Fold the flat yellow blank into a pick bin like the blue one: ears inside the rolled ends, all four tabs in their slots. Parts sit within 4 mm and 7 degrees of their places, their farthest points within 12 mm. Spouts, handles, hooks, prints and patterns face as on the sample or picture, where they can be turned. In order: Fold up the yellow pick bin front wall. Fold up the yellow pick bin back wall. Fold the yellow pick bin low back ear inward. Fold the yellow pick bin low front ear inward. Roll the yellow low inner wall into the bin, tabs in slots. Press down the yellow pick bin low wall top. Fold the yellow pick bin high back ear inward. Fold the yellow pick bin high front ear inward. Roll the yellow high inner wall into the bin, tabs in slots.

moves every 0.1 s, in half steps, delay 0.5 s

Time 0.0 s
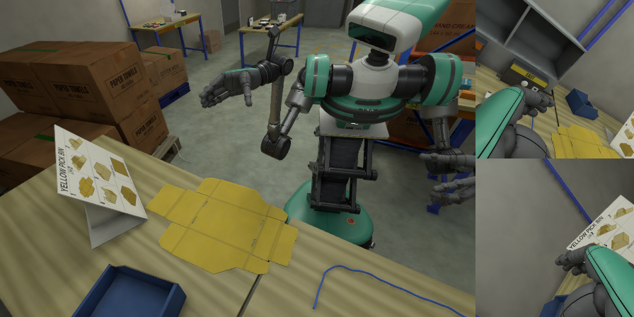C542 R489568377474520405403493525096t515488623i521606624m504606625r487607622l472604602e527646423 L610607343407523529530501596096t515512623i521394624m504394625r487393622l472396602e683661406

hold
R500492502e515494490 L500492502e506492499
R501478504e539480476 L500478502e518474501
R501460506498500500500e556460471 L501460504498500500500e525452502
R503446506e559446473 L503448504e527440502
R503444504e555440476 L503446504e522438501
R500452500e548444483 L500452500e517442504
R498458498e547448489 L498458498e515446504
R499460496e545450491 L498462498e513448506
R499464496e549452493 L500466498e515450508
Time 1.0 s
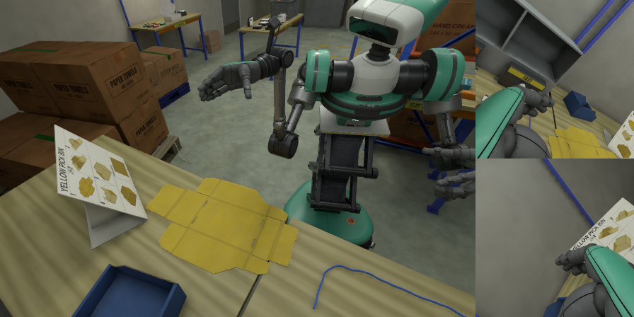C542 R489560377474519405403494525096t515488623i521606624m504606625r487607622l472604602e537638418 L610599344407523529530501596096t515512623i521394624m504394625r487393622l472396602e687652406

R500474498e554458498 L502474498502500500500e516454512
R500490498e550472497 Le514470512
Re532488495 L500500500
hold
L498498498
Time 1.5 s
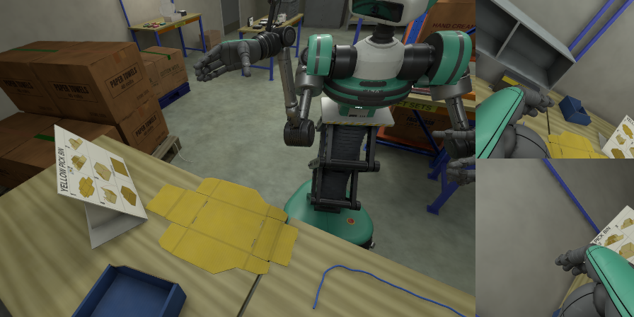C542 R488547377474519405403494525096t515488623i521606624m504606625r487607622l472604602e550623414 L610587344407523529530501595096t515512623i521394624m504394625r487393622l472396602e692638407

hold
R500496502500500500500
R502496502 B503498493
B510493480
B518487464
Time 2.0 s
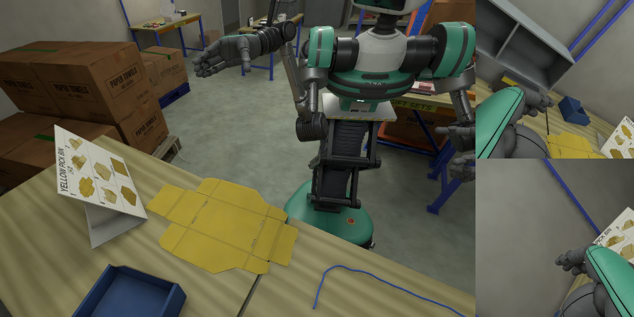C542 R488547377474519405403494525096t515488623i521606624m504606625r487607622l472604602e557620414 L610586343407523529530500596096t515512623i521394624m504394625r487393622l472396602e693634408

B524482451
B529477440
B533474432
B535473427
B534473427
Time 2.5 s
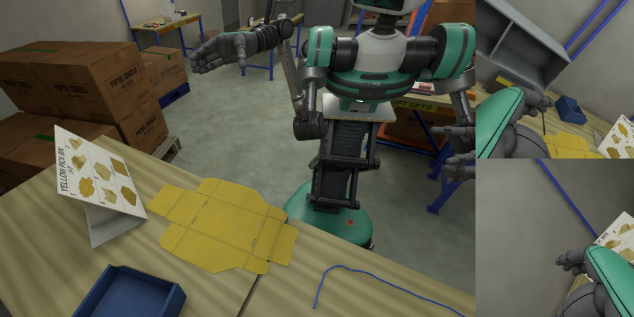C542 R482546382469519407405493531096t515488623i521606624m504606625r487607622l472604602e550620414 L602586342408522533535501594096t515512623i521394624m504394625r487393622l472396602e686634401

B532474430
B529477437
B525481447
B520485460
B513491475
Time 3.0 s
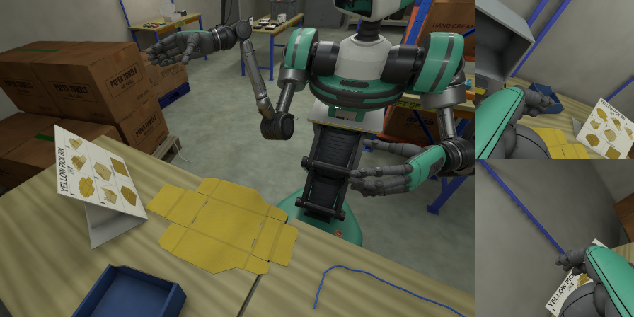C542 R445547405447520417415494553096t515488623i521606624m504606625r487607622l472604602e521620420 L552586337420523555557500582096t515512623i521394624m504394625r487393622l472396602e650634374

B505497490
hold
hold
hold
hold
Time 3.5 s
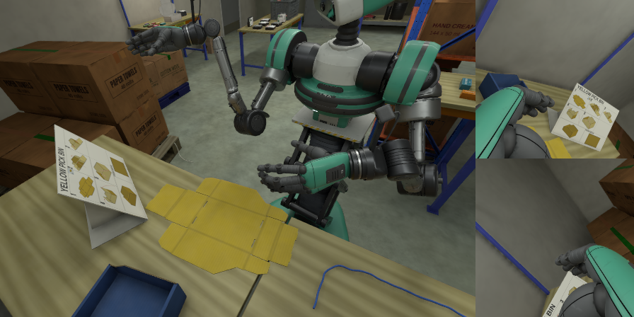C542 R423548427434520428426494567096t515488623i521606624m504606625r487607622l472604602e502620429 L516586341431523568570500571096t515512623i521394624m504394625r487393622l472396602e621634361

hold
hold
hold
hold
Lm500502500
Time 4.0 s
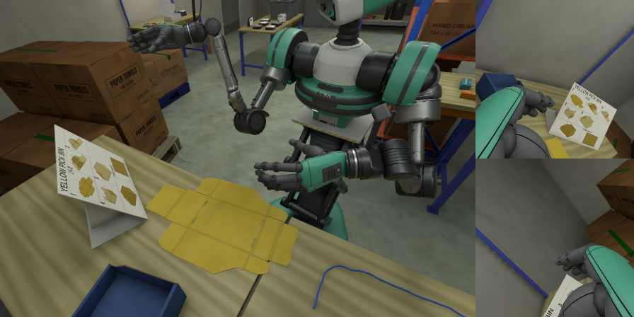C542 R425547427433519428426494567096t515488623i521606624m504606625r487607622l472604602e502620429 L518586342431523568570501571096t515512623i521394624m504394625r487393622l472396602e621634361

Li498500500m500519499r500511501l500502501
Li496500500m500544485r500542494l502524507
Li495500500m502555462r502563467l506554496
Lm502541456r503551448l507561468
Li498500500m502517469r502523457l505538455
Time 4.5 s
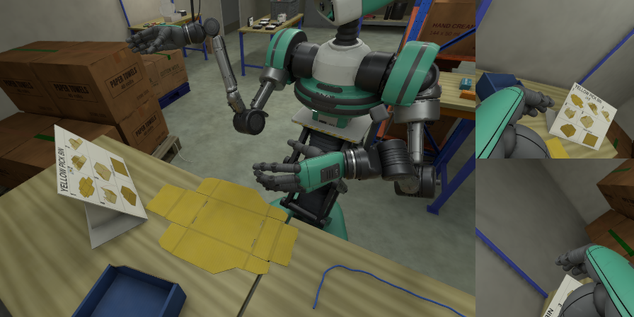C542 R425547427433519428426494567096t515488623i521606624m504606625r487607622l472604602e502620429 L517586342431523568570501571096t515512623i521394624m504394625r487393622l472396602e621634361

Ll501510466
Lm500501494l500499484
R500500500 L500500500m500500496r500500498
R501516496505494503500t500506501i500494501m500494500r500494500l500496502e497524523 L503514495493502495500r500499496l501500496
R506542487514482510500t500511501i500489501m500488500r500488500l500491504e497558559 L507534491483506484500
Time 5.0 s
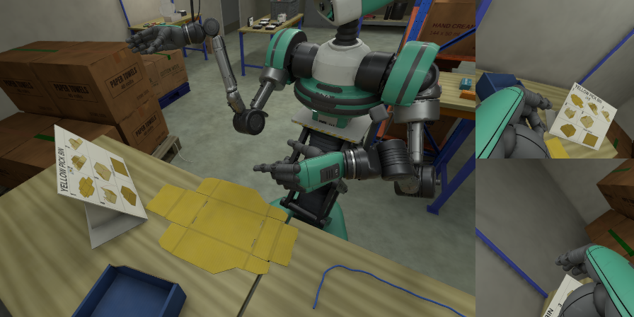C542 R425547427433519428426494567096t515488623i521606624m504606625r487607622l472604602e502620429 L517586342431523568570500571071t515512623i516396624m506456581r490460575l479462577e621634361

R509566478522472515500t500511501i500488501m500488500r500488500e499586599 L510554486472508476500r500500498
R510582474529466518500t500512500i500488500m500488500r500488500e504594633 L513566482465510471500r500500499
R510588472531462520500t500509500i500493500m500493500r500494500l501495503e511586656 L515574482463512469500
R512590470532460522500t500509500m500498500r500495500l501494503e524568646 L515574480463512467500
R514590470531460520500t500502500i500499500m500498500r500498500l500492503e536548620 L513574482461512467500
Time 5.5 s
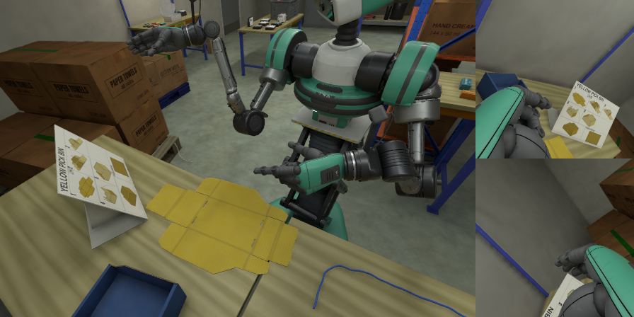C542 R425551426437521425423488562090t515494624i521599625m504600625r488600622l472600605e502625434 L518590341433530568572501570072t515512623i515395624m506456575r490460567l479461560e622633360

R513590468529462520500t500503500i500499500m500499500r500495500l500494501e539534599 L513576480461512467500
R511588468530462522500t500514500i500493500m500495500e534520592 L513576482463512467500
R511590468531462520500t500502500i500498500m500497500r500498500 L513578482463512467500
R512588470531462520500t500504500i500497500 L514576484461512467500
R511588468531462520500t500494500i500501500m500498500 L512576484461512467500
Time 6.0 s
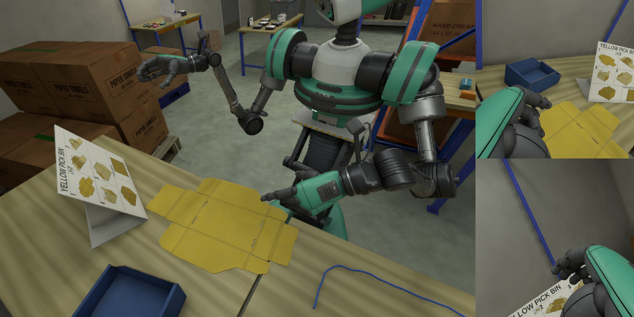C542 R429574418459533415412460527066t515508624i521588626m504590625r488588622l473590609e506645469 L522610335454567558579501562072t515512623i515394624m506456575r490460567l479461559e627627354

R511590468530462522500 L512578484463510467500
R511588466530462522500m500499500 L512580484463510469500
R513588466531462520500 L510582482466510473500
R513588466531462520500 L505584481472510476500
R513590466531462520500 L501578482481506483500
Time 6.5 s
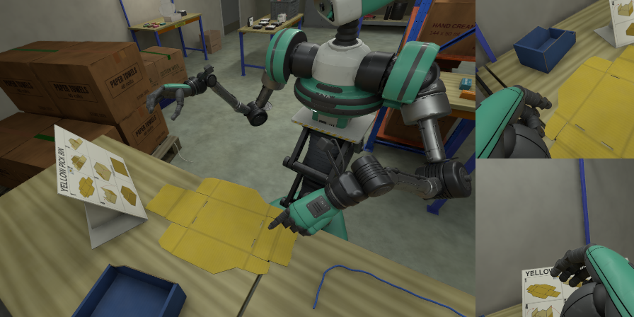C542 R433598409480552417420442484056t515513625i521584626m504585625r488585622l472587609e510646492 L527632330484593533584495553072t515512623i515394624m506456575r490460567l479461559e628623351

R513588466532462522500e461472510 L498568484489504492500
R513586466532462522500 L496546488
R515586463531462520500 L497520494
R515586463531462520500
R515588465532462522500
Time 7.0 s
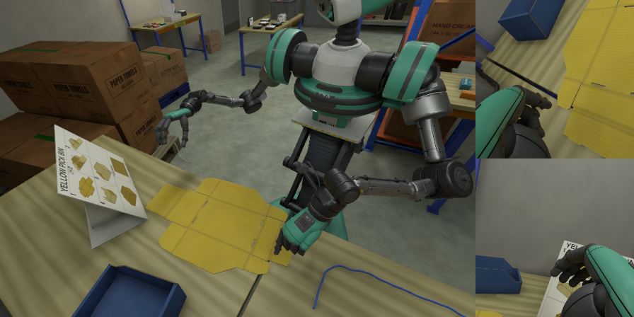C542 R437623400495571430444439443059t515510625i521584626m504584625r488585622l472587609e503638506 L530654324509599508586488549072t515512623i515394624m506456575r490460567l479461559e627624351

R514580470527466520500
R512566474523472517500
R510542482516482510500
R505518491507492505500
hold
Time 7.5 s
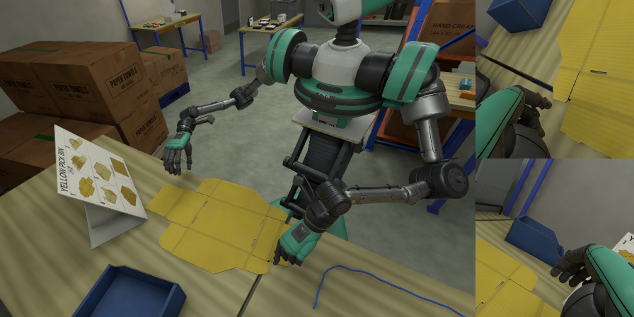C542 R441647391500588452481453414059t515510625i521584626m504584625r488585622l472587609e492632502 L530660322511599506587488548072t515512623i515394624m506456575r490460567l479461559e626625352

hold
hold
hold
R500520502 L504520497
R501540506 L506538497
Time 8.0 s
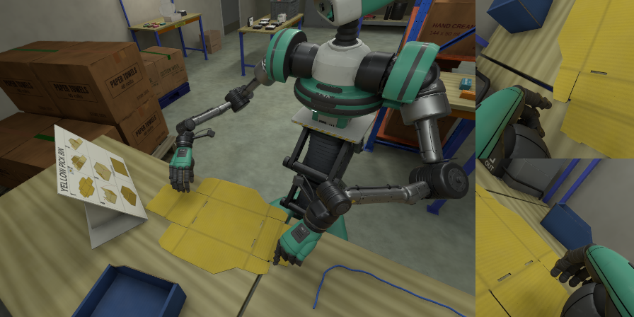C542 R443657388499593463497463407059t515510625i521584626m504584625r488585622l472587609e489632496 L530660322511599506587488548072t515512623i515394624m506456575r490460567l479461559e626625352

R501544506 L506542497
R499534504 L504532497
R500526502 L502524500
R500520500 L500520500
R500512500 L500512500
hold
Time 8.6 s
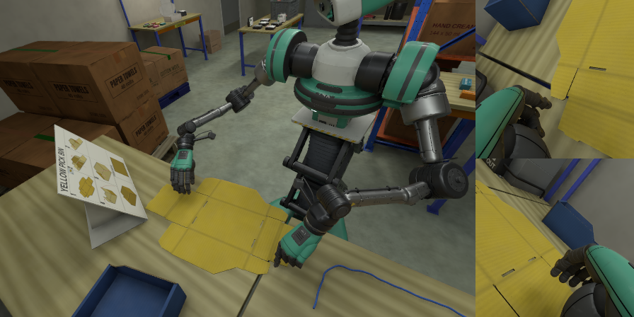C542 R443662389499593463497463407059t515510625i521584626m504584625r488585622l472587609e491633496 L530665321511599506587488548072t515512623i515394624m506456575r490460567l479461559e627626353

Rt500497500
hold
R501510496 L500508500
R504506489t500496500 L503506506
R510502482 L508502511
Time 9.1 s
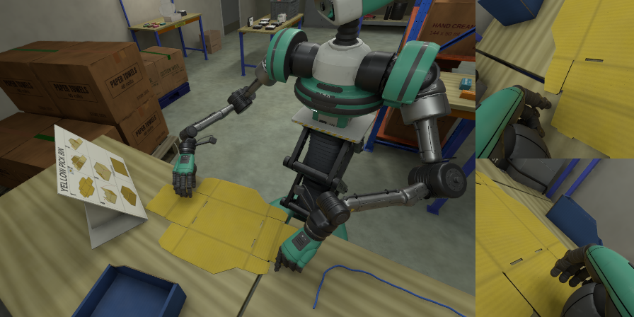C542 R443666389498593463497463407058t515512624i521584626m504584625r488585622l472587609e492634496 L531669321509599505587489548072t515512623i515394623m506456575r490460567l479461559e628627354

R518504483 L514502510
R522504487t502499500 L520502509i502503501
R527504488 L532502509i502504502
R527504488t503500501 L540502510i501506502
R526504484498496498500t504500501 L546502513i500506502
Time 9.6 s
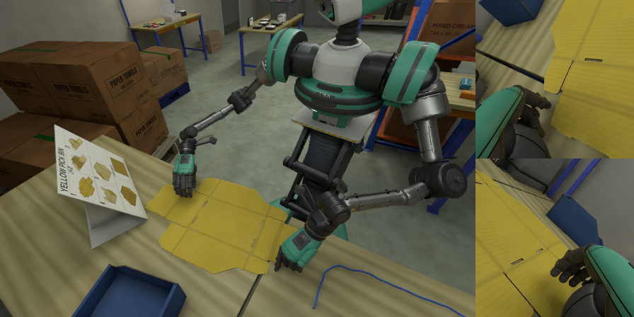C542 R444666388498593463497463407061t514508624i521584626m504584625r488585622l472587609e491634495 L531669322509599505587489548073t515512623i514392623m506456575r490460567l479461559e629628354

R523504480 L549502515i500507502
R519506479500494500500t505501500 L550504521i500506502
R515506478500492500500 L551504527
R508506474500492498500t505502500 L552504535i500505502
R502504471498492498500 L548504539
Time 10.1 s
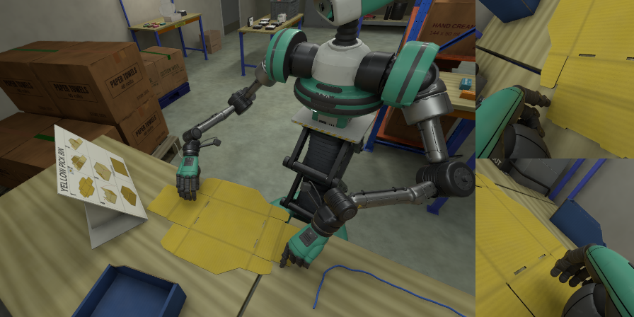C542 R448666385498593463497463407061t513508624i521584626m504584625r488585622l472587609e493635495 L538669324510599505587489548073t515512623i516392623m506456575r490460567l479461559e637627355

R498504470498492500500t503503500 L543502544
R494504471498490500500 L537502547i501506502
R490504471500492498500 L529502546
R489500477500494498500t500503501 L522500539
R491482491498496500500 L511482521i502503501
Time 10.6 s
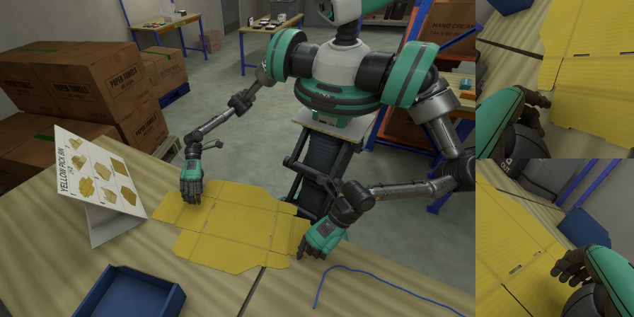C542 R452666379501593463503463407062t516507624i521584626m504584625r488585622l472587609e491635489 L551669331510599505587489548072t515512623i515394623m506456575r490460567l479461559e651624358

R497460509t498501500 L497464509502502500500
R526456524498502500500t498499500 L469464525501506504500i500499500
R560468536496506501500 L443480553497512509500i499496499
R583482540494508499500t499499500 L428494573496514511500i499496499
R591490541494508499500 L426498576496514511500e443542509
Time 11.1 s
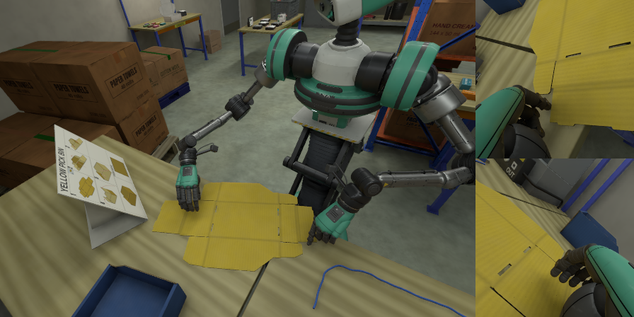C542 R450666373504593463510463408059t518510625i521584626m504584625r488585622l472587609e489634482 L558669342510599505587489548071t515512623i515397624m506456575r490460567l479461559e659621360

R593494541496508499500 L435500566496512511500
R595492540496506499500 L449500552495510509500
R595492540496506499500e562508562 L470502531
R595494538494508499500
R595494538494508499500 L500500500500500502500
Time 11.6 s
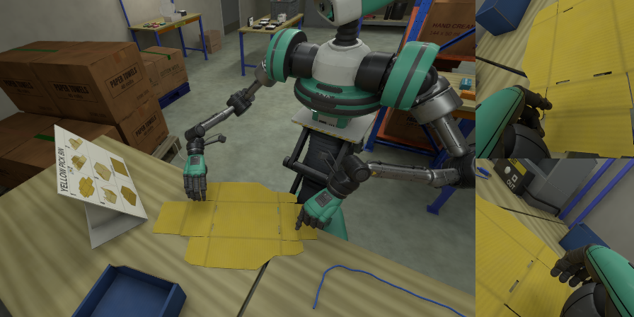C542 R462658381502592460506460409059t516510625i521584626m504584625r488585622l472587609e494635499 L546663353505600503591495541072t515512623i515395624m506456575r490460567l479461559e648628360

R593494539496506501500
R578492533496506501500
R560494525498506498500
R534498513
R513500504500500500500
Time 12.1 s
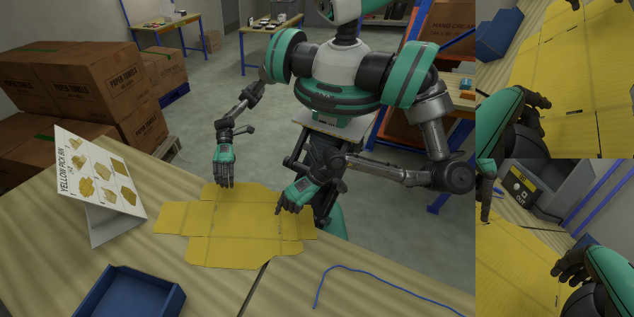C542 R487656392499589455499455411059t516510625i521584626m504584625r488585622l472587609e511637516 L536664362500600500593500536072t515512623i515395624m506456575r490460567l479461559e642632362

hold
hold
R504532501496502501500 L502514500500502500500
R510562502490502499500 L504530499
R510582501482502501500 L504532499500502500500
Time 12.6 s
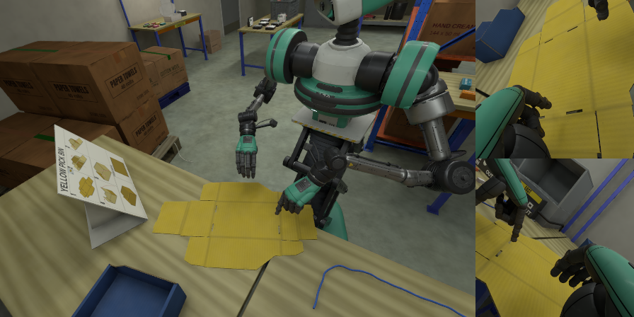C542 R502655398497588453495453412059t516510625i521584626m504584625r488585622l472587609e524637523 L536664362500600500593500536072t515512623i515395624m506456575r490460567l479461559e642632362

R505584495476502502500 L502526500500502500500
R499562478480502501500 L500522498
R492530463488500502500 L500518498
R495506468 L502514500
L502514500t500497501
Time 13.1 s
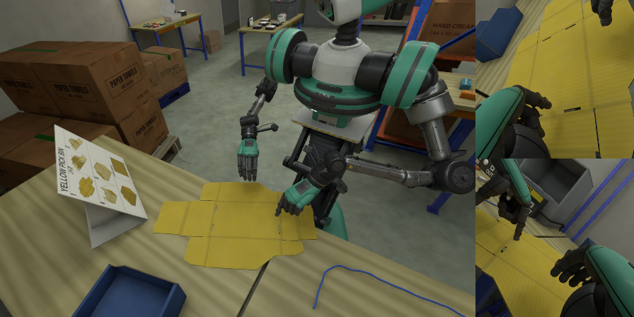C542 R504663398497586449495449414059t516510625i521584626m504584625r488585622l472587609e525634526 L537668361500600500594500535072t515512623i515395624m506456575r490460567l479461559e644632363

hold
hold
Lt501497501
Lt501496501
R499500496 Li501500500
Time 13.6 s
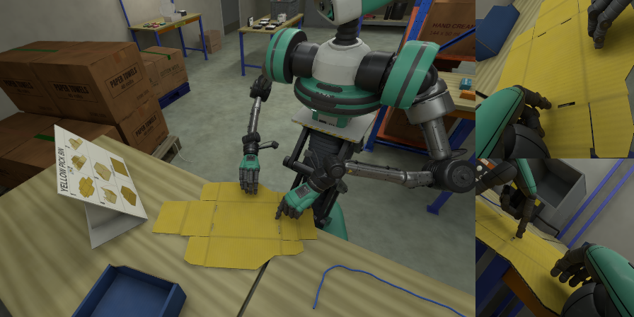C542 R503673392496579439495438421059t516510625i521584626m504584625r488585622l472587609e519635522 L537670361499600499594501534073t515514622i515395624m506456575r490460567l479461559e644633364

R497500496
Lt501495502
Li501501501
hold
Lt501494502
R500486498 L502516498
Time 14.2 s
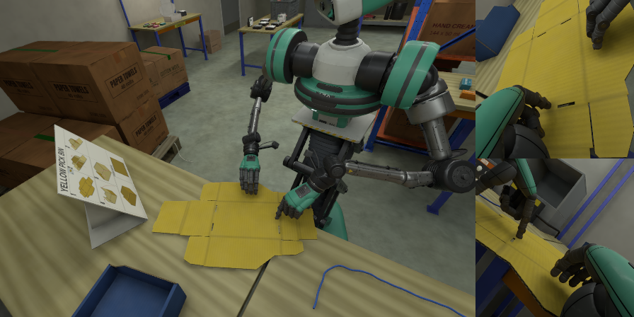C542 R504673392496579439495438421059t516510625i521584626m504584625r488585622l472587609e519635522 L537671361499600499594501534073t515513622i515394623m506456575r490460567l479461559e644633364

R500462498502500500500e534512499 L502520500
R499442492508500499500e552526484 L502522500i502500500
R497432482516500498500 Lt501493502
R495432466522500499500t499500500
R491438455524500498500t499502500
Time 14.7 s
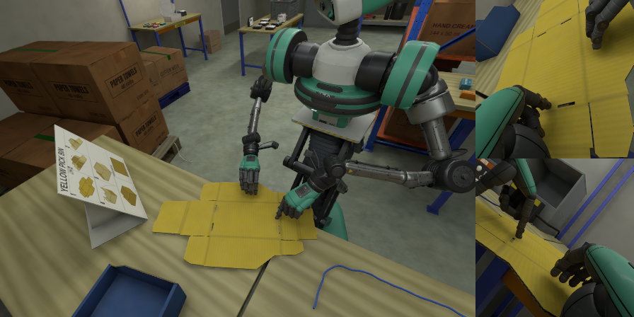C542 R503672392496579439495439421059t516510625i521584626m504584625r488585622l472587609e519636522 L537670361499600499594502534073t515513623i515395624m506456575r490460567l479461559e644633364

R491444443526500498500t499504500
R492452434526498498500t499506500 Lt501492502
R494462430526496498500 L502522500
R493474426526494498500t499507499 Lt501491503
R494486422524492500500
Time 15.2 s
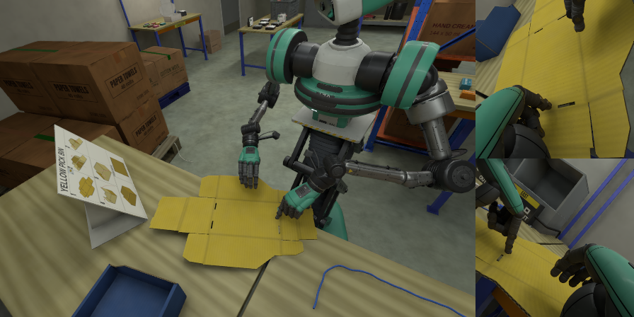C542 R503658388496586449494449414064t516505625i521584626m504584625r488585622l472587609e528645510 L537670361499600499594502534072t515513623i515395624m506456575r490460567l479461559e644633364

R494498420524490500500t499508499 Lt501490503
R494512422524490500500t499508500 Li502499500
R495524426524492500500t499508500e455468416
R493506436522496501500t499508500e457462426
R491466453516498500500t499508500e451454432
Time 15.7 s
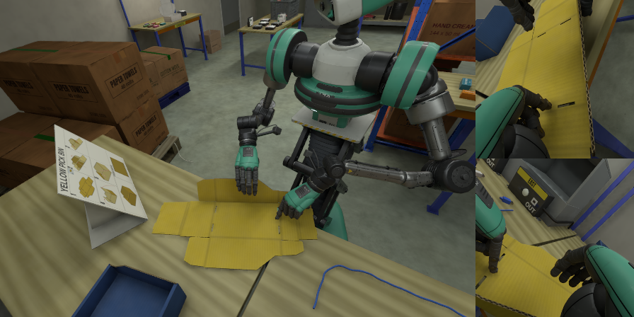C542 R502649372499595470497470405063t515506624i521584626m504584625r488585622l472587609e515649479 L536671361499600499594501534073t515513623i515396624m506456575r490460567l479461559e644633364

R491462453518502499500t499508500e455446430 Lt501491502
R487504437528504500500e456434422
R482542422536506499500t501498500e466422410 L500522500500500498500i502502501
R475554417536508499500t501495500e493418400 L500522500496500501500t500491502
R479550424532508499500t501495500 L500522502494500503500
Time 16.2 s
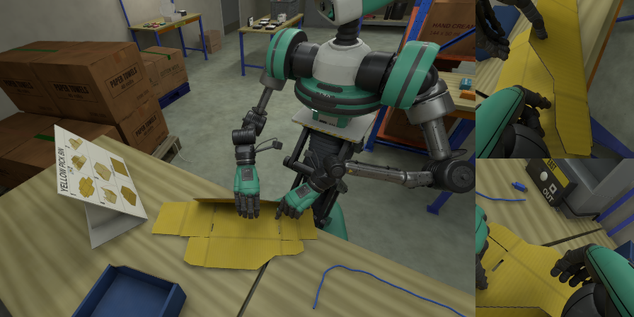C542 R502650355500600492503492400061t515508624i521584626m504584625r488585622l472587609e504640456 L537671361499600499594501534072t515512623i515394623m506456575r490460567l479461559e644633364

R484542436528504500500 L502522502492500501500t500491502i502502501
R490532457518502501500t500498500 L502522502494500501500t500492502
R495516479508502501500 L500520500t500494501i502503501
Re497492496 Lt500495501
Li502504502
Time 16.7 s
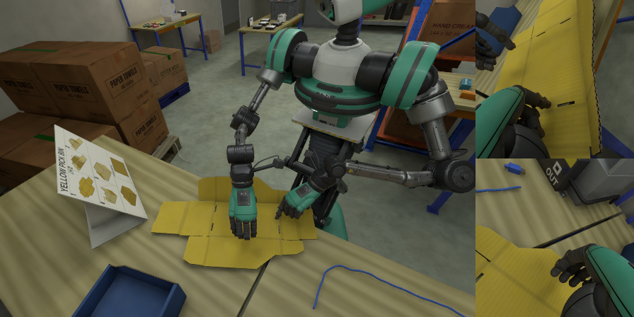C542 R498654338501598520499520402057t515512624i521584626m504584625r488585622l472587609e500620431 L537671361497600496594504534073t515512623i515394623m506456575r490460567l479461559e646633365

Lt501495501
hold
Li503505502
hold
R496506499 Li503506502
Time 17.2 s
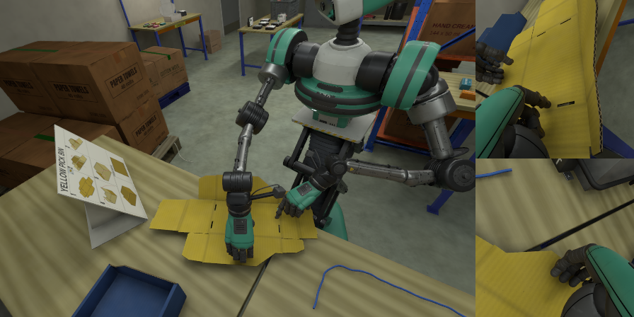C542 R497659332501595531496531405060t515509624i521584626m504584625r488585622l472587609e504612423 L537671362494600492594508534073t514512623i515393623m506456575r490460567l479461559e647633365

hold
hold
Li502507503
hold
hold
Rt500494501i500507499m500503500
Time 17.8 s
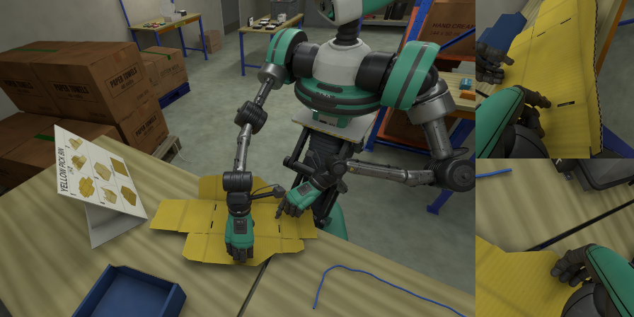C542 R497659332501595531496531405060t515509624i521584626m504584625r488585622l472587609e504612423 L537671362494600492594508534072t515512623i515393623m506456575r490460567l479461559e647633365

Rt499480499i500521495m500515498r500508499l500504499 Li502507502
Rt500467492i500532490m500531492r500524495l499515495
Rt499465485i500536483m500538485r500536488l498525487 Li502508503
Rt499475485i500525486r500535485l498529480
Rt499487489i500513491r500522488l499521483
Rt502495495m500507495r500510493 Lt501496501
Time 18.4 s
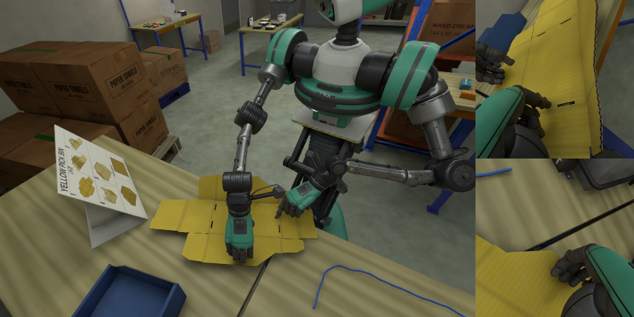C542 R497659332501595531497531405074t514502625i521593624m504589625r488587622l472587609e504612423 L537671362494600492594508534072t515512623i515394623m506456575r490460567l479461559e647633365

Rt502498497 Li502508502
Rl499504496
R498512498
R500530498500498500500e498500502
R500542498e496500503 Li502509503
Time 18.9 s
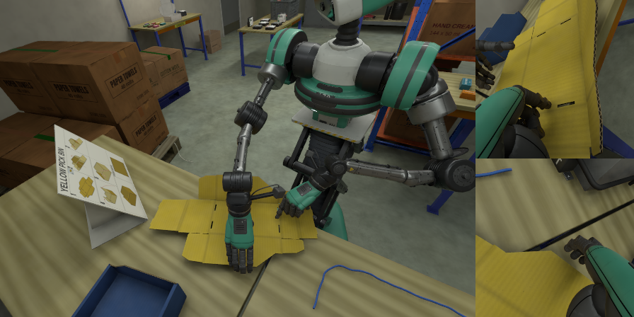C542 R497659332501595531497531405096t513465608i521629607m504627610r487629606l470620589e504612423 L537671362494600492594508534072t515512623i515394624m506456575r490460567l479461559e647633365

R498536498e498500502 Li502511503
R498530498e500502500 Li502512504
R500524498 Li502513504
R498520498 Li502514504
Lt502495501i502514503
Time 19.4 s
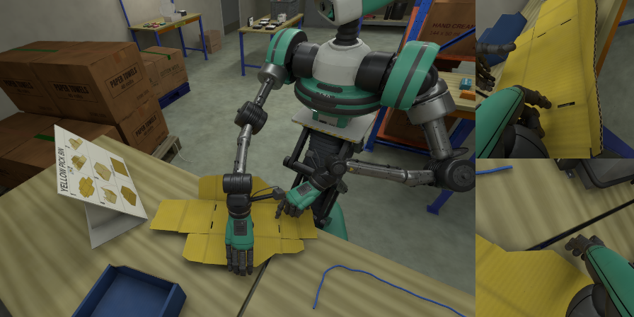C542 R497664331501595531497531405096t515464606i521630607m504630608r487631604l470624585e503612423 L537671361494600492594509534073t515513622i515394623m506456575r490460567l479461559e647633365

Rm500502501
R498514502
Rm500503501
Rm500504501
R499506504
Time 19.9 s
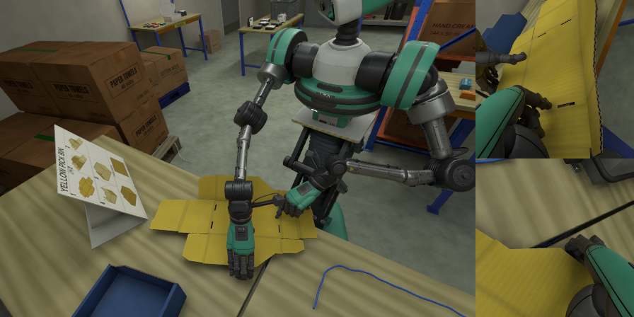C542 R497668331500596528497528404096t515464606i521630607m504629607r487631604l470624585e503613424 L537671362494599492594509534072t515513622i515396624m506456575r490460567l479461559e647633365

R501488510m501504501
R503478518e481498511
R504480524m501500500
R500484528m500498500
R502476528
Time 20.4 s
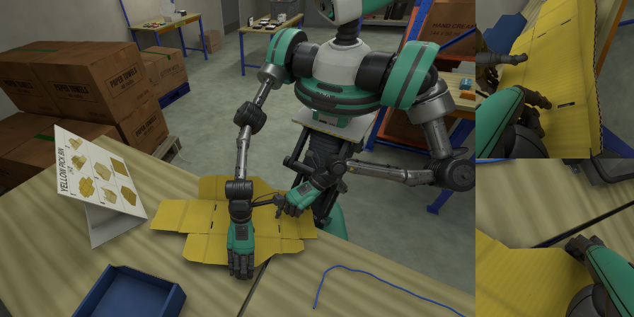C542 R497668331500596528497528404096t515464606i521630607m503630608r487631604l470624585e502614424 L537671362494599492594509534072t515513622i515395624m506456575r490460567l479461559e647633365

R502466528
R503464534i501494505m500497501
R502464542i502493506m500495501r501497502 L502522500505500491500i500513503
R506464552i502491507m501494502r502496503 L502522498512500486500i499513503
R507466562i503489508m501493503r502495504 L499520494519498481500i498513503
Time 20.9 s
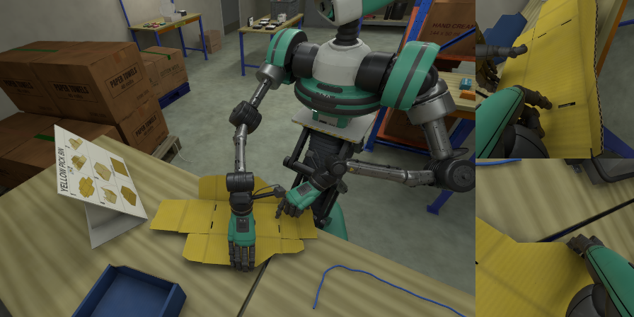C542 R498662337500596530497530405096t515464606i520634603m504633607r487633603l470624585e497616430 L536671361493599492594509534072t515513622i516396624m506456575r490460567l479461559e647633365

R507472572i503488509m502493504r502495504 L499522494521498481500
R508482578504496497500i504488508m502494503r502496503 L501522494516498485500
R508494582502496498500i504490507m502496502 L506524497508498489500i498511502
R506508582i503492506r500501499
R506518578502498500500m501500501 Li498511502
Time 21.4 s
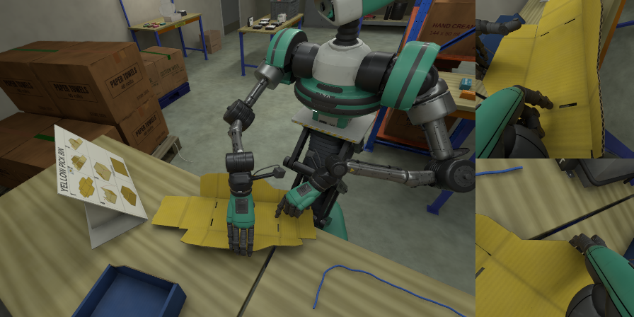C542 R498652346500596529496529404096t515464606i519635602m503633606r486633603l470624585e490618438 L536671362496600497594505533072t515513622i517397624m506456575r490460567l479461559e645633364

R496526567498500500500i501496502m500503499r499502498 L506524497
R475526546492502499500i500497502m499503499 Lt500499500
R457522527488504500500i499498501m499503499
R452522519486504500500
R462524514484504500500i497498501 Lt500499500i498511502
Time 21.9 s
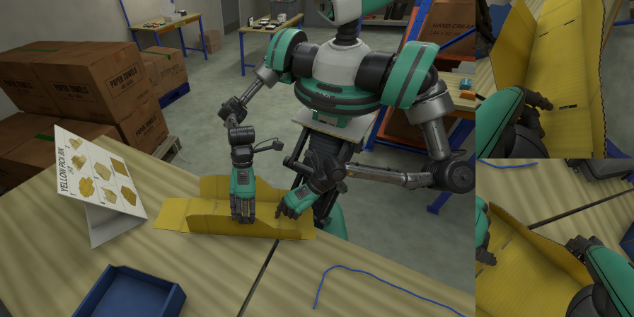C542 R500648366500596527497527404096t515464606i523626610m505627609r488629606l470624585e484624456 L536670361499600505594500533066t516508623i516398625m506456575r490460567l479461559e644633363

R475524506484504500500i496498501
R487518494486502500500 Li497511502
R490508475494502501500i495498501 Lt499498500
R490498463502502502500i494498501
R494490456
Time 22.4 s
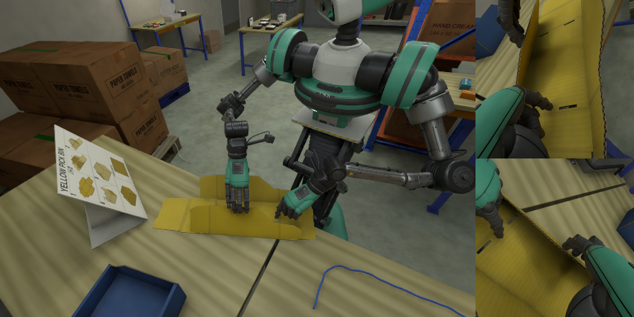C542 R493654375501599516496516401096t515464606i526628609m504630609r488631604l470624585e482627473 L536670361499600505594500533066t516508623i516398625m506456575r490460567l479461559e643633363

R494488458
R494488460498502500500i498499501
R494488460496502501500
R496490458494500499500t500501502
R497492464i501500500
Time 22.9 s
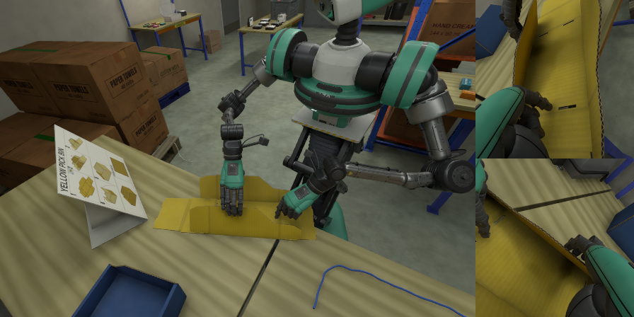C542 R490655371500600509494509401096t515463605i521628608m504630609r487631604l470624585e483627470 L536670362499600505594499533066t515507623i515398625m506456575r490460567l479461559e643633363

R497498480498500500500 Lt500499500
Ri502501499
hold
hold
Rt499500500i501500500 Lt501499500
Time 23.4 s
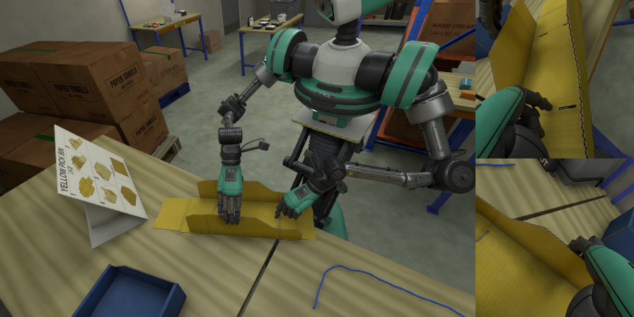C542 R490652361501600507494507400096t515463606i518628608m504630609r487631604l470624585e484626462 L536670362499600505594499533065t515507623i515398625m506456575r490460567l479461559e643633363

Ri501500500
R499500496t500500499 Lt501499501
Ri501500500
hold
R499502496i501500500 Li498511502
hold
R499502496 Lt500500499
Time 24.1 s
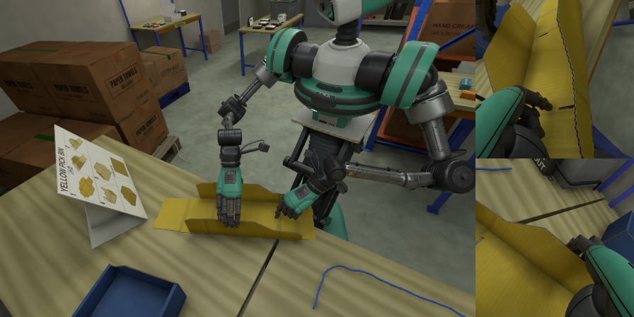C542 R490652360500600506494506400096t515464607i520629607m504630609r487631604l470624585e484626461 L536670362499600505595499533065t516507623i515398625m506456575r490460567l479461559e643633363

Rt500501501i501500500 L507516495t500501499
R500502500 L507496493
R500502502 L507470481502502488500t500502500
R501506504 L507444452500514486500t499504501
R500508502 L505430426496524486500i501495499
L507432412496528488500i502488498
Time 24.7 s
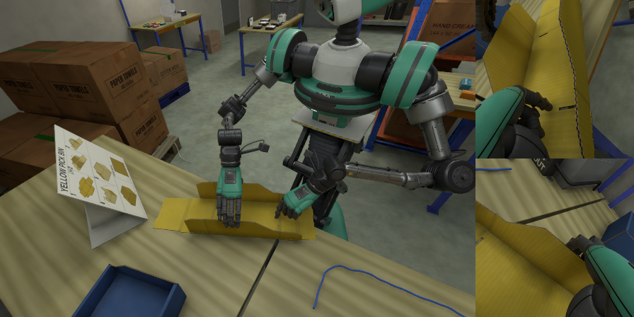C542 R490652359500600506494506400096t515463606i521630607m504630609r487631604l470624585e484626461 L536670362499600505595499533065t516507623i515398625m506456575r490460567l479461559e643633363

Ri500499501 L518446406499526490500i501488498
Rt499502501 L538474403499518492500i501493498
Ri499498502 L550506416499510494500
L545540449500504498500
Rt499502502i499497502 L530556483i500496499
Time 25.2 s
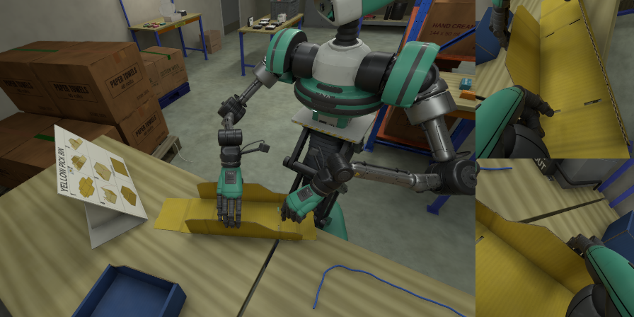C542 R490652360500600506494506400096t515463606i522631606m504630609r487631604l470624585e484626462 L538656348510599503598490519067t515511623i514402626m506456575r490460567l479461559e639625354

R498506502 L515544518
Rt500503503 L506522538
L503506546
L501500544
L494498543
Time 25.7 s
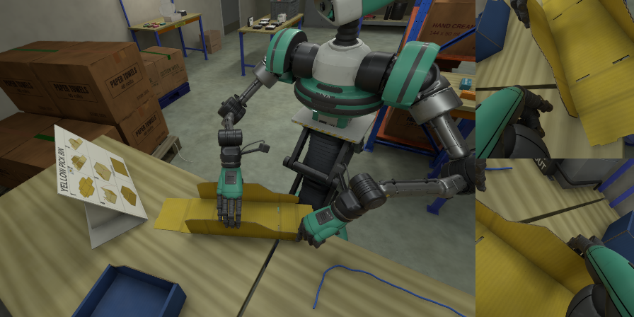C542 R490652360500600506494506400096t515463605i521631606m504630609r487631604l470624585e484626462 L549659331514599502599486510069t515511623i515399625m506456575r490460567l479461559e646620352

L488498542
R498506500498500500500 L478498542
L465498540i501499500
L450498534
L441500523i501498499
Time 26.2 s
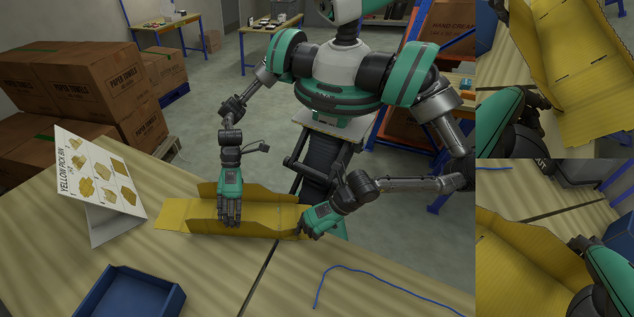C542 R490652360500600507494507400096t515463606i521629607m504630609r487631604l470624585e484626462 L549662342514599501598486510071t515511623i515395624m506456575r490460567l479461559e649621355

L436500505
L438500491
L448500479i500497499
L461502471
Rt499503503 L471502466
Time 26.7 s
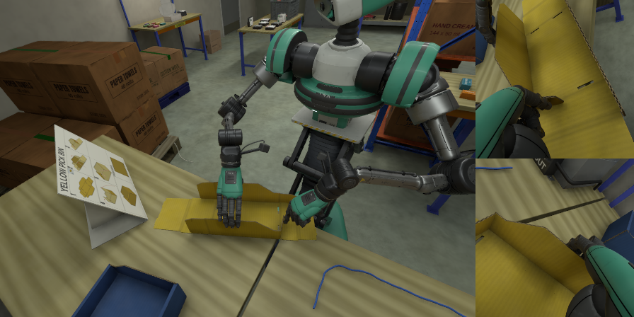C542 R490652360500600506494506400096t515463606i521629607m504630609r487631604l470624585e484626462 L537662351514599502598486510070t515511623i515396624m506456575r490460567l479461559e638626355

L481496479
Ri500500501 L496484515498502502500
L515474548498506502500
L536468565500518500500i499500500
L549468570500528500500i499501501
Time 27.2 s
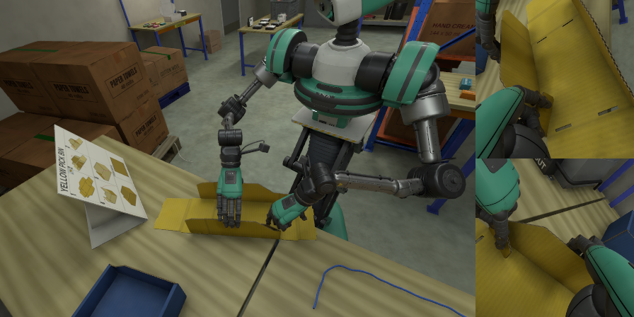C542 R490652360500600506494506400096t515463606i521629607m504630609r487631604l470624585e484626462 L527662345514599502598486510071t515511623i516394623m506456575r490460567l479461559e626627354

Ri500498501 L557470568500534500500
L563474567502534500500
L571484570502530498500
Rt499503502 L577500567502522498500
Ri500498500 L575522558502512498500
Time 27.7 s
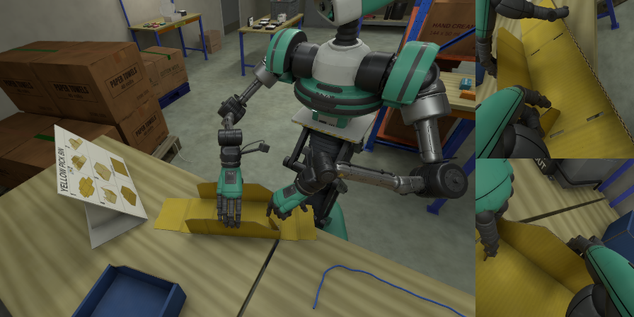C542 R490652360500600506494506400096t515464606i521631607m504630609r487631604l470624585e484626462 L532656357513599499599487499072t515511623i515393623m506456575r490460567l479461559e630627354

L560540538
L529548504
L505544477
L494526462
Ri499500501 L492508461
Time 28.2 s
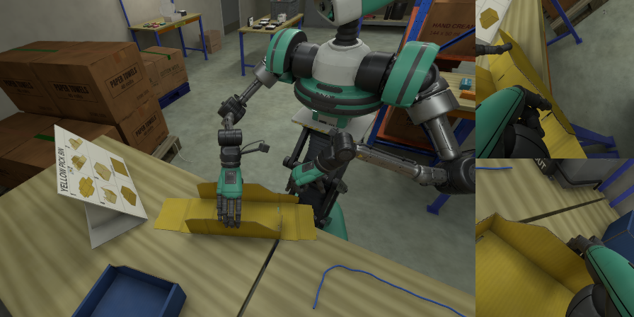C542 R490652360500600506494506400096t515463606i521629607m504630609r487631604l470624585e484626462 L552655375513599496596486476070t515511623i515397624m506456575r490460567l479461559e646624356

L490500459
L486498460
L480498463i500498499
Rt500504503i500499501 L475500465i500497499
L463500467
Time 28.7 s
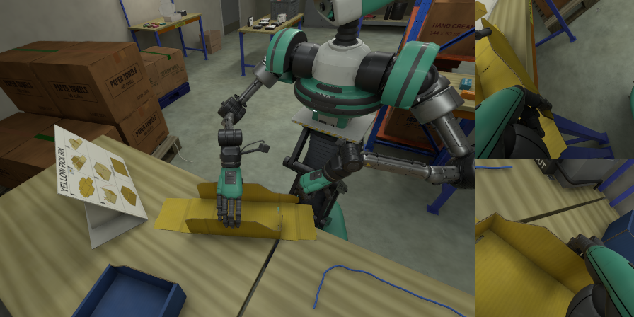C542 R490652360500600507494507400096t515463606i521629607m504630609r487631604l470624585e484626462 L553663369514599497596486476070t515511623i515397624m506456575r490460567l479461559e652622357

L454500475
L443498486i499497499
L439498499i499497499
L441500513
L449500524
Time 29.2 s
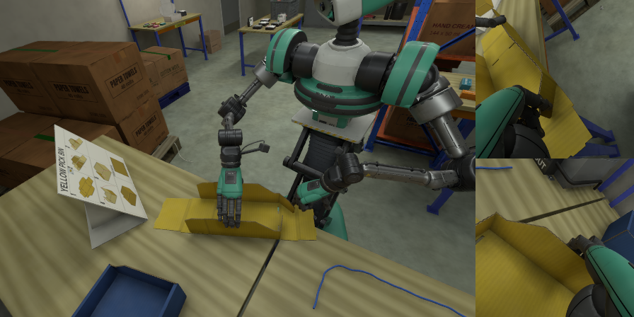C542 R490652360500600506494506400096t515463606i521630607m504630609r487631604l470624585e484626462 L546662359514599497596486476070t515511623i516396624m506456575r490460567l479461559e646623355

Ri501499500 L460500532
L473498536
L481500537
Ri500499501 L487496522498500502500i500499500
L494484489
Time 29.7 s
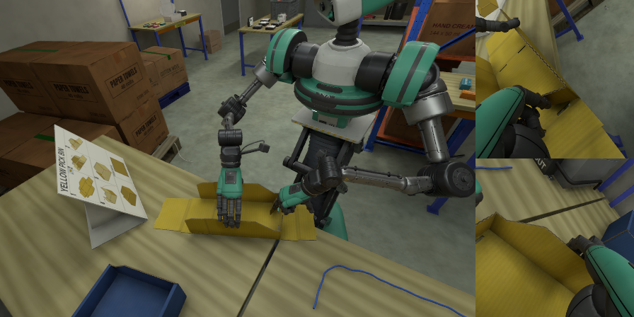C542 R490652360500600506494506400096t515463606i521630607m504630609r487631604l470624585e484626462 L532662361514599497596486476071t515511623i515394624m506456575r490460567l479461559e631628355

L502470459501496506500i501500500
Ri500499501 L517462449504486514500
L536462458505480519500i500501501
L562470470506482523500
L576480483506488523500
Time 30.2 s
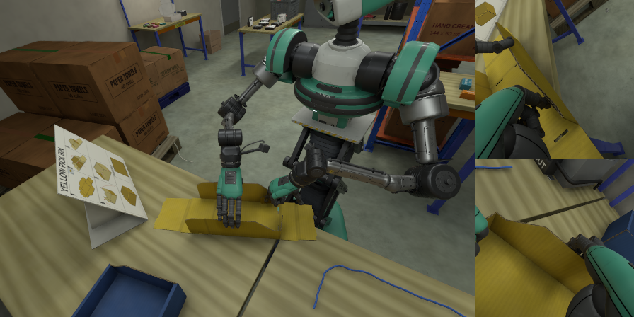C542 R490652360500600507494507400096t515463606i521630607m504630609r487631604l470624585e484626462 L528661366513599496596486476072t515511623i515394623m506456575r490460567l479461559e626629355

L576492493503494520500
L558498497502498514500
L528502500
Ri500499501 L506502499
hold
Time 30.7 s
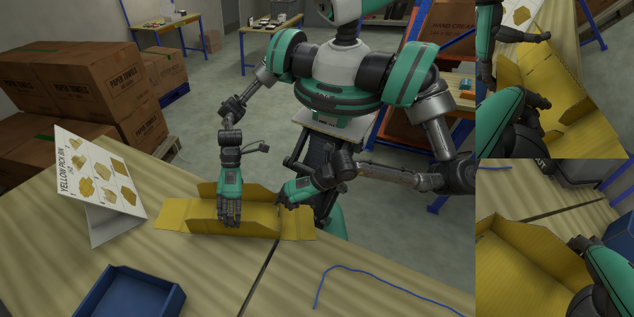C542 R490652360500600506494506400096t515463606i521630607m504630609r487631604l470624585e484626462 L540652357496600500599504489070t515511623i515396624m506456575r490460567l479461559e647624356

hold
hold
hold
Rt499504503 Li501498499m500500501
Lt500501500i503498500m499498515
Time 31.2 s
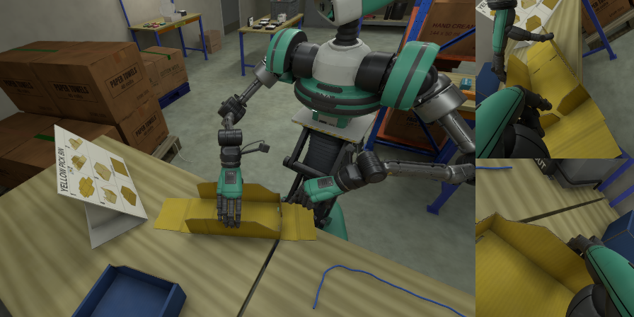C542 R490652360500600506494506400096t515463606i521630607m504630609r487631604l470624585e484626462 L547652356489599501599511490070t515511623i515397624m506456575r490460567l479461559e658619358

Li506497500m499485536
Li507497499m500454546
Li506499500m501442533
Lm501459513
Li501497499m501477501
hold
Ri499498501
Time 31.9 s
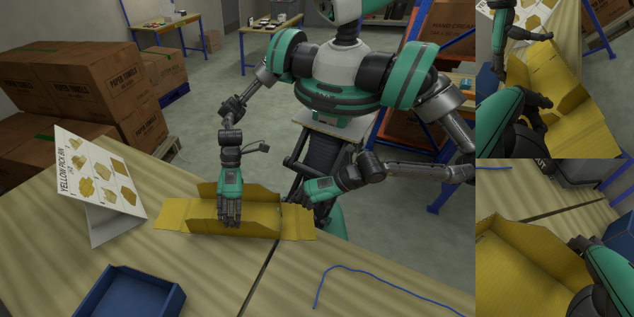C542 R490652360500600506494506400096t515463606i521630607m504630609r487631604l470624585e484626462 L547652356490599501599510490079t515512623i521396625m505441612r490460567l479461559e658619358

L502502502500500502500t500492501i500504501m500504500
L513512506502500512500t500487501i500509501m500511500
L528524510503500522500t500485501i500512501m500512500e563460519
Ri500499500 L544534514504500530500t500487500i500508499m500512500
L551536515505500534500t500487500i500508499m500512500
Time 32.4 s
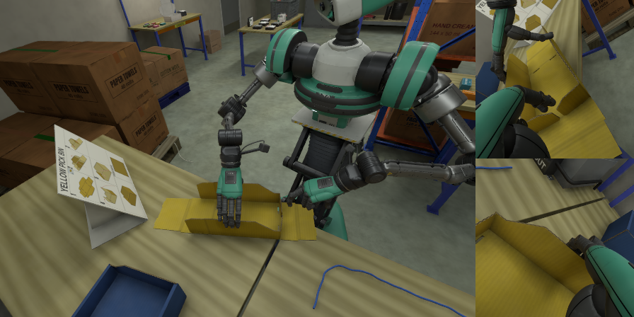C542 R490652360500600506494506400096t515463606i521629607m504630609r487631604l470624585e484626462 L547652356489599501599511490096t515512623i524395624m506394625r490460567l479461559e658619358

L546532513504500530500t500486500i500510500m500512500
Rt500503503i500500501 L537528507504500524500t500486500i500512500m500512500e534446509
L531526503503500520500t500489500i500512500m500512500e526486524
L533530503503500522500t500491500i500511500m500512500e533536562
L539534502504498526500t500493500i500512500m500511500e538578608
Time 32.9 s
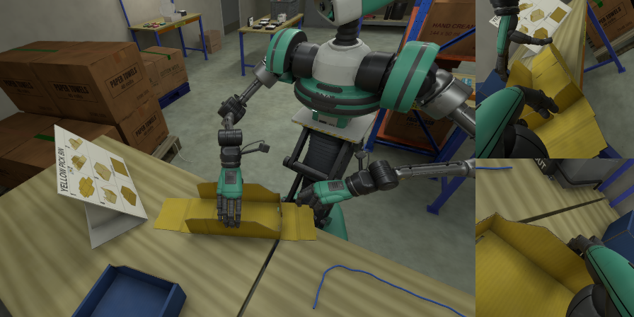C542 R490652360500600507494507400096t515464606i521629607m504630609r487631604l470624585e484626462 L556660360467594504594533490063t515490624i523411625m506413625r490460567l479461559e674607363

L543540502502498528500t500498500i500505500m500505500e529598639
L535552501503500532500t500497500i500506500m500504500
L519568503503500534500t500497499i500502499m500502499r500500499
L497582505503500536500t501491498i500505499m500505498r500500497l500500498
Ri501499500 L477580506503500534500t500499500i500501500m500501500r500500499l500500501
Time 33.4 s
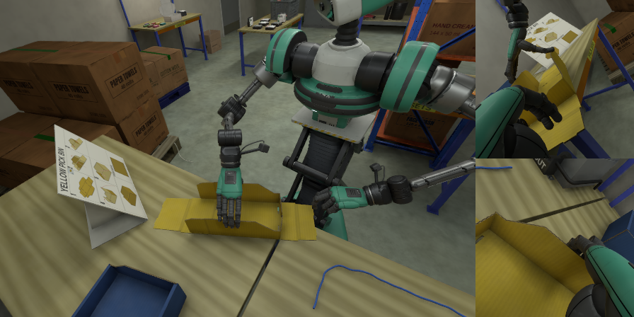C542 R490652360500600507494507400096t515463606i521630607m504630609r487631604l470624585e484626462 L564667361448585506585553492029t515475624i523430626m506431626r490460567l479461559e683608376

L453556507503502532500t500496499i500503500m500502500r500500499l500500499
L443520509502502526500t500504501i500498500m500498501r500500501l500500501
L458478504502500514500i500499500
L480444501500500502500e517488493
L488428500499500492500e540472482
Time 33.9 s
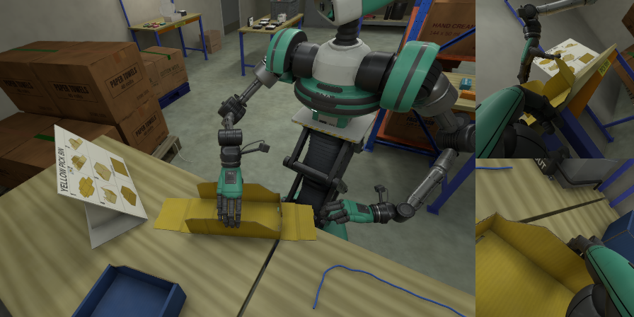C542 R490652360500600506494506400096t515464606i521630607m504630609r487631604l470624585e484626462 L566683362426567507566575493019t515469623i523434625m506435624r490460565l479461558e672635405

L486426500500500488500e540468472
L479430495498500486500e534466457
Ri500499501 L470432490498500484500
L460438490498500484500
L452446491498500488500
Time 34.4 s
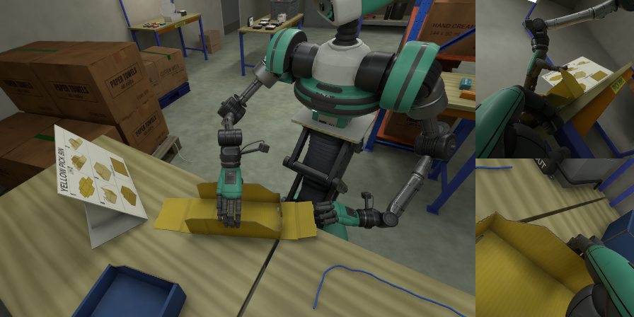C542 R490652360500600507494507400096t515464606i521630607m504630609r487631604l470624585e484626461 L557677363420559509558581493024t515472624i523433625m506434625r490460566l478461559e667639405

Rt499504502 L446452490499500492500
L442460490m500498501
L439474495500500498500
L439484497e459500445
L447494500m500498500
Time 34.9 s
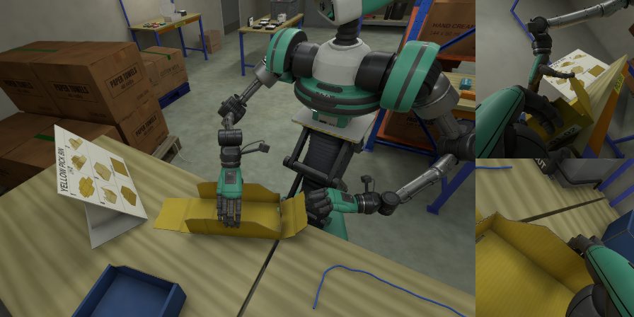C542 R490652360500600507494507400096t515463606i521630606m504630609r487631604l470624585e484626462 L547659361428569508569572492024t515472624i523433625m506434625r490460566l478461559e672630389

Ri500499502 L456504503
Rt499503503 L464510505499500496500
Ri500498502 L469512507499500492500
Ri500498501 L475514506498500484500
L481516507497500478500i501499501e478448431
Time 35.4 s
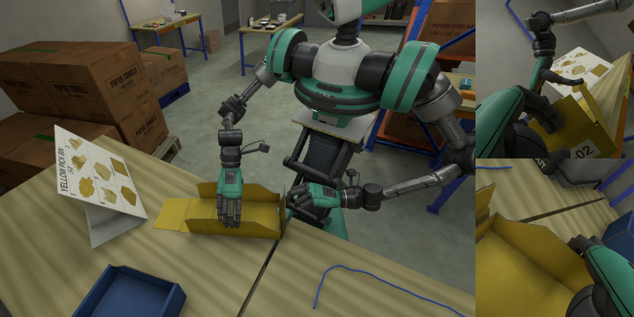C542 R490652360500600506494506400096t515464605i521630607m504630609r487631604l470624585e484626462 L533654359430571508570571492024t515473624i523433625m506433626r490460566l478461559e664629373

L487514508494500475500e479468455
L489510510494498473500i501499501m501499501e478506491
Rt500503503 L489508508493496469500m501500501
L489508506491496467500
Rt500503502 L489510506488496463500
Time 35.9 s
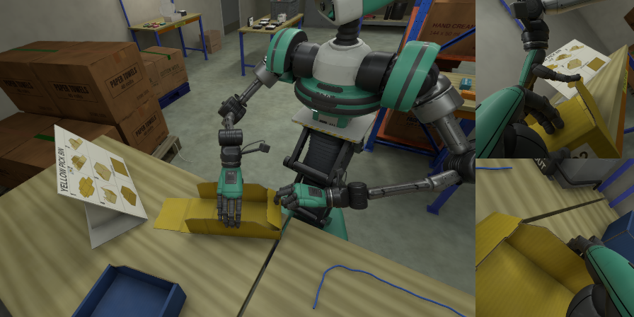C542 R490652360500600506494506400096t514463606i521630607m504630609r487631604l470624585e484626462 L526657360437577506577564491024t515473624i523434625m506433625r490460566l478461559e657624361

Ri501498501 L491512505486496462500m500501501
L490512503485496464500
L492516503483498464500i500500499
L494524503483498466500m499501500
L496532503482498472500i499499500
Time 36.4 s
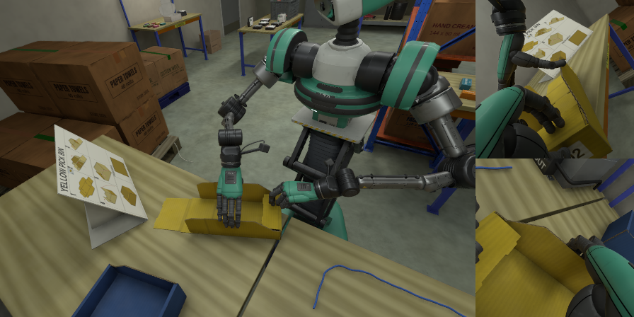C542 R490652360500600506494506400096t515463606i521630607m504630609r487631604l470624585e484626462 L524659362460592499591539490025t515473624i524433626m507433625r490460566l478461559e649628361

L500534502483498478500
L502526502m500500499
Ri500499500
hold
Li501500500
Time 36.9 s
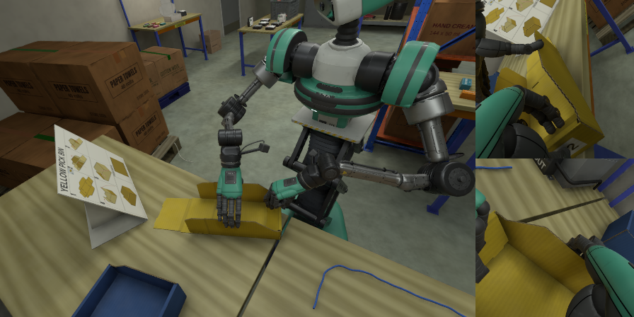C542 R490652360500600506494506400096t515463606i522630607m504630609r487631604l470624585e484626462 L524663362489598484599510490024t515473624i524434625m506434626r490460566l478461559e635631359

Ri499499501 Lt500497500i501499500m500499500
L502504498500502502500t500495500
R500504500 L504502497501502506500
L506500497t500496500m500499501
L506500497503500506500t500495498i499503499m500502499
Rt500502502i500499501 L504500497t501484494i499510498m500509497r500499498l501500498
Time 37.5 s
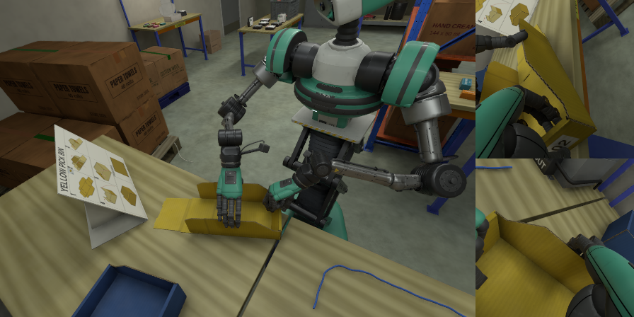C542 R490652360500600507494507400096t515463606i521629607m504630609r487631604l470624585e484626462 L524666362494598479599504490024t515472624i524433625m506434625r490460566l478461559e633632359

L502500498501500504500t502474489i498515496m500514495r500500497
L504498497502502514500t503474489i498515496m499514495r500500497l501500497
L506498499504500524500r500500497
Ri501499501 L506498499505500532500t503475489i498514496m499513495r500500497l501500498
L506496501505500536500m500514494r500500497l500500498
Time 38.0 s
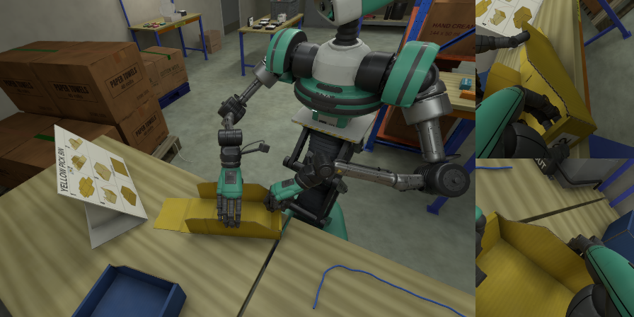C542 R490652360500600506494506400096t515463606i521629607m504630609r487631604l470624585e484626462 L525666362490597480599509490020t516467624i524431625m506432625r490460566l478461559e637632360

L506496499503500534500i498515495r500500497l500500498
L504496499502500526500
L502496500502500514500t504478491m499516493r500499497l500499498
hold
hold
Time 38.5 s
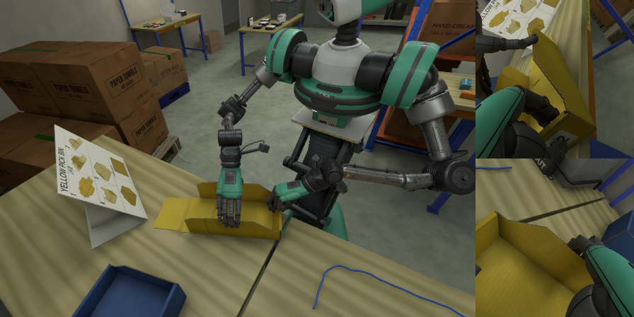C542 R490652360500600506494506400096t515463606i521630607m504630609r487631604l470624585e484626462 L525666362469594483595529490014t515463622i524434625m506434625r490460561l479461555e647631363

L500496500502500512500t504479492m498517492r500499499l500499499
L502496500503500520500
L502496502503500522500
Ri502499501 L502496500503500520500t505480492r499499499l500499499
L500496500
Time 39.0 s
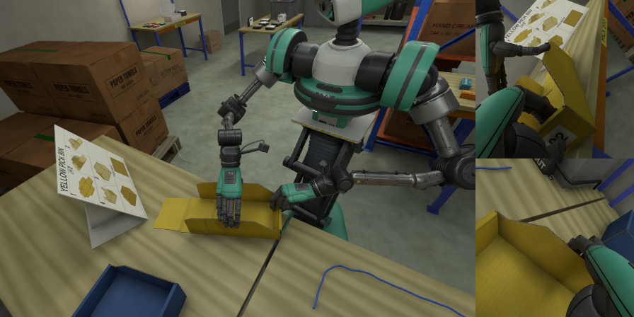C542 R489652360500600506494506400096t515463606i521630607m504630609r487631604l470624585e484626462 L526666362459590484591540490013t515462622i524434625m507434626r490459557l479460552e652631365

hold
Ri502498501
Rt502503502
L498496500501500504500
L498496500501500510500
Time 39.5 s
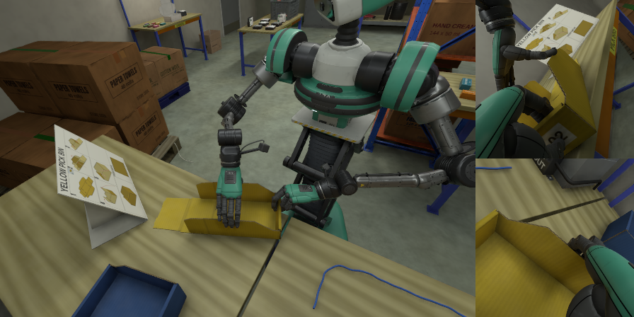C542 R489652360500600506494506400096t514463606i521630607m504630609r487631604l470624585e484626462 L526665362447584485585552491008t514460622i523438625m505436625r490458556l478458551e656631368

Rt502503503 L500494500502500514500
L500494500502500516500
Ri501499501 L500494500500500516500
L500494502500500512500
L500494502501500508500t507481492i499510496r500499500
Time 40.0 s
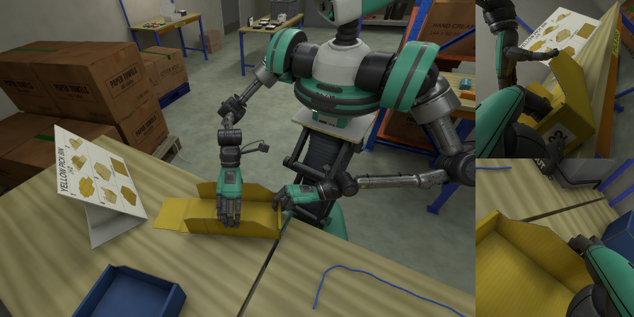C542 R489652360500600506494506400096t514463605i521629607m504630609r487631604l470624585e484626462 L526665361445582485583555491007t514460622i523439624m505437625r490458556l478458551e656631368

hold
hold
R504504499506502499500 L498494502499502496500
R506500499512504498500i500499502 L496496503498502486500
R506494499518506497500 L496498501497502478500
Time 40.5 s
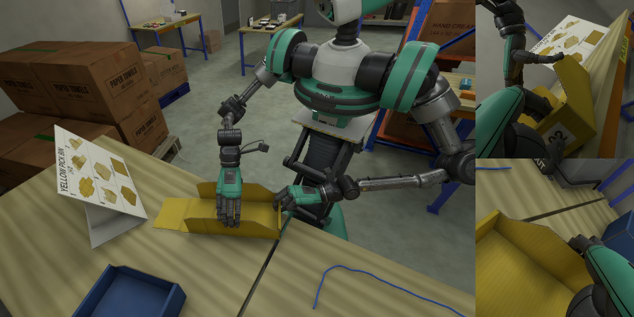C542 R489652360500600506494506400096t515463606i522630607m504630609r487631604l470624585e484626462 L526665361440579485580560492008t514461622i523438624m505438625r490458556l478458551e658631370

R506490499522506499500i500498502 L496500499496502474500
R506490497522506499500t502501501 L498502498496502470500
R506492499516504500500t500499499 L498504498495500466500t505480492i498511497m500514492
R504496499508502499500t499498499 L498504498495500466500
R500498502504500499500t499498498i501497501 L496502501495500468500
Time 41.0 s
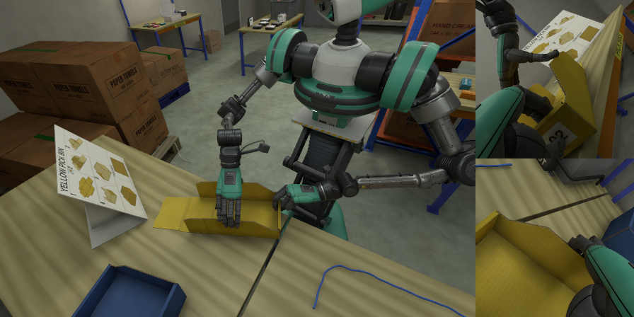C542 R490651360502599514491514401096t515465607i521631607m504630609r487631604l470624585e484625457 L526665362448584485585551491006t515460622i523439623m505439625r490457556l478458551e655631367

Rt499499499 L498502500494502473500t504478490m499514492
Ri501499500 L500502498495502479500
R494500499 L500502488498508486500
R486500498 L501500478499516494500
R480500499i500501500 L499502464500524498500
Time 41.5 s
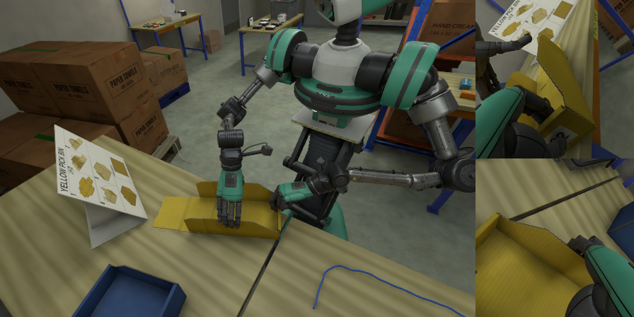C542 R491649360503597526488526404096t515464606i521628608m504630609r487631604l470624585e485622451 L525665362476595482597522488005t516461623i523441623m506441623r490457556l478458551e645630361

R476500502i499501500 L498502458500530500500
R474498502 L495502452500532500500t503476490m499512494
R472500502 L493502451500532500500
R474500504 L491502451500534500500
R477500506 L487504451500534500500
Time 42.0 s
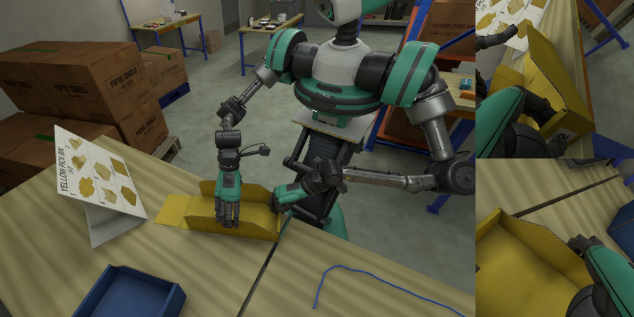C542 R488649360503597526489526404096t515464606i522629607m504630609r487631604l470624585e484621451 L525666358482597483596514477004t516461623i523442623m506442623r490457556l478458551e640627356

R477500507i499499501 L485504452500532500500
R477500507 L483504452498532500500
R479500507 L481504452500532500500
R479500507 L479504453500532500500
R481500509i500498501 L477504455500532500500
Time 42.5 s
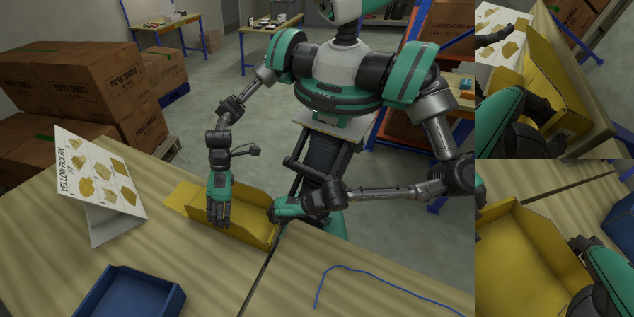C542 R481649361503597526488526404096t515464606i521631607m504630609r487631604l470624585e483620452 L523665345478597490583514446004t516460623i523441623m504441623r490457556l478458551e635621351

R483500511 L476504459498532500500
R487502510 L477504467498528500500
R487498506 L482506474500520500500
R479480495 L490506485500510500500
R466462487500498500500 Lt502477489i499510497
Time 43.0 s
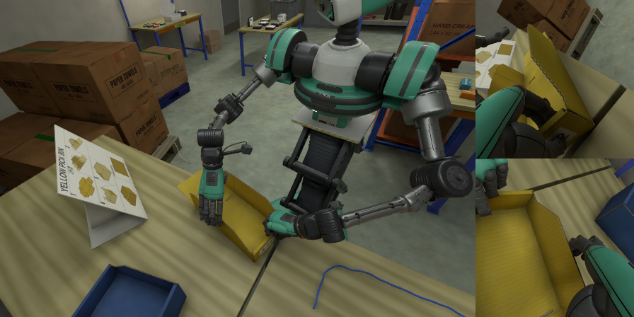C542 R476649363503597526488526404096t515464606i521630607m504630609r487631604l470624585e481619454 L518665335476597497566514426004t515460623i523441623m504441623r490457556l478458551e619620348

R452454503496488501500
R442458531494478499500i500501500
R432478557492468499500e471482551 L500510498
R427496566492464499500 L500516498
R423508570491462497500 L500522498
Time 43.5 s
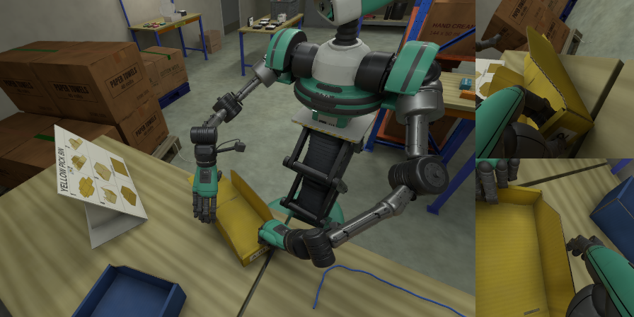C542 R471645363503597526489526404096t515464606i521629608m504630609r487631604l470624585e480617453 L515665330475597501553515416004t516460623i523441624m504441623r490457556l478458551e608616349

R427510566491464497500 L500526498
R434508556492468499500 L500530498500500498500
R446508544494474499500 L500534498t503476488i499511496m501511495
R467504523496484499500 L500536498
hold
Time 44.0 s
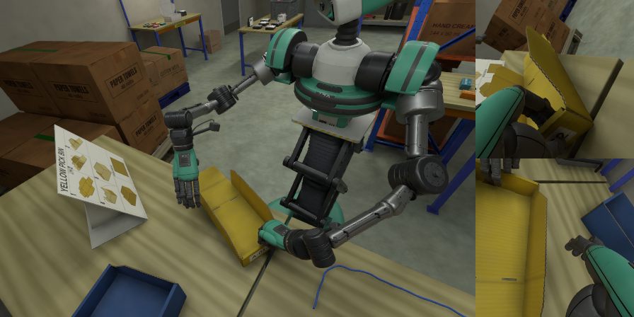C542 R451640378497598518520518404096t515464606i521630608m504630609r487631604l470624585e474613465 L515665330474597501553515416004t515459623i523441624m504441623r490457556l478458551e607617349

hold
hold
hold
R495504497
hold
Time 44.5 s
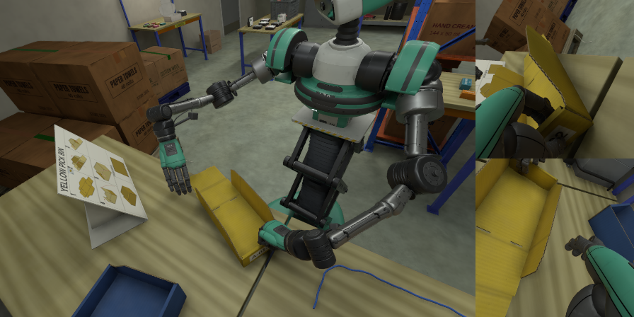C542 R442641386495599512535513407096t515464606i521630608m504630609r487631604l470624585e472611470 L514666330473596501552515416003t516459622i524441623m506440623r490457556l478458551e607617349

hold
R495502495
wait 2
L500536500t502482492i498509498m500509497
L500540500t501494498i499503499m500503499
Lt500501500i500499500m500499500
Lt500502500
Lt500503501i500499500m500499500
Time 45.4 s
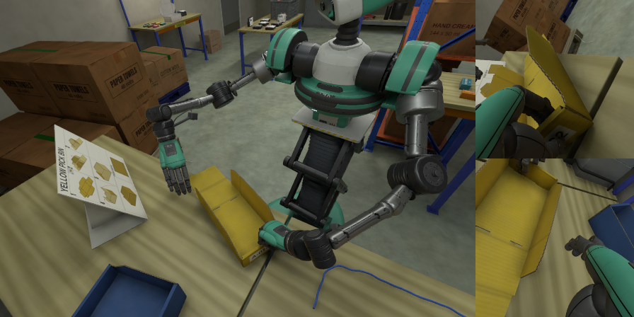C542 R442641386495599512535513407096t515464606i521630608m504630609r487631604l470624585e472611470 L514666330473596501552515416003t516459622i524440623m506440623r490457556l478458551e607617349

Lt501502500i500498500m500498500
Lt500508501i500494501m500494501r500501502l500501501
Rt500502502i499497503m500492503r500499501 Lt500519501i501487501m500488501r500501505l501503503
Rt503508508i497490509m499461507r499482508l500495505 Lt500524501i501482501m500483501r500502509l501502505
Rt500516513i496485511m500428490r500435504l503463521 Lt500522501i500480501m500481501r500502510l501501503
Rt500518513i496478513m502428466r502418477l507427507 Lt500516501i500484501m500485501l500500502
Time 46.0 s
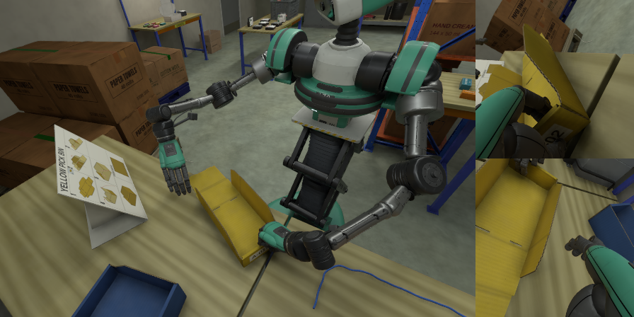C542 R442641386495599512535513407096t515464606i521630608m504630609r487631604l470624585e472611470 L514668330473596500552515416009t515462622i523438624m506438623r490457555l478458551e607617349

Rt499516509i497484508m503455460r503436453l508424472 Li500492500m500493500r500500508l500500503
Rl506456455 Li500499500m500498500r500500509
Rl503488470 Lr500499509l500500503
Rr501498496l501499492 Lt500503500r500498509l501500502
Rr500499499l501500498 L501526504501500492500r500497509
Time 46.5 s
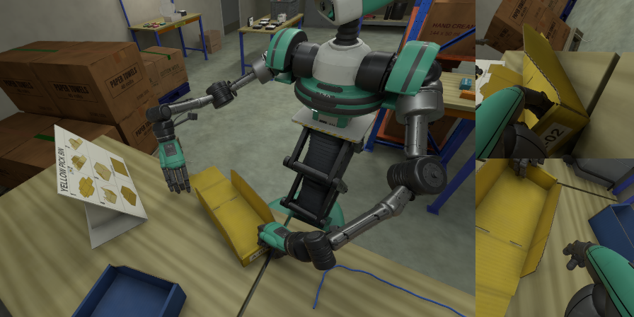C542 R442641386495599512535513407096t516475617i517618617m503572609r487585613l471601603e472611470 L515668329472596500552515416056t515488624i524416626m506417625r490460561l478460555e607618349

Rr500500499l500500498 L501526504496500484500t500501500r500497509
L501524504490498475500t500499500r499497508
Rl500500498 L501522504485498468500t500499500
L502520502484498462500
Rl500500498 L504520501482498460500
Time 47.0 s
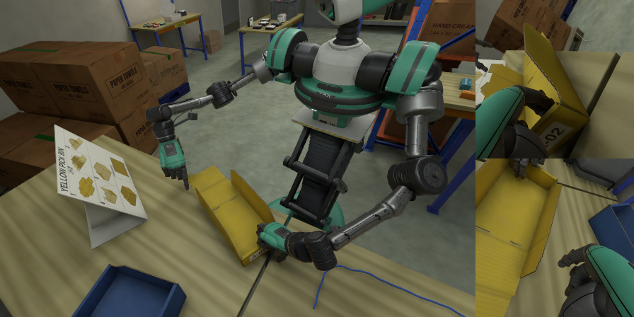C542 R442641386495599512535513407072t515487623i515605623m506544574r490540567l479538563e472611470 L515667329472596500553516416066t515494625i524412626m506413625r490461565l479461559e608617349

L506520501482498460500e462472500
L506522499485498464500r500497506
L506522499485498468500
L506526499491498477500
Lr499497505
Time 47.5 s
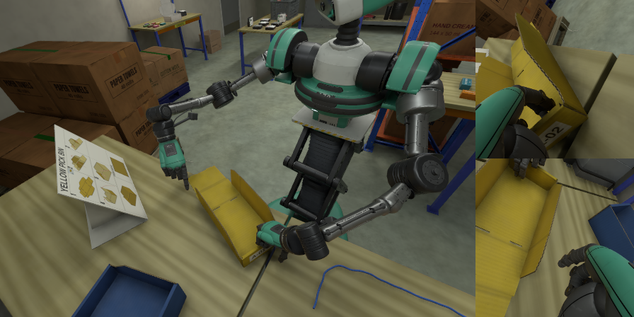C542 R442641386495599512535513407072t515487623i515605623m506544574r490540566l479539560e472611470 L516666328493599488555494417066t515494625i524412626m506413625r490461567l479461559e603613348

R497502496
hold
L508526497t500502500i500498500m500498500
L508516497t500507500i500493500m500492500r500498505
L506498497t500513500i500488500m500487500r500499505
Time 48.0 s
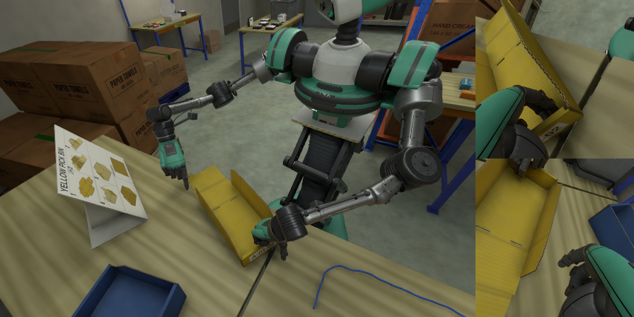C542 R442641386495599512535513407072t515487623i515605623m506544574r490540566l478539559e472611470 L517665328510597479554477419066t515494625i524412626m506413625r490460567l479461559e598608347

L504480499t500516499i499488500m500484500
L501462504
L494446511500492500500i500494499m500494500r500501498
L485442518503482504500r500502496
L477456520505474505500
L474476518507468507500t500501500r500500498
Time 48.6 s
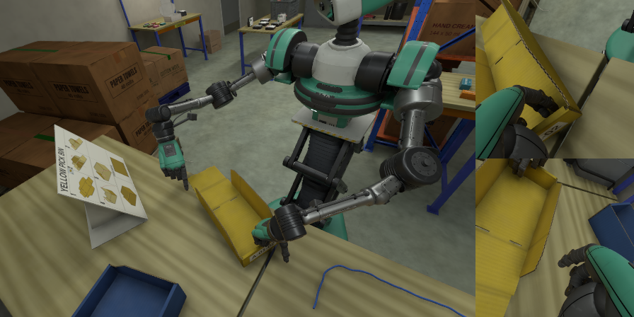C542 R441642385495599513535514407072t515487623i515605623m506544574r490540566l478539559e472611470 L518662328513597479553476419096t515509624i524399626m506397626r490458571l479461559e598607347

L474494518507466509500r500500498
L474500518508466511500
L476502518508466511500r500500499e518512497
L476500516508464511500
L476502518508466511500
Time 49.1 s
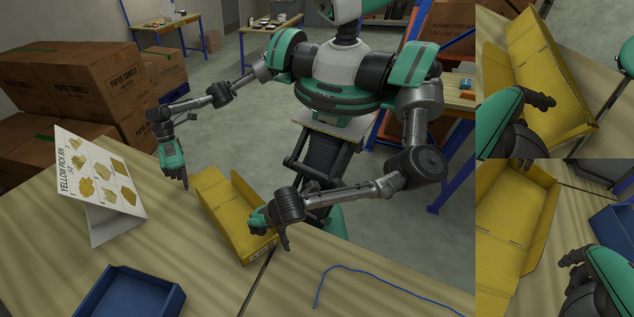C542 R441641385495599513535513407072t515487623i515605623m506544574r490540566l478539559e472611470 L513651332512598484567480429096t515512623i524396625m506394626r490460567l479461559e599605346

L476502518506466511500
L476504518506466511500
L476510518508466511500
L480528515507472509500
L487550510505480505500
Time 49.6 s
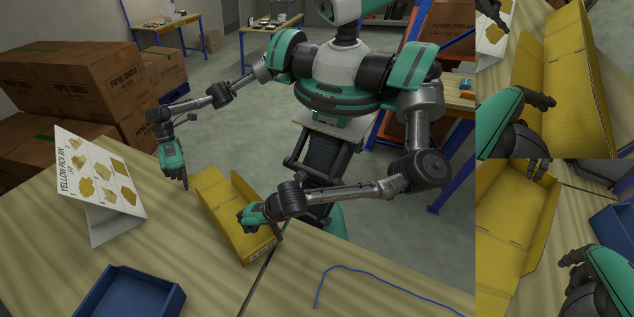C542 R441642385495599513535513407072t515487623i515605623m506544574r490540566l478539559e472612470 L506652336506600494588492453096t515512623i524396625m506394626r490460566l479461559e603609346

L493562507501488504500
L496564503
L500554502
L500536502500500500500
L500524500
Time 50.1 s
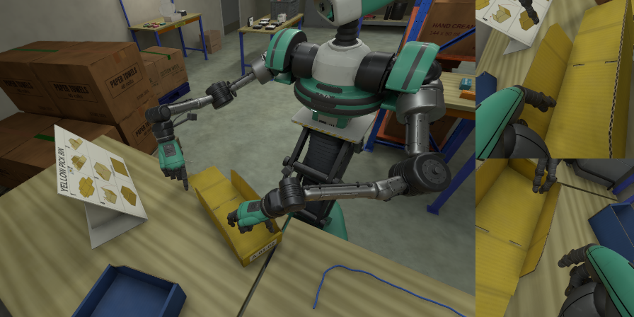C542 R441641385495599513535513407072t515487623i515605623m506544574r490540566l478539559e472611470 L501658340499600501598501478096t515512623i524396625m506394626r490460566l479461559e606614348

L500520500
L502522500
L504522499m499498500
hold
Lm500497500
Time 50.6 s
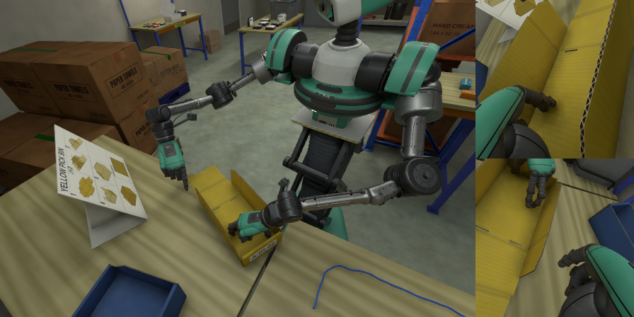C542 R442641385495599513535513407072t515487623i515605623m506544574r490540566l478539559e472611470 L500669341498600500598502480096t515512623i524396625m507395625r490460566l479461559e606619350

Lt501498501m500497501
R500506498 Lm500496501
R500528502500498500500
R505546505502496500500 Lt501498501m499496501
R516542512
R527526516 Lm499496501
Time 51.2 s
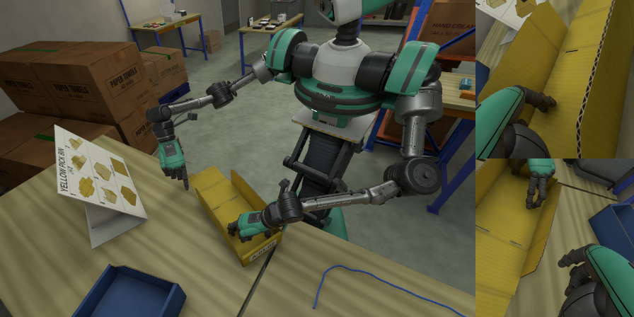C542 R442641386495599513535513407072t515487623i515605623m506544574r490540566l478539559e472612470 L500669341496600500598504480096t515513623i524396625m506395624r490460566l479461559e606619351

R532512522 Lt501498501m499495501
R531504520
R533502515 Lm499495500
R536502511
R537502505i502499501
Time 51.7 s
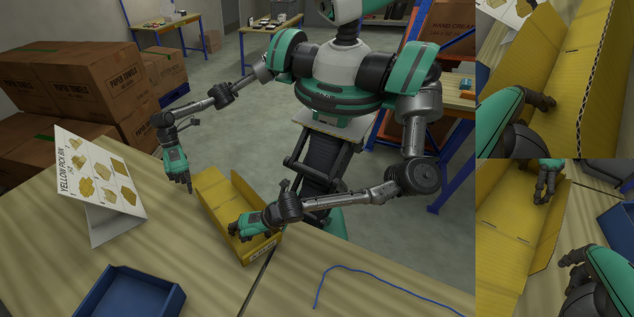C542 R445649388495599513536514408072t515487623i515605623m506544574r490540566l478539559e474615475 L500669341496600500598504480096t515513623i524396625m507395625r490460566l479461559e606619351

R540502496 Lm499495500
R544500485
R547500475i502500500 Lt501497501m499497500
R541502462
R533502453i502502499
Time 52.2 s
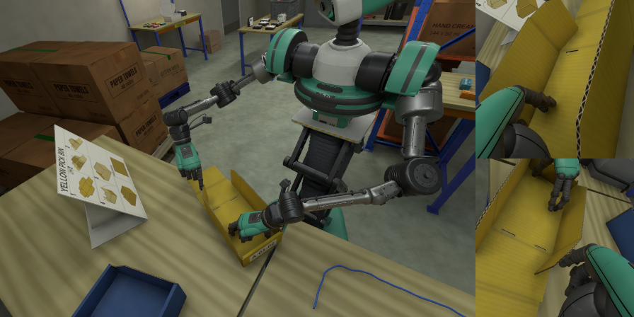C542 R454649392495599513536514408072t515487623i514606623m506544574r490540566l478539559e475617483 L500669341496600500598504480096t515513623i524396625m506393625r490460566l479461559e606619351

R520500446
R508502444i501503499
R496502448 Lm500498500
R489502455i500501499
R482502462i499499500 Lm500499500
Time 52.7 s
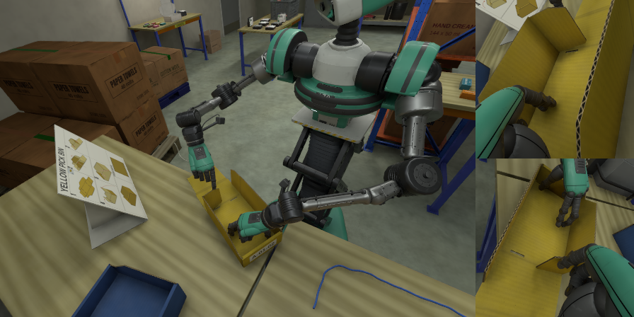C542 R465649387495599513536514408071t515487623i516603624m506544574r490540566l478539559e476620478 L500669341496600500598504480096t515513623i524396625m506392625r490460566l479461559e606619351

R484500472i499499500 Lm500499501
R508486501498498500500i499498501
R533474531498494500500i499497501 Lt502497501m499500501
R543468560500484500500i499496501
R542468577500472500500i499496501 Lt501496501m499500501
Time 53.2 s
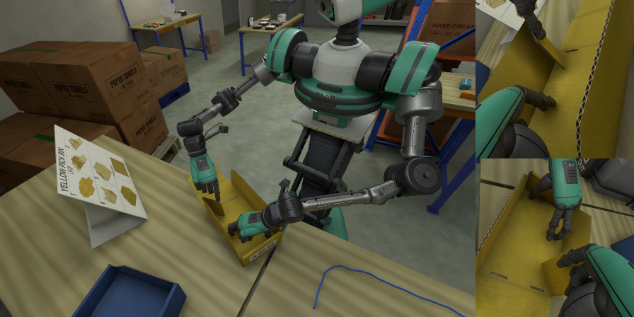C542 R467649374495599514536514408070t515488623i517603624m506544574r490540566l478539559e477619466 L500669341496600500598503480096t515513623i524396625m506392625r490460566l479461559e606619351

R537468587500462500500i499503499
R536474594502462498500i500507498
R531488601502470498500i500508498
R526506603504480497500 Lm500501501
R515534587
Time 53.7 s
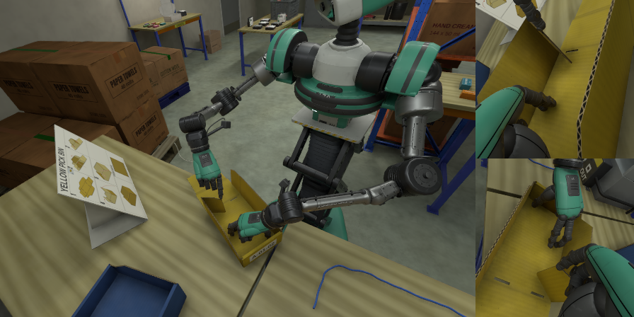C542 R472644381493599512544514411068t515488623i516598625m506544574r490540566l478539559e476619475 L500669341496600500598504480096t515513623i524396625m506392625r490460566l479461559e606619351

R500552557502496498500
R483550519 Lt501495501
R470536490 Lm500502501
R464518475
R461504471
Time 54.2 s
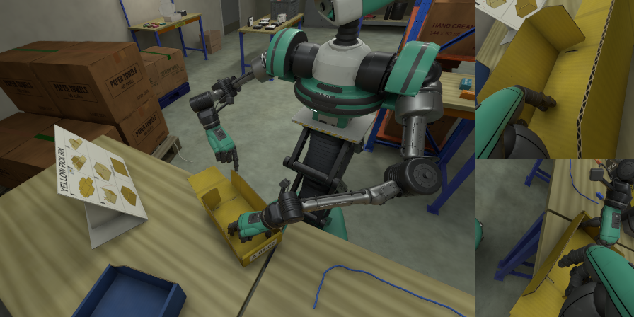C542 R481642408490599510565514425072t515488623i515606623m506544574r490540566l478539559e476614498 L500669341496600500598504480096t515513623i524396625m506392625r490460566l479461559e606619351

R467498467 Lt501495501m499503502
R472496462
R479496455
R486498447 Lm500504501
R501500439
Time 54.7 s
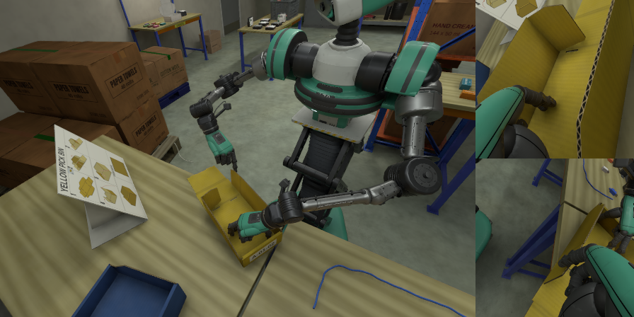C542 R474650407491599510566514426072t515488623i516606624m506544574r490540566l478539559e477616497 L500669340497600500598503480096t515512623i524396625m507392625r490460566l479461559e606619351

R515500437i498501499 Lm500505501
R532502445i498502499
R544502455
R546504471i499504498 Lm499506502
R544504483
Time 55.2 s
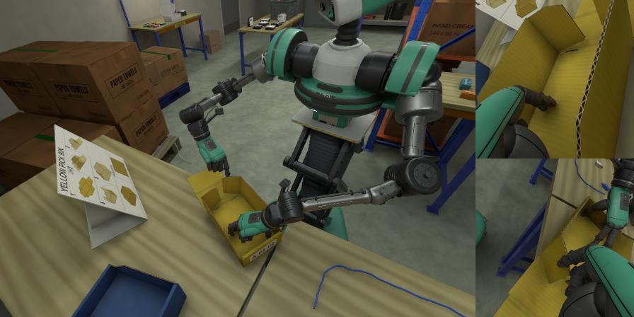C542 R470649397491599510566514426071t515488623i516605624m506544574r490540566l478539559e476619483 L500669341496600500598503480096t515512623i524396625m506392625r490460566l479461559e606619351

R544504495
R532502499i501501500
R496492488i501499501 Lm500507502
R461478480498504498500i501497501
R443466484491512493500i501496501
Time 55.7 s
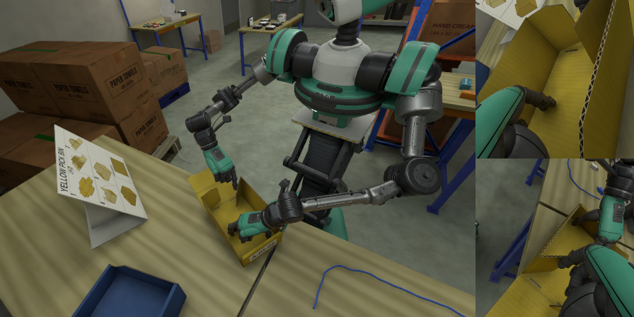C542 R480649386491599510566514426071t515488623i514604624m506544574r490540566l478539559e478622475 L500669340497600500598503480096t516512623i524396625m506392625r490460566l479461559e606619351

R440462503486516488500i501496501
R443468535482518485500i501501500
R446476557480516485500i500504499 Lt500496500m499508501
R455488565482508489500i500505499
R464498556487502492500 Lm499508502
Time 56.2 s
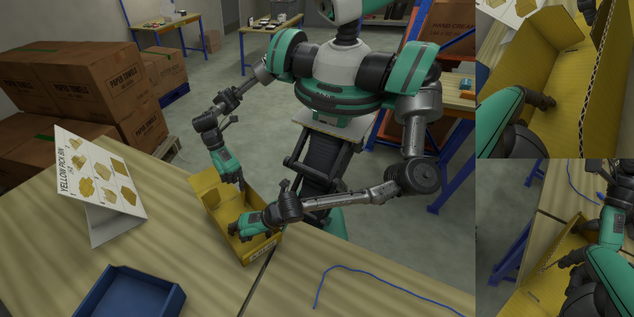C542 R479645383493599508563510423070t515488623i515601624m506544574r490540566l478539559e477621474 L500669340496600500598504480096t516512623i524396625m507392625r490460566l479461559e606619351

R480502531493500495500
Lm500508502
R498502498 Lm500508502
hold
hold
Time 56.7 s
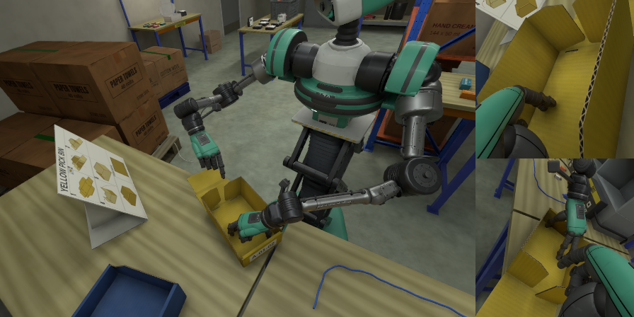C542 R468639394504600493555492417071t515488623i515605624m506544574r490540566l478539559e477619491 L500669341497600500598503480096t515513622i524396625m506393625r490460566l479461559e606619351

Ri501500500m500500505r500500501 Lm500509502
Ri503500500m499505523r500499515l501498506
Ri504501501m498528544r498510540l501502529
Ri504501501m499551544r496544553l497528547
Rm499556525r497559539l492557538 Lt500495501
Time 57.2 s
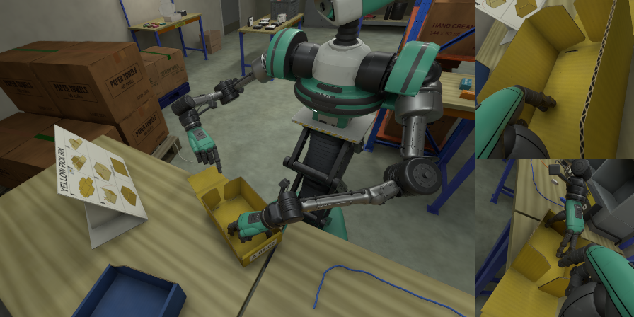C542 R467639397505599491555489417072t515488623i515605624m506544574r490540566l478539559e478619493 L500669341496600500598503480096t515512622i524396625m506393625r490460566l479461559e606619351

Rm499530507r499552515l492556515
Rm500517499r501525501l497536497
Rr501513498l500517494
Rl500509496
R494506511498502498500t500505501i500490501m500492500r500497499l501493503
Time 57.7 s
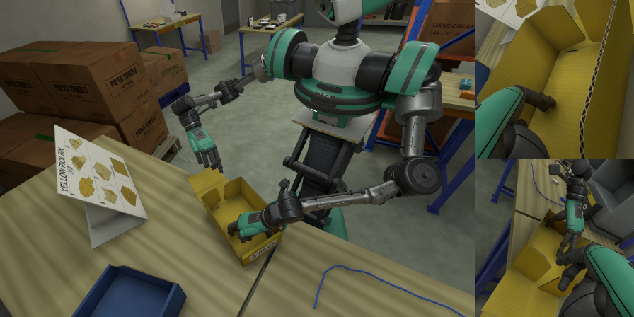C542 R467639397505599491555490417095t515488623i520605624m504590626r486577622l475564608e478619492 L500669341496600500598504480096t515512622i524396625m506393625r490460566l479461559e606619351

R483512535493504495500t500511501i500484501m500487500r500489499
R473520561487506492500t499513501i500485501m500488500l500493504 Lt499495501m500510502
R463524580482508489500t499513500i500487500m500488500r500489500l500493503
R461528591482510489500t500512500i500487500m500488500r500488500l500489502
R459532591480510489500t500513500i500488500m500488500r500488500l500488501
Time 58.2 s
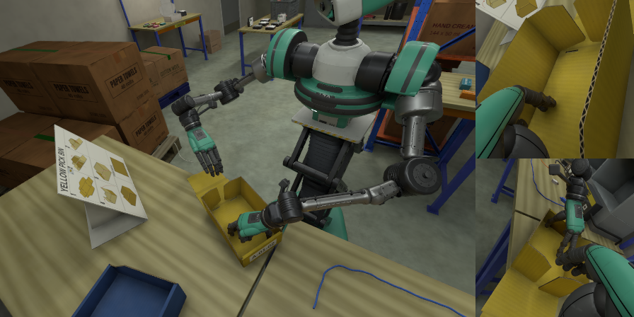C542 R466640398506599490554489417096t516489623i521603624m504604625r488605622l472601604e478619494 L500669341496600500598504480096t515512622i524396625m506393625r490460566l479461559e606619351

R462544587478508487500t500512500i501488500m500488500r500488500l500489500
R465562580476508485500t500511500i501488500m500488500r500488500l500490500
R470578571471510484500t500510500i500495500m500488500r500488500l500489500
R477588562469510484500t500509500i500495500m500495500r500489500l500496500
R483592549469510484500t500508500m500495500r500495500l500496500
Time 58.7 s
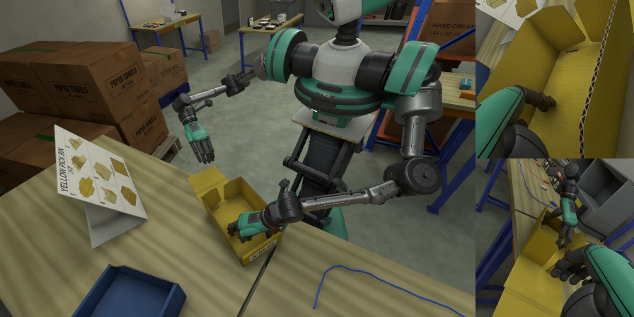C542 R458646418513596474546471416057t515509624i520579625m504583625r488585622l473583610e487620513 L500669341496600500598504480096t515513622i524396625m506393625r490460566l479461559e606619351

R489596532467508485500t500503500i500497500r500497500
R496598513468506487500t500499500i500499500m500499500l500497500
R505598493468506487500t500504499i500497500m500499500
R516578473470506488500t500502500i500499500
R527548453472502490500t500504500i500499500 Lm500510502
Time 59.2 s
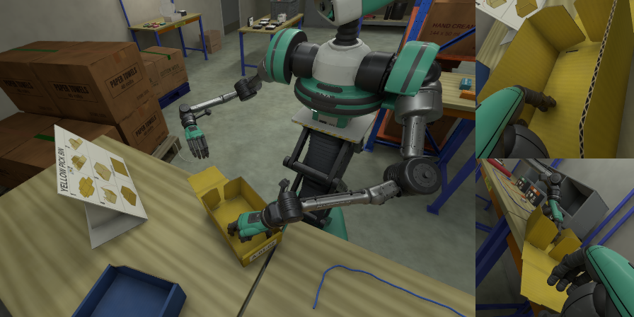C542 R451665436522583448533444424029t515524624i521568625m504569625r488568622l472572609e501631516 L500669341496600500598504480096t515513622i524396625m506393625r490460566l479461559e606619351

R527500451481498493500t500500501i500501500
R515446467493494495500e510500511
R503410481504488499500t500499500e503486536
R501398482509486505500e491480536
R502400471513484506500
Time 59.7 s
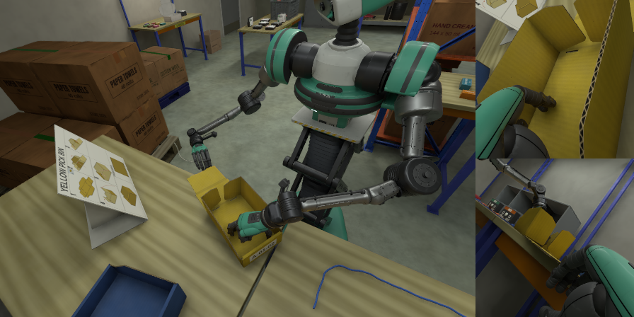C542 R455685430528559424521419445023t515528624i521565625m504567625r488567622l472569609e503641500 L500669341496600500598504480096t515513622i524396625m506393625r490460566l479461559e606619351

R502404457513482506500
R506412443511482504500m499500500 Lm501510502
R512424429511484504500
R518436420509488505500
R524450416507494503500
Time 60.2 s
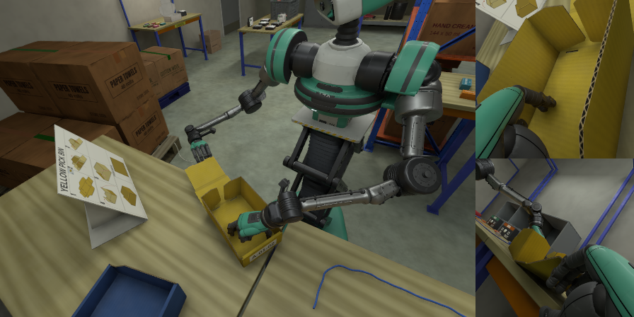C542 R457664425534563430528422444023t515527624i521566625m504566625r488567622l472569609e503638505 L500669341496600500598504480096t515512622i524396625m506394625r490460566l479461559e606619351

R529464413
R533476410m500502501e489504465
R536486414500500500500m500503501e493506465
R539496421i500501500
R538502432
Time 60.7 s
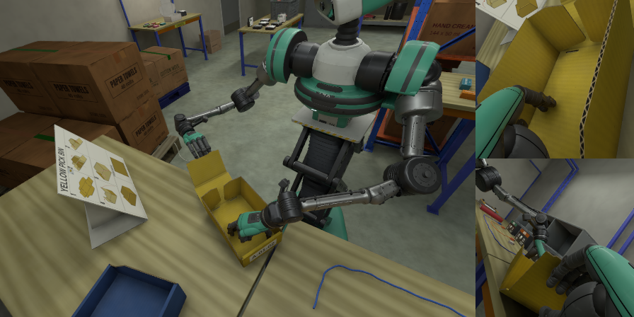C542 R462644406539570441539429441023t515527624i521566625m504565625r488567622l472569609e494635499 L500669341496600500598504481096t515512622i524396625m506394625r490460566l479461559e606619351

R532506447m501501500
R524510458500502502500
R519514467
R514514474507500505500m500499500
R511514478514500510500
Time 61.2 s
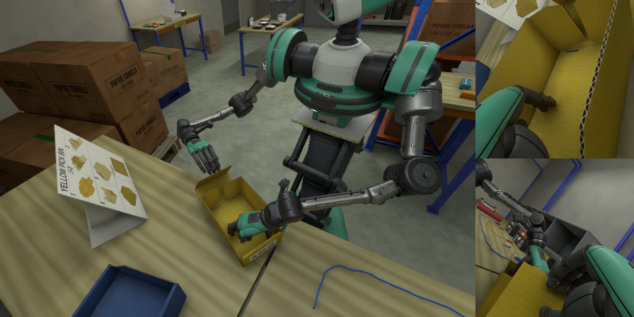C542 R472641387540571441539429441024t515527624i521566625m504566625r488567622l472569609e493637489 L500669341496600500598504481096t515512622i524396625m506394625r490460566l479461559e606619351

R511516482522500515500
R512518486529500518500
R512518486533500519500t500495501
R512520486535500521500t501494502 Lt501496501
R512524488535500521500t501492502
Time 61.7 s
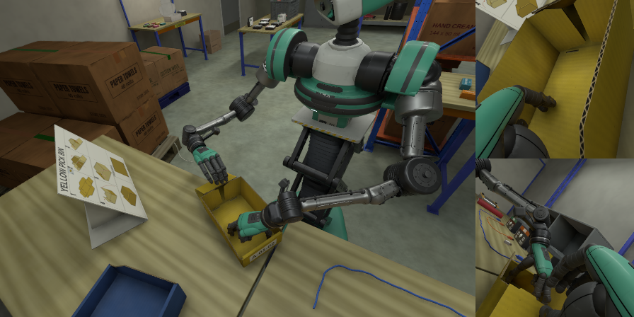C542 R477644379535577446543436436021t515531624i521566625m504566625r488567622l472569609e493637486 L500669341496600500598504481096t515512622i524396625m506394625r490460566l479461559e606619351

R511528490535500521500t502491503
R511534490535500519500t503490503
R509540491535500519500t504488503
R507554491531500518500t504487503
R505570493524500513500t505486503
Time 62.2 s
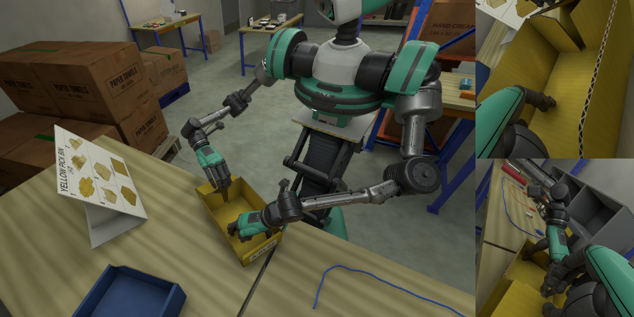C542 R478645378520593468551463423018t513533623i521566625m504566625r488567622l472569609e485630483 L500669341496600500598504481096t515512622i524396625m506394625r490460566l479461559e606619351

R504588497519498505500t505487504 L502522498
R493498493497500496500t505489503i500501500m500501500r500501500l500501500 L493506495502500500500
Lt502497500m501507501
Rt501500500 L502506498t501496501m499504501
Rt500503499 Lm499501500
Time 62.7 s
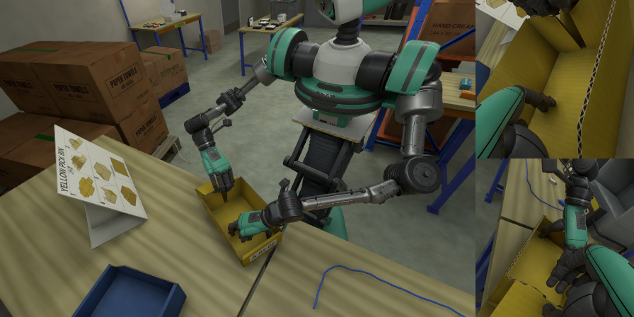C542 R480652378501600497555497417028t515523625i521566625m504566625r488567622l472569609e480624475 L500669341496600500598504480096t514511622i524396625m506396626r490460566l479461559e606619351

Rt499505499 Lm499500500
R500500498500500500500t499506499 L502506500500500498500m499499500
Rt499506499 Lm499498500
Rt499507499 Lm499497500
Rt499506499 Lm498496500
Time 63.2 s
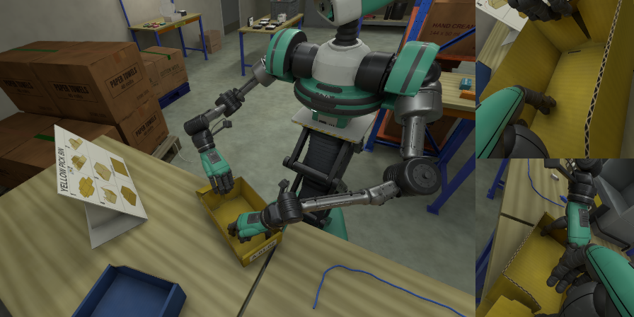C542 R479647376502600492555492417035t518517626i521567625m504567625r488568622l472570609e480625476 L499669340496600500598504480096t516510622i524396625m507400626r490460566l479461559e606619351

Rt499506499 Lm499495500
Rt499505499 L500506500m499496499
Rt499504499 Lm500496499
L500506500t500499500
Rt499501499 Lm501500500
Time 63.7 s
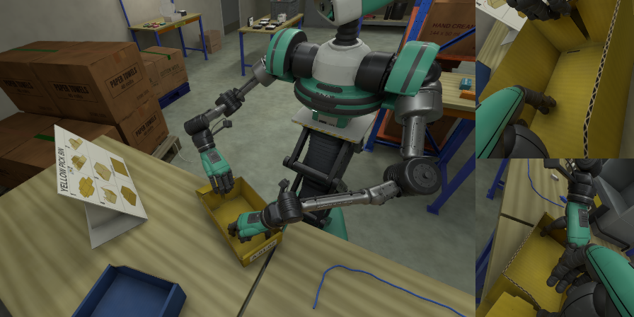C542 R479647376502600492555492417028t516524625i521567625m504567625r488568622l472570609e480625476 L499669340496600500598504480096t516509623i524396625m506397626r490460566l479461559e606619351

hold
Rt499500500
hold
Rt500499500 Lm500501500
hold
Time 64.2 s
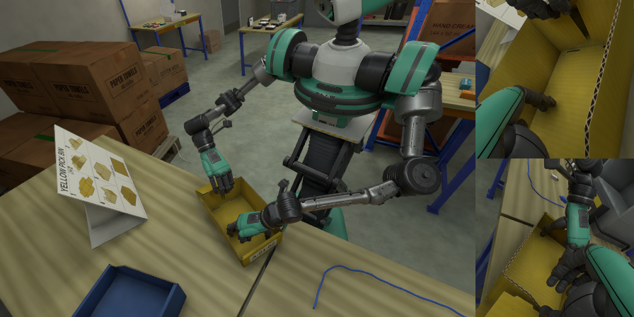C542 R479647376502600492555492417024t515528624i521567625m504567625r488568622l472570609e480625476 L499669340497600500598503481096t516510623i524396625m506393625r490460566l479461559e605619351

Rt500499500
hold
Rt500500501
hold
hold
Lt500498500
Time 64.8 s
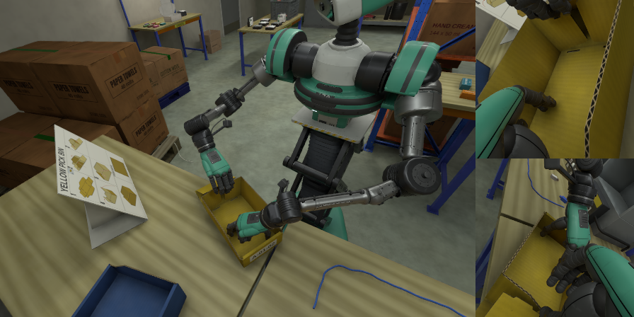C542 R479647376502600492555492417026t515526624i521567625m504567625r488568622l472570609e480625476 L499669340497600500598503481096t516510622i524396625m506393625r490460566l479461559e605619351

hold
hold
hold
hold
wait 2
Rt501501499
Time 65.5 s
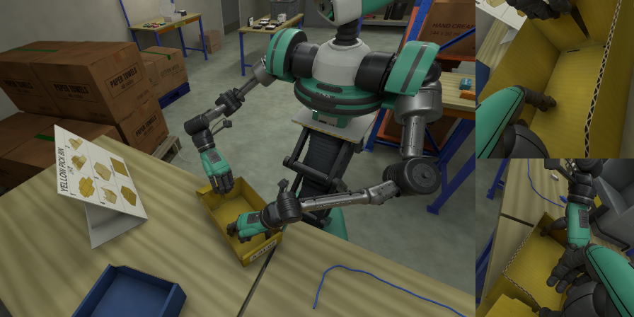C542 R479647376502600492555492417026t515526624i521567625m504567625r488568622l472570609e480625476 L499669340497600500598503481096t516510622i524396625m506393625r490460566l479461559e605619351

hold
hold
Lm500501500
hold
hold
hold
hold
Rt500500501
Lm500501501
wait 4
Rt500501499
hold
R499494504500500498500 L502508500
R496476515497500496500 L502512500
R490458526495498493500t500499500 L502518500
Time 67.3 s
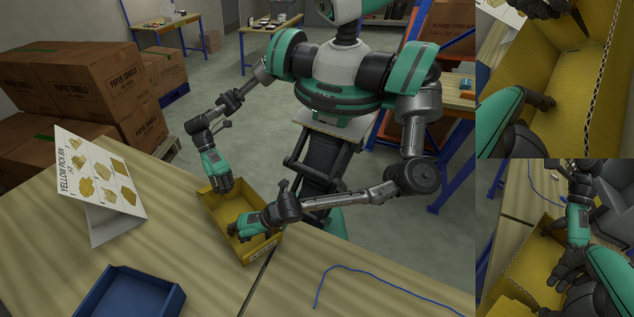C542 R479647376502600492555492417026t515526625i521567625m504567625r488568622l472570609e480625476 L499669340496600500598503481096t516510622i524396625m506394626r490460566l479461559e606619351

R485442533490498489500 L502524500m500500499
R475436538486500488500 L502526500
R467434547482500487500
R458444559480500485500 L504526499
R448464572477500483500 Lm500499501
R441484582475500483500
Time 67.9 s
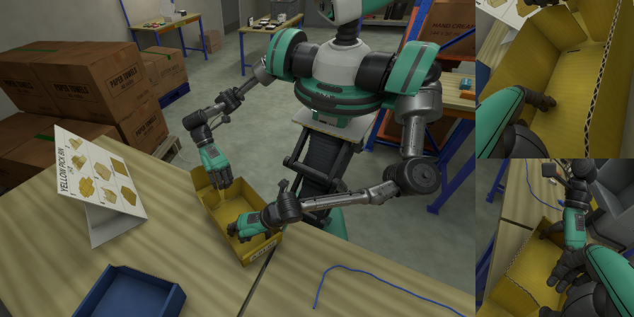C542 R478640380506599489555488417026t515526624i521567625m504567625r488568622l472570609e479623480 L499669340496600500598504481096t516510622i524396625m506394626r490460566l479461559e605619351

R438496586475498483500
R441502582479498483500
R450504568482500487500 Lm499499501
R464506546488500490500 Lm499498501
R483504521495500495500
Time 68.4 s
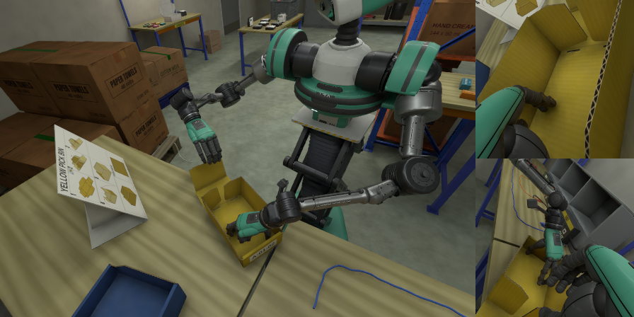C542 R467626398520593468551463423026t515526624i521567625m504567625r488568622l472570609e480622495 L499669340497600499598503481096t516511622i524396625m507394625r490460566l479461559e605619351

hold
R497504496
hold
Lm500497500
hold
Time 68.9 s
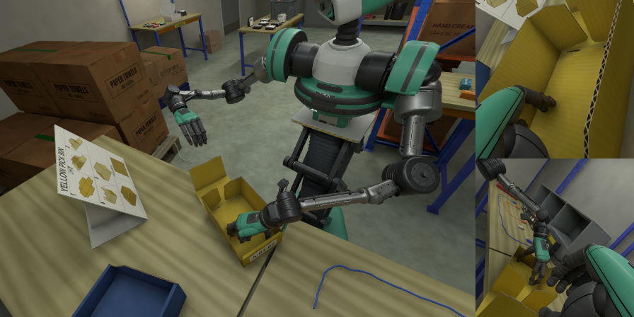C542 R457625413529585455547447430026t515526624i521567625m504567625r488568622l472570609e485624503 L499669340496600499598503481096t515511622i524396625m506395625r490460566l479461559e605619351

R500502486t500496500i500505500m500505500r500504500l500505500
R508504456500506498500t500490500i500510500m500510500r500510500l500511500
R515508425497512496500t500485500i500515500m500514500r500511500l501512500
R520514404495516497500m500512500r500512500l500511500
R521520396495518497500r500507500 Lt501497500m500496500
R519530396495518497500
R516540401494516499500 Lt501497501
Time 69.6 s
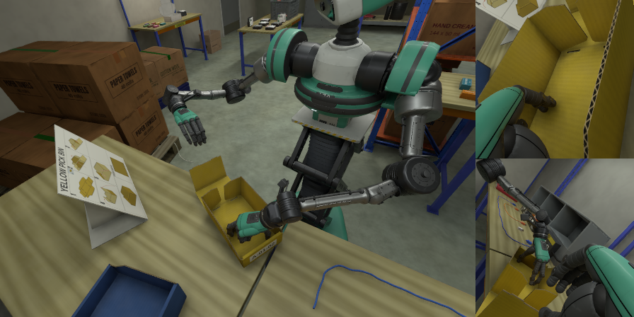C542 R457626409529585455546447429035t515522624i521572625m504572625r487572622l472575610e485625501 L499669340496600499598503481096t515511622i524396625m506394625r490460566l479461559e605619351

R513550411494514499500
R513558425496512499500 Lm499497500
R512562446 Lt501497501
R516558461498504500500
R527536466
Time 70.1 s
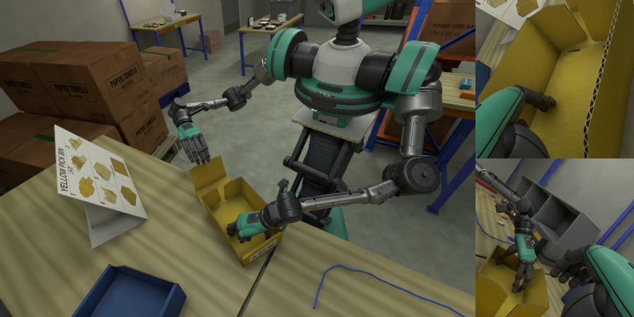C542 R463631386525582449535443425058t515510624i521583625m504584625r487583622l472586610e487631489 L499669340496600499598503481096t516511622i524396625m507394625r490460566l479461559e605619351

R535518460 Lm500501500
R531506453
R525504448
R512502446 Lm500502501
R500504447 Lm500503501
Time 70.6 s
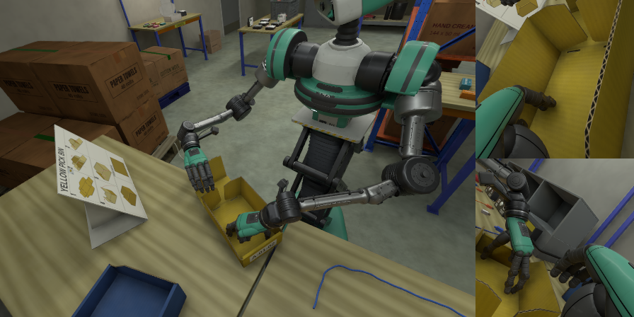C542 R467645371522581445529441425058t515510624i521583625m504584625r487584622l472586610e492637482 L499669340497600499598503481096t516511622i524396625m506391625r490460566l479461559e605619351

R491504455
R486504462t501502501 Lm500504501
R481506466
R487500478 Lm500505501
R502486502t500503500
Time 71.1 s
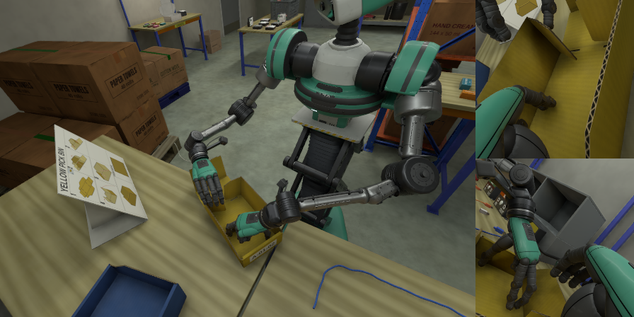C542 R474646359522581445529441425059t515509624i521583625m504584625r487584622l472586610e493637472 L499669340497600499598503481096t516511622i524396625m506391625r490460566l479461559e605619351

R518470528 Lm501506502
R520456550t499503500
R513446561 Lm500507502
R499438573t499501500
R486436583502498500500t500499500
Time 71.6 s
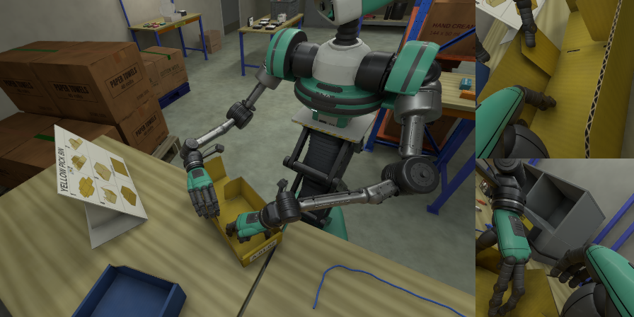C542 R471646352522581445529441424059t516509625i521583625m504584625r487584622l472586610e492635467 L499669340497600499598503481096t516512622i524396625m506391625r490460566l479461559e605619351

R477444592502496500500 Lm500508501
R472458597504492499500
R464478600506486501500
R457492602506482501500 Lm500508502
R455500602506480501500
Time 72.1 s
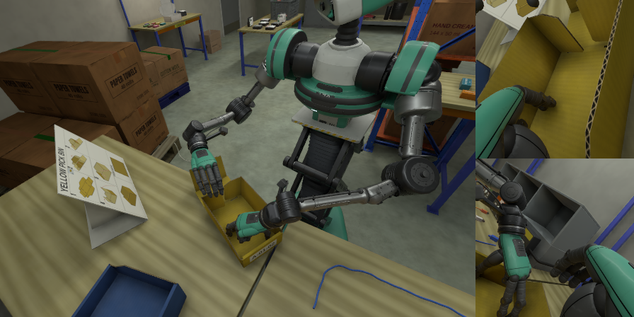C542 R474632367521581445529441425056t515512625i521583625m504584625r487584622l472586610e489634482 L499669340497600499598503481096t516512622i524396625m506391625r490460566l479461559e605619351

R456502598506480501500e490472540 Lm501507502
R460502585506482501500
R469502565504486501500
R483502535 Lm500507501
R491502509
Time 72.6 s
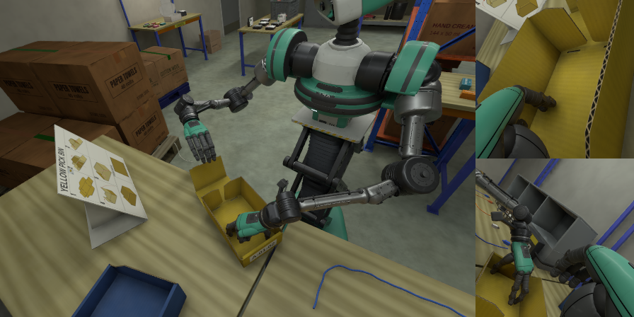C542 R465624394525583450537444426057t515511625i521583625m504584625r487584622l472586610e487629497 L499669340496600499598503480096t516512622i524396625m506393625r490460566l479461559e605619351

hold
hold
hold
hold
R500502498 Lm500508501
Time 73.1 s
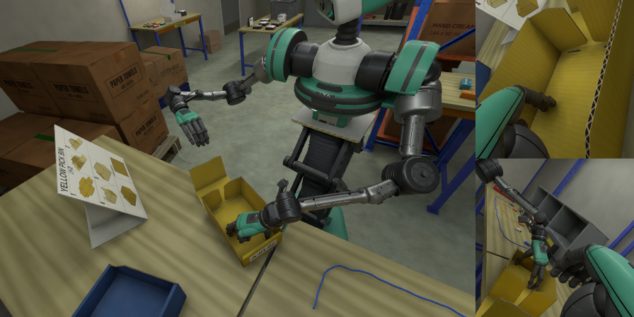C542 R458625411529584455546447429057t515511625i521583625m504584625r487584622l472586610e486625502 L499669340496600499598504481096t516512622i524396625m506393625r490460566l479461559e605619351

hold
R500500498
hold
Lm501506502
hold
R498508500500500498500t500502500i500496500m500497500r500497500l501498500 Lt500496501
R494532513493500495500t500508500i500491500m500491500r500491500l501493500
R491560524486500490500t500511500i500488500m500488500r500488500l500490499 Lm500505501
R494588529478500485500t500511500i500488500m500488500r500488500l500491499
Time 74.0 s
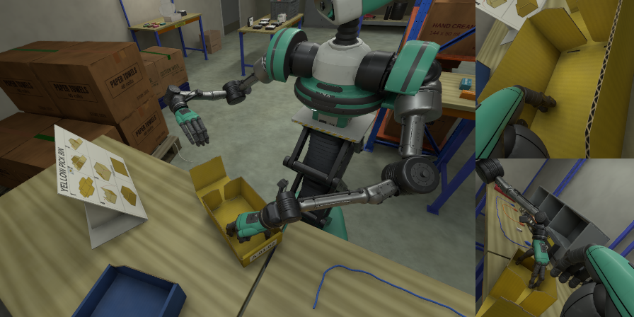C542 R458625411529585455546447429057t515511625i521583625m504584625r487584622l472586610e486625502 L499669340496600499598504481096t516512622i524396625m507395625r490460566l479461559e605619351

R502606524473500484500t500510500i500495500m500495500r500495500l500490500
R518616510473500482500t500504500i500495500m500495500r500495500l500494500
R527614494473500482500t500500499i500499500m500499500l500496500 Lm500504501
R530604485475500483500t500505498i500495499m500496499
R529592479480500487500t500501500i499500500m500499500e521524465
R527580476484498490500t500506499i500498499m500498499 Lm500504501
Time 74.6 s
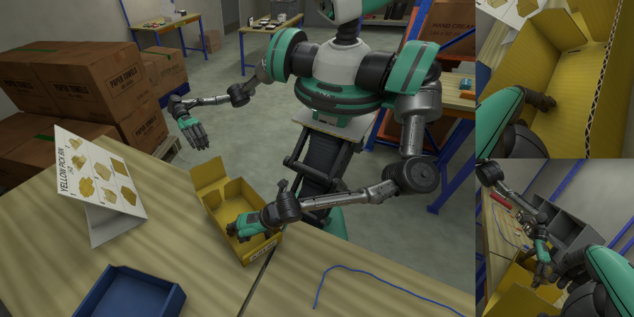C542 R458642417537574443540432438031t515524625i521569625m504570626r487570622l473573609e495634503 L499669340496600499598504481096t516512622i524396625m506395625r490460566l479461559e605619351

R522568472487500492500t501509498i500496499m500498499 Lm500503501
R520544469493500495500t501512497i500494499m500497499
R518516469t500507499i500496500
R512482472504500501500t499492502i500504501m500501501
R510458472509500505500
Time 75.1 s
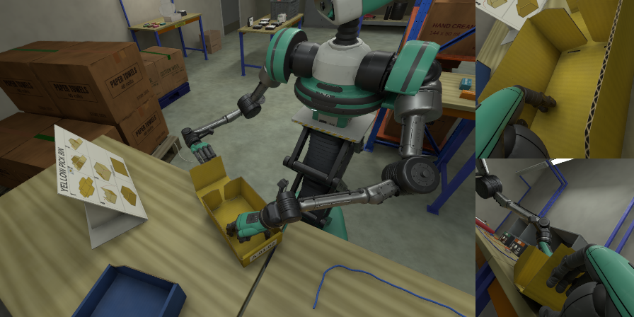C542 R466667413546554430530416455024t515528624i521566625m504567625r487567622l473569609e503642494 L499669340496600499598504481096t516512622i524396625m506395625r490460566l479461559e605619351

R507448467511500506500m499505502
R506450459513500506500 Lm501502501
R505456451511500506500m499506503
R504458447509500507500m499505502
R504462447507500505500 Lm501502501
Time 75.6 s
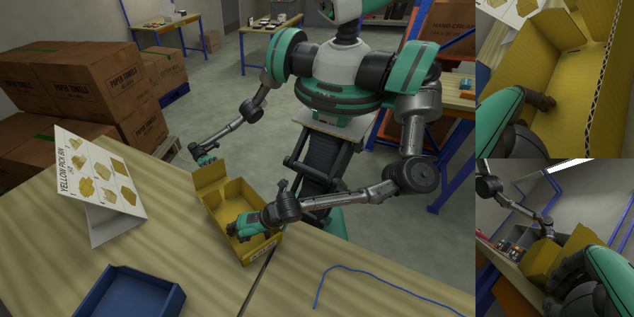C542 R470668407547553429529415456017t515531624i521564625m505562624r488566622l473569609e506644490 L499669340496600499598504481096t515512622i524396625m506395625r490460566l479461559e605619351

R503462451504500501500
R500462460
R497462468502502500500m500502500
R502466469502500502500m501502500e487494494 Lm501501501
R507470467505500503500
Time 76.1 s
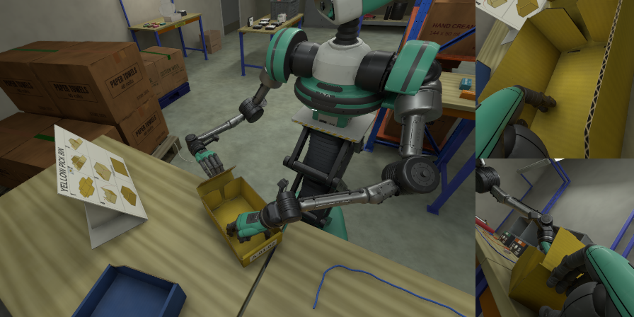C542 R472657397544560434533420450024t515527624i521566625m504567626r488567622l473569609e504643489 L499669340496600499598504481096t516512622i524396625m506394625r490460566l479461559e605619351

R511480464509500505500m501500500 Lm500501501
R515488465511500506500
R515494467513500508500t500502500r500498500l500497500
R516498469513502508500t500506499i500498500m500498499r500496500l500495500
R514500472518502511500t500507498
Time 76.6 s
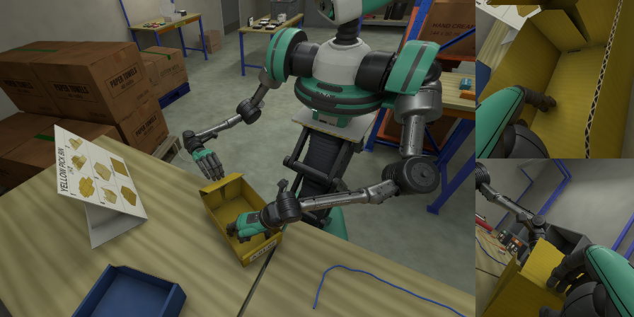C542 R473647387543563435535422447025t515527624i521566625m504569626r488567622l473569609e500642485 L499669340496600499598504481096t516511622i524396625m507394626r490460566l479461559e605619351

R513502478525500517500t499499500i500501500r500502500l500502500
R510504484529500518500t499496501
R508504489531500520500i500501500
R509508491534500521500t499497501m500500501 Lm500501500
R507510491534500521500t500499500 Lm501500500
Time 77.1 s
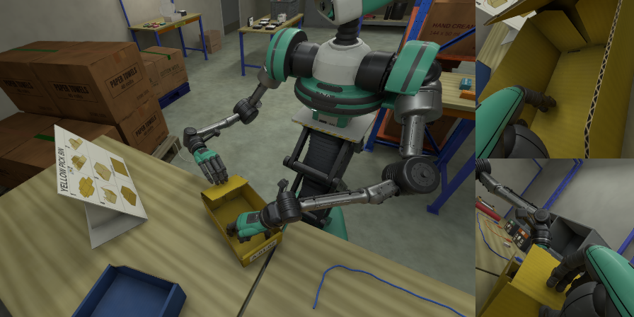C542 R477645380538572442539431439022t516529624i521565625m504567625r488564622l472566609e497640483 L499669340496600499598504481096t516511622i524396625m506394626r490460566l479461559e605619351

R507512491533500519500t500501500m499500501 Lm501500500
R505512491533498519500 Lm500500501
R505518491534498521500
R503528491531500520500
R501540494524500515500
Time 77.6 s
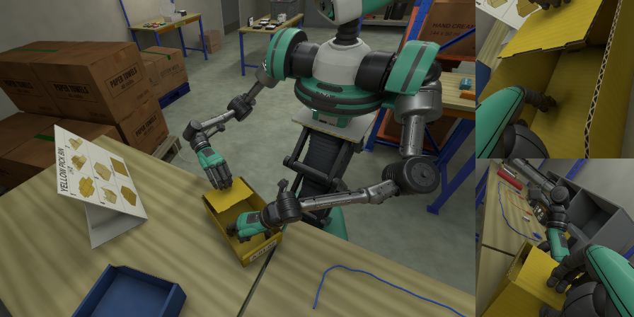C542 R480647378521592468550462423025t515526625i521566625m504567625r487567622l472568609e489634482 L499669340496600499598503481096t516511622i524396625m506394625r490460566l479461559e605619351

R499548496518500510500 Lt501497500
R498552498513500506500t501501499
R498550500509500505500i500501501m501499500
R498534500
Rt500499500 Lm500501500
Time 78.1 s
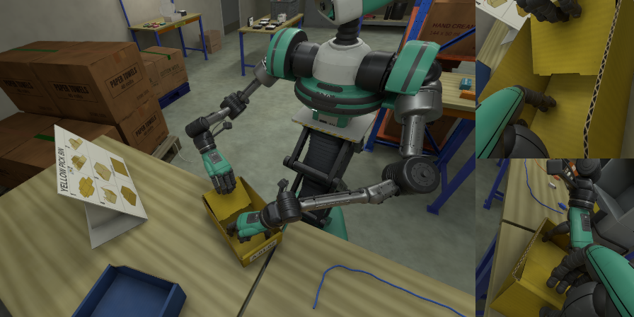C542 R481651377505600492554491417024t514527625i521566625m503567625r487567622l472568609e484629475 L499669340496600499598503481096t516511622i524396625m506394626r490460566l479461559e605619351

hold
hold
hold
R496502499t500503501i500499500r500494500l500495500
R496500499
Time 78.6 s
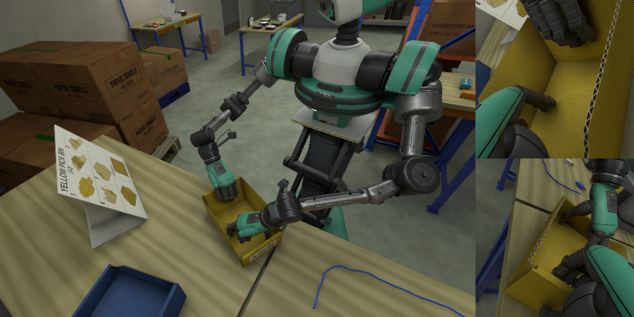C542 R481660377500600500555500416024t515528624i521567626m504566625r487567622l472568609e485630474 L499669340496600499598503481096t516511622i524396625m506393625r490460566l479461559e605619351

R496500499502498500500t500504500r500499500l500495500
Rt500506500l500495500
Rt500507498i500495499m500498499r500496499l500498500
R496502501498500498500t501518494i500488497m500494498r500495498
R494500501493500495500t503528488i499483494m500491496r501494498
R494498503486500490500t503530488i499482494m500491497r501493498l501499500
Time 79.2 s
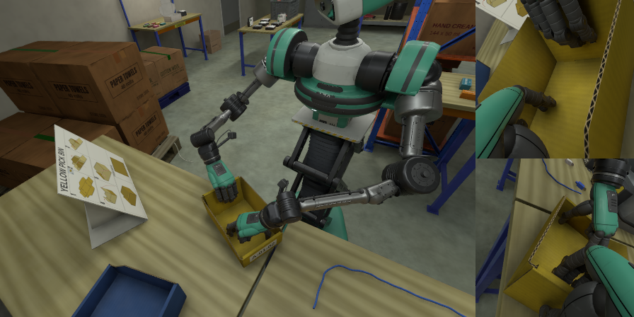C542 R481660377500600500555500417022t515529625i521567626m504566626r487565623l472564609e485630474 L499669340497600499598503481096t516511622i524396625m506393625r490460566l479461559e605619351

R493496505480502485500t503529488i499482494m500490497r501494498l501498500
R491494507475502483500 Lm499502501
R491494505476502485500r500493498l501496499
R492492503480502489500t503526489m501490496
R494492501489502492500
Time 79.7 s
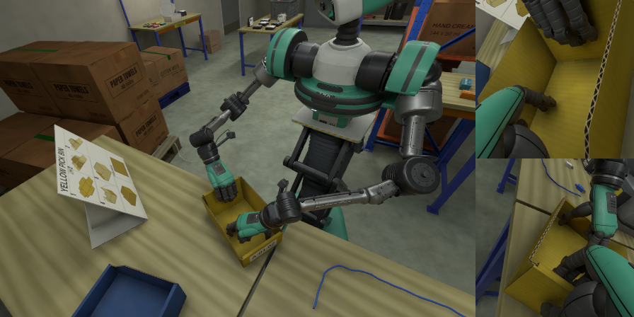C542 R480660378503600496556495417018t515533624i521565626m504566625r487565622l472562609e485630476 L499669340497600499598503481096t516511622i524396625m507393625r490460566l479461559e605619351

Rr501493498l501495499
Rt503523490i499488495m500495498r501496499l500495499
Ri499488496 Lm499501502
Rt503522491i500490496m500497499
R499500496507500505500t502517493i500493498m500499500
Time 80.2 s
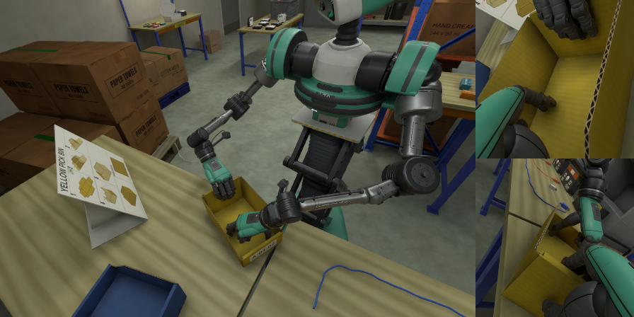C542 R480660379514597480554476419005t515539622i521558624m505559624r487560621l473562609e488633482 L499669340496600499598504480096t516511622i524396625m506394625r490460566l479461559e605619351

R499506494516500512500t502514495i500495498r500499500
R501510492522502515500t502512496i500496499m499500500l501496499 Lm500501501
R503514491525502517500t501510497i500497499
R501524494520500513500t501509497m500501500 Lm500501500
R499532496513500508500t501508497i500498499l500498500 Lt501497501
R499542496509502503500
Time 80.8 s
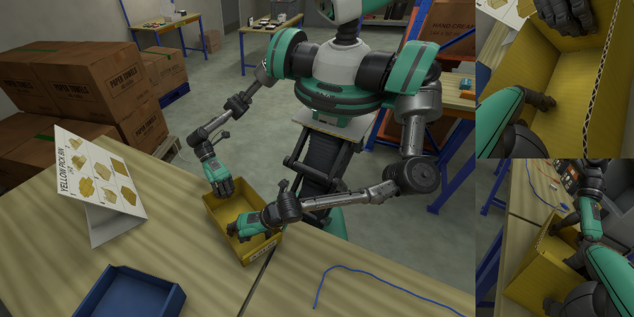C542 R480660379509599487555484418005t516538623i521558624m505559624r488559621l472559609e487632480 L499669340496600499598504480096t516511622i524396625m506394626r490460566l479461559e605619351

R500550498506500501500i500497499l500501501
R500552498506500499500
R500546498i500498499
R500536500t500507498 Lm501501500
hold
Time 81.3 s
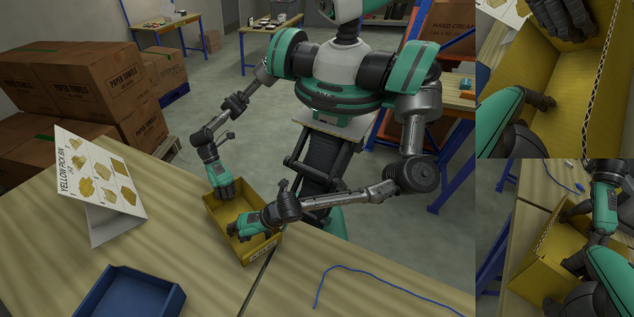C542 R480663379500600498555499417006t516538623i521558624m504560624r488558621l473558609e485630476 L499669340496600499598503481096t515511622i524396625m505394625r490460566l479461559e605619351

hold
R502528498t500506499 Lt502497501
R502532498t500502499i500499500 Lm501501501
Rt500500499i500501500r500501500
Rt500499500i500502500m500501500l500502500
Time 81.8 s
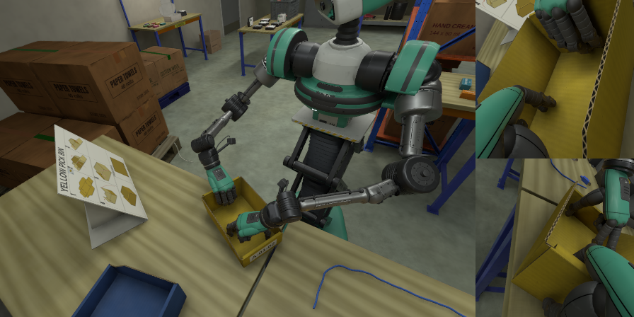C542 R479667379500600499555499417006t516538622i521558624m504560624r488559621l473559609e486631476 L499669340497600499598503481096t515511622i524396625m506393625r490460566l479461559e605619351

Rt500499500i500503500m500503500r500503500l500503500 Lt503497500m502501501
Rt500499500i500503500m500504500r500503500l501504500
R500522502t500496500i500505500m500505500r500506500l501505500 Lm501502501
R500500502t499486501i500512501m500510501r500513500l502511500 L504512499
R498468502t499484501m500510501r500510500l500514500 L502492500t502498501
R498430500t500489501i500508501r500508500l500510500 L502460500
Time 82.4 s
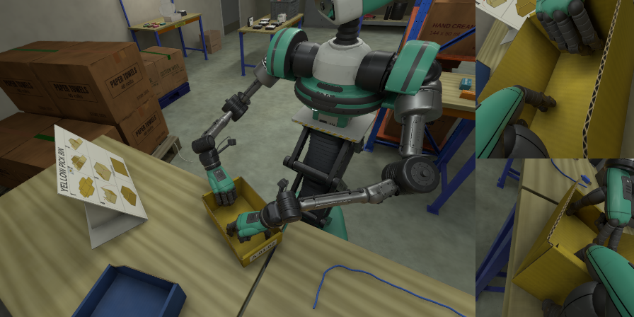C542 R480668378499600498555499417010t516535623i521560624m504561624r488560621l472560609e486631476 L499669340497600499598503481096t515511622i524396625m506393625r490460566l479461559e605619351

R498402500t500496501l499506500 L500422500t499501501
R500396498i500502501 L500398502t498503500m499499499
R493400493 L503392504t498503500
R471430468495498497500 L520414523
R446468439491498493500r500501500 L542442548502500502500e546488483
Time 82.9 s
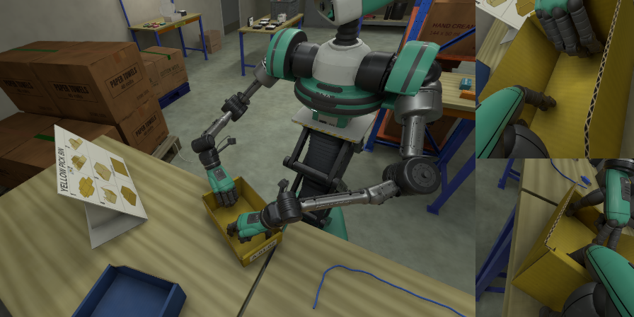C542 R479664378500600500555500417035t515521624i521572625m504572625r488572621l473573610e485630475 L499668340497600500598503480096t517509622i524396625m507394626r490460566l479461559e606618350

R436494423491496491500 L561474570503500504500
R432504421489496494500 L571492580503500506500
R436514427489498496500 L574504586503502506500
R442526434489498496500 L572508586505502507500
R459544456 L555526573507500517500
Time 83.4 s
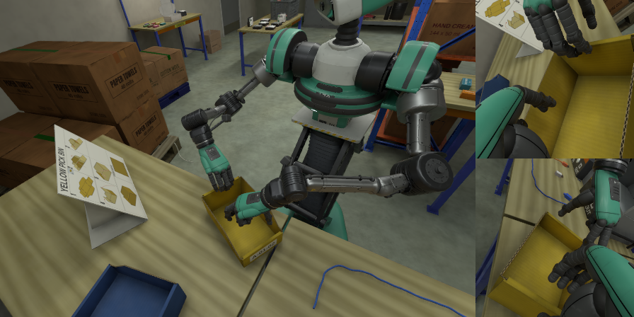C542 R474640372503600497556496417039t515519624i521574626m504574625r488574621l472577610e480622465 L503643345495600500598504481096t516512623i524396625m506394625r490460566l479461559e610612345

R479556479 L534544552508500529500
R493544495 L520554537511502535500
R498518500 L512554528510502537500
L507548521509500533500
R500502502 L505542518508500527500
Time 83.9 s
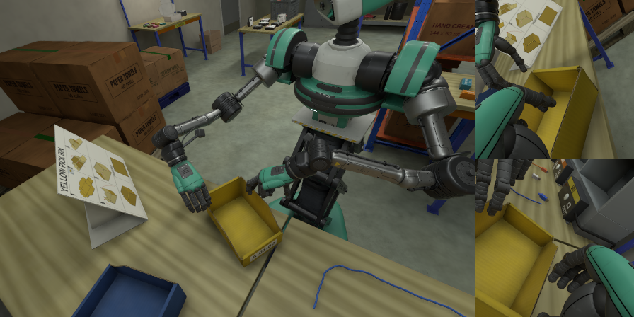C542 R459645353510599490558486420039t515519624i521574626m504574625r488575621l472577610e482612445 L520644366486599502597514481096t516512623i524396625m506394625r490460566l479461559e631616347

R509502507 L493528505505500518500
R520502513 L480512489
R525500517 L471500482
R525500517 L471500484
R518500511 L482500489
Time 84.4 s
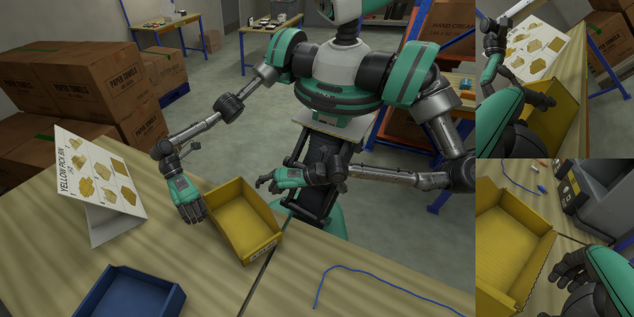C542 R458650353509599489558486420039t515519624i521574626m504574625r488575621l472577610e483613444 L521656373460591508589541482096t516512623i524396625m506394625r490460566l479461559e646623355

hold
L498500498m498497500
hold
hold
R489492494t500494500i501507500m500506501r500505500l500506500 L509498505m497496500
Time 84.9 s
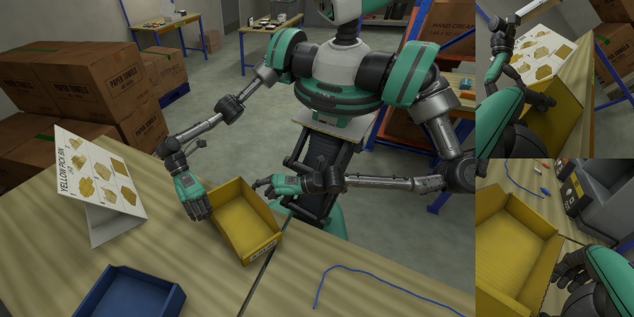C542 R463650356508599489557486419039t515519624i521574626m504574625r488575621l472577610e483619451 L516658370455589510587546482096t516512623i524396625m508396625r490460566l479461559e642624354

R471480482t500488500i501514499m500512500r500511500l500511500 L526494514
R469452482498502500500t500484500i500518499m500516500r500515500l501514498 L541482506500498502500m499498500
R481418497496504499500t500485500i500514500m500515500r500515500l501511497 L549466478501498506500m501501500
R490418530489510496500l500507497 L547454449503500510500
R496448567481518493500i500502500 L540448429504502512500
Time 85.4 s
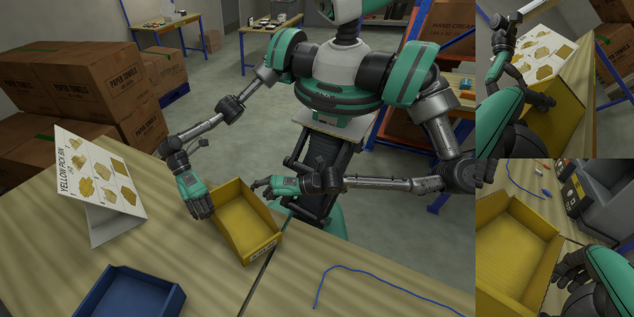C542 R462649355509599489557486419046t515517625i521578626m504577625r488578621l472581610e483618450 L517658371455589509587546482096t515512623i524396625m505393625r490460566l479461559e642624354

R497482591474524490500 L534446418504500512500
R499490599472526488500 L532442416504500514500
R499494599474526488500 L529448425504500512500
R501494599474526488500 L527458435504500512500
R502496597472526488500 L518472457
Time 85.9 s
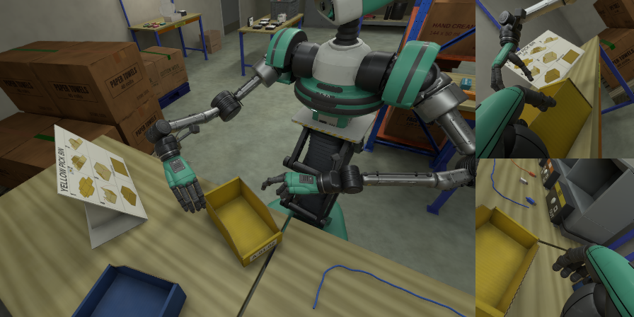C542 R458634360510598481551478417079t515500625i521595625m504594626r488595621l473592608e480617455 L528649363449585510584552483096t516512623i524396625m506393625r490460566l479461559e655612352

R502496597472526488500
R499498589476522489500
R499498575480520491500 L500500502500500500500
R499500551487514494500 L500500500
hold
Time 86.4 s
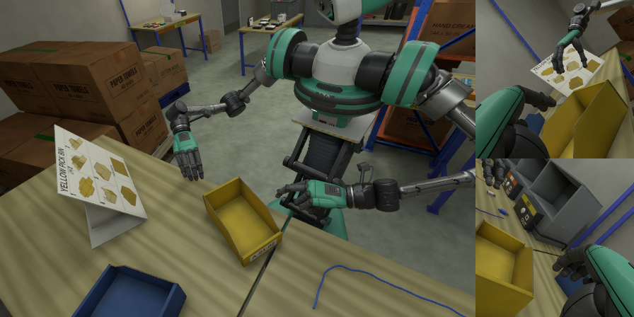C542 R457632384512588454527453416080t515499625i521594625m504594625r488595621l473592608e488632488 L535636345441580512578561484096t516512623i524396625m506393625r490460566l479461559e662608354

hold
hold
R500500502500500500500
hold
hold
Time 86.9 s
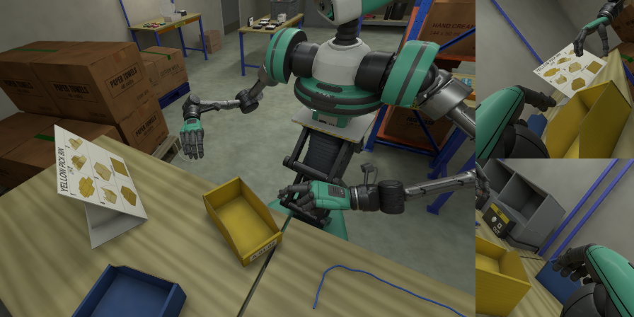C542 R457631400509579439511439422080t515499625i521594625m504594625r488595621l473592608e501638503 L535636345441579512578561484096t516512623i524396625m506393625r490460566l479461559e662608354

hold
hold
hold
hold
hold
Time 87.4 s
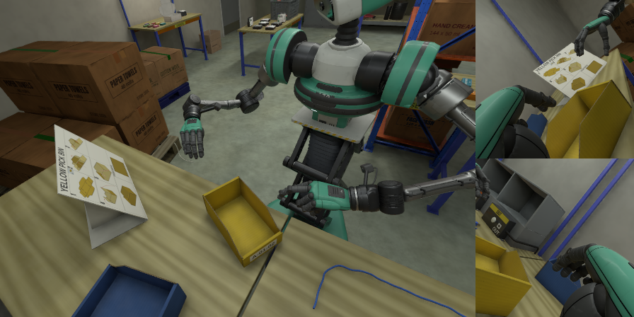C542 R457631400509579439512439422080t515499625i521594625m504594625r488595621l473592608e501638503 L535636345441580512578561484096t516512623i524396625m506393625r490460566l479461559e662608354

hold
hold
hold
hold
hold
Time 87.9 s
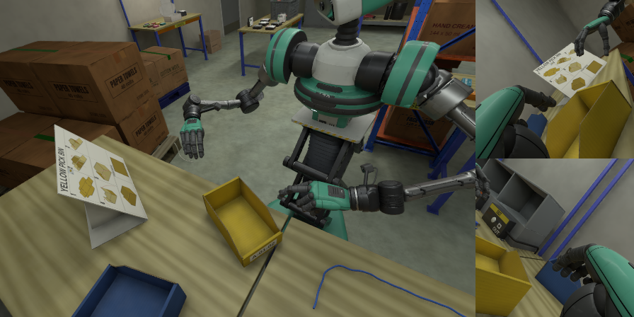C542 R457631400509579440511439422080t515499625i521594625m504594625r488595621l473592608e501638503 L535636345441580512578561484096t516512623i524396625m506393625r490460566l479461559e662608354

hold
hold
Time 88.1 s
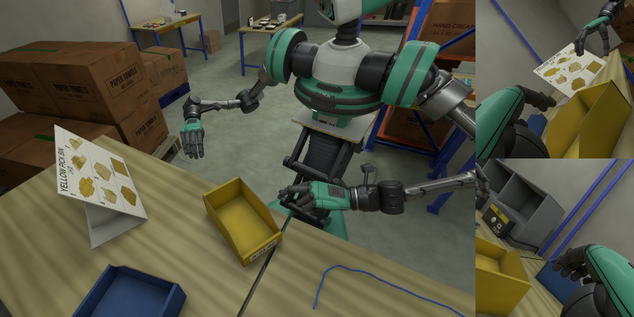C542 R457631400509579440511439422080t515499625i521594625m504594625r488595621l473592608e501638503 L535636345441580512578561484096t516512623i524396625m506393625r490460566l479461559e662608354

hold
hold
hold
hold
hold
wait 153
done
